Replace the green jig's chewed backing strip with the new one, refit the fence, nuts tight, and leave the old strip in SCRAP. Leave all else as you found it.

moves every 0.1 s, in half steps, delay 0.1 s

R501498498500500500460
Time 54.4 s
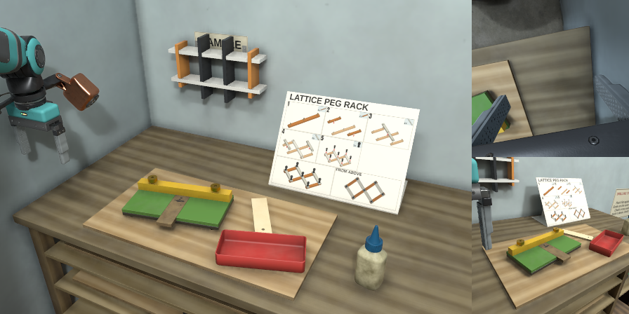C528 R388619478500600500410500543110

R510498500500512500460
R523500502500534500460
R547504505500564500480
R568508508500596500500
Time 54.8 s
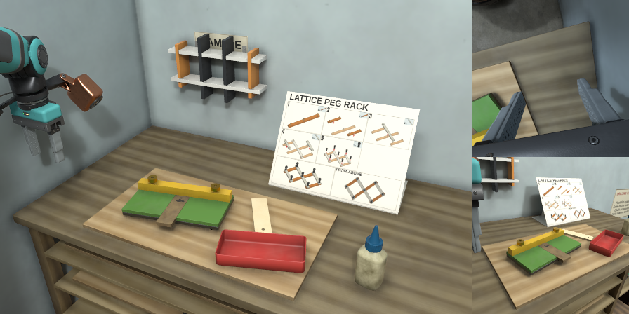C528 R390620478500600500415500552067

R585512512500620500500
R596512513500636500500
R602512514500642500500
R604512513500646498500
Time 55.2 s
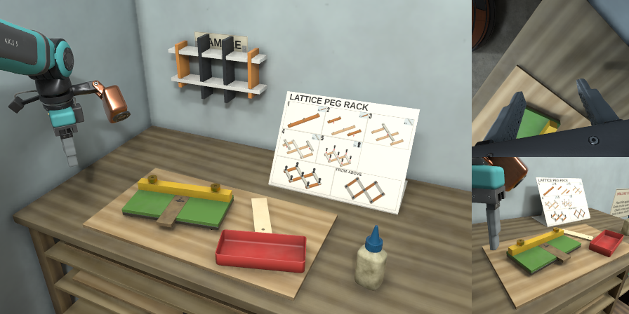C528 R403622481499600500465500594067

R604514513500646498500
R604514513500648498500
R604514513500648500500
R604512513500648500500
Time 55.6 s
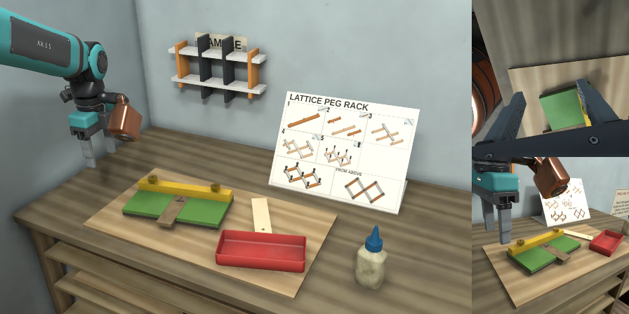C528 R423625483500600500556500583067

R600514514500642500500
R594512514500632498500
R579510509500612498500
R560506508500586500500
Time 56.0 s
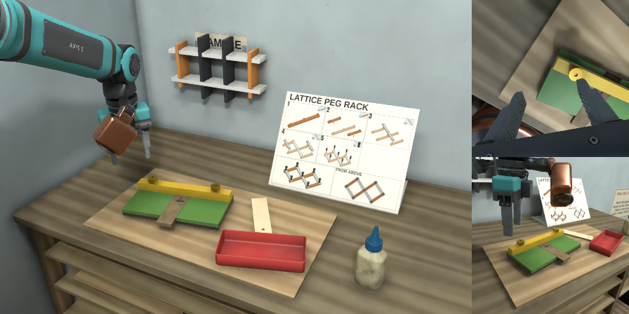C528 R438627486500600500598500521067

R538504503500556500500
R521500501
hold
hold
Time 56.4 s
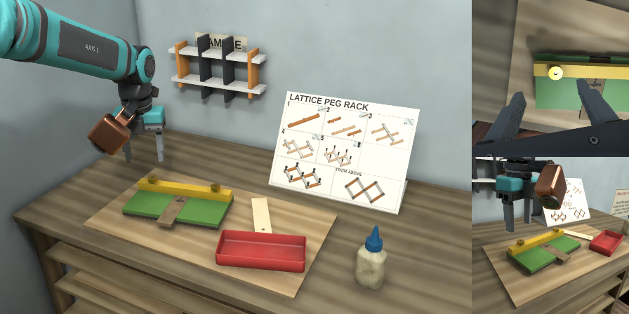C528 R443628487500600500600500497067

R500498498
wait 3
R500496498
hold
R499496496
hold
hold
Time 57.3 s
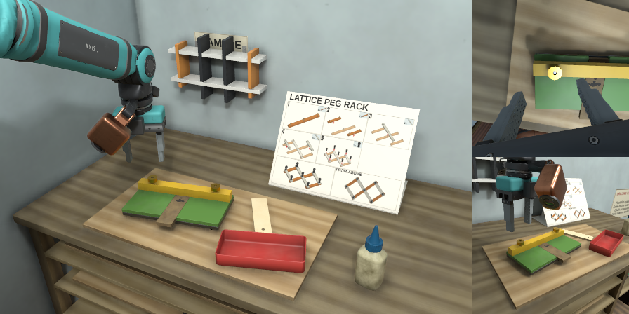C528 R443628486500600500600500497067

hold
R502500500500500500469
R507518502
R514538507
R514558507
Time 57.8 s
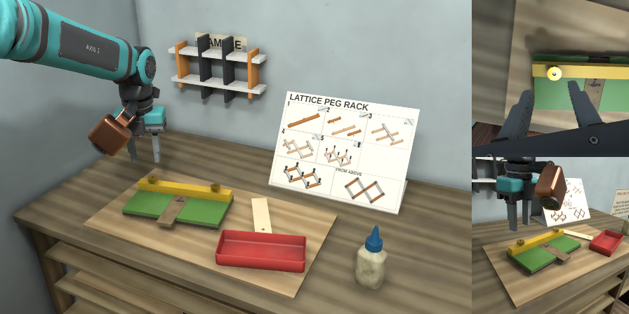C528 R444630487500600500600500497036

R511564503
R504560501
R502550500
R500536498
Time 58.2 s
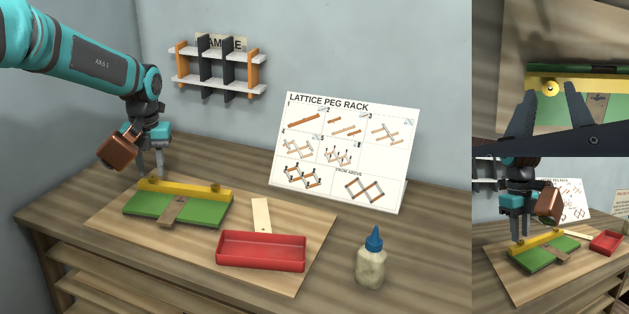C528 R445639488500600500600500497036

R500518498500500500465
R500504498
hold
hold
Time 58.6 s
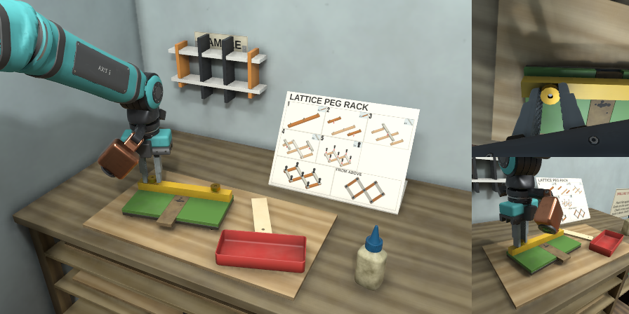C528 R445643488500600500600500497022

R500498498500494500500
R500498498500456500500
R500498498500412500500
R500498498500378500500
R500498498500364500500
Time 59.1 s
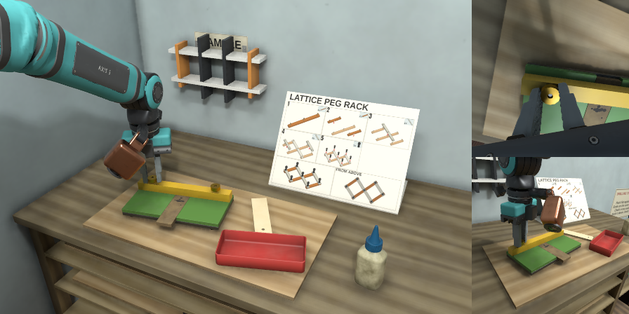C528 R445643488500600500597500525022

R500498498500360500500
R500498498500358500500
R500498498500358502500
R500498498500358502500
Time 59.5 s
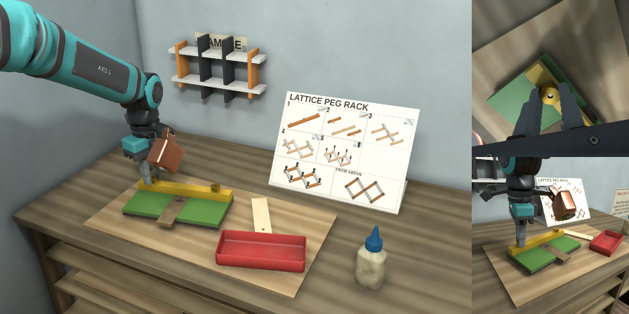C528 R445643488500600500558500581022

R500498498500358500500
R500498498500358500500
R500498498500358500500
R500498498500358500500
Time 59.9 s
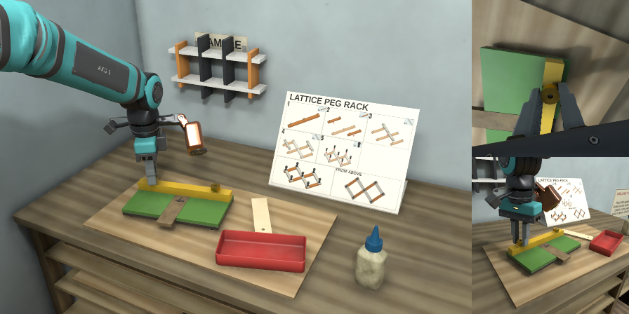C528 R445643488500600500481500598022

R500498498500358500500
R500498498500358500500
R500498498500358500500
R500498498500358500500
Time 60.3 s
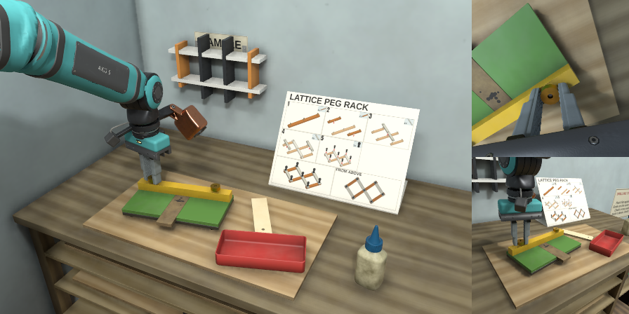C528 R445643488500600500416500554022

R500498498500358500500
R500498498500358500500
R500498498500358500500
R500498498500358500500
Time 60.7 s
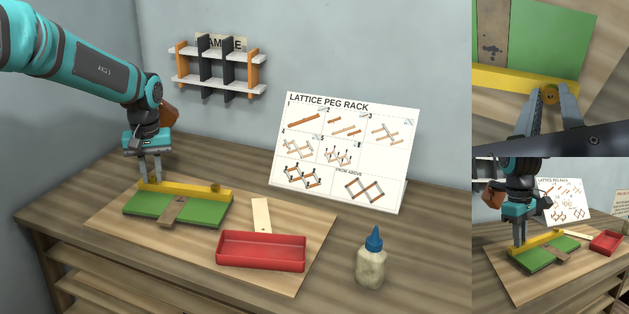C528 R445643488500600500403500477022

R500498498500358500500
R500498498500358500500
R500498498500360500500
R500498498500360500500
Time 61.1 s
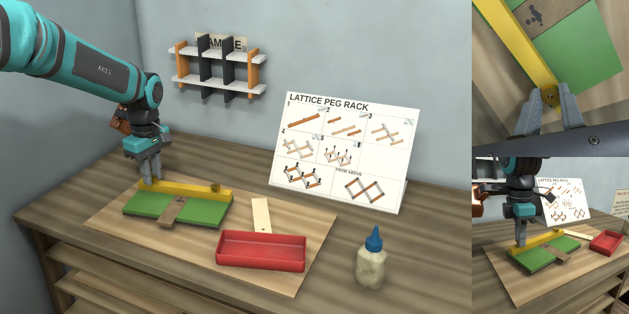C528 R445643488500600500459500409022

R500498498500358500500
R500498498500358500500
R500498498500358500500
R500498498500358500500
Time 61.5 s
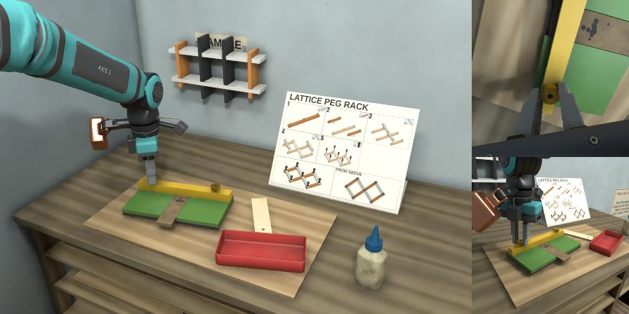C528 R445643488500600500528500404022

R500498498500378500500
R500498498500420500500
hold
hold
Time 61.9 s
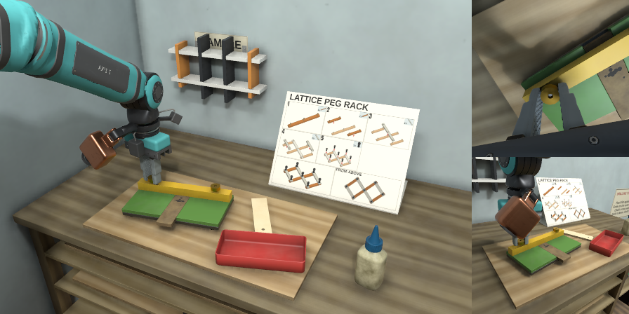C528 R445643488500600500583500444022

hold
hold
R500498498500500500510
hold
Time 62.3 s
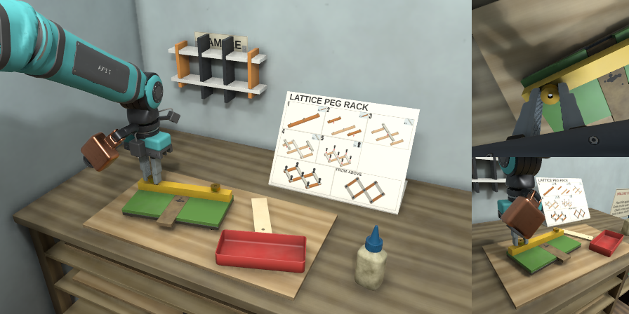C528 R445643488500600500586500449022

R500496500500506500500
R500496500500542500500
R500498500500586500500
R500498498500622500500
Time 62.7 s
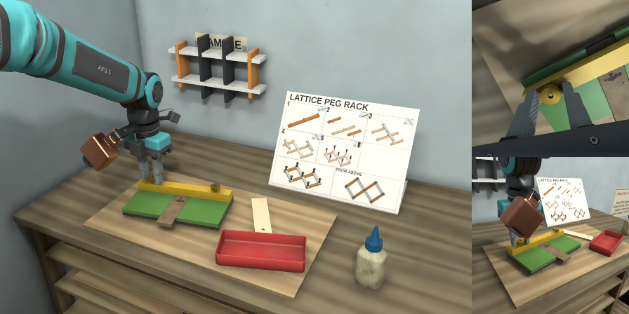C528 R445643488500600500579500439032

R500498498502638500500
R500498498502644500500
R501498498502646500500
R501498498500646500500
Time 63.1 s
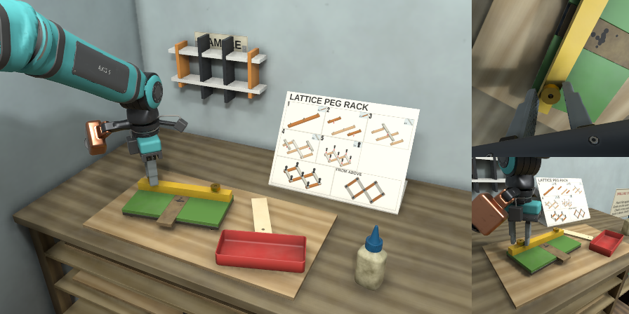C528 R445643488500600500515500401032

R501498498500646500500
R500498498500646500500
R500498498502646500500
R500496498502646500500
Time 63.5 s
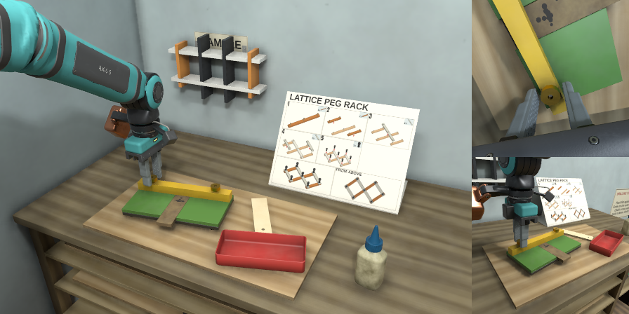C528 R445643488500600499437499423032

R500496498502646500500
R500496500500646500500
R500498500500646500500
R500498500500646500500
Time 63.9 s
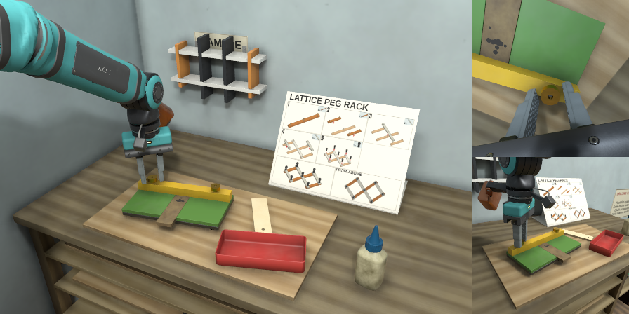C528 R445643488500600500401500484032

R500498498500646500500
R500498498500646500500
R500498498500646498500
R500498498500646498500
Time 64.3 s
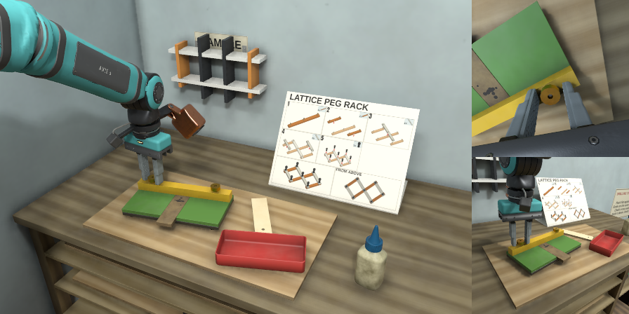C528 R445643488499600500429499570032

R500496498500646500500
R500496498500646500500
R500496498498646500500
R500498498498646500500
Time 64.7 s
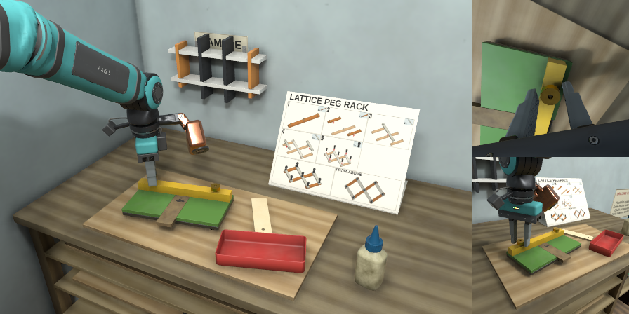C528 R445643488500600501494499600032

R500498500498646500500
R500498500500646500500
R500498500500646500500
R500498498500646500500
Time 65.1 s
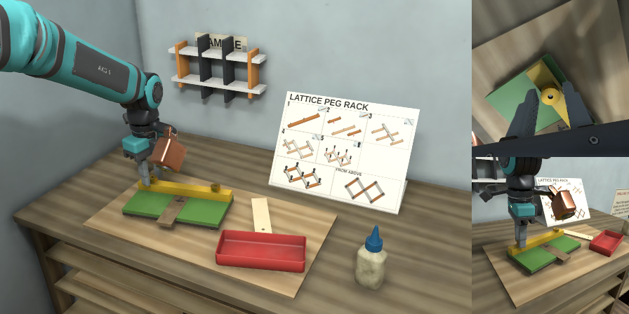C528 R445643488500600500569500572032

R500498498500622502500
R500498498500588502468
R500496498500550502500
hold
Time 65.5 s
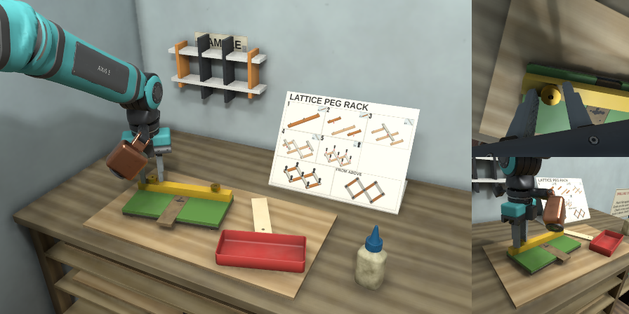C528 R445643488500600500600500509030

R500496498
hold
R500496498500472500500
R500496498500428500500
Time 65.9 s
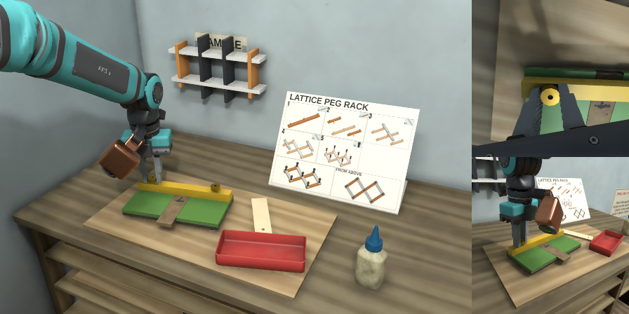C528 R445643488500600500600500499022

R500496498500390500500
R500496498500368500500
R500496498500362500500
R500496498500360500500
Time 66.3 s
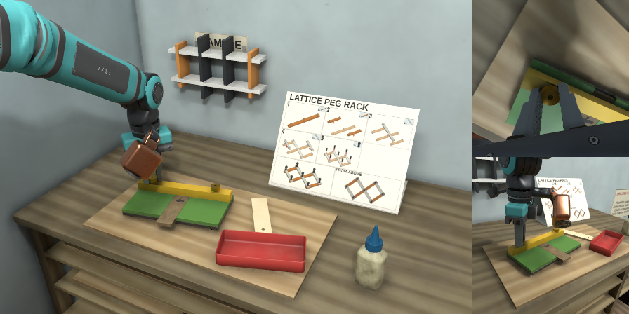C528 R445643488500600500588500547022

R500496498500360500500
R500496498500358500500
R500496498500358500500
R500496498500358500500
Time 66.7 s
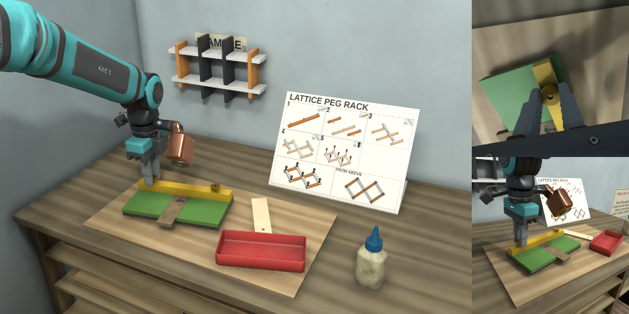C528 R445643488500600500518500598022

R500496498502358500500
R500496500502358500500
R500496500502358500500
R500496500502360500500
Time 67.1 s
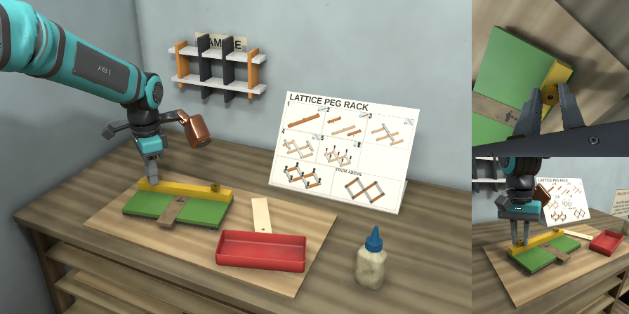C528 R445643488500600500441500581022

R500496500502360500500
R500496500502358500500
R500496500502358500500
R500496500500358500500
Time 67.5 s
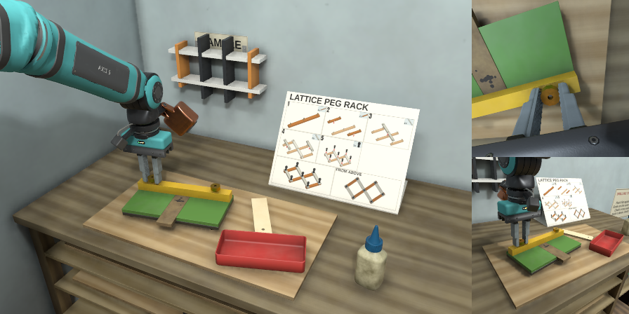C528 R445643487500600500403500524022

R500496500500360502500
R500496500500358502500
R500496500500358502500
R500496500500358502500
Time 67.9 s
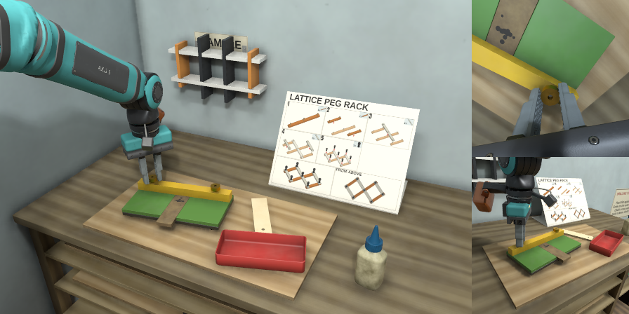C528 R445643487500600500421500438022

R500496500500360502500
R500496498500360502500
R500496498500358502500
R500496498500358500500
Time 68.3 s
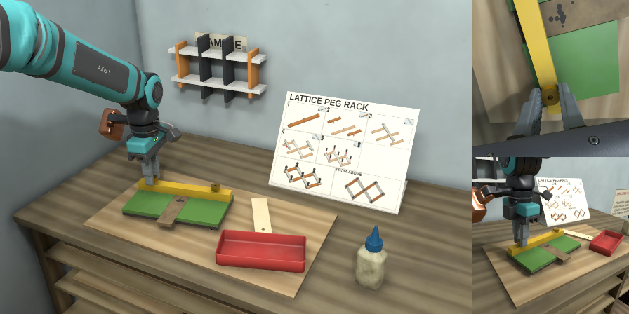C528 R445643488500600500480500402022

R498496499500358500500
R498496499500358500500
R500496498500366500500
R500496498500404500500
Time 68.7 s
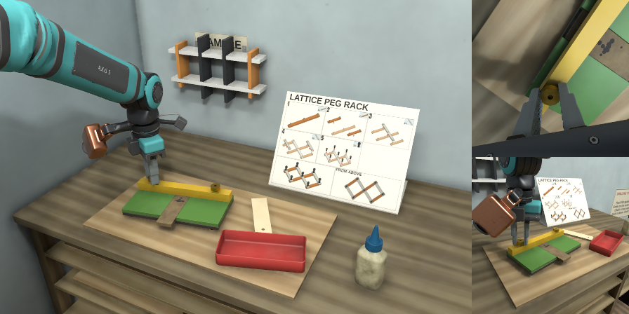C528 R445643488500600500557500418022

R500496498500446500500
hold
hold
hold
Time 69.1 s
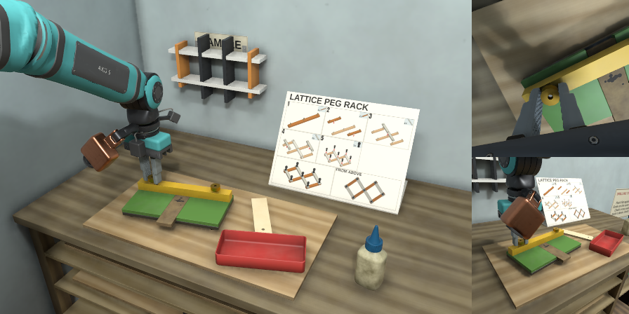C528 R445643488500600500586500448022

hold
R500496498500500500510
hold
hold
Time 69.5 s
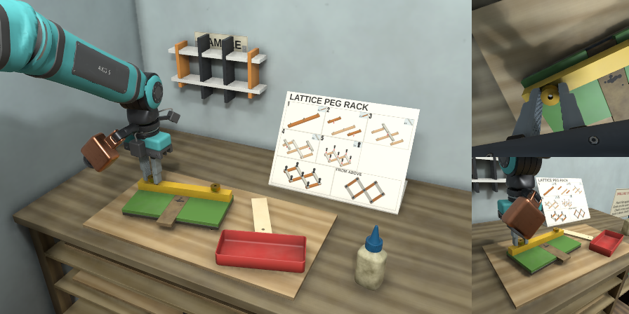C528 R445643488500600500586500449031

hold
R500498498500526500500
R500498498500570500500
R500498498500610500500
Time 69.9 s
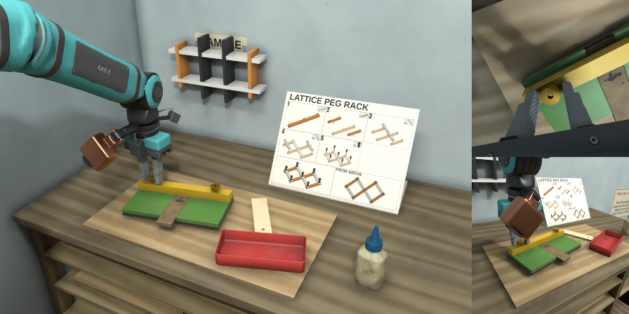C528 R445643488500600500582500443032

R500496498500634500500
R500496498500642502500
R500496498500646502500
R501498498500646500500
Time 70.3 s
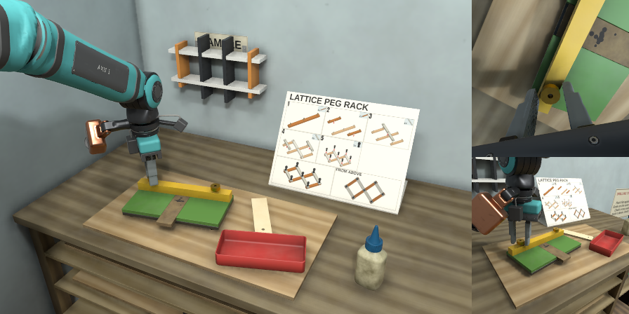C528 R445643488500600500523500403032

R501498498500646500500
R500498498500646500500
R500498498502646500500
R500498498502646500500
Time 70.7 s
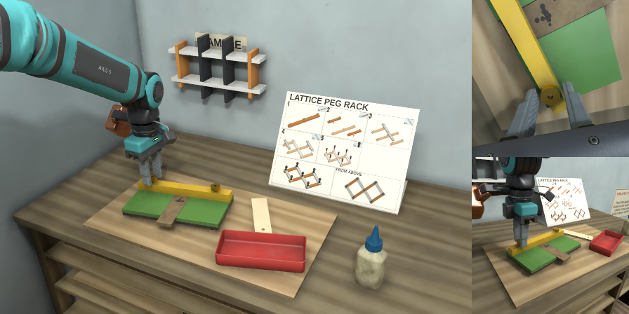C528 R445643488500600500443499418032

R500498498500646500500
R500496498500646500500
R500496500500646500500
R500496500500646498500
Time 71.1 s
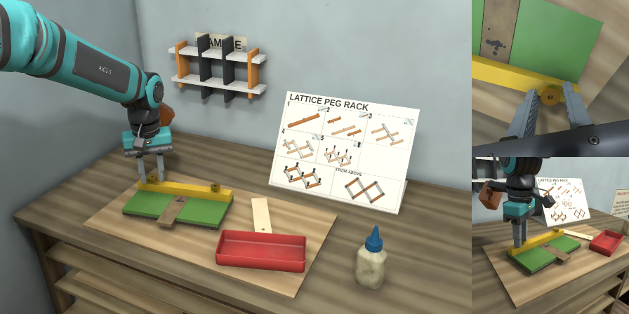C528 R445643487499600500400499497032

R500498498500646498500
R500498498500646498500
R500498498500646500500
R500498498500646500500
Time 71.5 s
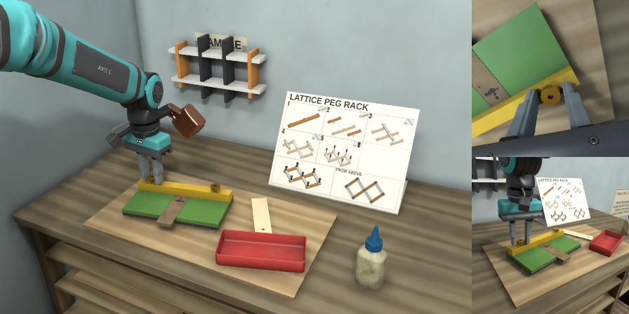C528 R445643487500600500423500564032

R500498498500646500500
R500498498500646500500
R500496500500646500500
R500496500498646500500
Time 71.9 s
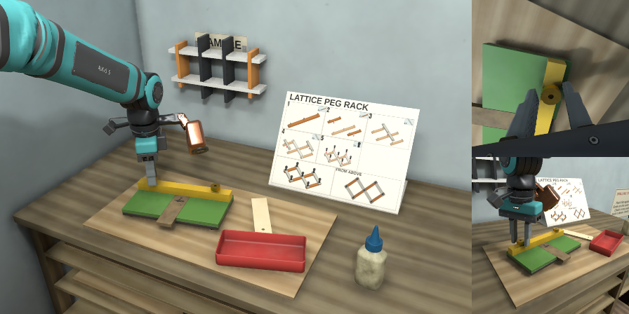C528 R445643487500600501496499600032

R500498500498646500500
R500498498498646500500
R500498498500646500500
R500496498500646500500
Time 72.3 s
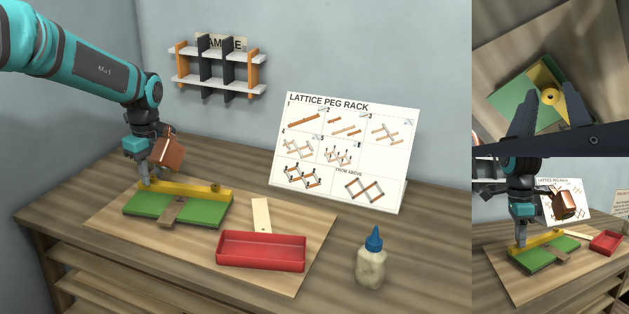C528 R445643488500600500571500571032

R500498498500634500500
R500498498500602500500
R500498498500566502468
hold
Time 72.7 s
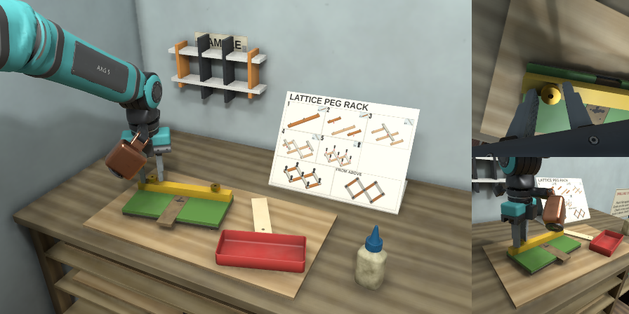C528 R445643488500600500600500508030

hold
hold
R500496498500488500500
R500496498500446500500
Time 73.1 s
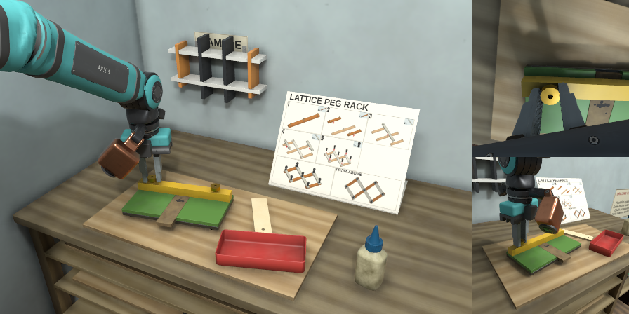C528 R445643488500600500600500500022

R500496498500404500500
R500496498500374500500
R500496498500364500500
R500496498500360500500
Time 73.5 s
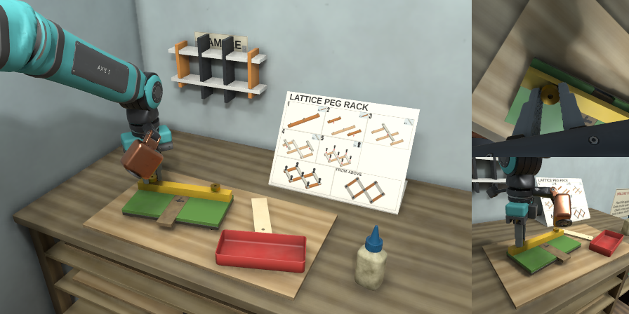C528 R445643488500600500587500549022

R500496498500360500500
R500494498500358500500
R500494498500358500500
R500494498500358500500
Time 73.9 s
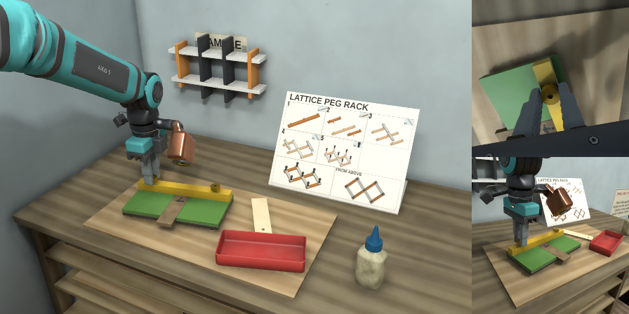C528 R445643488500600500526500597022

R500494498500360500500
R500494498500360500500
R500494498500358500500
R500494498500358500500
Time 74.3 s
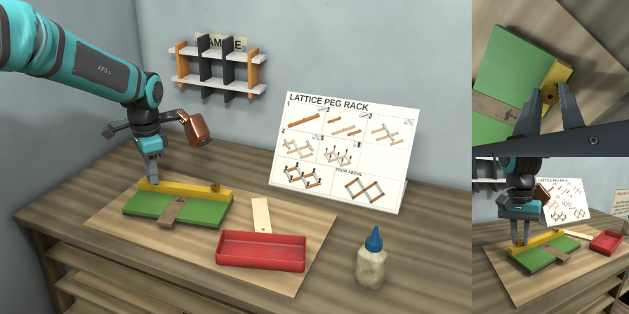C528 R445643488500600500449500586022

R500492498500358500500
R500492498500358500500
R500492498502358500500
R500492498502358500500
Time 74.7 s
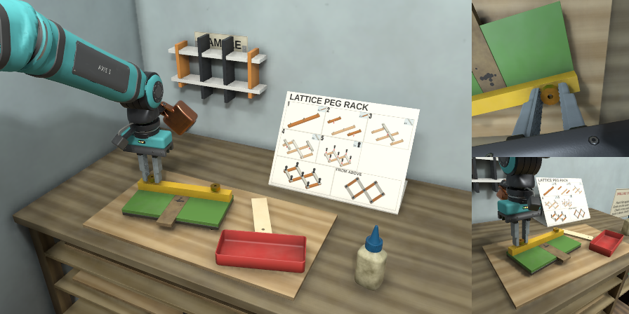C528 R445643488500600500402500522022

R500492498502360500500
R500492498502360500500
R500492498502360500500
R500490498500358500500
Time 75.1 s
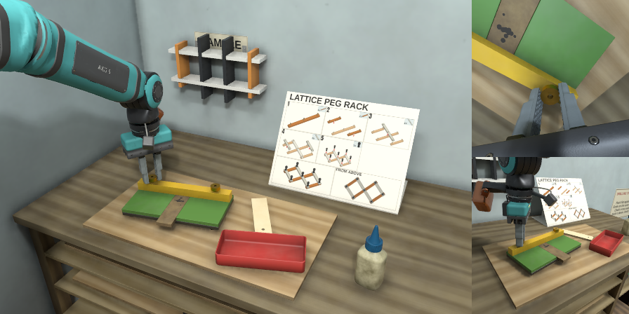C528 R445643488500600500422500437022

R500490498500358500500
R500490498500358500500
R500490498500358502500
R500490498500358502500
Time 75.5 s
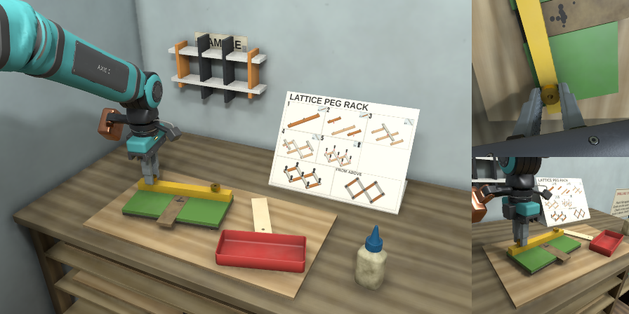C528 R445643488500600500492500400022

R500490498500358500500
R500490498500360500500
R500488498500360500500
R500488498500386502500
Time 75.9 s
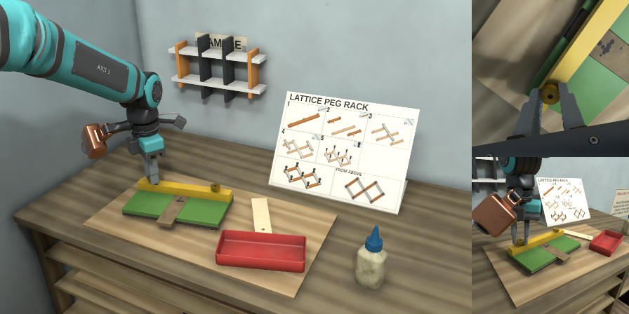C528 R445643488500600500566500425022

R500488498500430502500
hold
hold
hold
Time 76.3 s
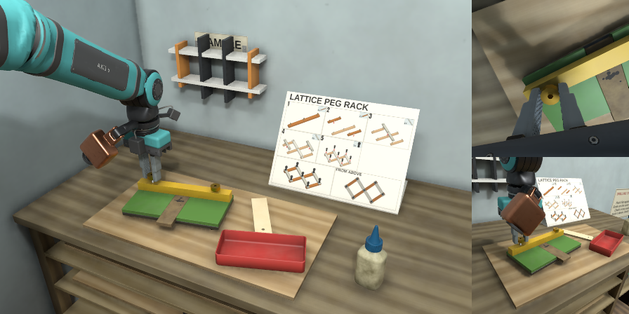C528 R445641488499600500585501448022

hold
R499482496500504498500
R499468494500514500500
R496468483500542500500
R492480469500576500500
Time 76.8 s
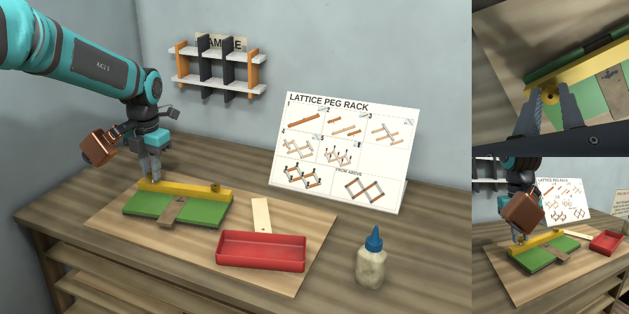C528 R445639487500600500585500447022

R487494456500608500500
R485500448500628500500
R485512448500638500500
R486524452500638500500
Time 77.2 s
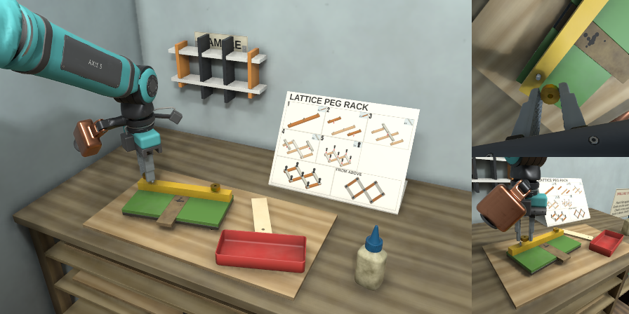C528 R443638482500600500547500412023

R489540466500618500500
R493548479500592500500
R498548490500560502500
R499536496502532500500
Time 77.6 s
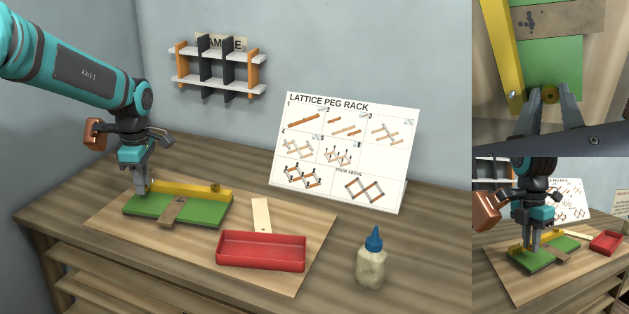C528 R441644475500600499474499403022

R500520498502514500500
hold
hold
hold
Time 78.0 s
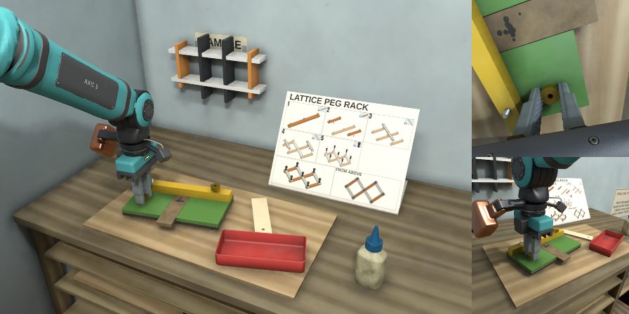C528 R441648475500600500465500406022

R500500498500500500512
hold
hold
hold
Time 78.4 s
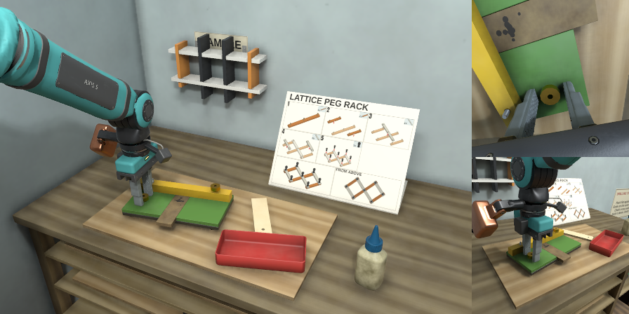C528 R441649475500600500465500406034

R500492500
R500474500
R502450500500506500500
R510432498500532500500
R522430497500562500500
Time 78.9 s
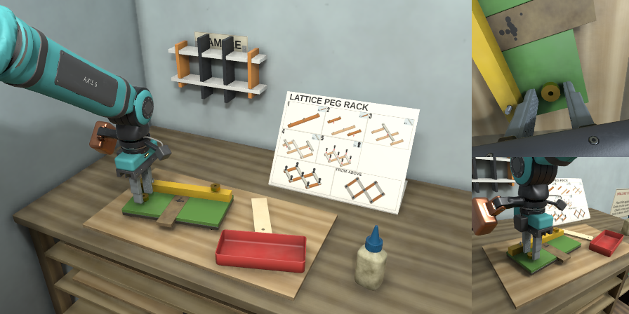C528 R441645475500600500464500407034

R534446498500596500500
R541464500500620500500
R545482499500634500500
R548492501500638500500
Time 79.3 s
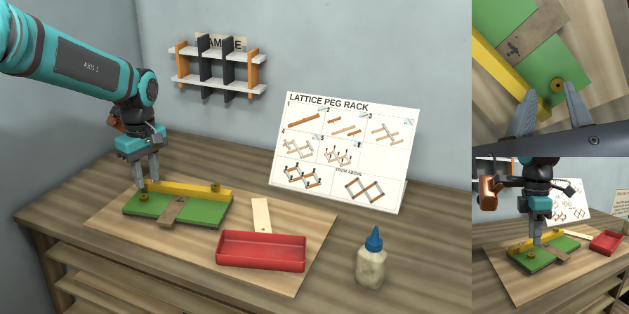C528 R447636475500600500421500439034

R548496501500640500500
R547498499500640500500
R549498498500640498500
R547498499500640498504
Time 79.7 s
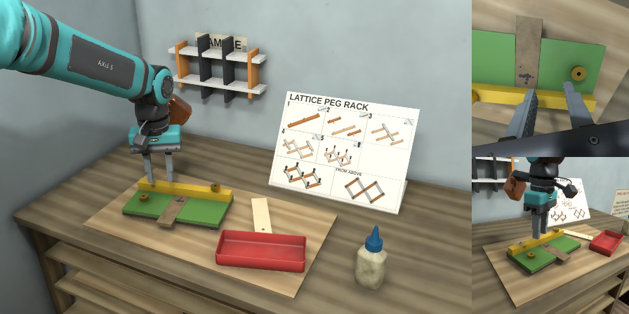C528 R455635475499600500401499514034

R549498500500640498500
R548498501500640500500
R547498499500640500500
R547498499500640500500
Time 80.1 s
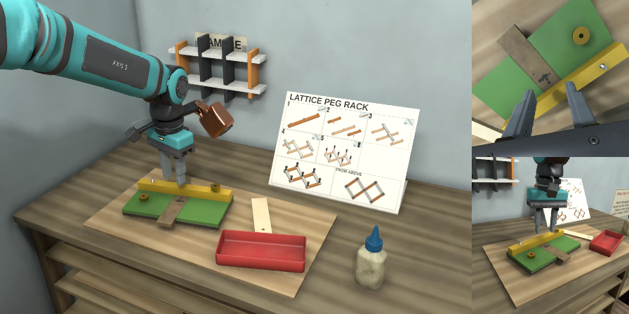C528 R463635476499600500441499581038

R547498499498640499500
R548498501498640499500
R548500501498642500500
R547498499500642500500
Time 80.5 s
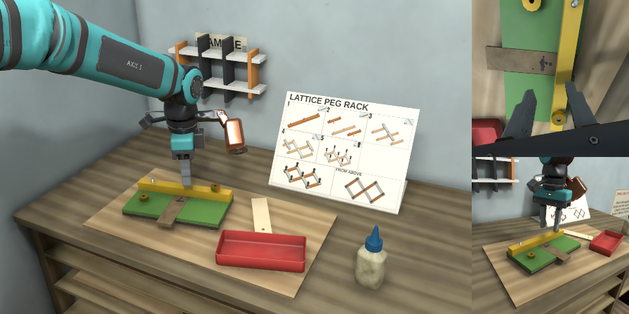C528 R470636476500600500507500600038

R547498499500640500500
R547498499500640500500
R546498501498634500500
R541500500498626500500
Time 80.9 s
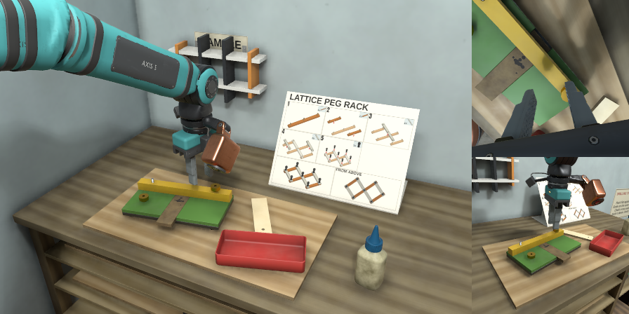C528 R478636476500600501583500556038

R535498500500604500500
R527498500500578500500
R514496499500546500500
hold
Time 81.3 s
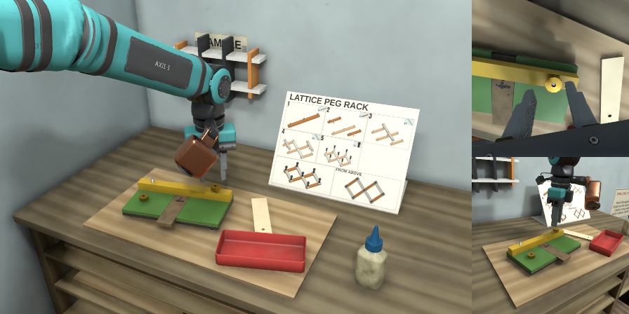C528 R484636476500600500600500503038

hold
hold
hold
R498516500500500500497
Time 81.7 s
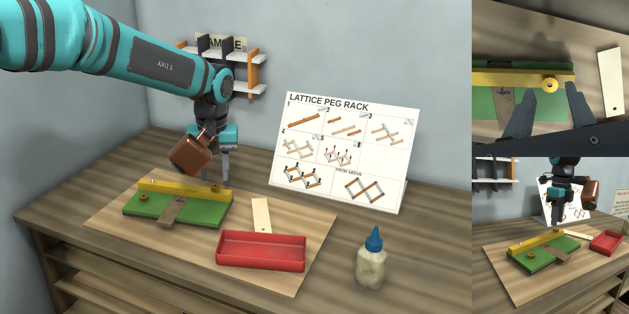C528 R485636476500600500600500497038

R498532500
R498542500
R498538499
R498524499
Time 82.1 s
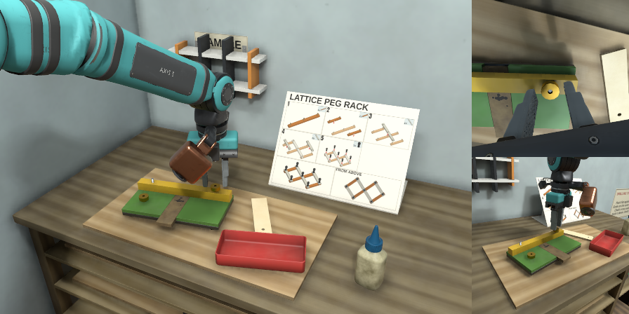C528 R485641476500600500600500497035

R500512498500500498465
hold
R500500498
hold
R500500498500492498500
R500500498500456498500
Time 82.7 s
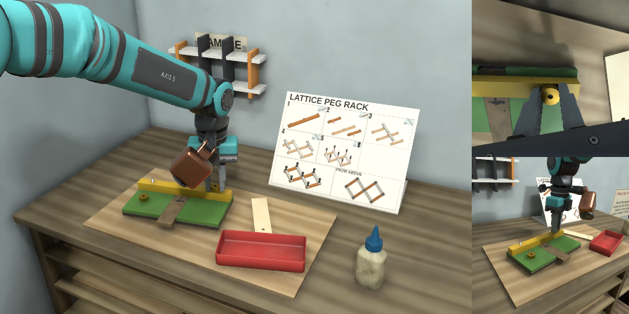C528 R484643476500600500600500497022

R500500498500412500500
R500500498500376500500
R500500498500362500500
R500500498500358500500
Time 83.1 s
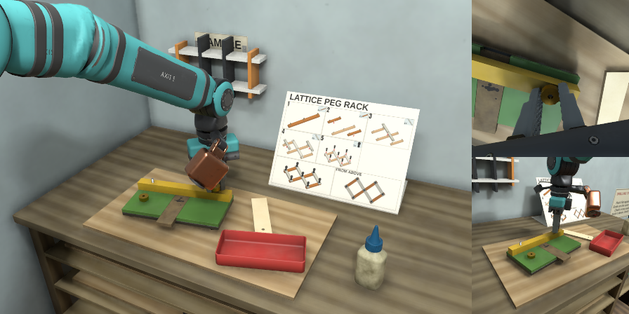C528 R484643476500600500594500534022

R500500498500356500500
R500500498500356500500
R500500498500356500500
R500500498500356500500
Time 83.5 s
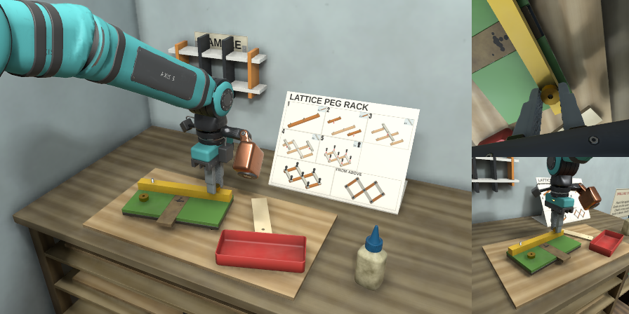C528 R484643476500600500531500595022

R500500498500356500500
R500500498500356500500
R500500500500356500500
R500500500500356500500
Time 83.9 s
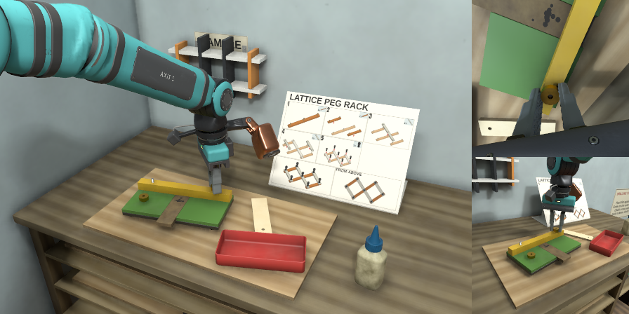C528 R484643476500600500461500592022

R500500500500356500500
R500500500500356500500
R500500500500356500500
R500500500500356500500
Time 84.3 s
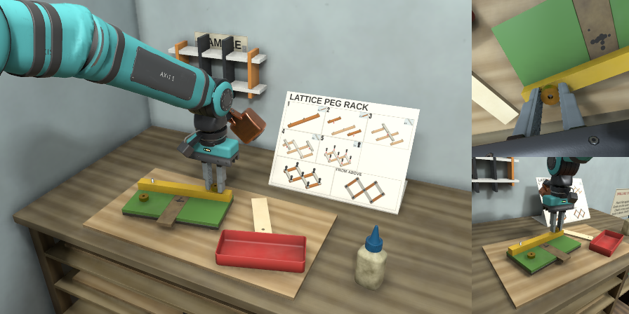C528 R484643476500600500403500526022

R500500500500356500500
R500500500500356500500
R500500500500356500500
R500500500500356500500
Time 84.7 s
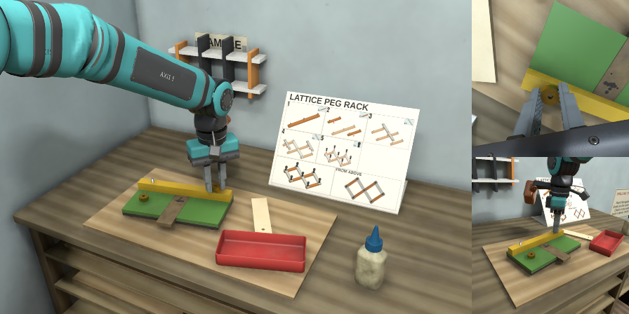C528 R485643476500600500410500457022

R498498500500356500500
R498498499500356500500
R498498499500356500500
R498498499500356500500
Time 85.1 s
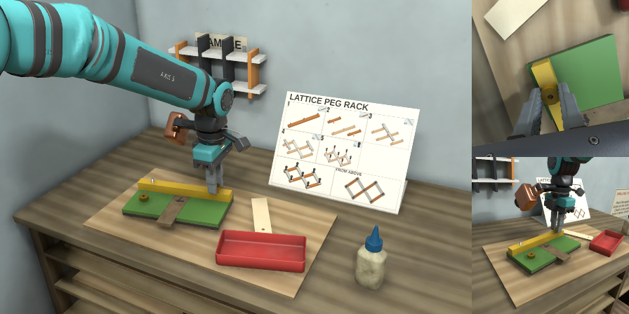C528 R485643476500600500469500405022

R498498499500356500500
R498498499500358498500
R498498499500390498500
R498498499500434500500
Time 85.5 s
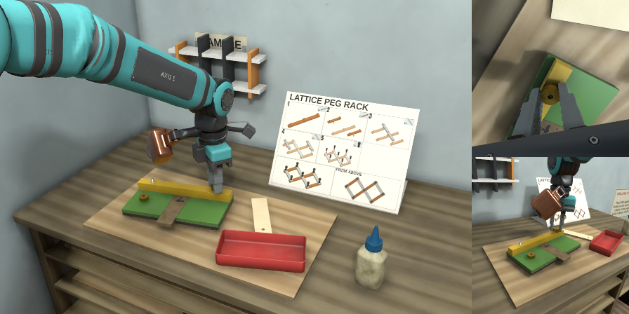C528 R485643476500600500557500418022

hold
hold
hold
hold
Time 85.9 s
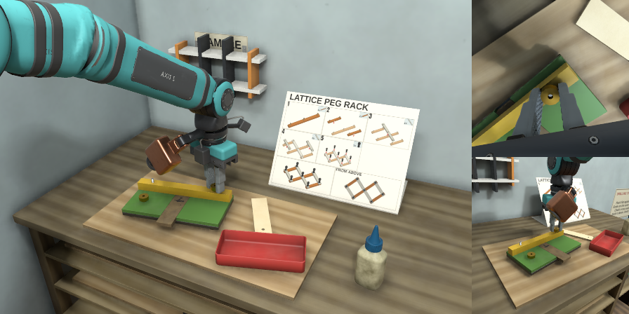C528 R485643476500600500572500430022

R500500498500500498510
hold
hold
hold
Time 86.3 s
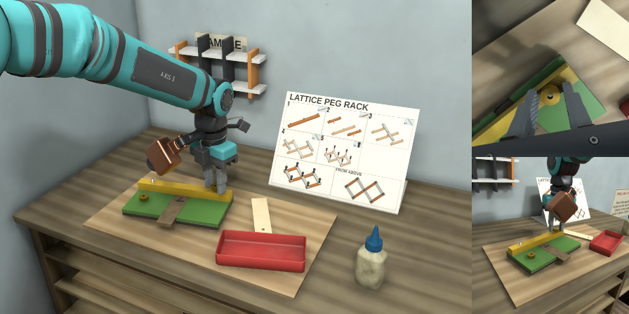C528 R485643476500600500572500431032

R498496499500514500500
R498496499500556500500
R498498499500600500500
R500498498500630500500
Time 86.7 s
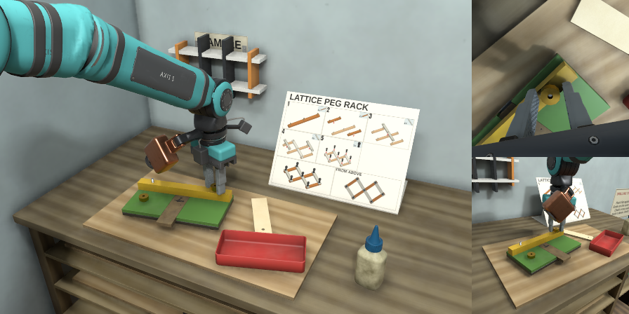C528 R484643476500600500560499420032

R500498498502642500500
R500498498502644500500
R500498498502646500500
R498498499502646500500
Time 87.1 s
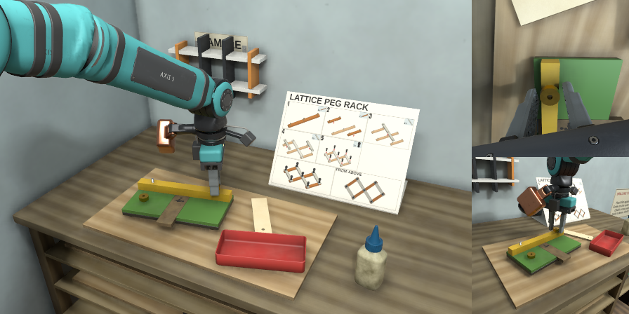C528 R484643476500600500485500401032

R498498500502646500500
R498498500502646500500
R500498498502646500500
R500498498500646500500
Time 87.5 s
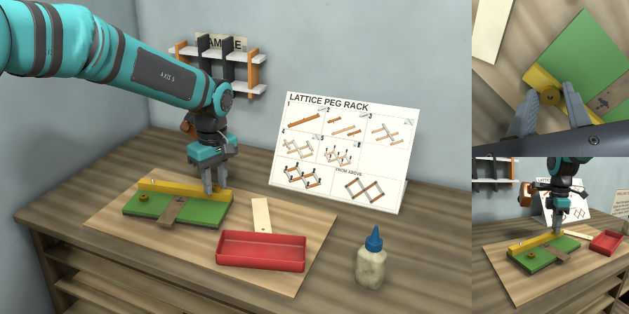C528 R484643476500600500417500444032

R500496498500646500500
R498496499500646500500
R498496499500646500500
R498498499500646498500
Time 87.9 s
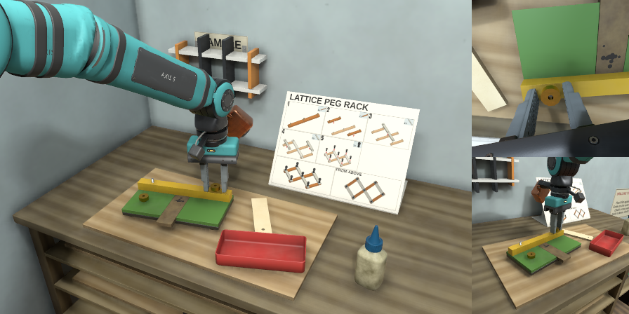C528 R484643476500600500403500524032

R500498500500646498500
R500498500500646498500
R500498500500646500500
R500496498500646500500
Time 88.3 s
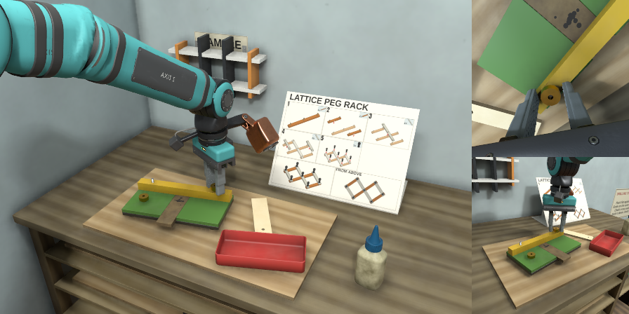C528 R485643476500600500452500588032

R498498499500646500500
R498498499500646498500
R498498499500646500500
R500496500500646500500
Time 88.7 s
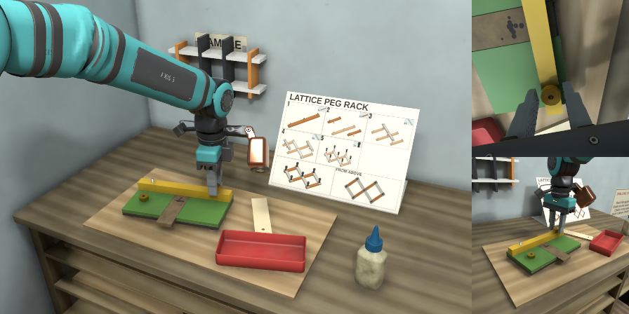C528 R484643476500600500543500590032

R500496500500646500500
R500498500500646500500
R498498499500646500500
R498498499500642500500
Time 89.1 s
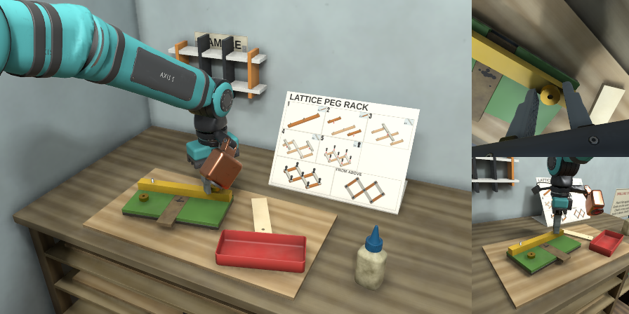C528 R485643476501600500592499539032

R500496498500612502500
R500498498500576502468
R500498498500540502500
hold
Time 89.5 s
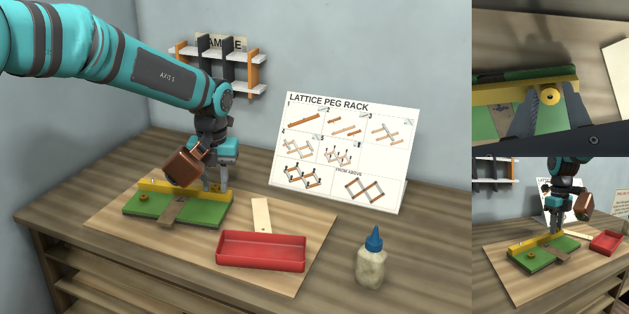C528 R484643476500600500598500480023

hold
R500498500500496500500
R500498500500460500500
R500498500500416500500
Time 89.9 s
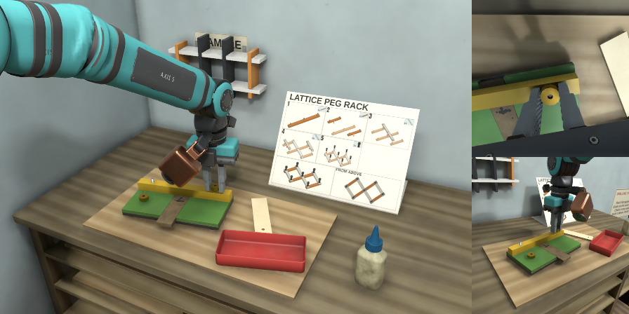C528 R484643476500600500598500480022

R500498500500380500500
R500498498500364500500
R500498498500358500500
R498498499500358500500
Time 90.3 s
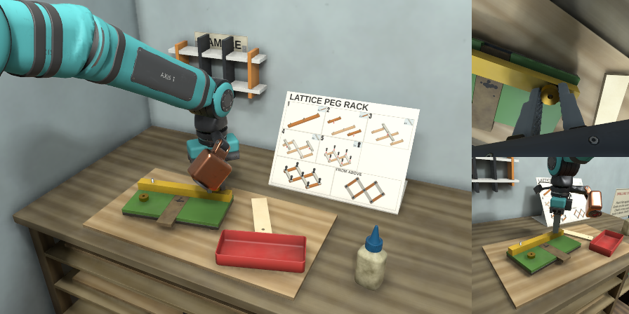C528 R485643476500600500592500540022

R498498499500358500500
R498498499500358500500
R498498499500358500500
R498498499500360500500
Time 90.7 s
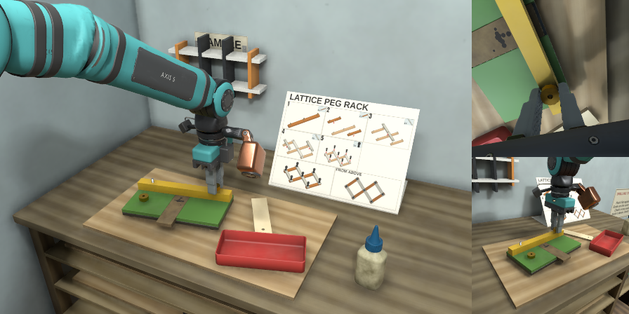C528 R485643476500600500525500597022

R498498499500360500500
R498496499500358500500
R498496499500358500500
R498496499500358500500
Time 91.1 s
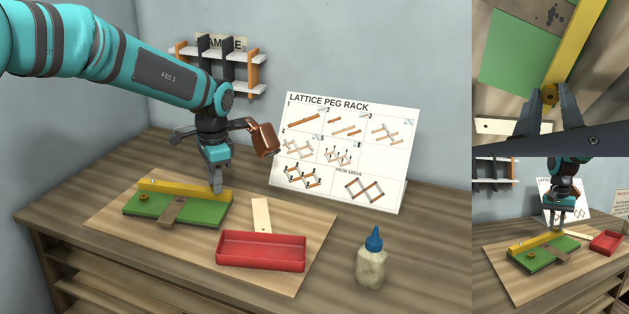C528 R485643476500600500456500590022

R498496499500358500500
R498496499500358500500
R499496496500358500500
R499496496500360500500
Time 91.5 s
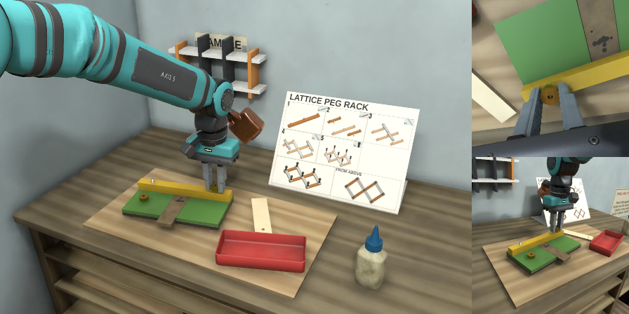C528 R485643476500600500405500531022

R499496496500360500500
R500496498500358500500
R500496498500358500500
R500496498500358500500
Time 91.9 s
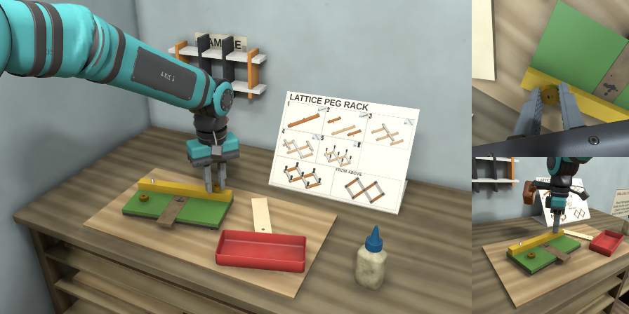C528 R484643476500600500412500453022

R500496498500358500500
R500496498500358500500
R500496498500358500500
R500496498500360500500
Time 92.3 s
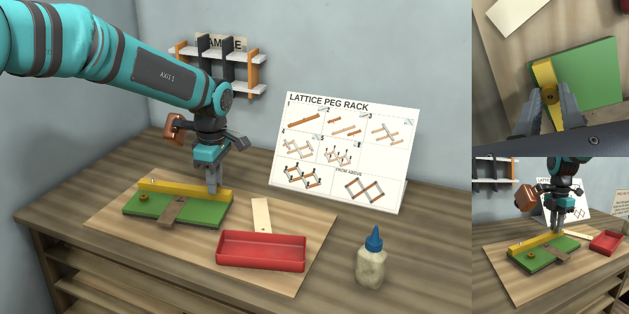C528 R484643476500600500473500404022

R500496498500360500500
R500496498500360500500
R500496498500374500500
R500496498500416500500
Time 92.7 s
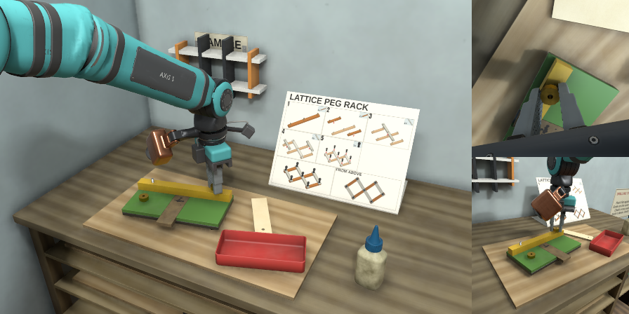C528 R484643476500600500550500413022

hold
R500496498500486500500
hold
hold
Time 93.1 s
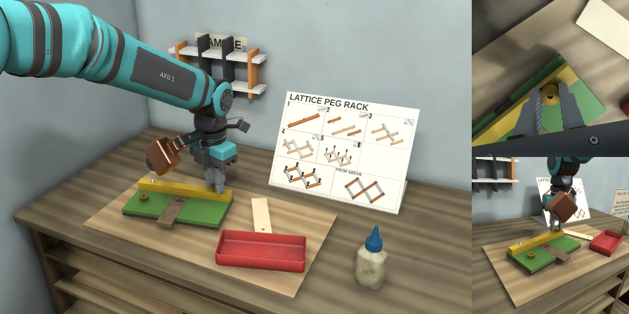C528 R484643476500600500572500430022

R500496498500500500510
hold
hold
hold
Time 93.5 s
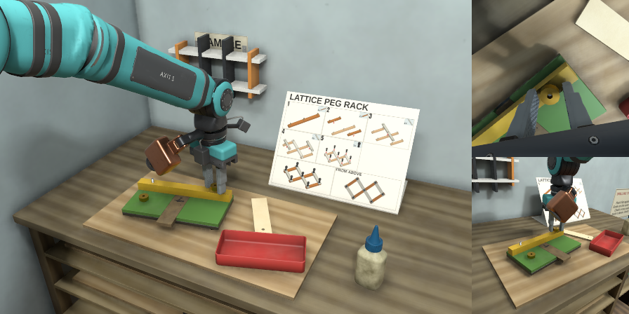C528 R484643476500600500572500430032

R500498500500502500500
R500498500500536500500
R498498500500582500500
R498498499500620500500
R498498499500638500500
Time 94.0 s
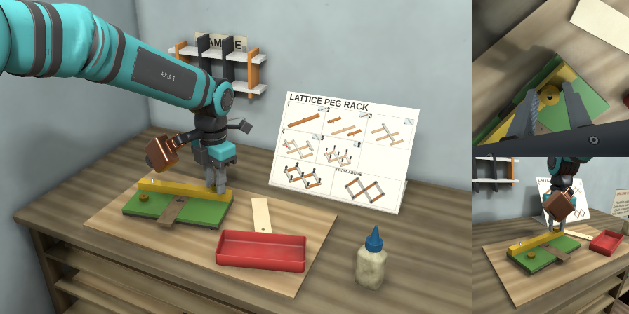C528 R485643476500600500559500419032

R500496498500644500500
R500496500502646500500
R500496500502646500500
R500498498502646500500
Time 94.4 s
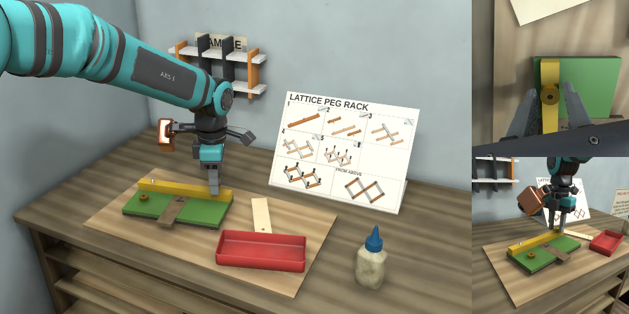C528 R484643476500600499483499401032

R498498499500646500500
R498498499500646500500
R498498499500646500500
R500498498501646498500
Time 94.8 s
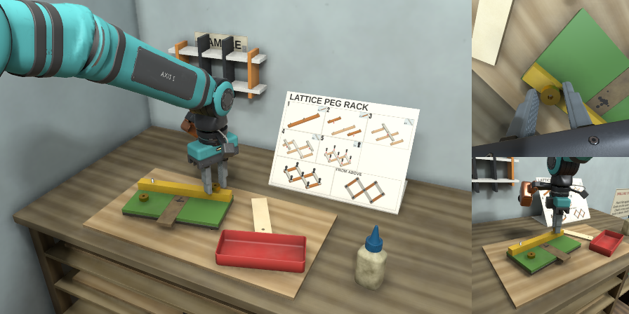C528 R484643476500600500416499446032

R500496498501646498500
R500496500500646498500
R498496500500646500500
R498498500500646500500
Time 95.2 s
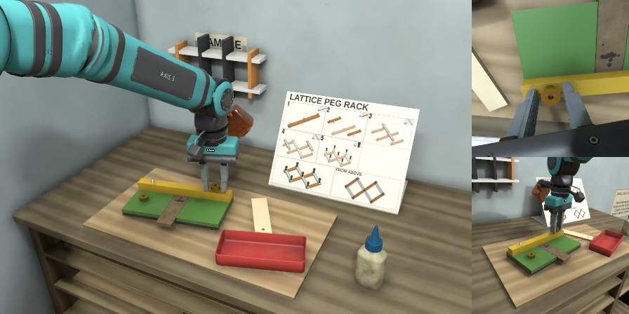C528 R485643476500600500403500526032

R498498499500646500500
R500498498500646498500
R500498498500646498500
R500498498500646500500
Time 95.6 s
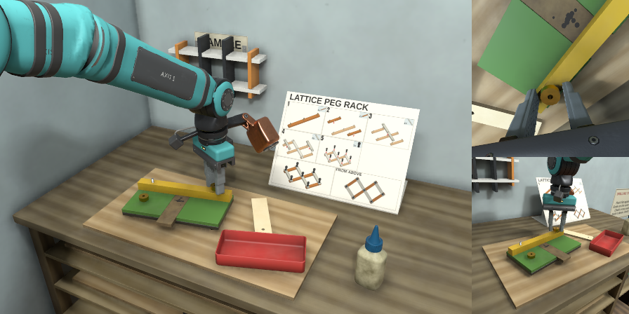C528 R485643476500600500463500593032

R498498499500646500500
R498496499500646500500
R498496500500646500500
R500498500500646500500
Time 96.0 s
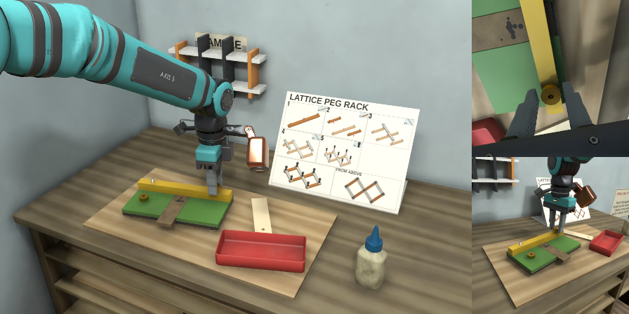C528 R484643476500600500535500594032

R500498500500646500500
R500498498500646500500
R500498498500646500500
R500498498500626502500
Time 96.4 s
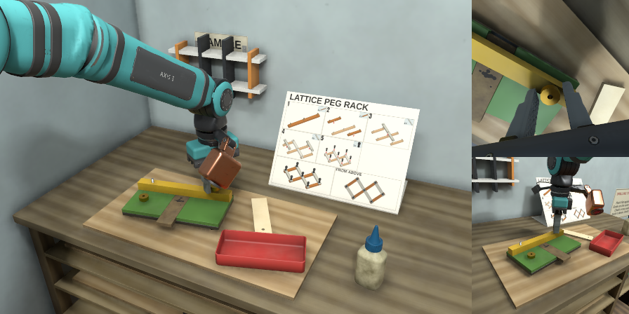C528 R484643476501600500596499528032

R500498498500592502500
R498496500500554502468
R498496499
hold
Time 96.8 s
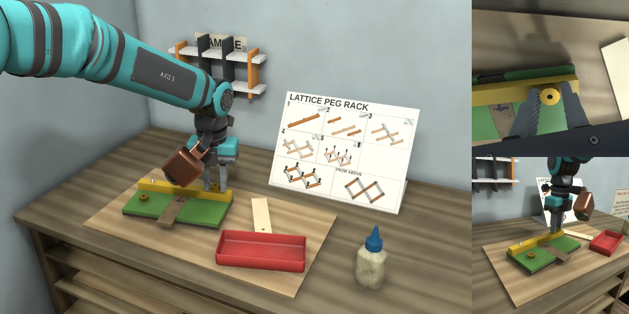C528 R484643476500600500598500479023

hold
R500496500500476500500
R500496500500434500500
R500496500500392500500
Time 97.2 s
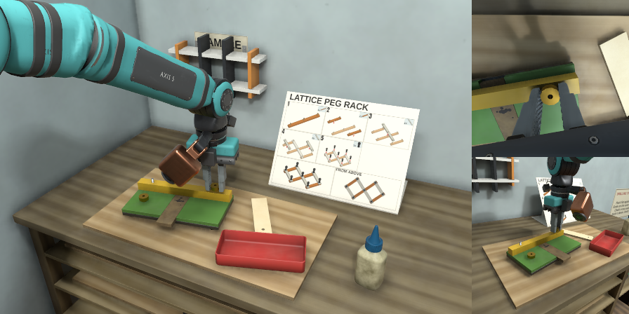C528 R484643476500600500597500478022

R500496500500370500500
R500496500500360500500
R500494500500358500500
R498494499500358500500
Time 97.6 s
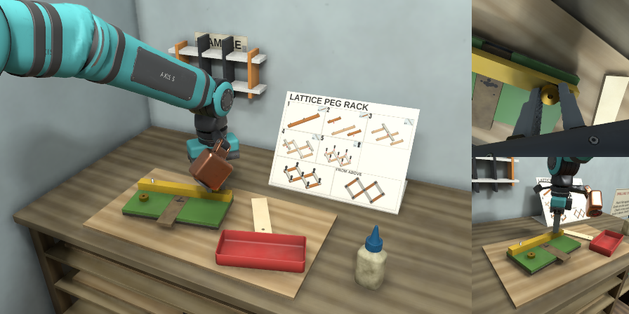C528 R485643476500600500591500541022

R498494499500358500500
R498494499500358500500
R498494499500358498500
R498494499500358498500
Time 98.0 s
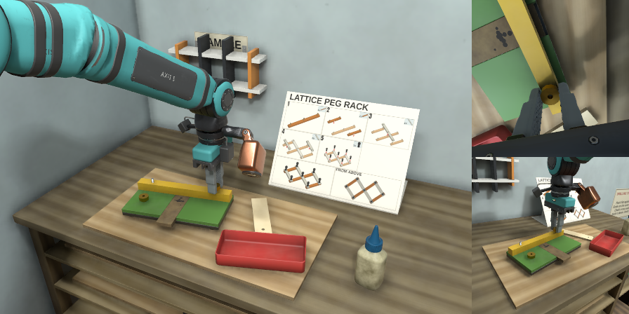C528 R485643476500600500533500594022

R498494499500358500500
R500494498500358500500
R500492498500358500500
R500492498500358500500
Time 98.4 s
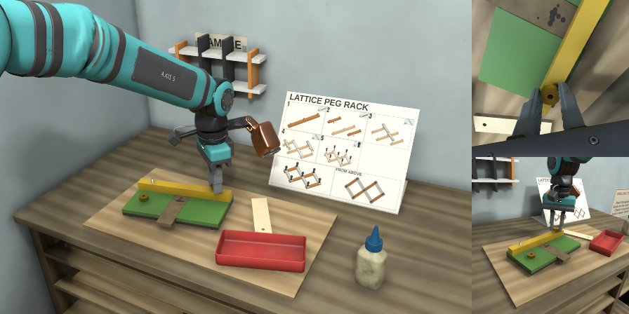C528 R485643476500600500446500584022

R498492499500360500500
R498492499500360500500
R498492499500358500500
R500492498500358500500
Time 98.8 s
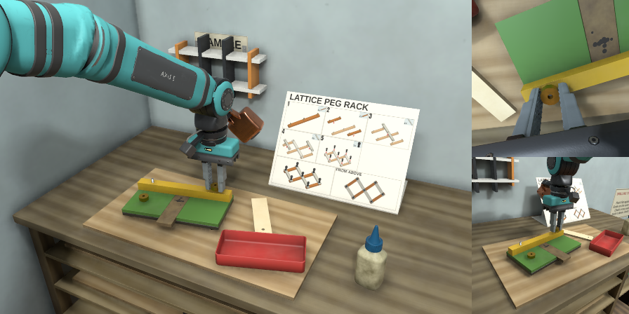C528 R484643476500600500402500519022

R500492498500358500500
R500490498500358500500
R500490498500358500500
R500490498500358500500
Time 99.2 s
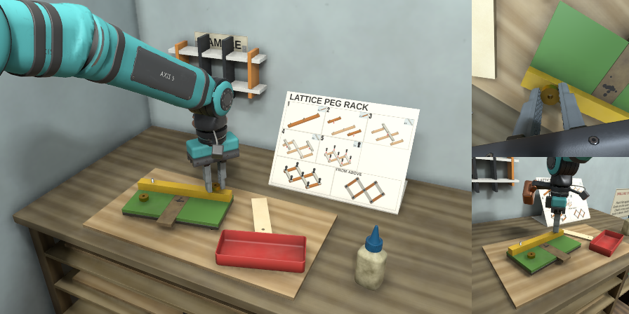C528 R484643476500600500418500442022

R500490498500360500500
R500490498500360500500
R500490498500360500500
R500490498500358500500
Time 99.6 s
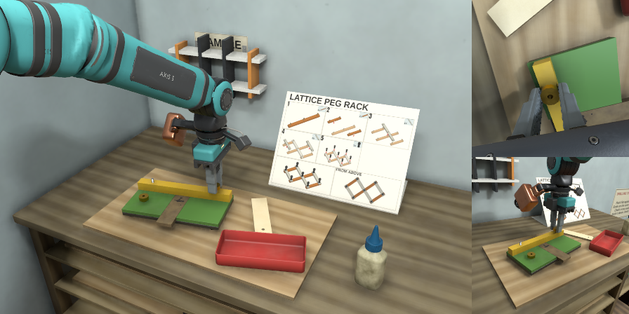C528 R484643476500600500475500403022

R500488498500358500500
R500488498500362500500
R500488498500398500500
hold
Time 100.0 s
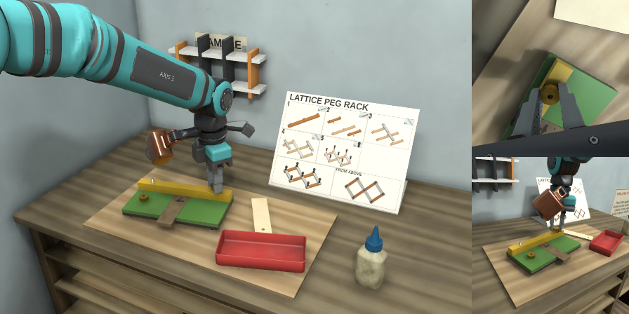C528 R484643476500600500560500420022

R500488500500478500500
hold
hold
hold
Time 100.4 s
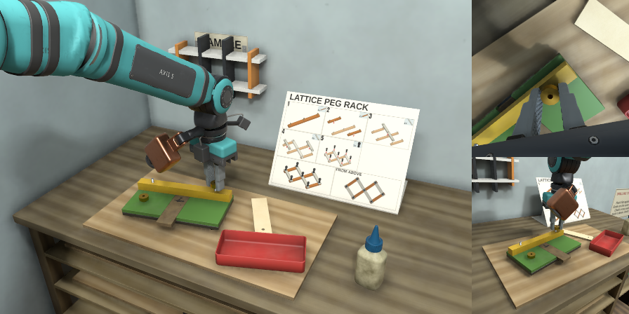C528 R485641476500600500572500430022

R500484498500502500500
R499470494500508500500
R494468483500530500500
R490478469500556500500
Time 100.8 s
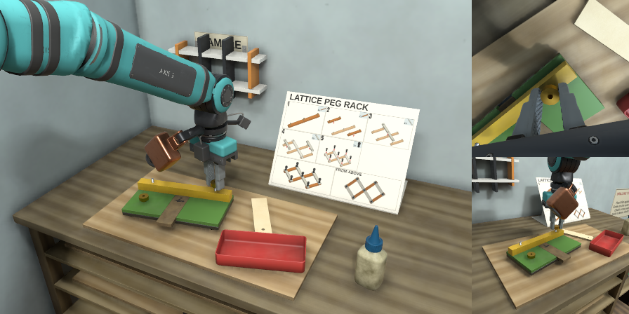C528 R484639476500600500570500429022

R485492456500586500500
R483502447500608500500
R482516445500618500500
R485530450500616500500
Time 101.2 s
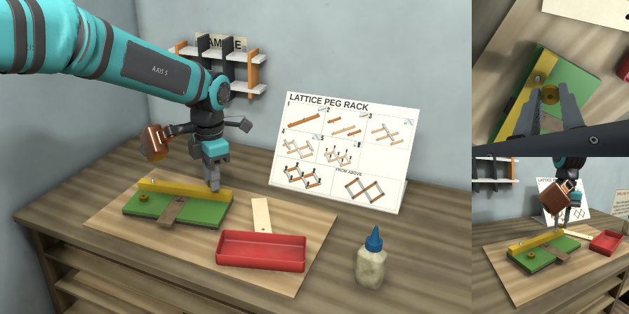C528 R483638470500600500537500407022

R489542466500594500500
R493548481500568500500
R496542493502540500500
R497534497500522500500
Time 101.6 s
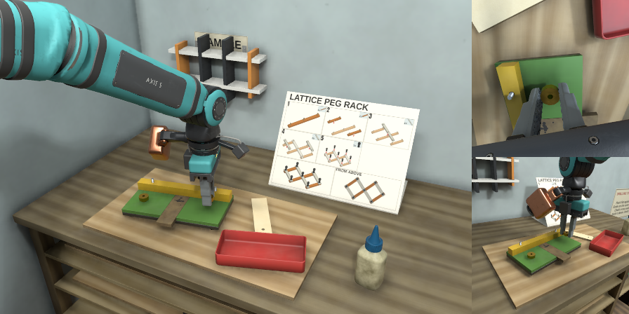C528 R481645463500600500478500403022

R500518498
hold
hold
hold
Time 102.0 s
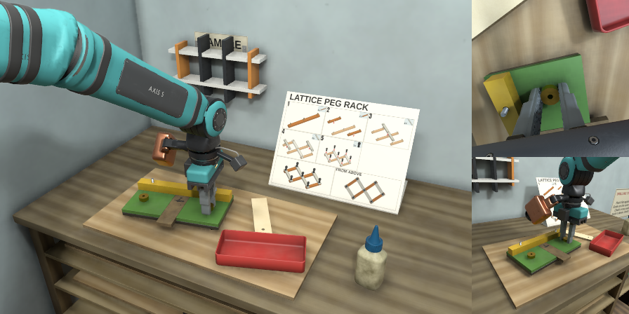C528 R481649463500600500471500404022

R498498499500500500512
hold
hold
hold
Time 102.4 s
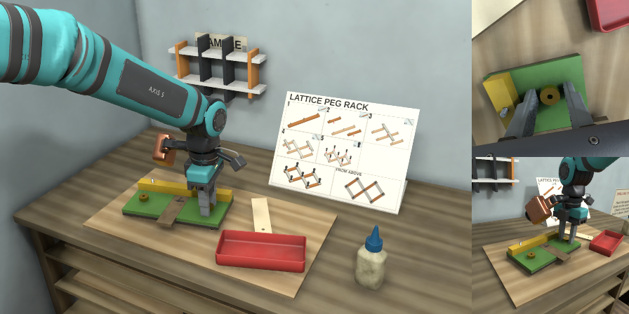C528 R481649463500600500471500404034

R500486500
R500466500
R495442505
R485426514
R467430535
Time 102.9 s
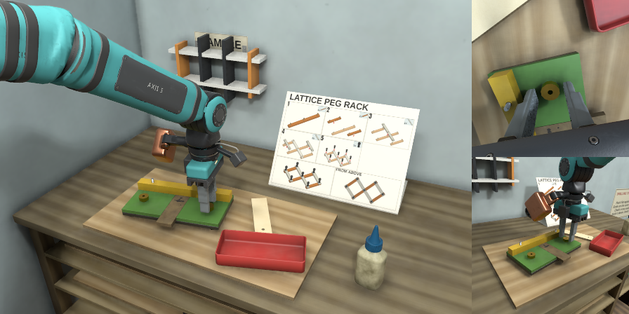C528 R481645463500600500471500404034

R445452559
R431474579
R424492585
R437506571502500500504
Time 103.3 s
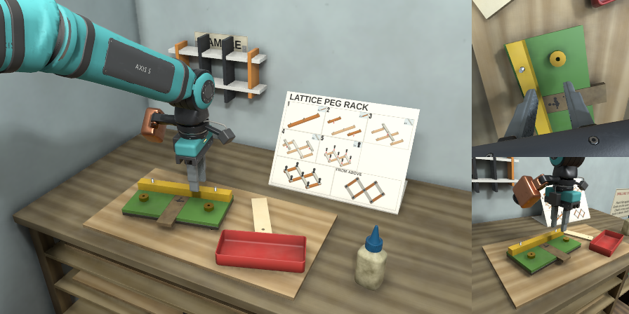C528 R472636473500600500471500404034

R456520548
R475522525
R488516511
hold
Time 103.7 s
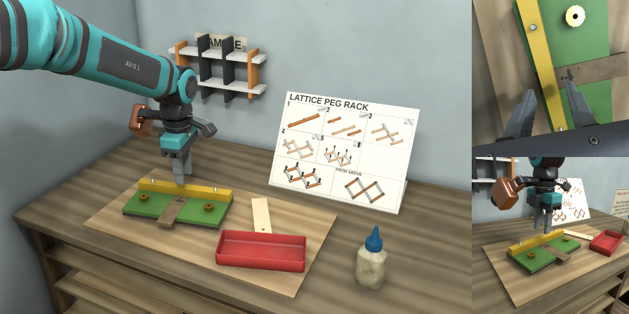C528 R465638481500600500471500404038

R500500500500500500500
R500498498
hold
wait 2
R500514498500500500496
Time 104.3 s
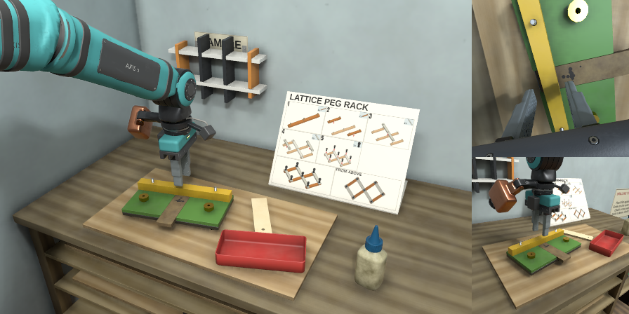C528 R465639482500600500471500404038

R500530498
R500542498
R500540498
R500528498
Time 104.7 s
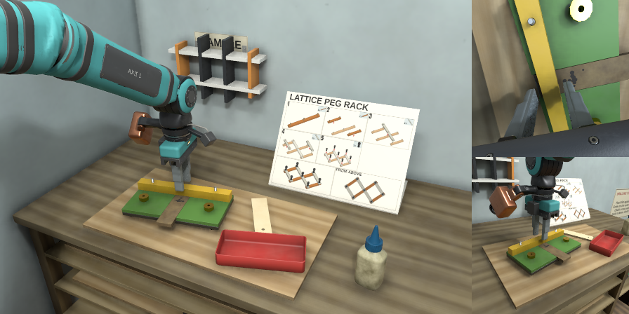C528 R465644482500600500471500404034

hold
hold
hold
R500498500500500500466
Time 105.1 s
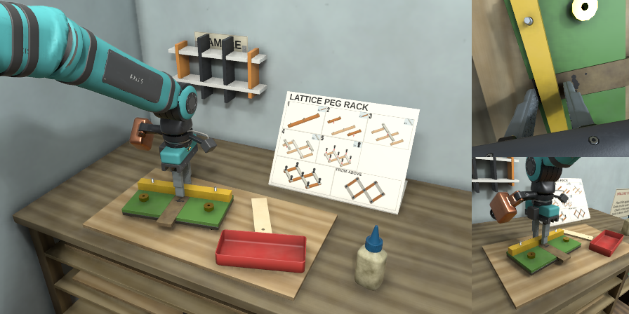C528 R465647482500600500471500404034

hold
hold
hold
R500486498
R500468498
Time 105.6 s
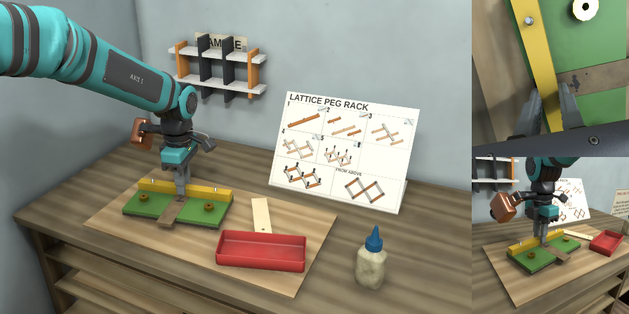C528 R465647482500600500471500404021

R500446498
R500432500
R504436516500502500500
R508452539500506500500
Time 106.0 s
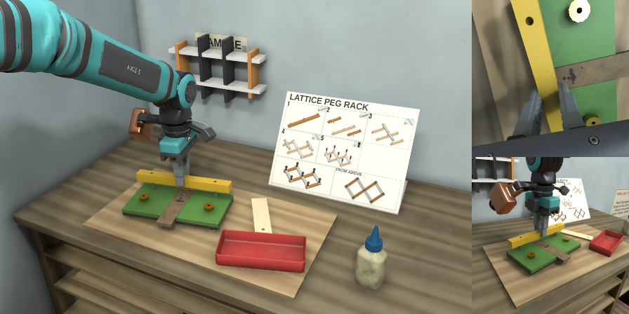C528 R465638482500600500471500404021

R516472572500512500500
R521490602500516500500
R526500621500518500500
R527504631502518500500
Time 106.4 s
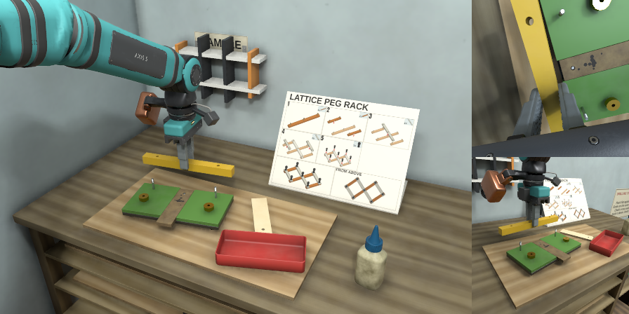C528 R468635497500600499464499407021

R527518625502518500500
R524542614502516500500
R519570586502512500500
R511588553502508500500
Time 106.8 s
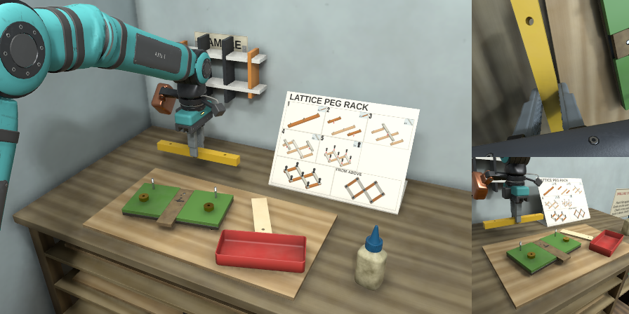C528 R472639514500600499456499410021

R504584524
R501566506
R500544500
R500532498
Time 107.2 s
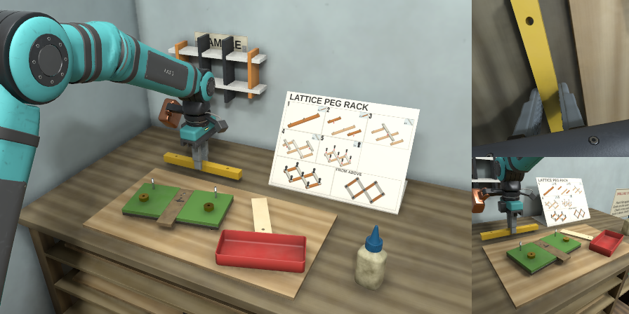C528 R473653519500600500453500411021

R500522498
hold
hold
hold
R500506498500500500511
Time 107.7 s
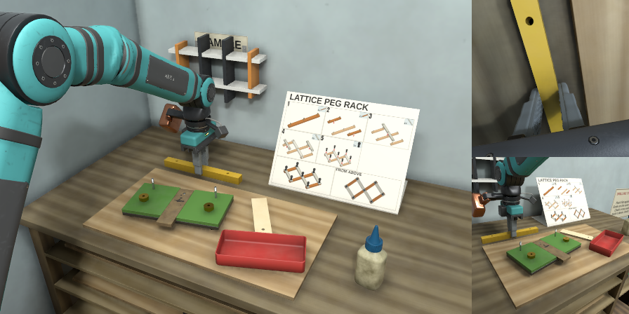C528 R473656519500600500454500411021

hold
hold
hold
R500484498
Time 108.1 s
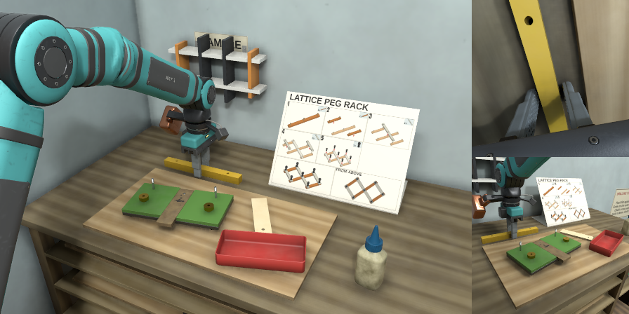C528 R473657519500600500454500411032

R500464500
R499434494500504500500
R496404483500510500500
R489396457500524500500
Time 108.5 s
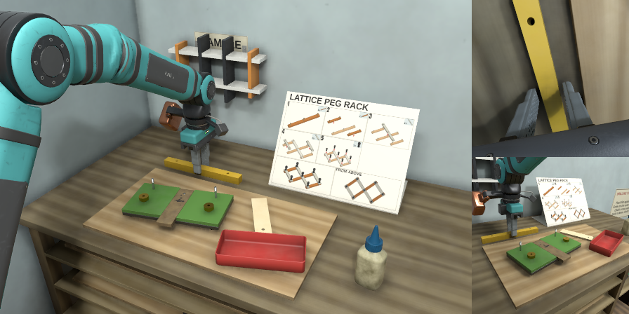C528 R473653519500600500453500412032

R482406426500544500500
R475432399500562500500
R470460380500574500500
R468480370500578500521
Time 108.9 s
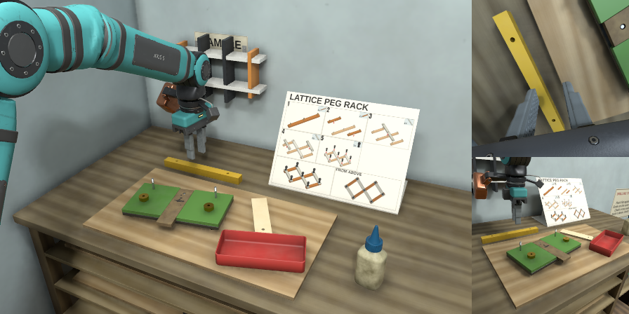C528 R470638509500600500436500423032

R467492366500580500500
R466498364500582500500
R466498364500582500500
R464498365500582500500
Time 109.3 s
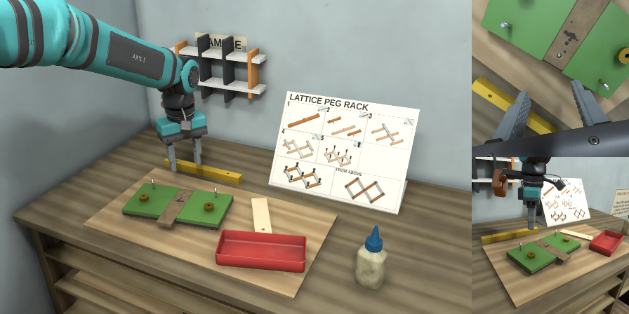C528 R465636488500600500409500459053

R464498365500582500500
R468506372498578500500
R472520387498570500500
R479536415498552500500
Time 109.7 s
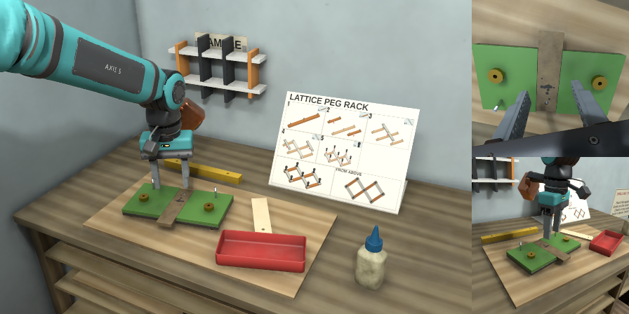C528 R460636466500600501400500504053

R485544446500532500500
R493538473500516500500
R497524488
hold
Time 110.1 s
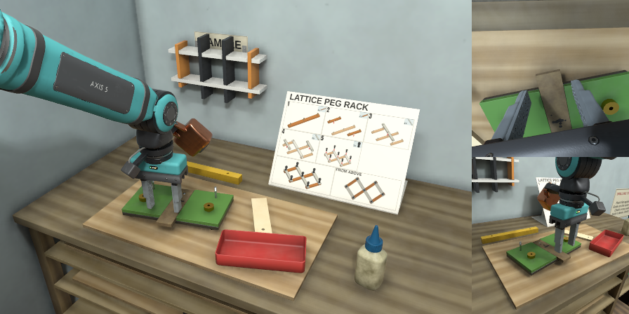C528 R457642455500600500404500528053

hold
hold
hold
R500512500500500500496
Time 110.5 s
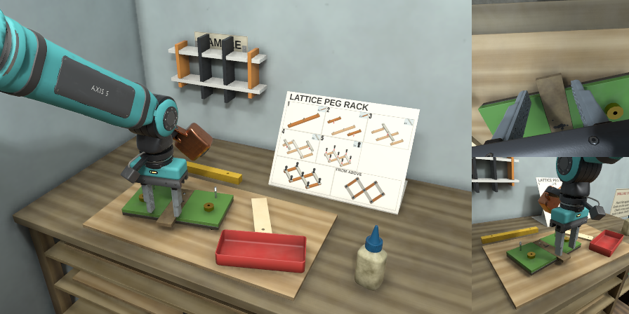C528 R457644455500600500404500529053

R500528500
R500538500
R500536498
R500524498
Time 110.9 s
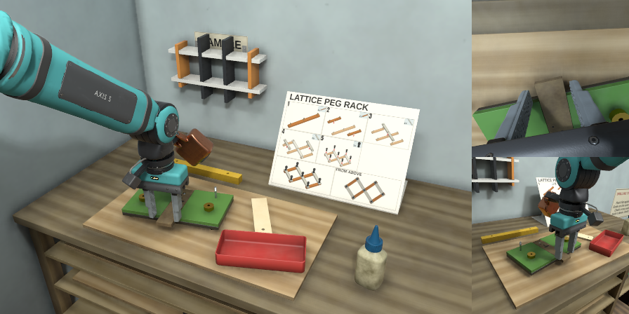C528 R457648455500600500404500529049

R500512498500500500460
R500504498500500500460
R500502498500500500490
R498502499500500500490
R498498499500500500490
R498488499
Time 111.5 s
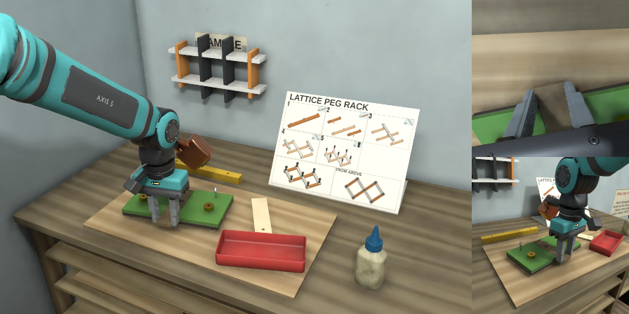C528 R457651455500600500404500529036

R500474498
R500452498
R503436497500502500500
R516426490500518500500
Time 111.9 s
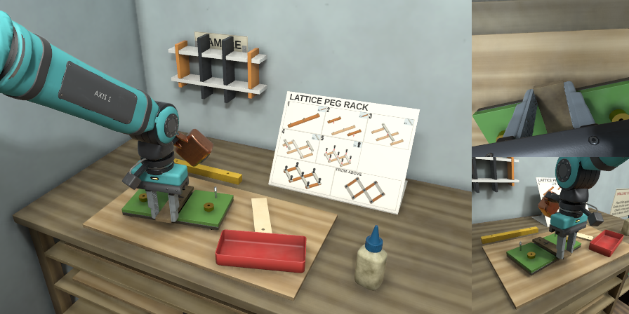C528 R457645455500600500404500529036

R536426479500538500500
R564444459500570500500
R587466445500596498500
R605486435500616498500
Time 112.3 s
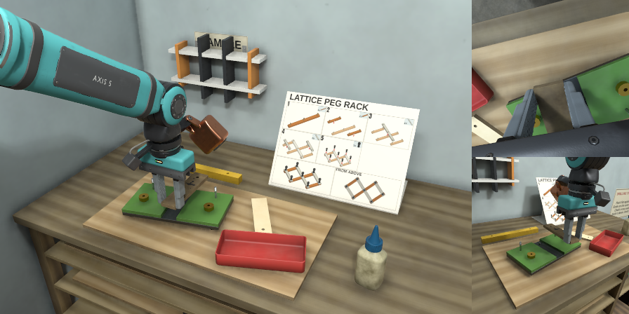C528 R464636451499600500415499552036

R612494429498624499500
R616498428498628499500
R612502429498624499500
R598514438500608498500
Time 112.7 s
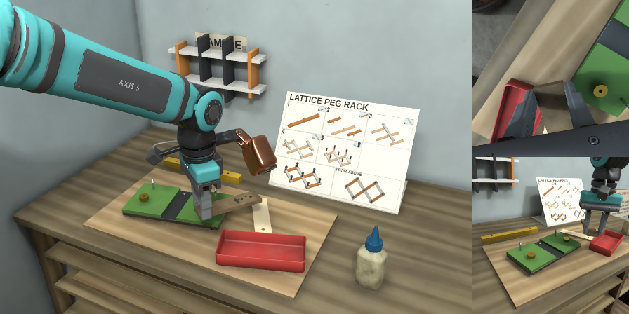C528 R484635439499600500477500597036

R578528450500586498500
R549542467500556498500
R527546483498530499500
R509534494
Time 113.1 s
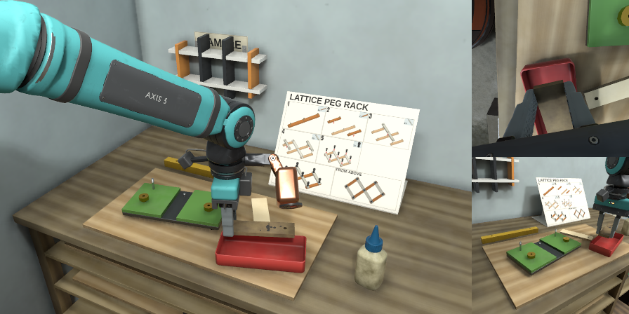C528 R494640433500600500514500599036

hold
R500504498
hold
hold
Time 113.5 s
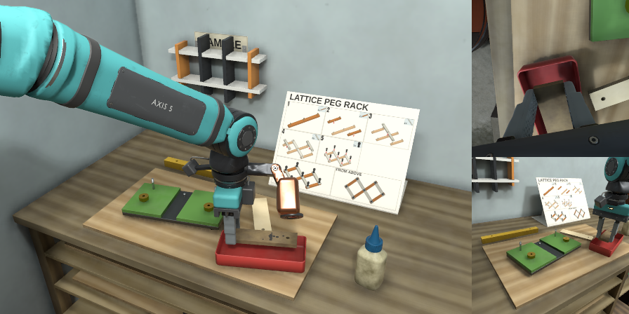C528 R495643432500600499517501599036

R500516500502500500500
R502534500
R502548500
R502550500
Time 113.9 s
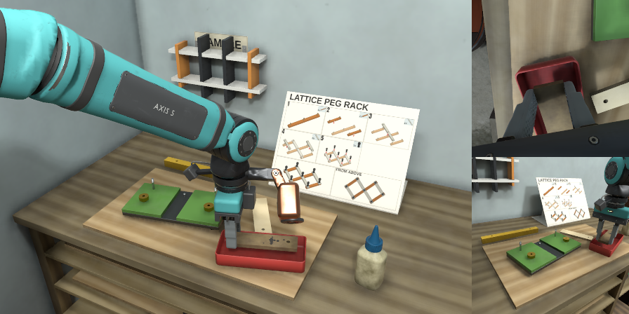C528 R495648432500600500517500599036

R500542498
R498532499
R498518499
hold
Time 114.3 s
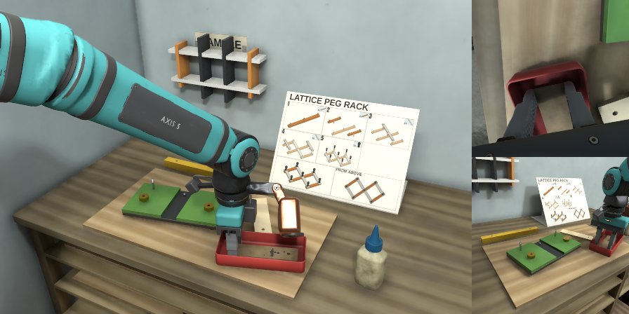C528 R495654432500600500517500599036

hold
hold
R498504500500502500510
R498504500500502500505
hold
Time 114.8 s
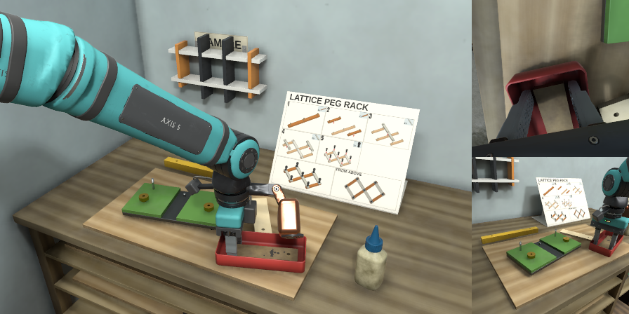C528 R495654432500600500517500598046

hold
R500486498
R500462498
R501430506502506500500
R504402517502514500500
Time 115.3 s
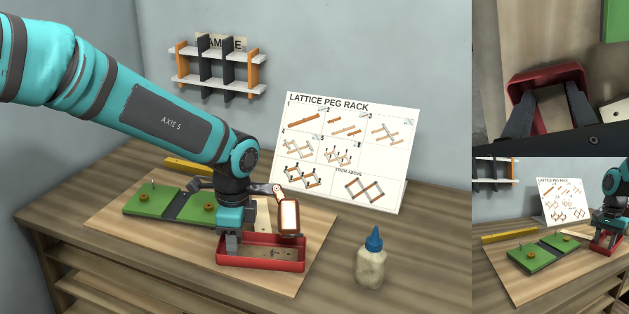C528 R496651432500600500518500598041

R513402542500538500500
R525422576500568500500
R535452607500594500500
R542478626500612500500
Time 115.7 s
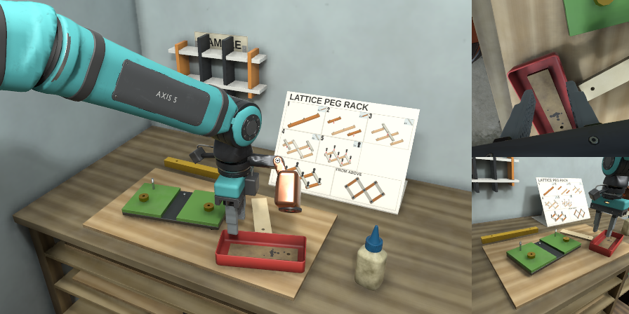C528 R497638438500600501535499594041

R544490635500620500512
R545496637500622500500
R543506630500616502500
R537524614500602502500
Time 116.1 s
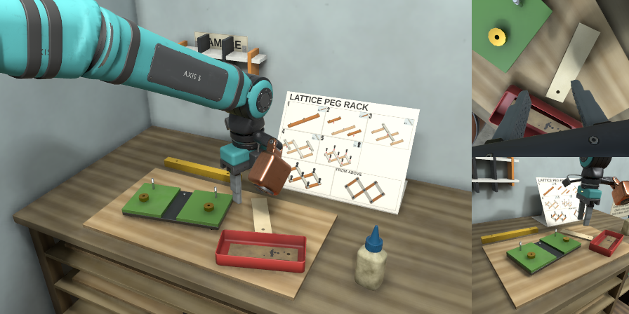C528 R505635459501600500585499553053

R528538586502578500500
R515548554502548500500
R506540525502524500500
R502524510
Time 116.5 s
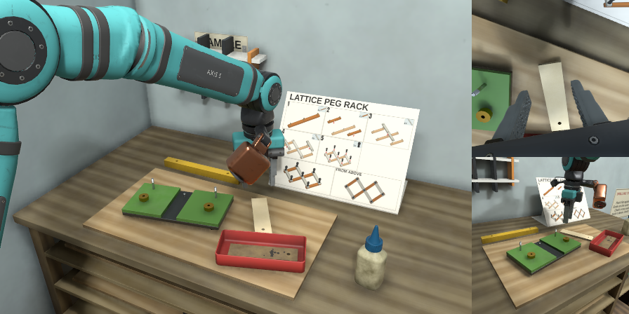C528 R510641475500600500600500507053

R500510502
hold
hold
hold
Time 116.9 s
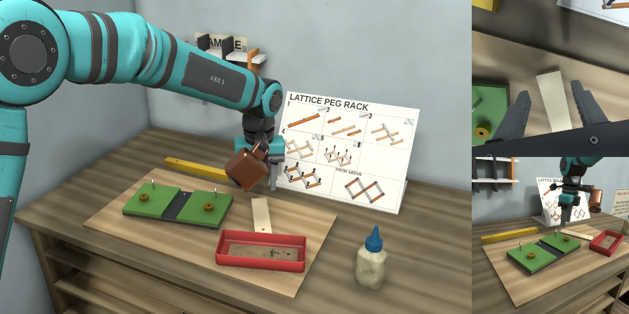C528 R511644476500600500600500503053

R496520501500500500497
R496542501
R497556503
R498554500
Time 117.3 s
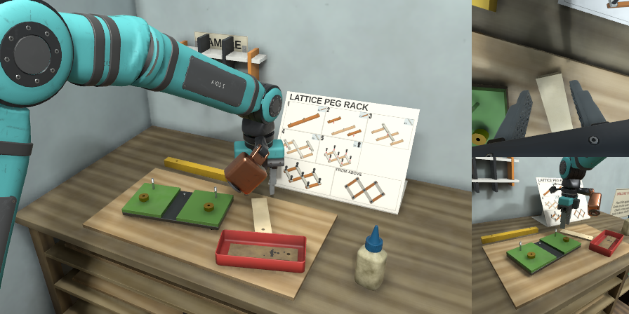C528 R510650477500600500600500503050

R498536500
R500518498500502500460
R498504499500502500460
R498500499500500500490
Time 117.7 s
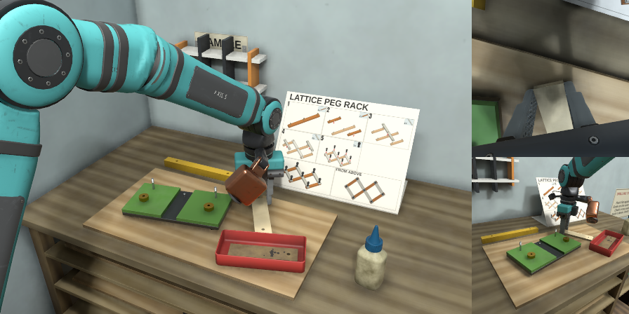C528 R510654477500600500600500502036

R498500499500500500490
R498498499500500500490
R498482499
R498460499
R498426499500498500500
R493402496500490500500
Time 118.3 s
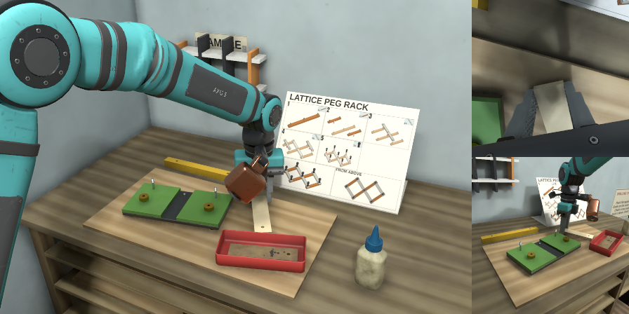C528 R510650477500600500600500502036

R472402488500460500500
R450420480500428498500
R429448472500396498500
R418472467500378498500
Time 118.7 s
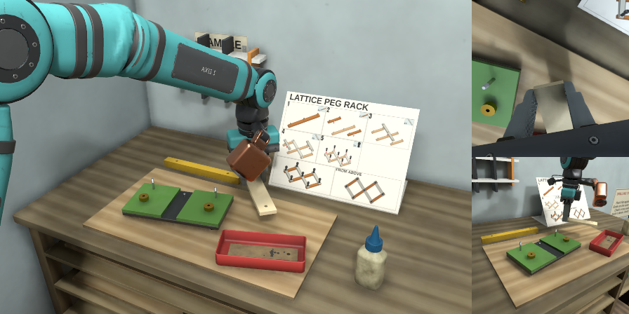C528 R504636474500600500594500535036

R411490465498368500500
R408494463498364500500
R408496461500364500500
R406496462500362500500
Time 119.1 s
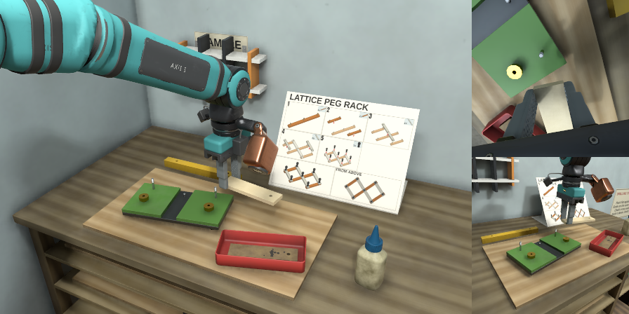C528 R490635468500600500544500590036

R406498462500362500500
R408498461500362500500
R408498461500362500500
R408496461500362500500
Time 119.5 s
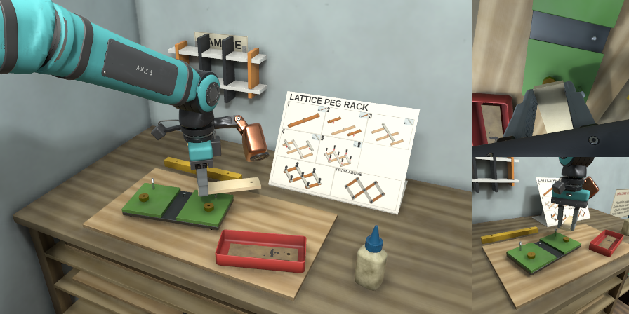C528 R475635462500600500467500595036

R408498463500364502500
R415502464500370502500
R429520470500394502500
R449540478500422500500
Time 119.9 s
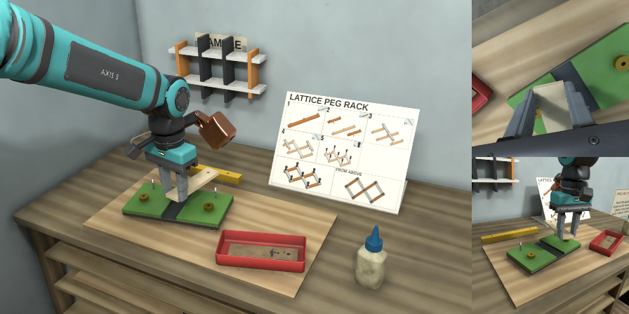C528 R462636457500600500416501554036

R470554487500454500500
R486552493
R495536497
hold
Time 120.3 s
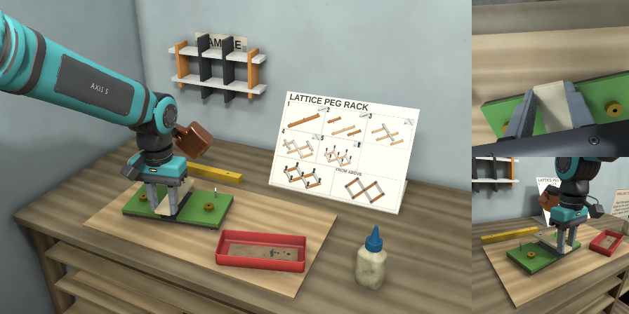C528 R457645455500600500404501530036

hold
hold
hold
R501502498498498492500
R501508498496498483500
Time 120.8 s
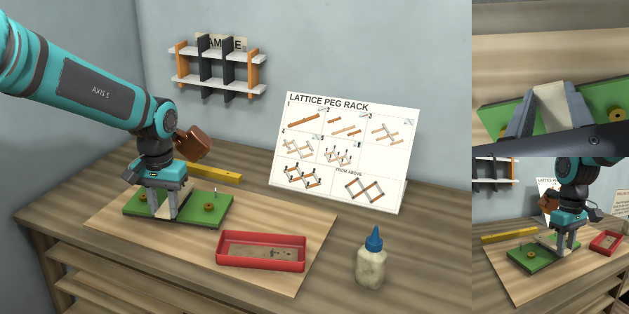C528 R457645455501600500404501530036

R501512498495498481500
R500514500496498483500
R500512500
R496508501
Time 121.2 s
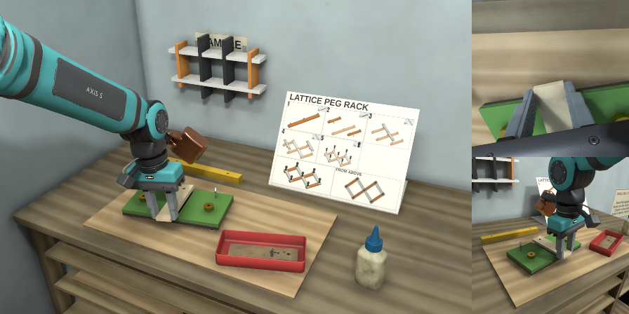C528 R457648455511599497405511528036

R496508499501500506500
R498510499505500513500
R500512498507500519500
R500512498506500517500
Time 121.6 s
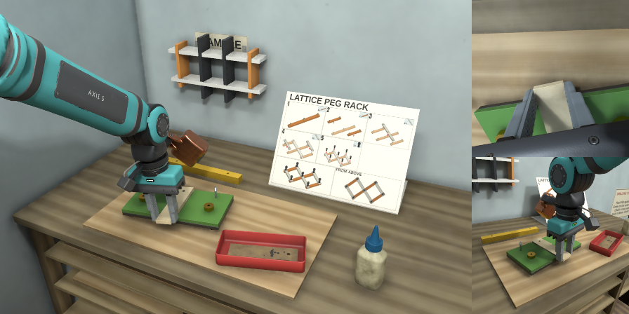C528 R457650455505600499404506528036

R500508498505500513500
hold
R500502498500500502500
hold
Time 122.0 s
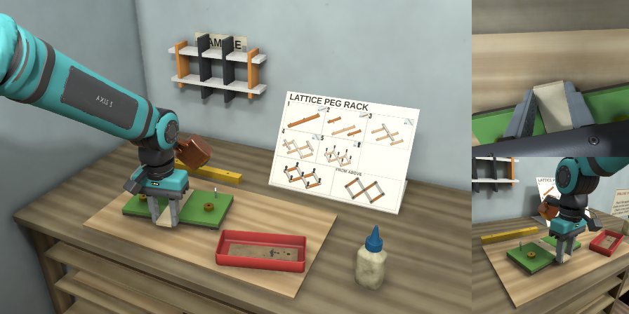C528 R457651455500600501404500528036

hold
hold
R500502500500500500511
hold
hold
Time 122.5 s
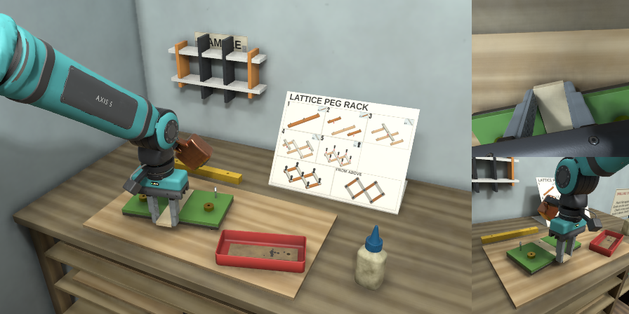C528 R457651455500600501404500528036

R500498498
R499482496
R499460496
R502434510500492500500
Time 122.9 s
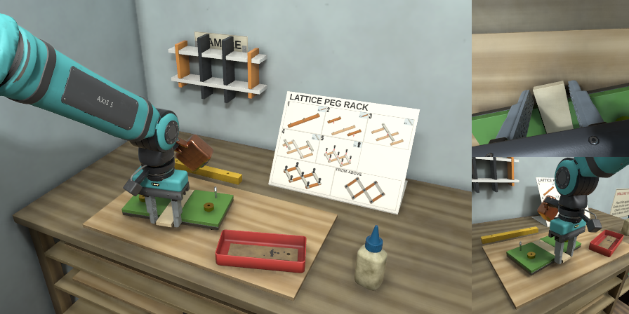C528 R457651455500600501404500528047

R508414531500480500500
R515418566500460500500
R523442599500438500500
R529468625500424500500
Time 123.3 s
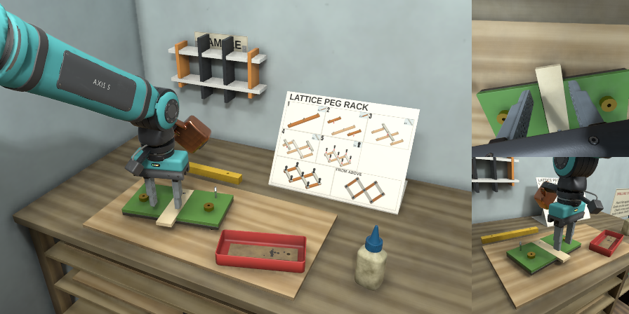C528 R458638461500600501401500515047

R532488636500416500500
R533494640500412500494
R535496640500412500500
R535498642500412500500
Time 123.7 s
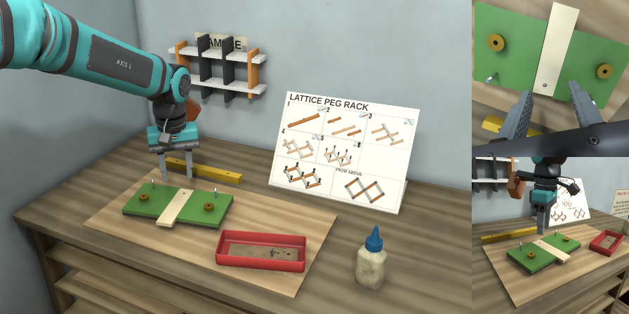C528 R463636481500600500403500474041

R533498642502412500500
R532498636502414500500
R530498629502420500500
R526506603500434500500
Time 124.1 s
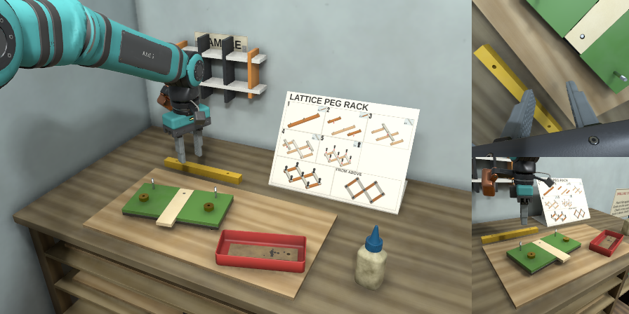C528 R469635507500600500432500427041

R518518574500454502500
R510522541500474502500
hold
R501504506502496500500
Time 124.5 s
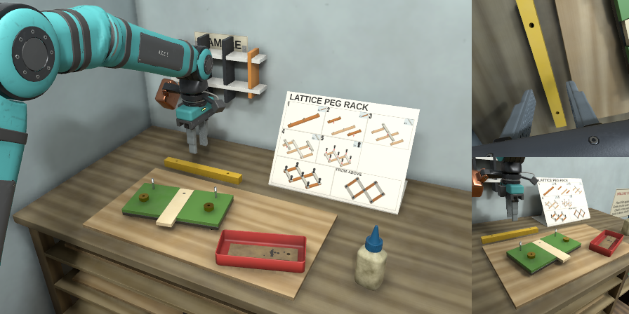C528 R472638519499600500453499412041

hold
hold
hold
R501520498500500500494
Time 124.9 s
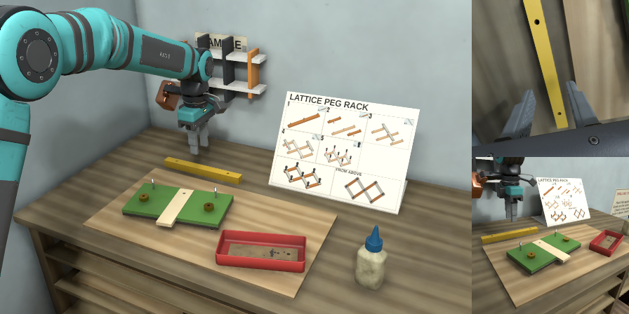C528 R472639519500600500454500411041

R503542497500502498500
R504564499
R502570500
R500566498500500500500
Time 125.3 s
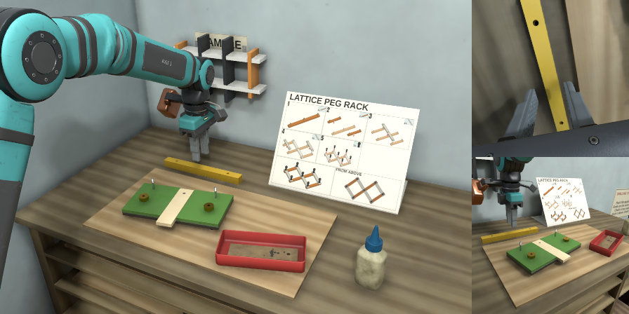C528 R473646519500600500453500412035

R500556498
R500536498
R500520498
hold
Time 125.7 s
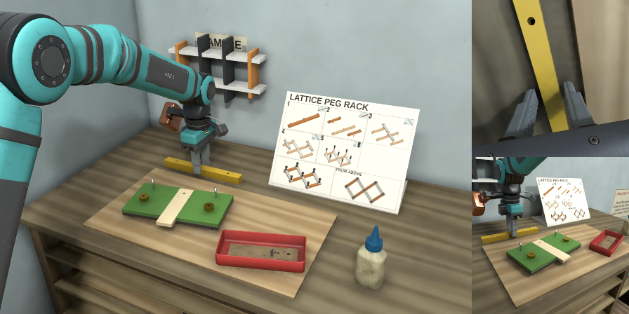C528 R473655519500600500454500411035

hold
hold
R500498498500500500465
hold
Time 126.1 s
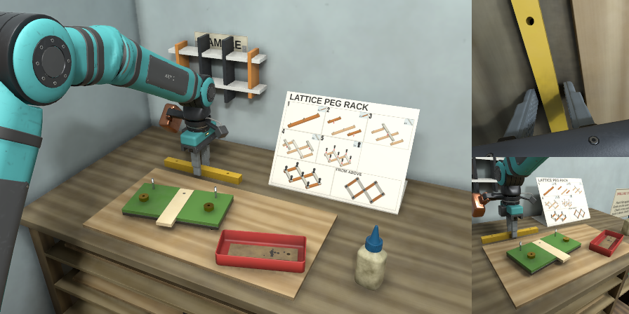C528 R473656519500600500454500411031

hold
hold
R500484500
R500462500
R499430496
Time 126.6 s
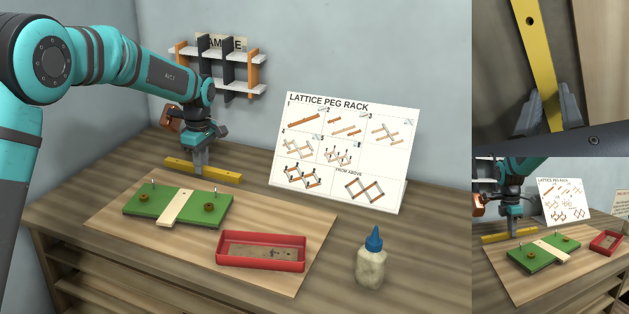C528 R473654519500600500454500411021

R497398488
R493390465500496500500
R485404432500490500500
R479438398500484500500
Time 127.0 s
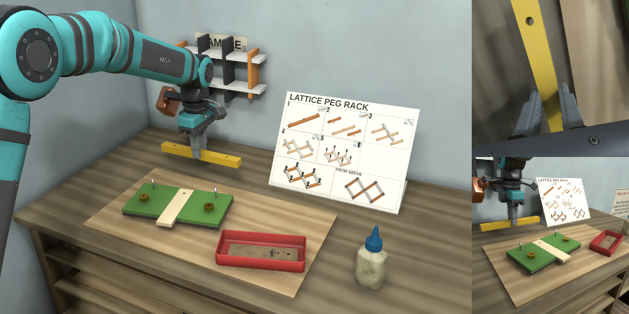C528 R472640516500600500455500411021

R472466373500482500500
R472486363500480500500
R470496361500480500500
R474504379500482500500
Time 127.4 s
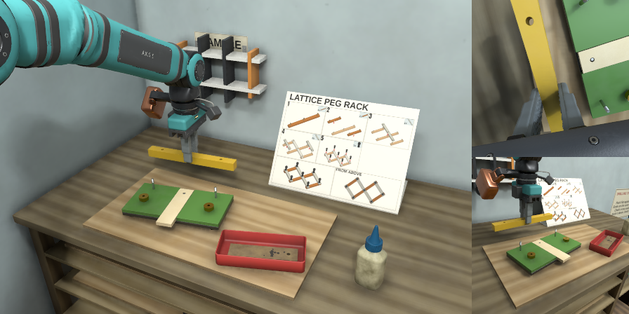C528 R468635494500600501465501406021

R479514408498488500500
R488518443498492500500
R493514473
R497504488
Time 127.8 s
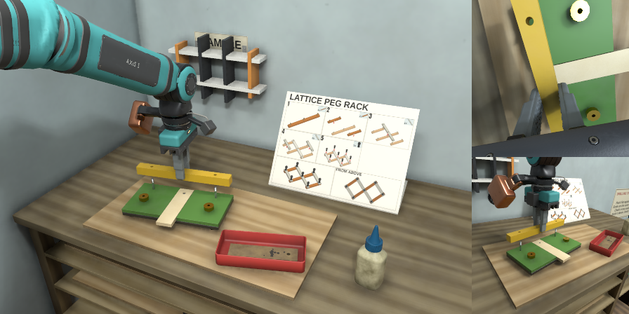C528 R465638482500600500471500404021

hold
hold
hold
R500506500
R500514498
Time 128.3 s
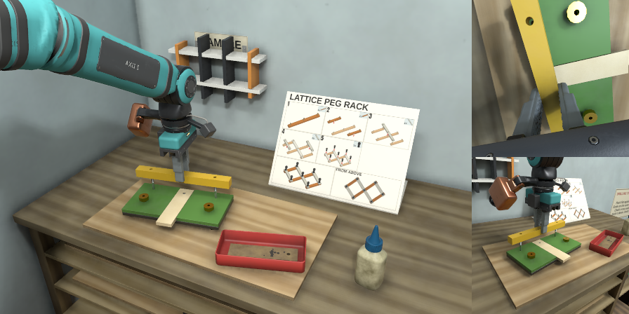C528 R465638482500600500471500404021

R500518498
R500516498
hold
hold
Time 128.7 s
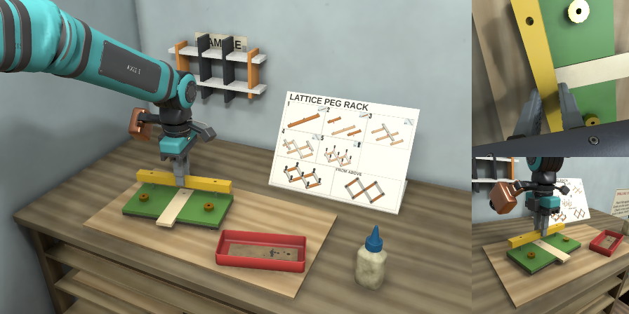C528 R465641482500600500471500404021

hold
hold
R500514498
R500528500
R500536500
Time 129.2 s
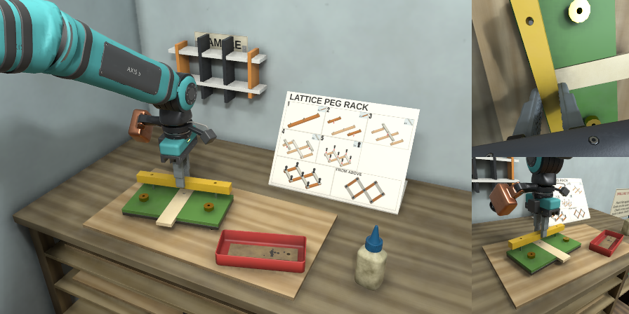C528 R465642482500600500471500404021

R498530500
R498518499
hold
R500500498
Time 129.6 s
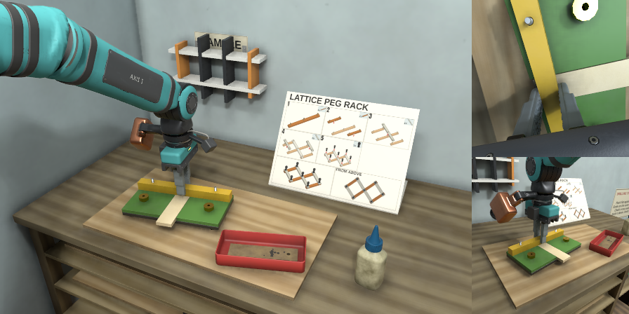C528 R465647482500600500471500404021

hold
hold
R500500500500500500513
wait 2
R500498498
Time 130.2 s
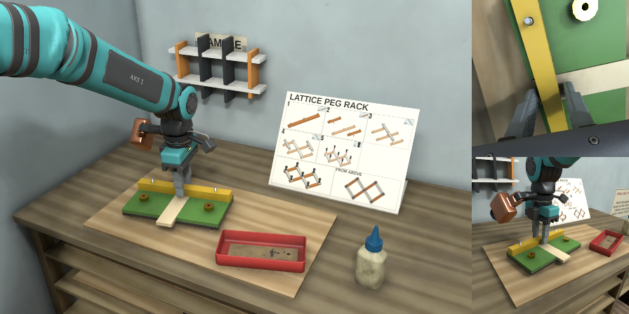C528 R465648482500600500471500404034

R500486498
R500466498
R489444497502496500500
R471430491502488500500
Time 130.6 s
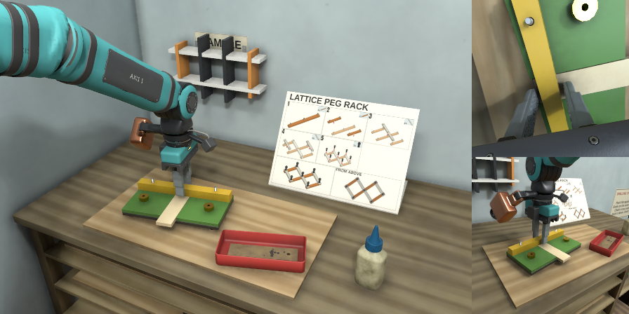C528 R465646482500600500471500404034

R442438483500476500500
R413458474500462500500
R396484470500456500500
R395504468500456500500
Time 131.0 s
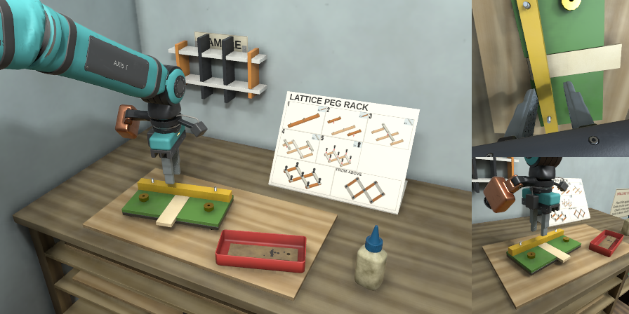C528 R455636479500600500486500401034

R415520474500464502505
R444532483499476502500
R473532490
R489522497
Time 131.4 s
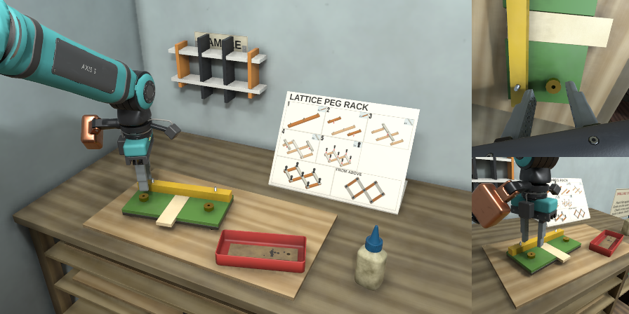C528 R443639476500600500504500400039

hold
hold
R500498498
hold
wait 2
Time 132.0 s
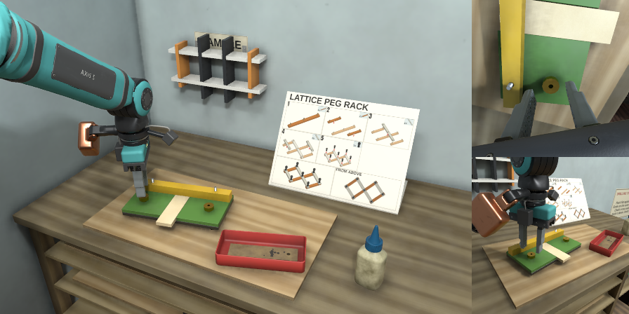C528 R441642475500600500506500400039

R500512498502500500496
R500526498
R500536498
R500534498
R500522498
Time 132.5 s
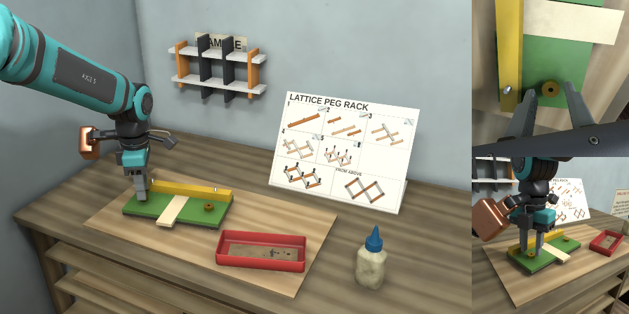C528 R441645475500600500506501400035

R500510498500500500465
hold
hold
hold
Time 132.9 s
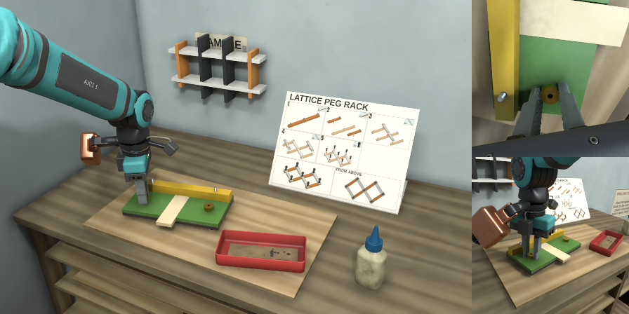C528 R441648475500600500506500400022

R501498498500498500500
R501488498500490500500
R500472500500478500500
R500452502502458500500
R502440508502438500500
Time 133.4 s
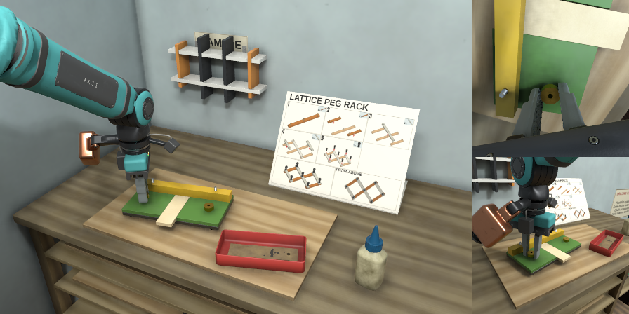C528 R441645475500600500516500401022

R508446523500416498500
R513460542500400498500
R517478553498400499500
R518490555500408500500
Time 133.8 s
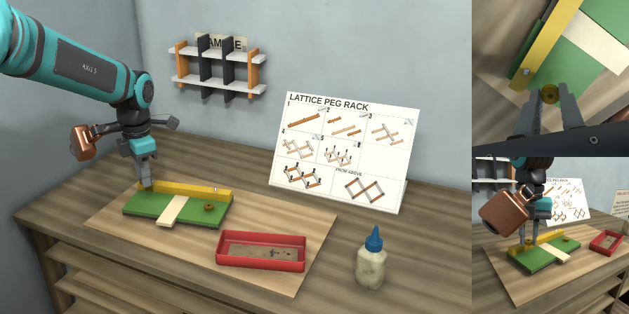C528 R443638481500600501563500422022

R515500544500430500500
R510506531500450500500
R504506517
R502502508
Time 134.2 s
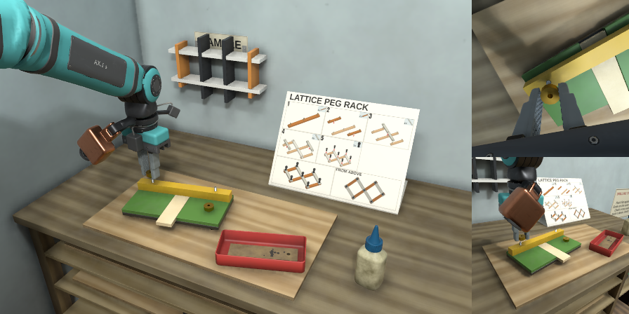C528 R445639487500600500584500446022

hold
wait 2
R500504498
R500510498500498500500
R500514498
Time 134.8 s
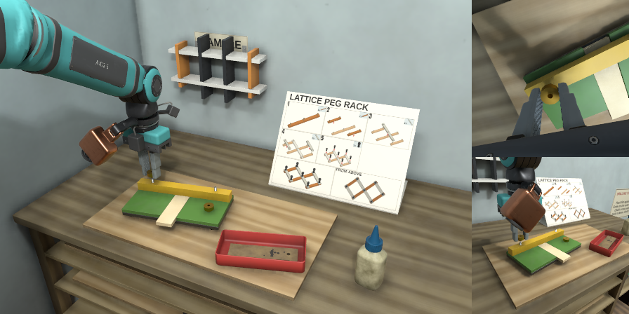C528 R445639488500600500586500448022

R500514498
R500512498
R500510498500508500500
R500506500500546500500
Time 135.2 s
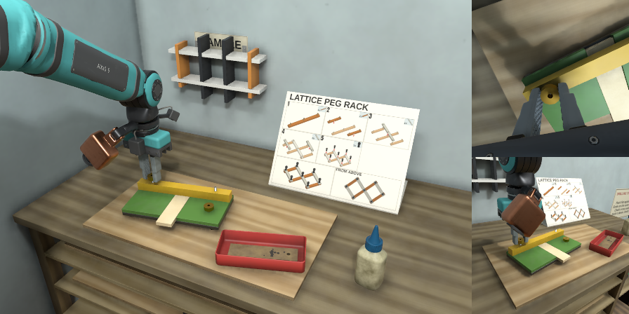C528 R445642487500600500586500449022

R500502500500592500500
R500502500500626500500
R500502500500640500500
R500502500502646500500
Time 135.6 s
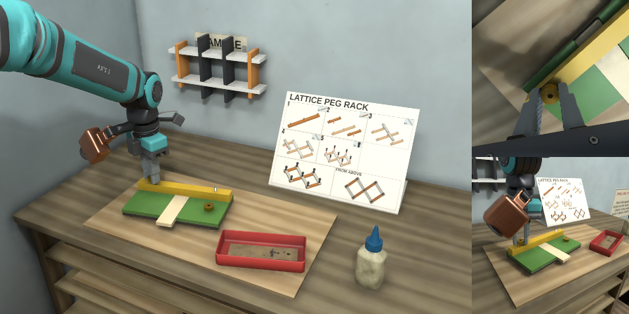C528 R445642487500600500560500420022

R500502500502648500500
R500502500500648500500
R500502500500648500500
R500502500502646500500
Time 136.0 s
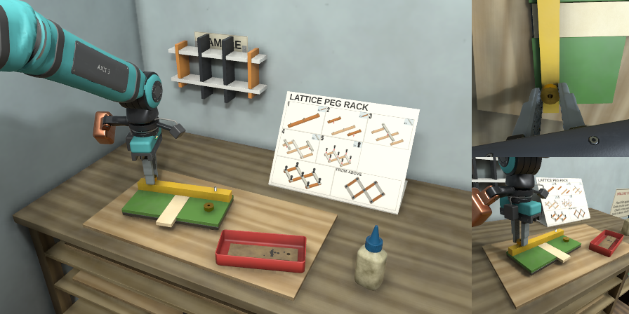C528 R445643488500600500482500402022

R500502500502646500500
R502502500500648500500
R502502500500648500500
R502502500500648500500
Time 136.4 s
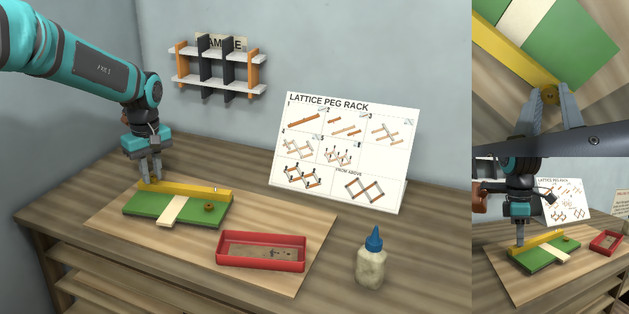C528 R445643488500600500415500447022

R502502500500648500500
R502502500500648500500
R500502500500648500500
R500502500500648500500
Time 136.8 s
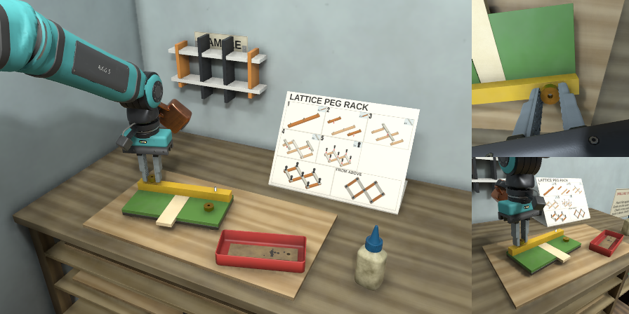C528 R445643488500600500407500537022

R500502498500646500500
R501502498500646500500
R501502498500648500500
R501502498500648500500
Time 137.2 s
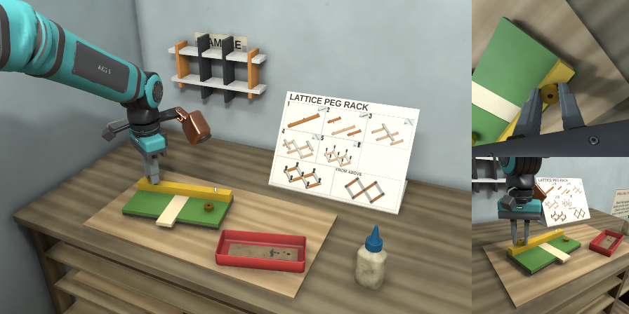C528 R445643488500600500455500589022

R500502498500648500500
R500502498500648500500
R500502498500648500500
R500502498500648500500
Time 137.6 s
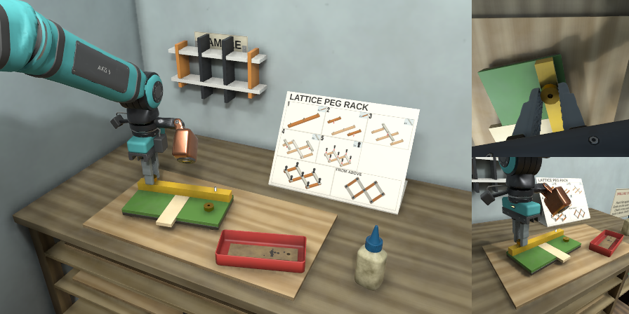C528 R445643487500600500546500589022

R500502498500648500500
R500502500500648500500
R500502500500640500500
R500502500500600500500
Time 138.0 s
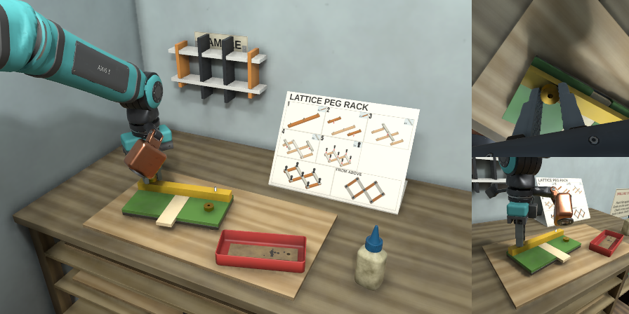C528 R445643487500600500597500526022

R500502500500556500500
hold
hold
hold
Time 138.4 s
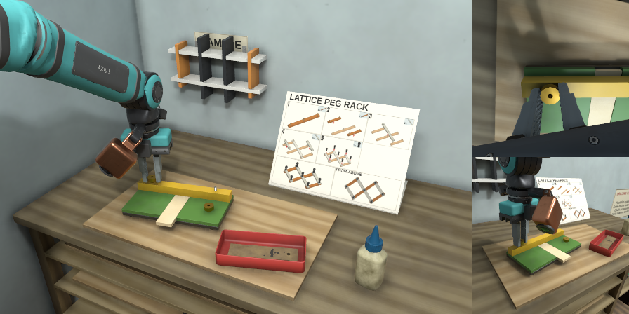C528 R445643487500600500600500493022

hold
R500502500500500500510
hold
hold
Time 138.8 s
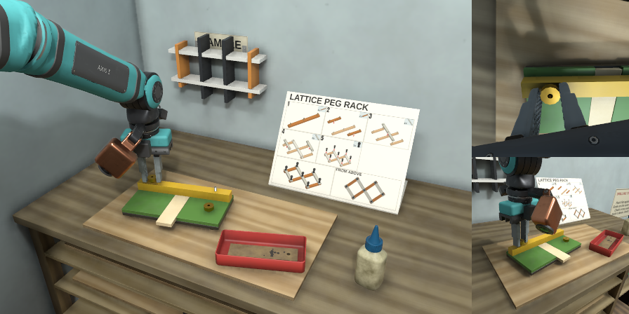C528 R445643487500600500600500492032

hold
R500496498502476500500
R500496498502432500500
R500496498500390500500
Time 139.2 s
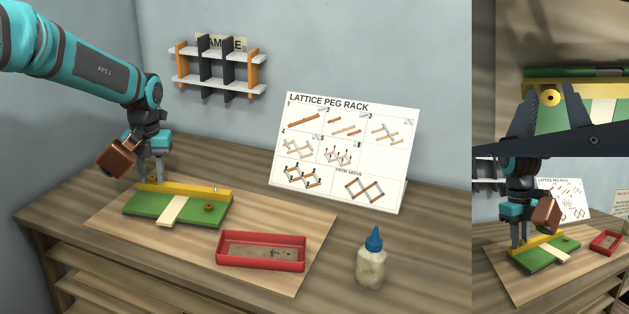C528 R445643488500600500600500499032

R501496498500366500500
R500498500500358498500
R500498500500354498500
R500496498500354498500
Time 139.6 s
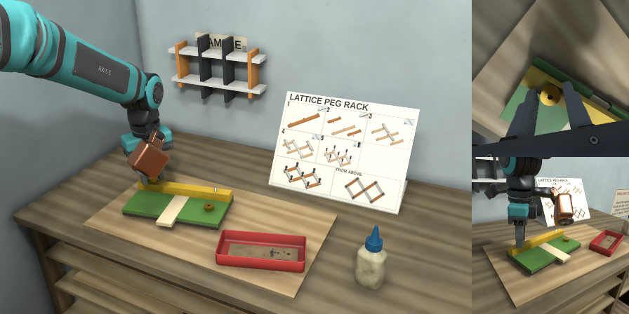C528 R445643488500600500582500558032

R500496498500354500500
R500496498500354500500
R500498498502354500500
R500498498502354500500
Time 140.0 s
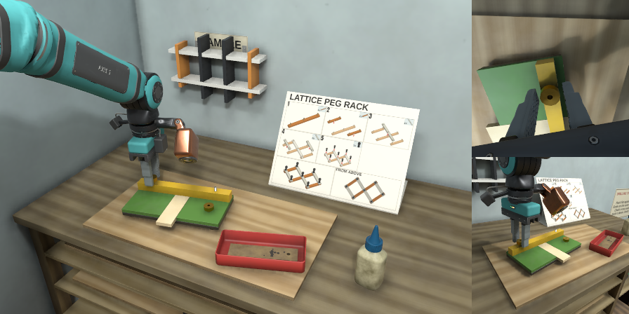C528 R445643488500600500512500599032

R500498498502354500500
R501498498500354500500
R501498498500354500500
R500498498500354500500
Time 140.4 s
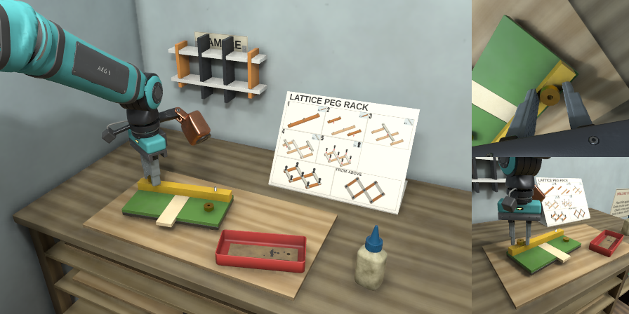C528 R445643488500600500435500576032

R500496498502354500500
R500496498502354500500
R500496498500354500500
R500498500500354500500
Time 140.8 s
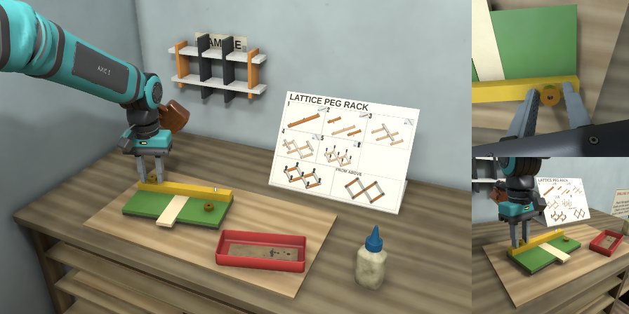C528 R445643488500600500400501492032

R500498500500354500500
R502498500500354500500
R501498498500354500500
R501498498500354500500
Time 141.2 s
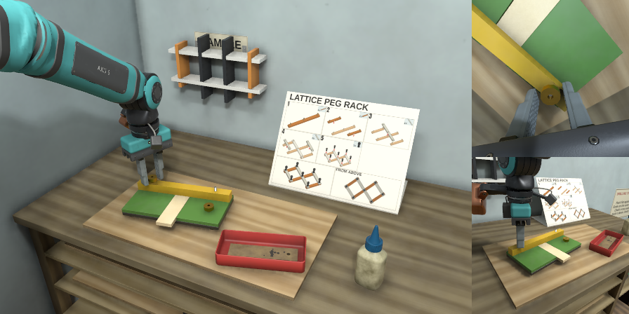C528 R445643488501600500439501421032

R500498498498354500500
R500496498498354500500
R500496498498354500500
R500498498500354500500
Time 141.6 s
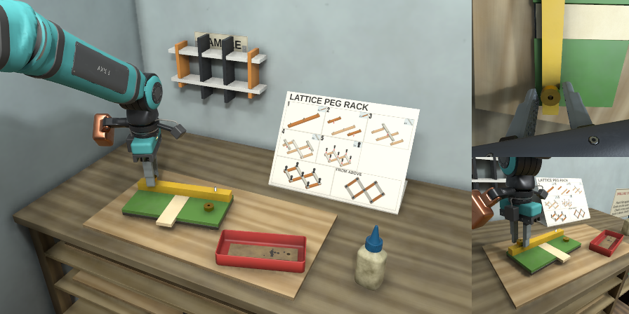C528 R445643488501600500507500400032

R500498498500366500500
R500498498500398500500
R500498500500436500468
R500498500500468500500
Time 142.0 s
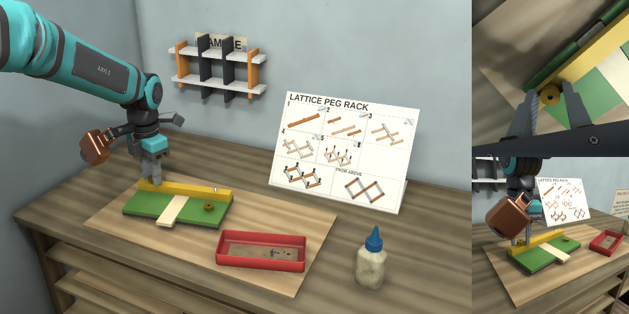C528 R445643488500600501574500432032

hold
hold
R500498498500512500500
R500498498500554500500
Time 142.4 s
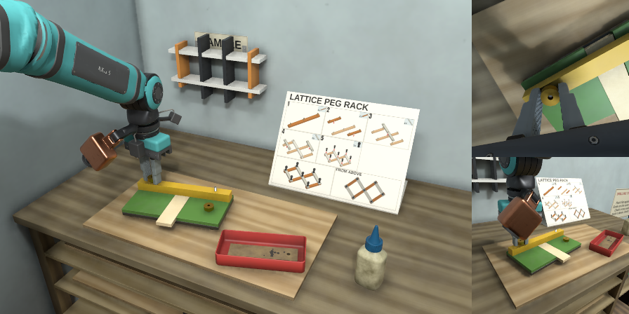C528 R445643488500600501582500443022

R500498498500596500500
R500498498500626500500
R500498498500636500500
R500498498500640500500
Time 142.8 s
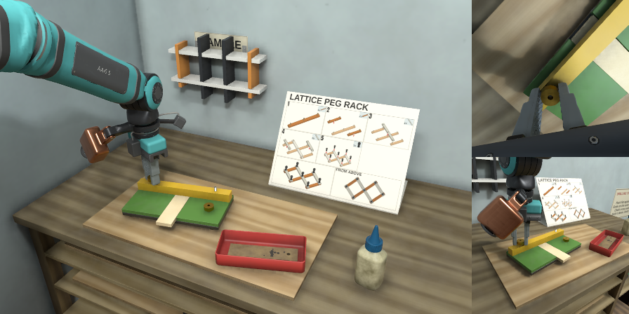C528 R445643488500600501552500414022

R500498498500640500500
R500498498500642502500
R500498500500642502500
R500498500500642502500
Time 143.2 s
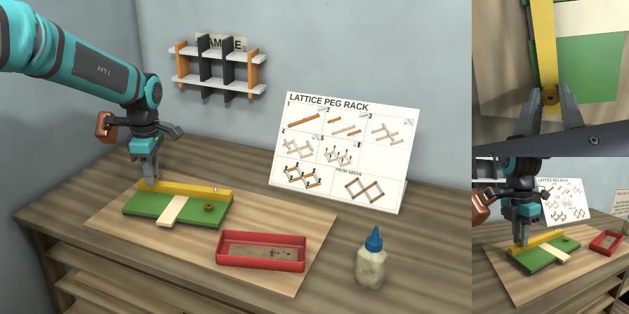C528 R445643488501600500475500403022

R500498500500642502500
R500498500500642502500
R500498500500642502500
R500498500502640501500
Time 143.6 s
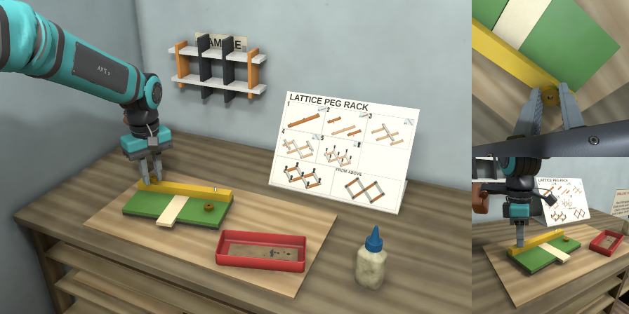C528 R445643487501600500413501451022

R500498500502640501500
R500498500502642501500
R500498500502642501500
R500498500502642501500
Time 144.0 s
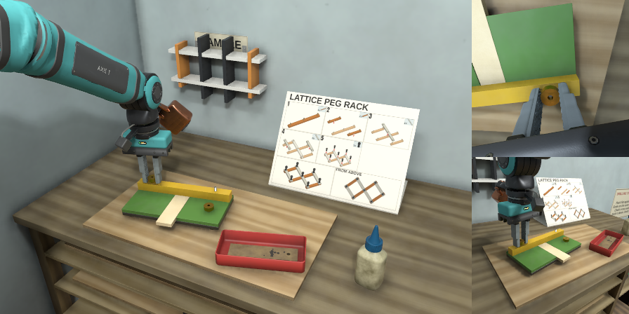C528 R445643487501600499404501529022

R500498500502642500500
R500498500502642500500
R500498500502642500500
R500498500502642500500
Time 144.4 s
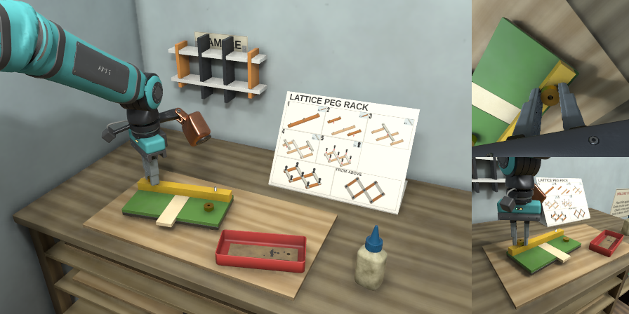C528 R445643487500600499464501593022

R502498500502640500500
R502498500502640500500
R502498500501640498500
R502498500501642498500
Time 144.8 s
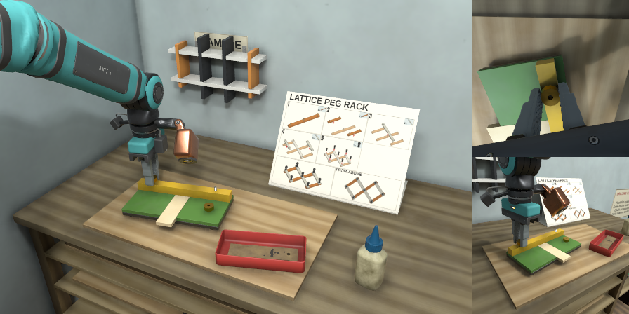C528 R445643488499600499533501594022

R500498500501642498500
R500498500501642498500
R500498498501642498500
R501498498501614498500
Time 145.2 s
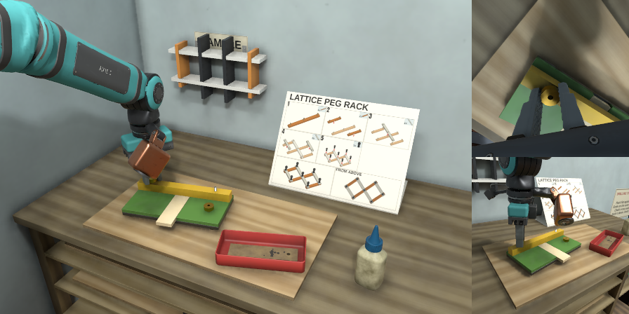C528 R445643488499600500591501542022

R501498498500570498500
hold
hold
hold
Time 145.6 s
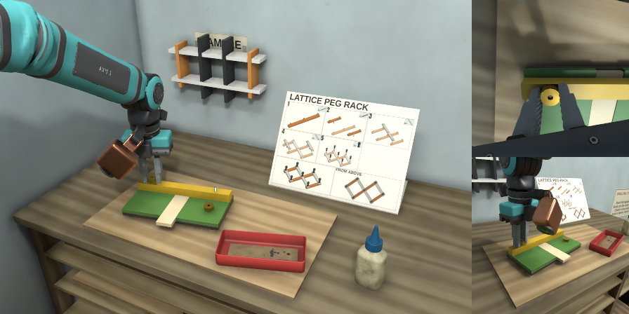C528 R445643488499600500600501492022

hold
R500498498500500498510
hold
hold
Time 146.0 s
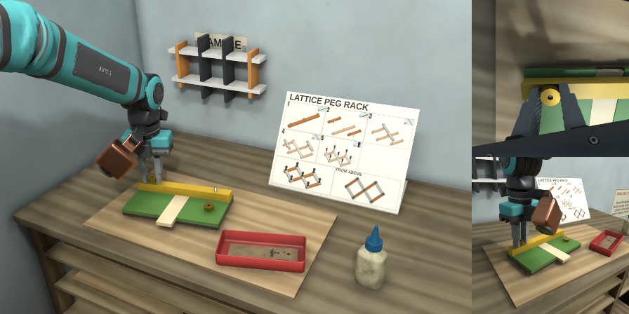C528 R445643488499600500600501492032

hold
R500498500500490500500
R500496500500450500500
R500496498500406500500
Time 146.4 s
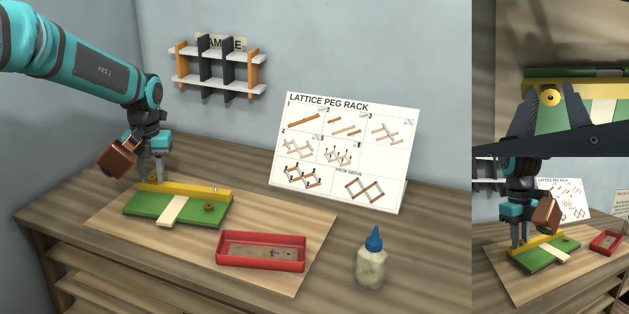C528 R445644488500600500600500495032

R500496498502372500500
R500496498502360500500
R501498498501356498500
R501498498500354498500
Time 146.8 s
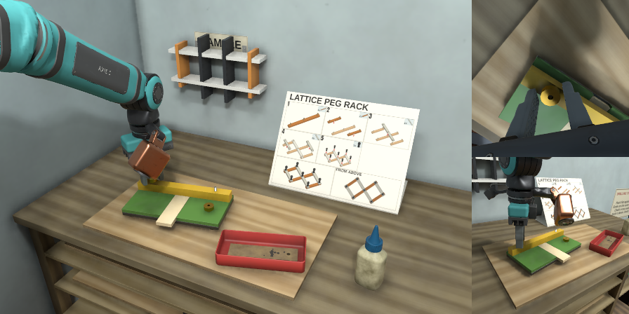C528 R445643488500600500580500560032

R500498498500354498500
R500496498500354500500
R500496498500354500500
R500496498502354500500
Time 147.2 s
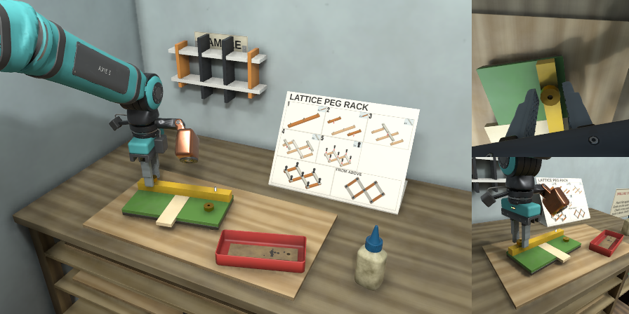C528 R445643488500600500500500600032

R500498498502354500500
R500498498502354500500
R500498498500354500500
R500498500500354500500
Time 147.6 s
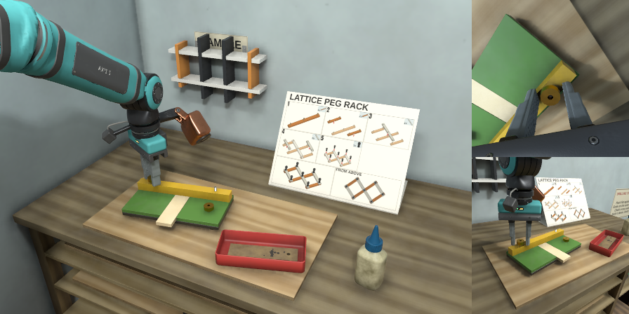C528 R445643488500600500433500574032

R500498500500354500500
R500498498502354500500
R501496498502354500500
R501496498502354500500
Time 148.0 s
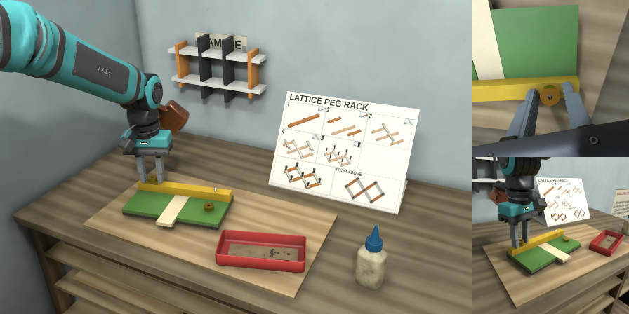C528 R445643488500600500400500490032

R501496498500354500500
R500498498500354500500
R500498498500354500500
R500498498500354500500
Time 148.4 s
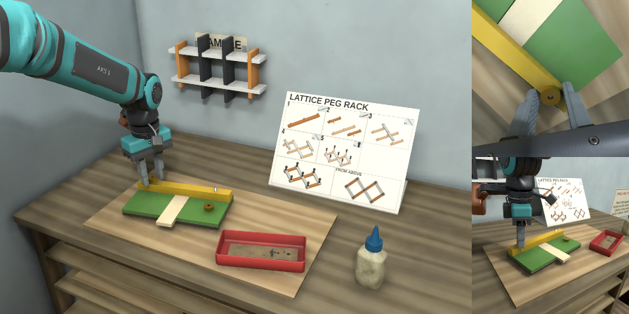C528 R445643488501600501440501420032

R500498498498354500500
R500498498498354500500
R500498500498354500500
R500498500500354500500
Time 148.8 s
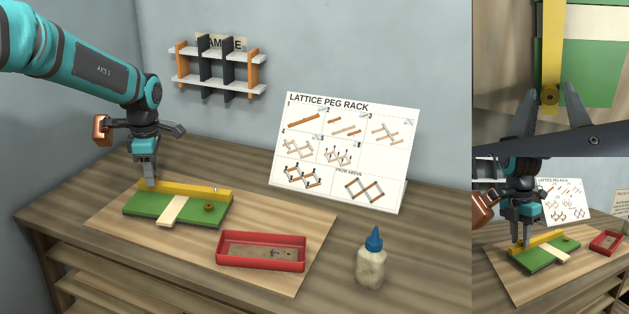C528 R445643487500600500509500400032

R500496500500358500500
R500496498500384500500
R500496498500420500468
R500498498500456500500
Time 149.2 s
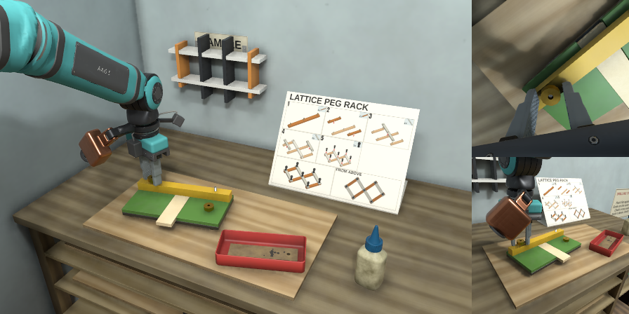C528 R445643488500600501574500433032

hold
hold
R500498498500502500500
R500498498500538500500
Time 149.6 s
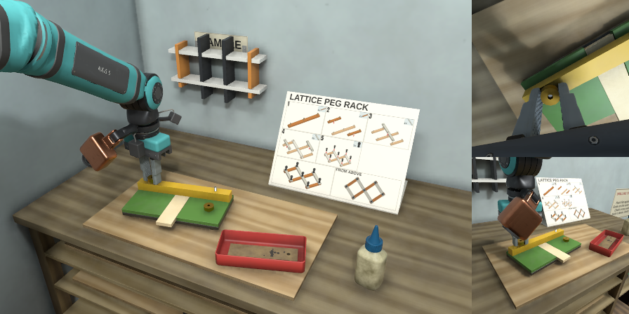C528 R445643488500600501582500443022

R500498498500582500500
R500498498500620500500
R500498498500636500500
R500498498500642500500
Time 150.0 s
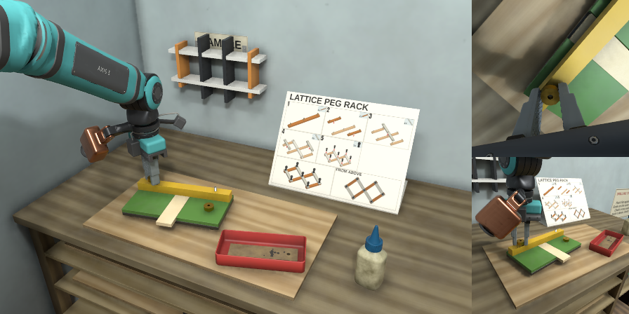C528 R445643488500600501549500413022

R500498498500644500500
R500498498500646502500
R500498498500646502500
R500498498500646502500
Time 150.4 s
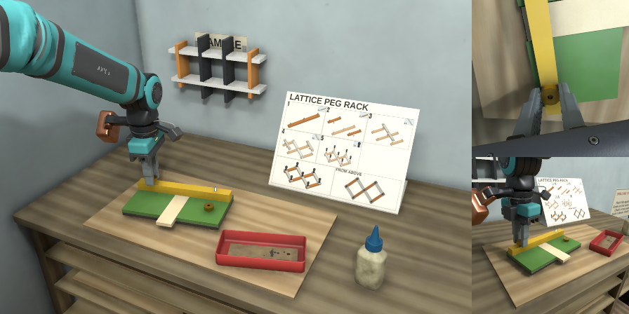C528 R445643488501600500470500405022

R500498498500644502500
R500498498500644502500
R500498498502644501500
R500498498502646501500
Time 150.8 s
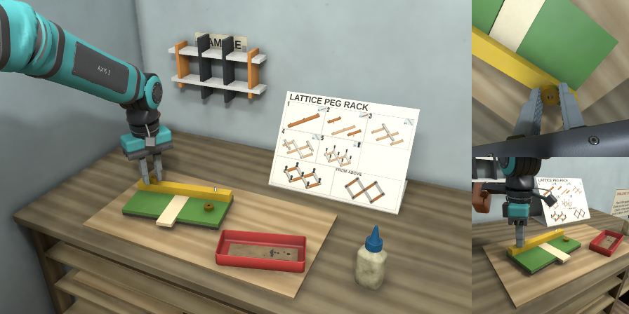C528 R445643488500600500406500467022

R500500498502646501500
R500500498500646500500
R500500498500646500500
R500500498502646500500
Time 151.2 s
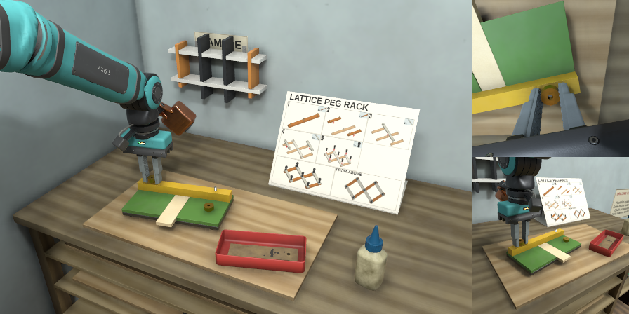C528 R445643488500600500408500538022

R500500498502644500500
R500500498502644500500
R500500498502644500500
R500500498502646500500
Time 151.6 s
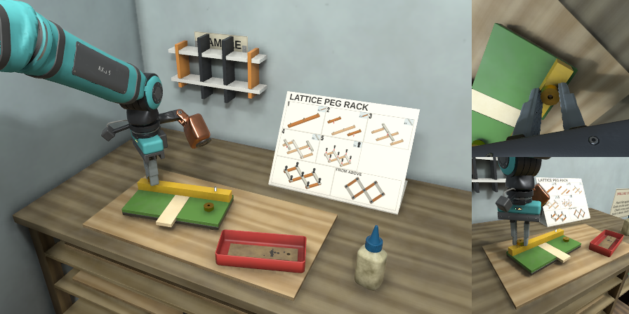C528 R445643488500600500475500597022

R500500498502646500500
R500500498502644500500
R500500498502632500500
R500500498502614500500
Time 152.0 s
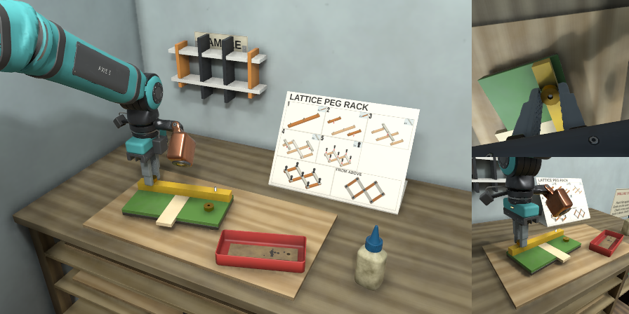C528 R445643488500600500553500585022

R500500498502598500500
R500500498502588500500
R500500498502566500500
R500500498502540500500
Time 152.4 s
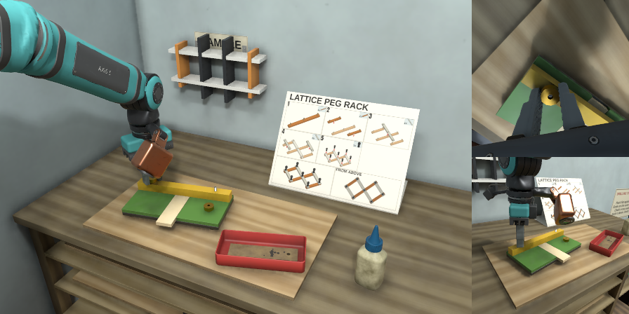C528 R445643488500600500586500551022

hold
hold
hold
hold
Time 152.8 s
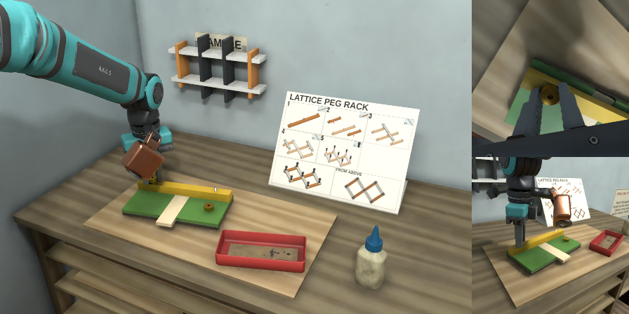C528 R445643488500600500592500540022

R500500498501500498510
hold
R500498500
R500496500500498500500
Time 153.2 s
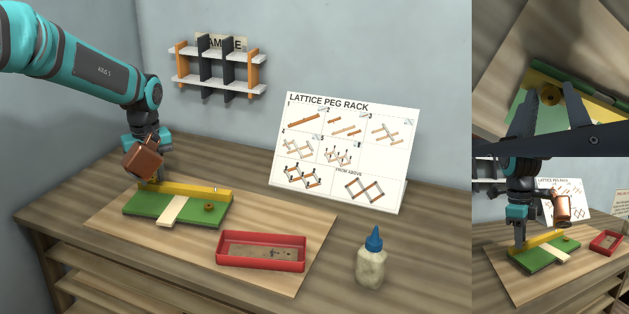C528 R445644488500600500592499540032

R500496498500486500500
R500496498500450500500
R500496498500412500500
R500498498500384500500
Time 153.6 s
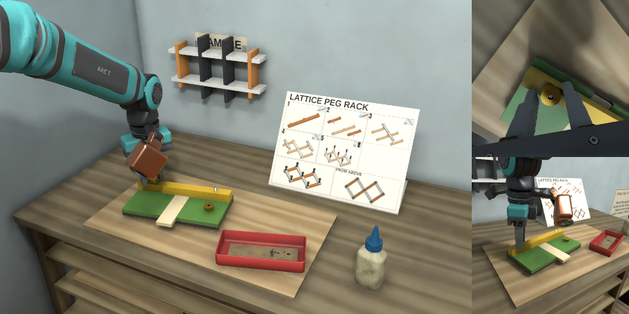C528 R445644488500600500585500553032

R500498498500374500500
R500498498500370500500
R500496498500370500500
R501498498500370500500
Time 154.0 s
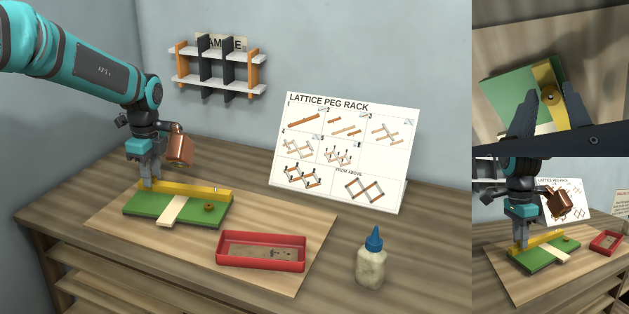C528 R445644487500600500530500595032

R501498498502380500500
R500498500502408500500
R500496498502440500468
hold
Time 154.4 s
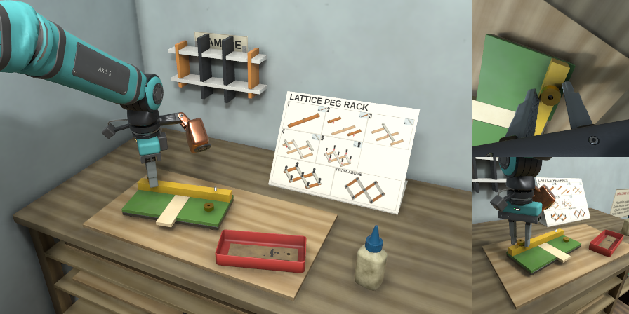C528 R445644488500600500464500593024

R500498498500488500500
hold
R500498498500512500500
R500498498500552500500
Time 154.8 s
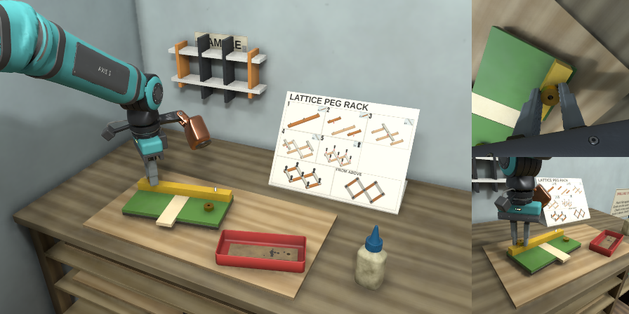C528 R445644488500600500461500592022

R500498498500594500500
R500498498500622500500
R500498498500620500500
R500498498500586500500
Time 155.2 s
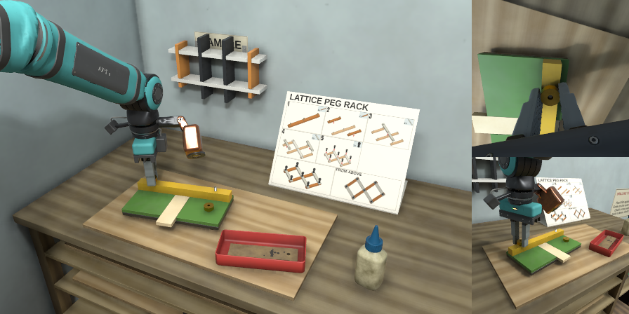C528 R445644488500600500508500600022

hold
R500498498500520500500
hold
hold
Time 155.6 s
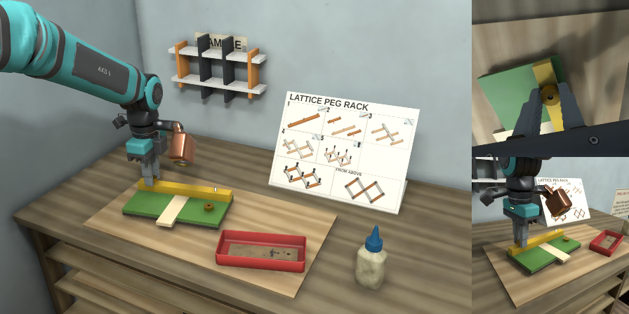C528 R445644488500600500534500594022

R500498498500506500512
hold
hold
hold
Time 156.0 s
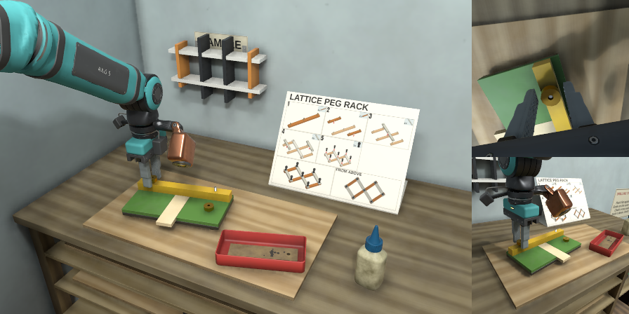C528 R445644487500600500535500593034

R500496498
R501480498500498500500
R501460498500496500500
R512450491500474500500
R526456481500446500500
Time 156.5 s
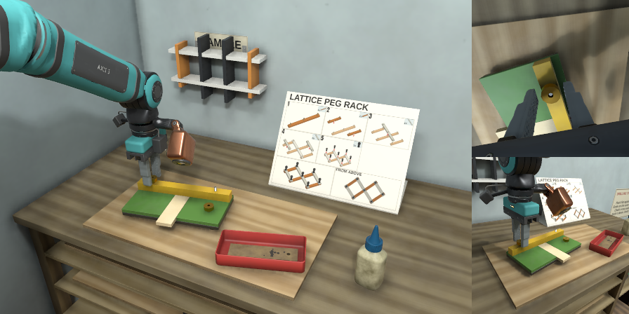C528 R445640487500600500535500594034

R542472471500414500500
R552484462500392500500
R560492458500378500500
R561496456500372500500
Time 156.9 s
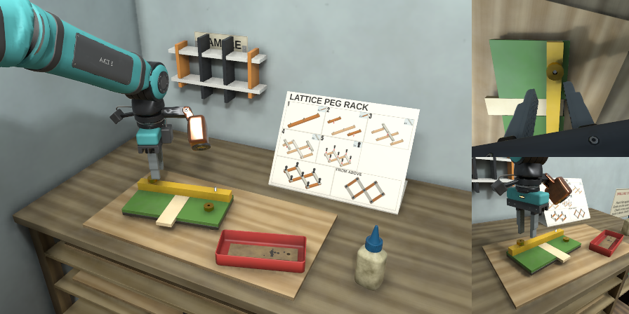C528 R451636484500600500496500600034

R561498456500370500506
R561498456502368500500
R563498455502368500500
R563498455502368500500
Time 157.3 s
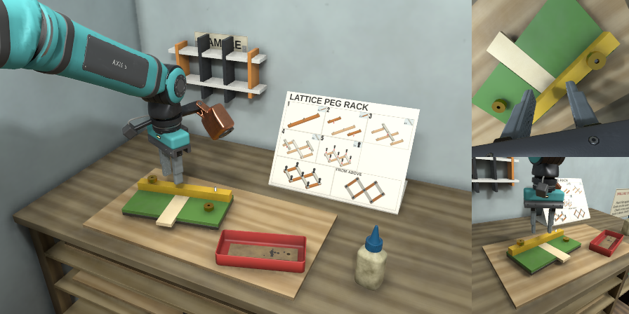C528 R461636477500600500430500572040

R564498457500370498500
R562498458500370498500
R560500458500372498500
R558508459500378500500
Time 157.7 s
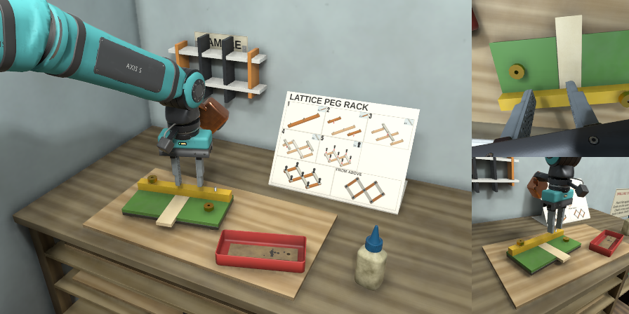C528 R471636470500600500400500505040

R551518465500392500500
R537530474500424500500
R521534484500454500500
R508524492
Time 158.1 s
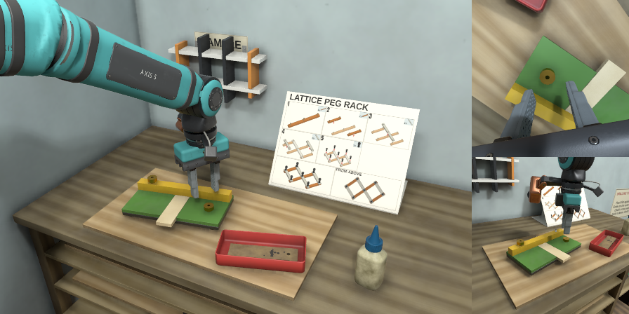C528 R480639464500600500416500446040

R501512496500492500500
hold
hold
hold
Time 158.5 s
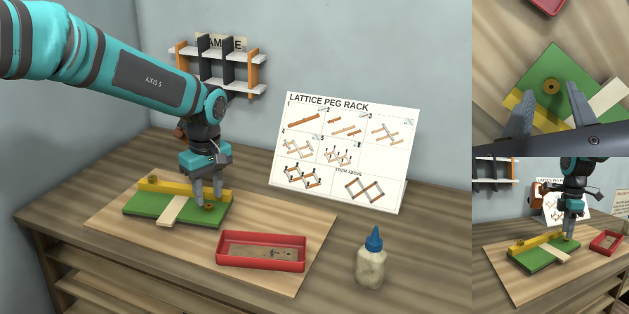C528 R481642463500600500421500438040

R498512499500498500495
R498526499
R498534499
R498532499
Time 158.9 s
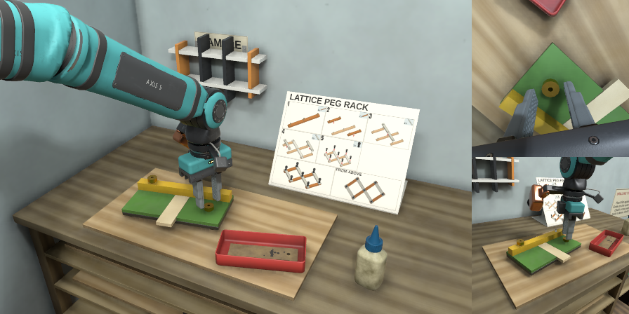C528 R481646463500600500422500438035

R500520500
R500510498500500500465
hold
hold
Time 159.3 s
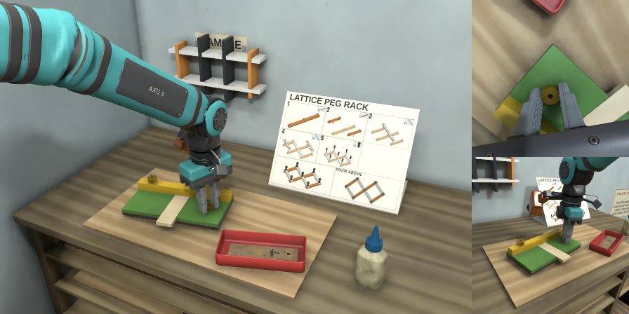C528 R481648463500600500422500438022

hold
R498500499500496500500
R498490499500486500500
R498478499500472500500
R500460500500444500500
R500446502500416500500
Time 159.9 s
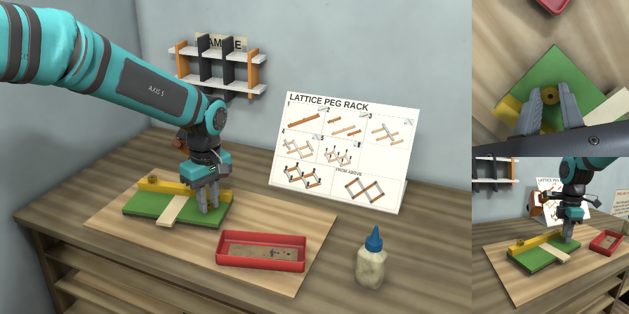C528 R481647463500600500426500433022

R503446512500390500500
R505454521500376500500
R509470535500366500500
R513484544500364500500
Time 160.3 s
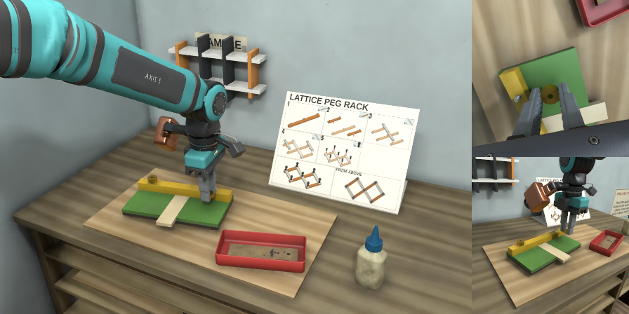C528 R481640465500600500472500404022

R514492548500368500500
R514498546500378500500
R509502537500402498500
R507506527500428498500
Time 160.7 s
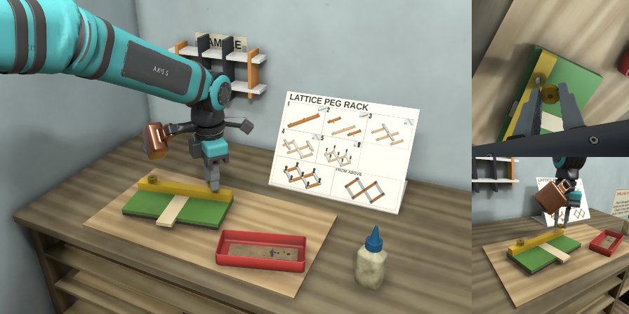C528 R484638472500600500545500411022

R502504516500458498500
hold
hold
R500498498
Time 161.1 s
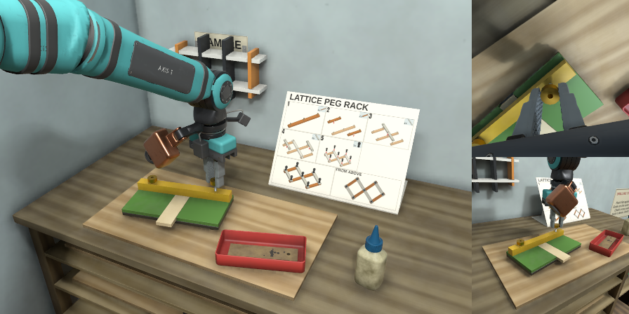C528 R484639476500600500571500430022

R500498498
hold
R500502498
R500510498500500502500
R498516499
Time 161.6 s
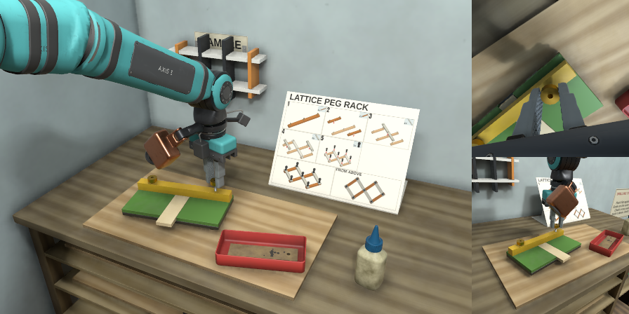C528 R485639476500600500571500430022

R498520499
R498514499502524500500
R500508498502568500500
R500502500500610500500
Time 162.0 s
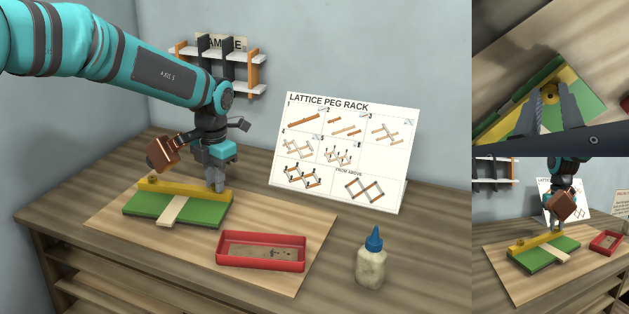C528 R484642476500600500567500426022

R500502500500634500500
R500502500500644500500
R500502500500646500500
R500502500500648500500
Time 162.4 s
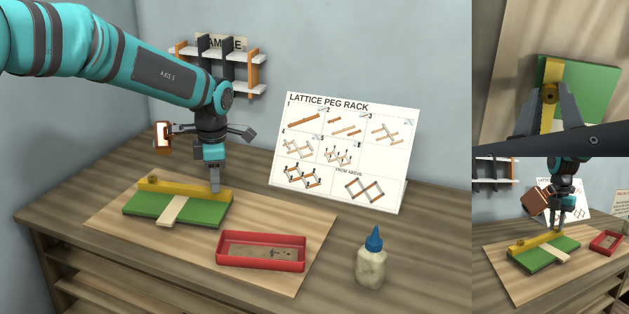C528 R484642476500600500500500400022

R500502500500648500500
R500502500500648500500
R500502500500648500500
R500502498500648500500
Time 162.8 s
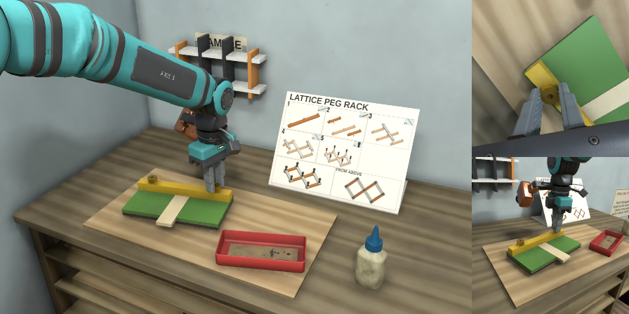C528 R484642476500600500426500433022

R500502498500646500500
R500502498500646500500
R500502498500648500500
R500502498500648500500
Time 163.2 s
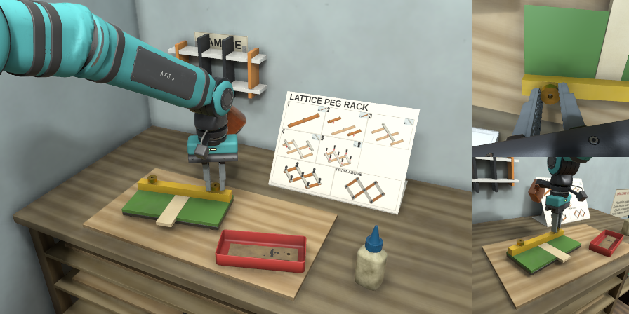C528 R484642476500600500400500509022

R500502498500648500500
R500502498500648500500
R500502498500648502500
R500502498500648502500
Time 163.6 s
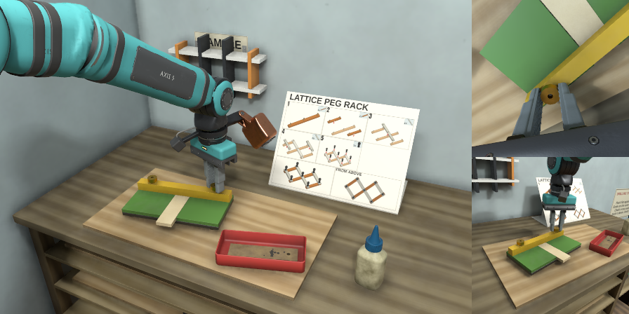C528 R484643476500600500440500580022

R500502498500646502500
R500502498500646502500
R500502498500648502500
R500502498500648502500
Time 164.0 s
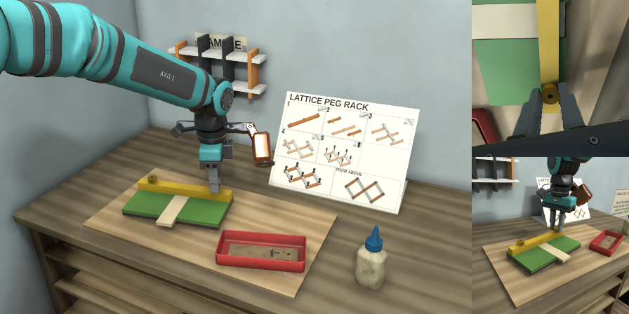C528 R485643476500600500519500598022

R500502498500648502500
R500502498500648502500
R500502498500648502500
R500502498500648502500
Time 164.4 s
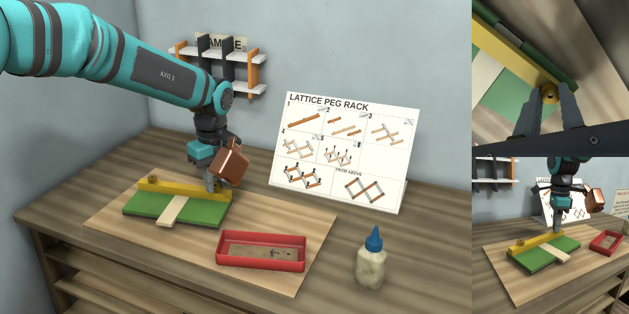C528 R484643476500600500585500552022

R500502498500646502500
R500502498500622502500
R500502498500578500500
hold
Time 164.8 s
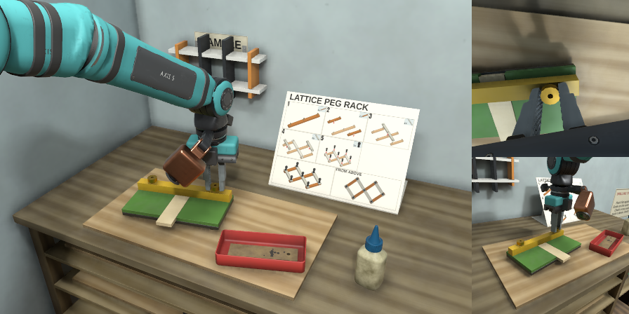C528 R484643476500600500598500478022

hold
hold
hold
R500504498502502500510
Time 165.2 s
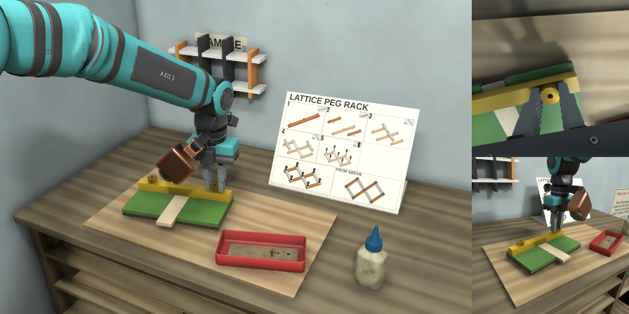C528 R484643476500600500595500469022

hold
hold
R498496499500500500500
R498496499500492500500
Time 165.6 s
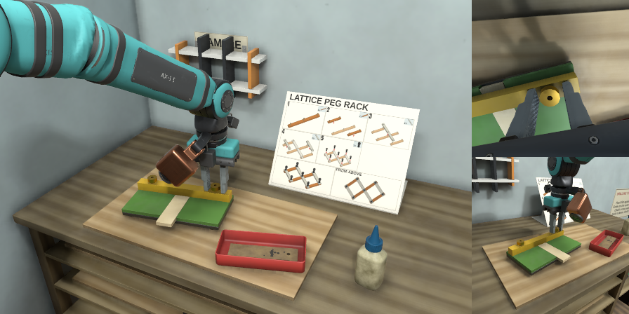C528 R485644476500600500595500469032

R498496500500454500500
R500496500500408500500
R500496498500374500500
R500496498500360500500
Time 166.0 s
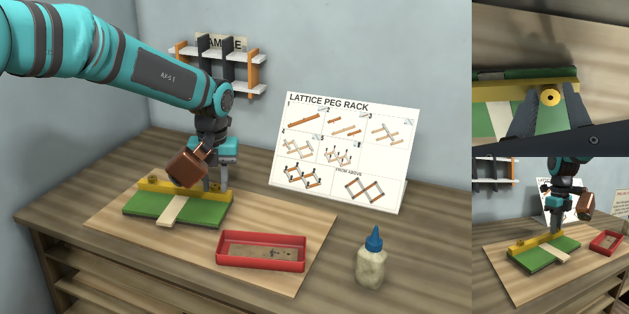C528 R485643476500600500600500498032

R500498498500356500500
R500498498501354498500
R500498498501354498500
R498496499501354498500
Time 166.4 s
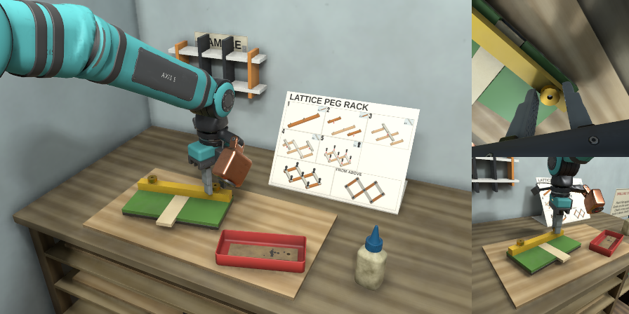C528 R485643476499600500570500572032

R498496500500354498500
R498496500500354500500
R500498498500354500500
R500498498502354500500
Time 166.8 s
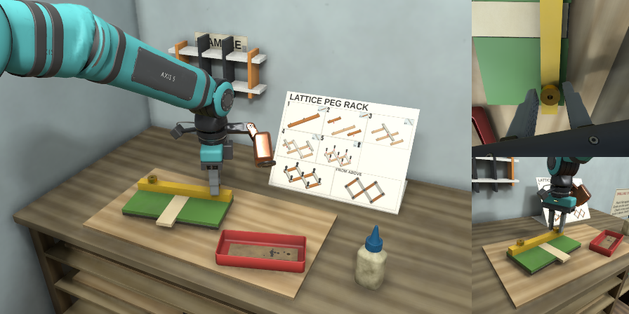C528 R484643476499600500484500599032

R500498498502354500500
R498496499502354500500
R498498499502354500500
R498498499502354500500
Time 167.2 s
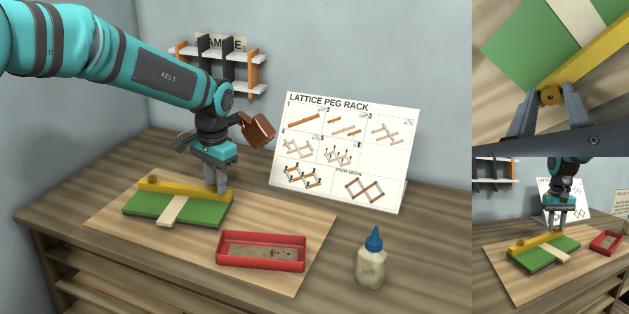C528 R484643476500600500422500563032

R500498498502354500500
R500496500502354500500
R500496500500354500500
R500498500500354500500
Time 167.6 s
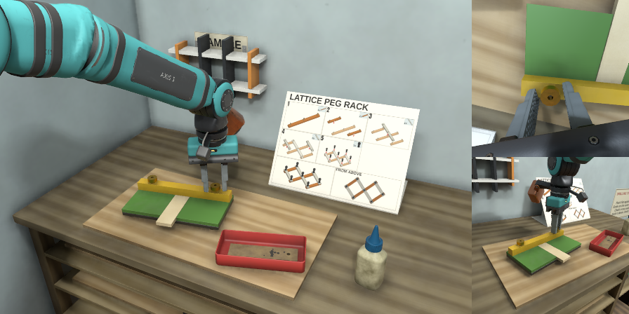C528 R484643476500600500401500485032

R500498498500354500500
R500498498500354500500
R500496498500354500500
R498498499500354500500
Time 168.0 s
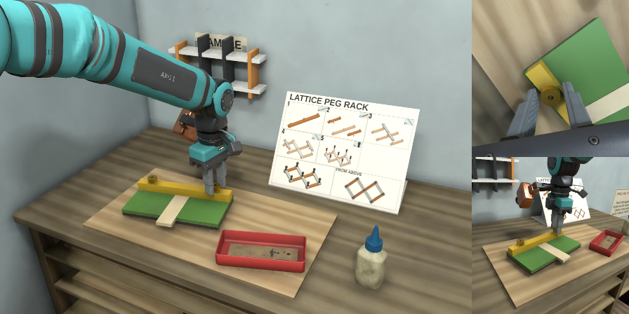C528 R485643476500600500454500411032

R498498499500354500500
R498498499500354500500
R500498500500356500500
R500498500500380500500
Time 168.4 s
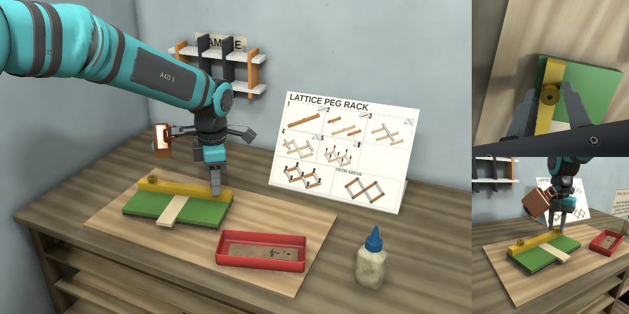C528 R484643476500600500524500403032

R500498500500416500468
R500496498500454500500
hold
hold
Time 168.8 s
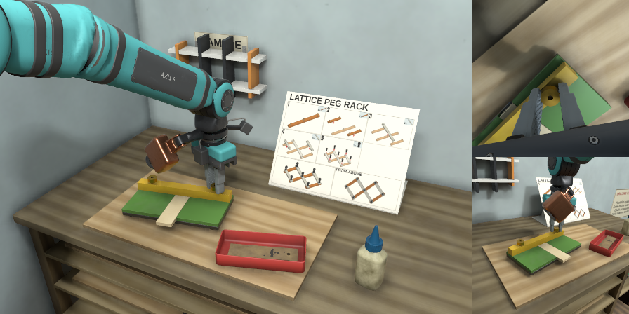C528 R485643476500600501566501425022

hold
R500496498500532500500
R500496498500576500500
R500496498500614500500
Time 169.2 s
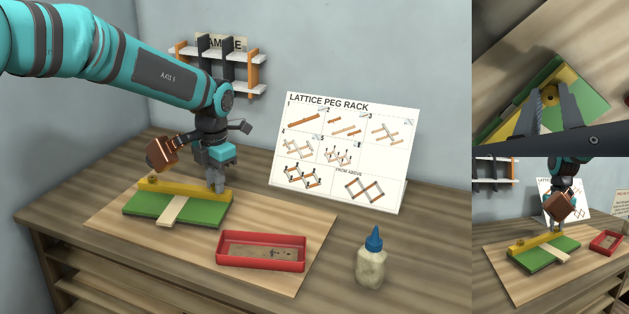C528 R485643476500600501560501420022

R498496499498632500500
R498496499498638500500
R498496499498640500500
R500496498499642502500
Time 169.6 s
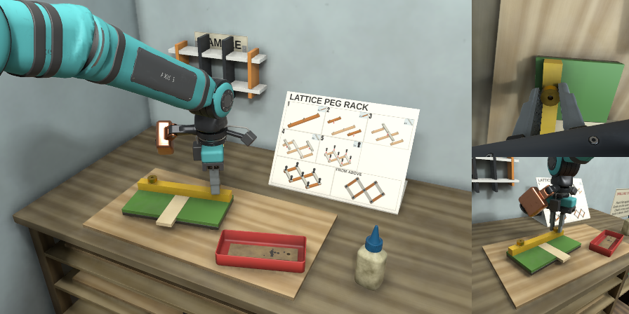C528 R485643476500600501491501400022

R500496498500642502500
R500496498500642502500
R498496499500642502500
R498498499500642502500
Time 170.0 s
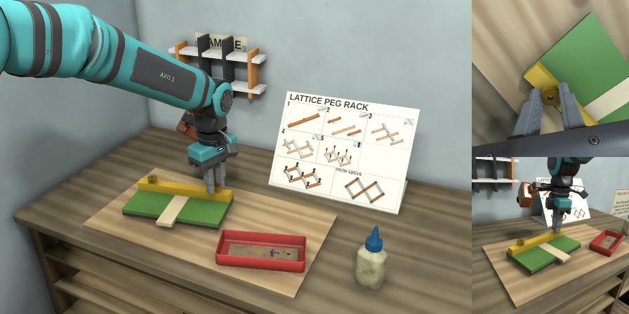C528 R485643476501600500416501445022

R498498500500642502500
R498498500500642502500
R500498500500642502500
R500498500500642502500
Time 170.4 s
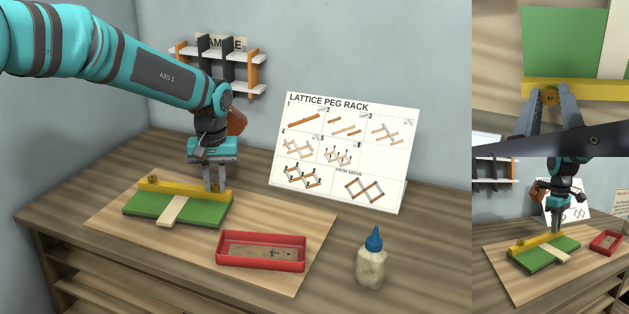C528 R484643476501600500403501523022

R500498500500640502500
R500498500502640501500
R500498500502642501500
R500498500502642501500
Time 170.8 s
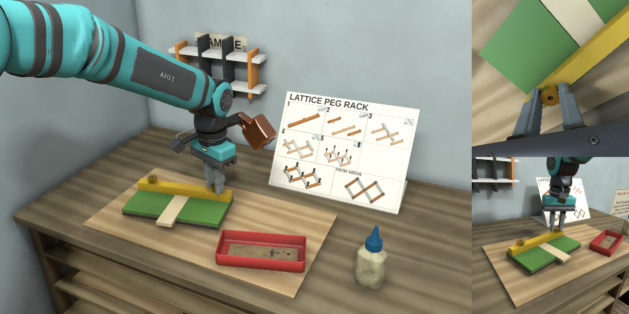C528 R484643476500600499440501580022

R500498500502642501500
R500498500502642501500
R500498500502642500500
R500498498502642500500
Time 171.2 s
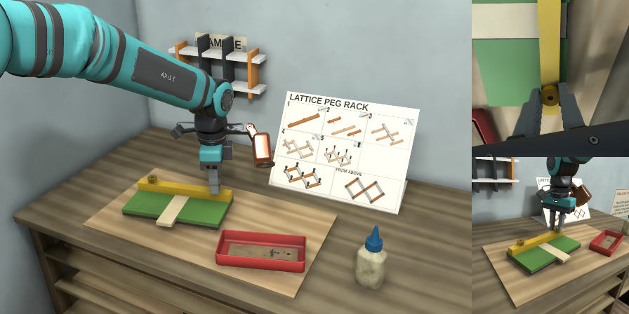C528 R484643476500600499517501599022

R500498498502642500500
R500498498502640500500
R500498498502640500500
R500498498502640500500
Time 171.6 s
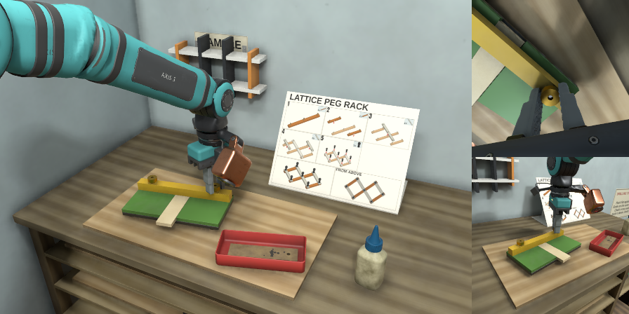C528 R484643476499600500588501548022

R500498498500642500500
R500498498500632500500
R500498498500594500500
hold
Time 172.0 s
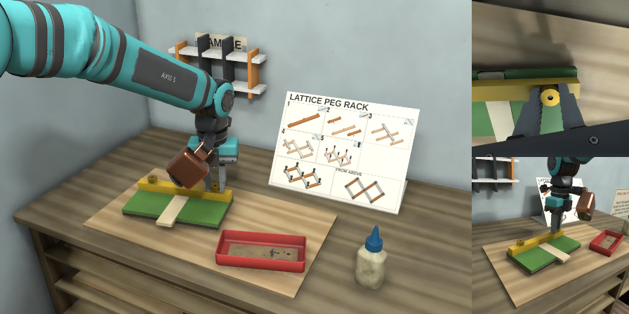C528 R484643476499600500598501482022

hold
hold
hold
R500498498500500500510
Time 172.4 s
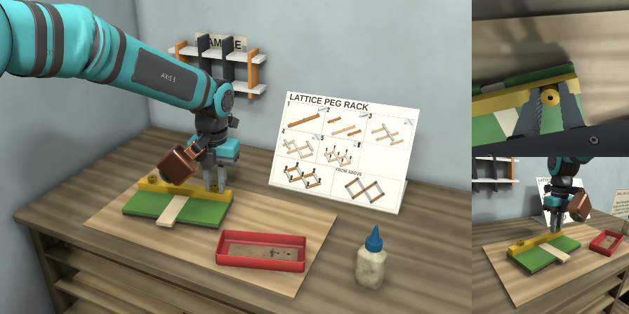C528 R484643476499600500595501469022

hold
hold
hold
hold
R498496499500472498500
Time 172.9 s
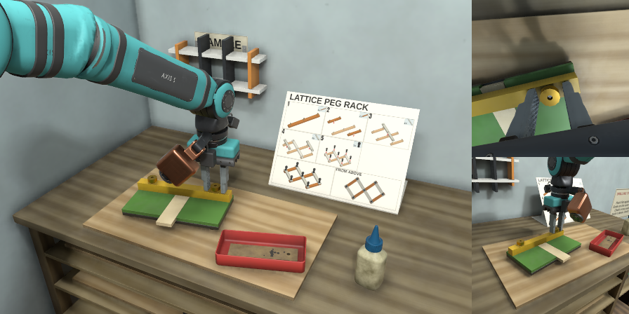C528 R485644476499600500595501469032

R498496499500426498500
R498496499502386500500
R500496498502364500500
R500496498500358500500
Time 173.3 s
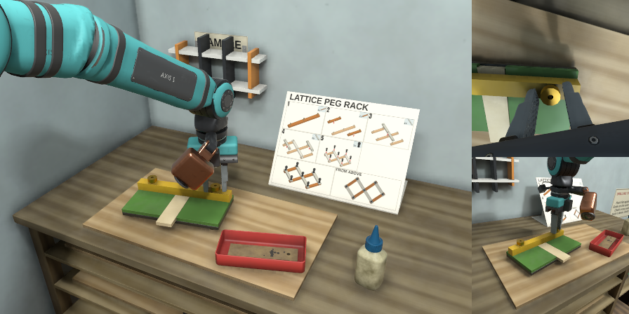C528 R484643476499600501598501520032

R500496498500354498500
R498498500500354498500
R498498500501354498500
R498498499502354500500
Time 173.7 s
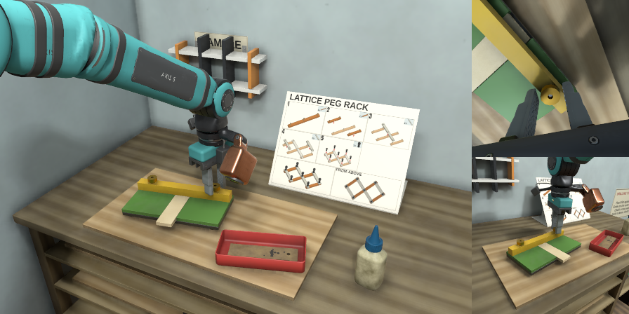C528 R484643476500600500560500580032

R500496498502354500500
R500496498502354500500
R500496498501354498500
R500498498501354498500
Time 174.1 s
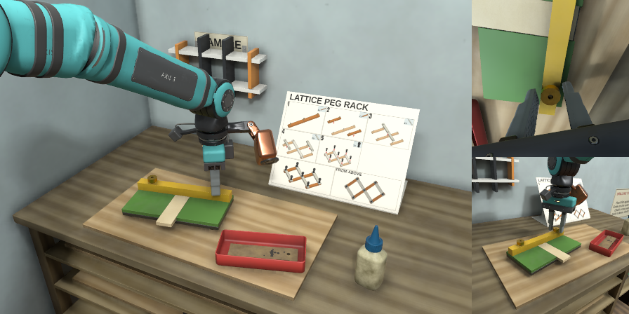C528 R484643476499600500482500598032

R498498499501354498500
R498498500500354500500
R498498500500354500500
R500498500500354500500
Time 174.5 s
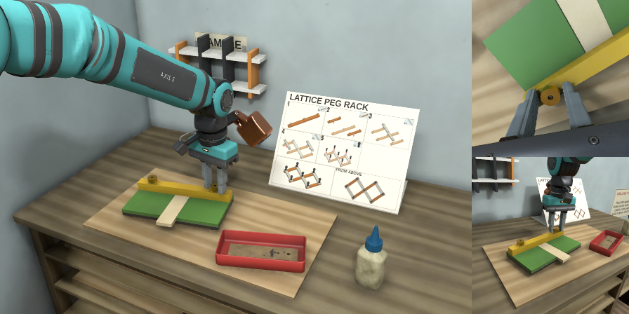C528 R484643476500600500415500553032

R500498498502354500500
R500496498502354500500
R500496498500354500500
R500496498500354500500
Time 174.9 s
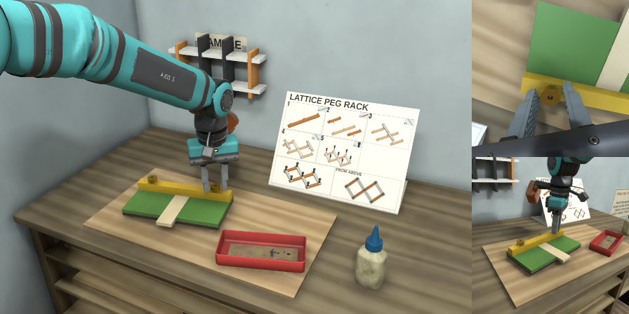C528 R484643476500600500404500473032

R500498498500354500500
R498498499500354500500
R498498499500354500500
R498498500500354500500
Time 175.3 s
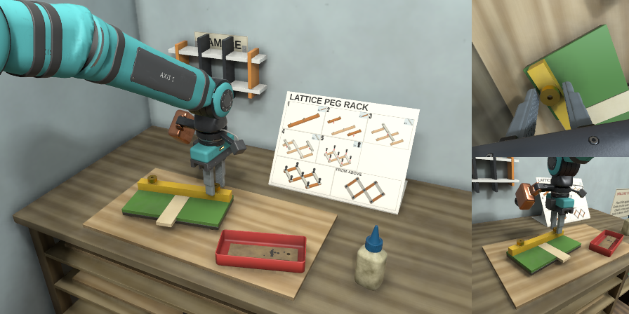C528 R484643476500600500465500406032

R500498500500354500500
R500498500500354500500
R500498498500368500500
R500496498500402500500
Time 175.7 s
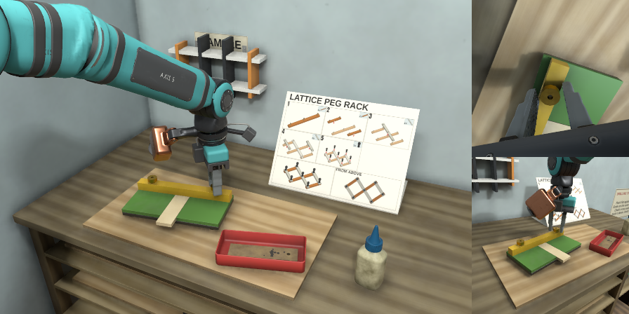C528 R484643476500600501536501407032

R500496498500440500468
R500496498500470500500
R500498498
hold
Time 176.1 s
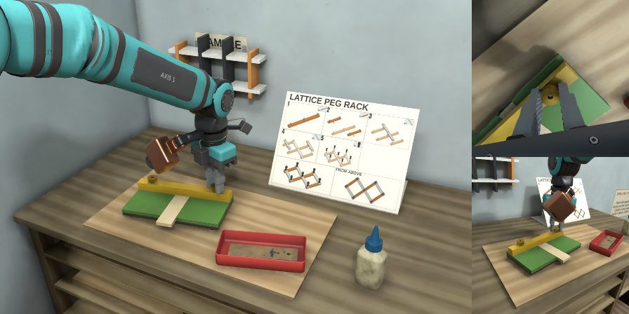C528 R484643476500600501567501426022

R500498498498516500500
R500498498498558500500
R500498498498600500500
R500498498498628500500
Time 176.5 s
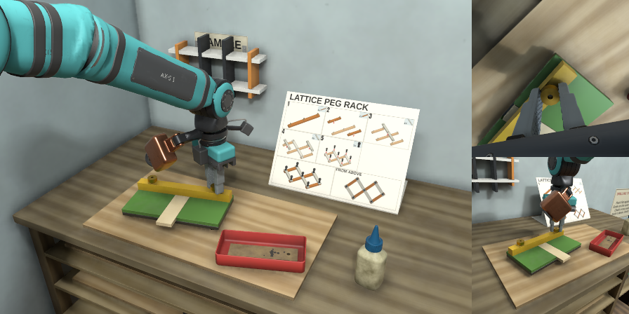C528 R484643476500600501546501411022

R500498498498638500500
R500498498498640500500
R500498498499642502500
R500498498499642502500
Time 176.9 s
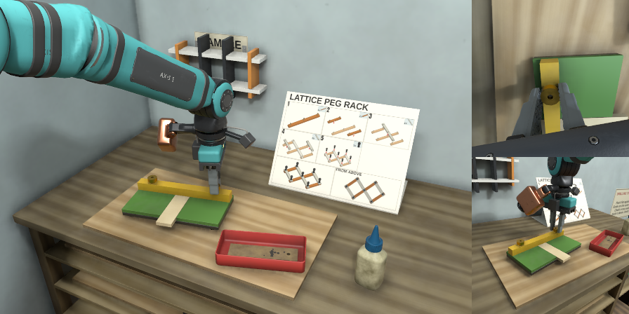C528 R484643476500600501479501402022

R500498498499642502500
R500498498499640502500
R500498498500640502500
R500498498500642502500
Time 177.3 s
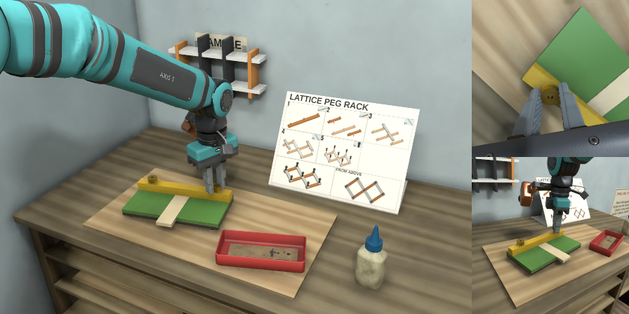C528 R484643476501600501410501456022

R498498499500642502500
R498498499500642502500
R498498499500642502500
R500498498500642502500
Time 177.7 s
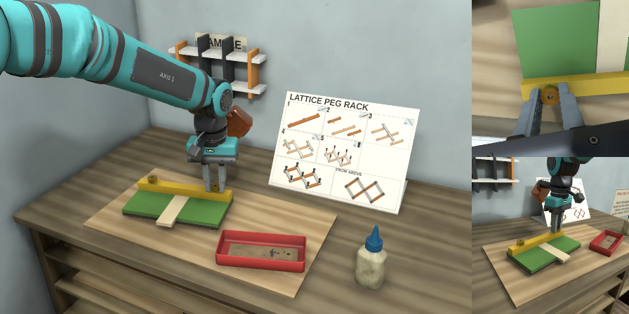C528 R485643476501600500403501525022

R500498498500642502500
R500498498500642502500
R500498498502642501500
R498498499502640501500
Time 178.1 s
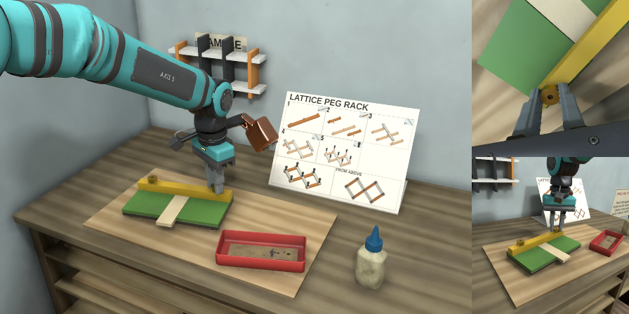C528 R485643476500600500460501592022

R498498499502640501500
R498498499502640501500
R498498499502642501500
R498498499502642501500
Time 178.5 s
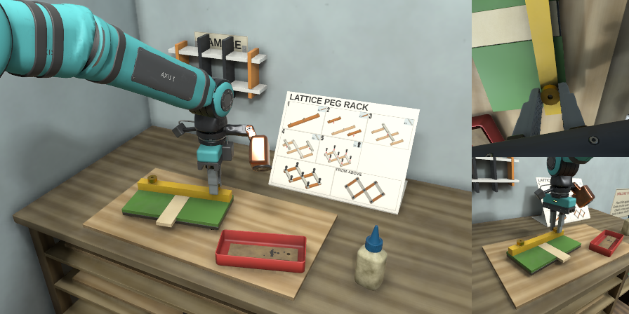C528 R485643476500600499528501596022

R500498498502642500500
R500498498502642500500
R500498498502642500500
R498498499500642500500
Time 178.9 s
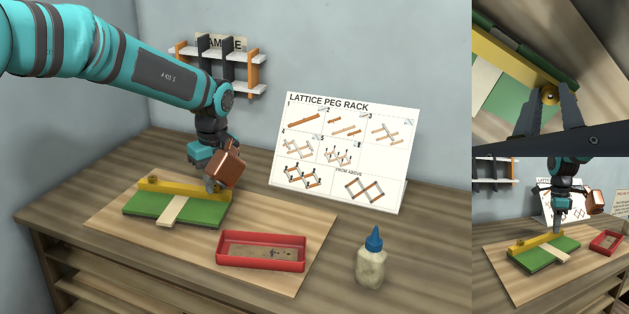C528 R484643476500600500593500536022

R498498499500640500500
R498498499500610500500
R500498498500566500500
hold
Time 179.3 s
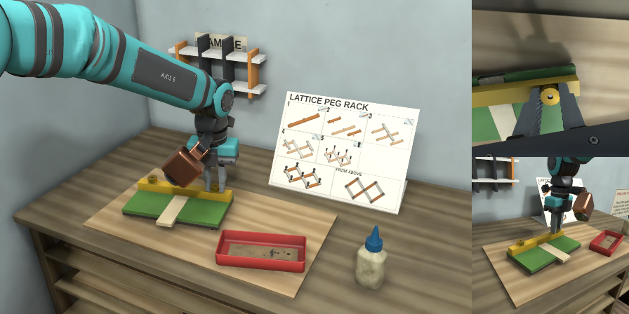C528 R484643476500600500596500473022

hold
hold
hold
R498498499500502500510
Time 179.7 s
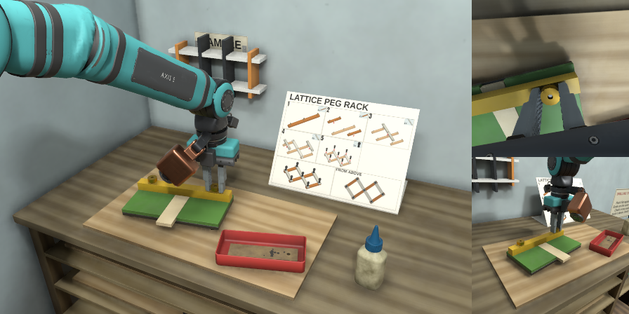C528 R484643476500600500595500469022

hold
hold
R500498500
R500498500500486500500
R500498500500444500500
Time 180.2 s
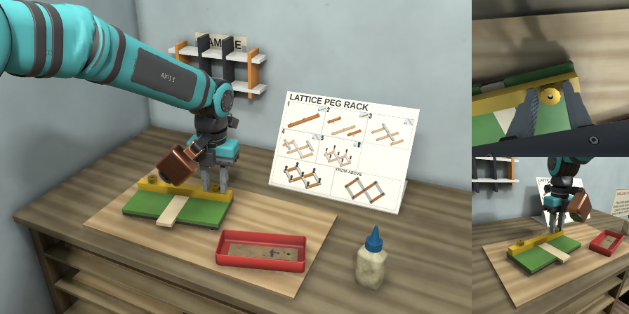C528 R484644476500600500595500469032

R500498498502410500500
R498496499502412500500
R498496499500436500468
R498496499500466498500
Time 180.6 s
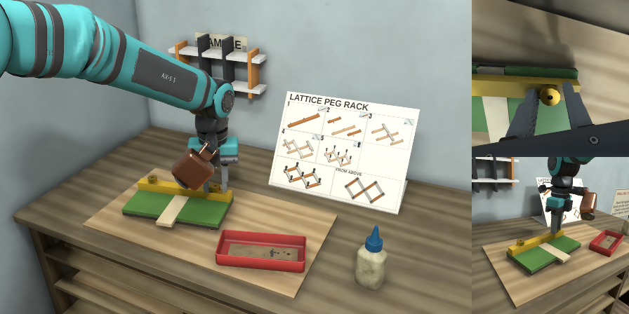C528 R484644476499600501600501506032

hold
hold
R500498498500506500500
R500498498500540500500
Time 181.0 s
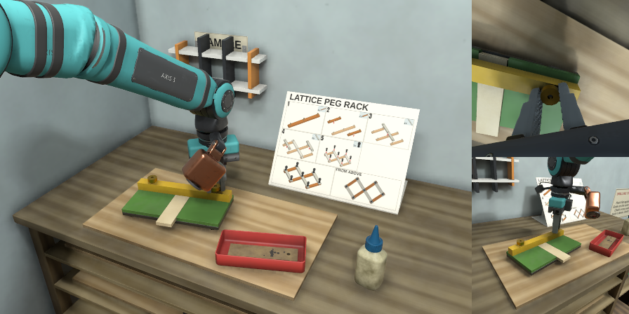C528 R484644476499600500598501520022

R500498500500570500500
R498498500500568500500
hold
R498498500500520500500
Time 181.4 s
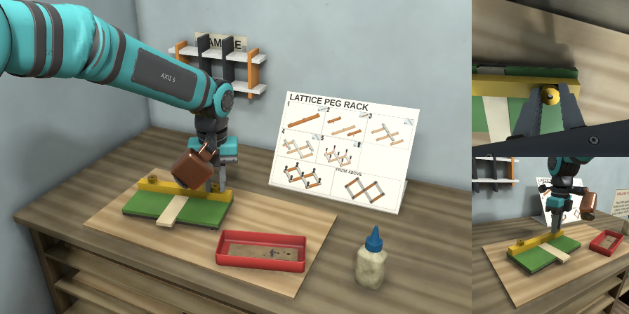C528 R484644476500600500600500495022

hold
hold
R500498498500506500513
hold
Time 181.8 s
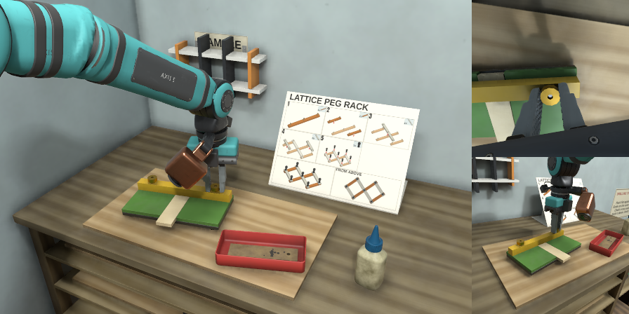C528 R484644476500600500599500488022

hold
hold
hold
R498484500
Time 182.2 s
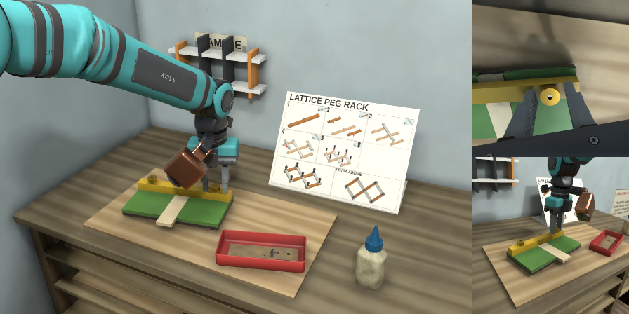C528 R485644476500600500599500486035

R498466500
R497440495
R494418485500500500540
R490408469500500500540
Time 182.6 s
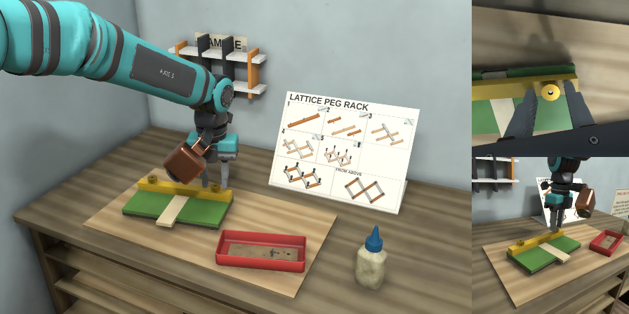C528 R484640476500600500599500486035

R486410454500500500529
R485424450
R487442456
R491464471
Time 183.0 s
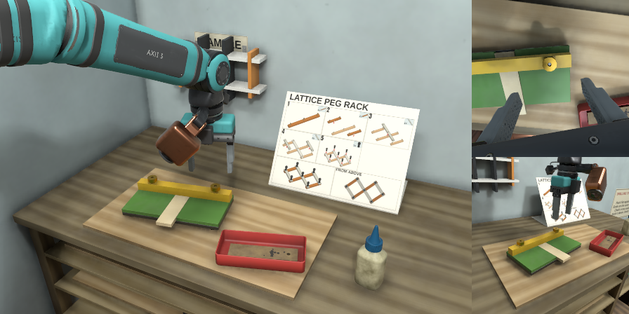C528 R483625470500600500599500486077

R494480485
hold
hold
hold
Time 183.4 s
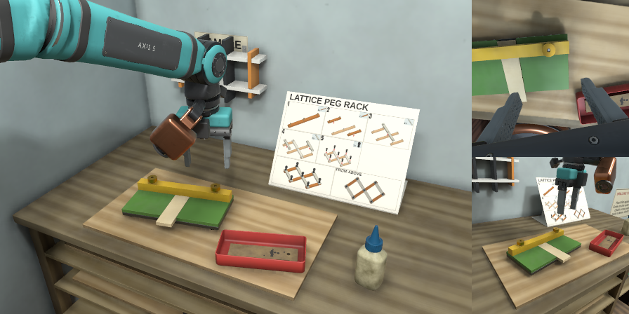C528 R482621466500600500599500486077

hold
hold
R500498498
hold
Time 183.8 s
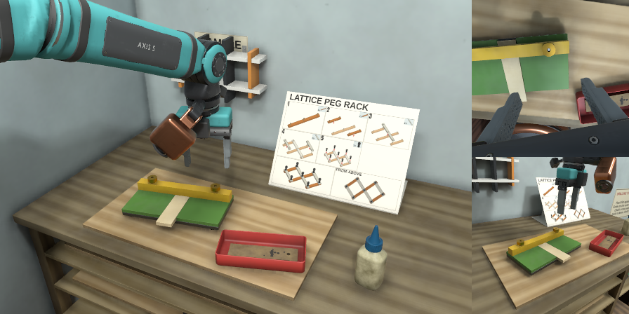C528 R482621466500600500599500486077

hold
hold
hold
hold
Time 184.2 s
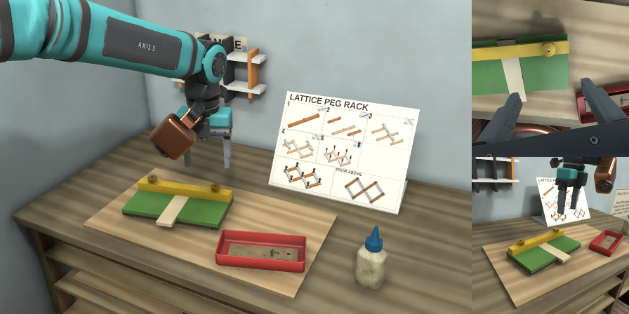C528 R482621466500600500599500486077

done
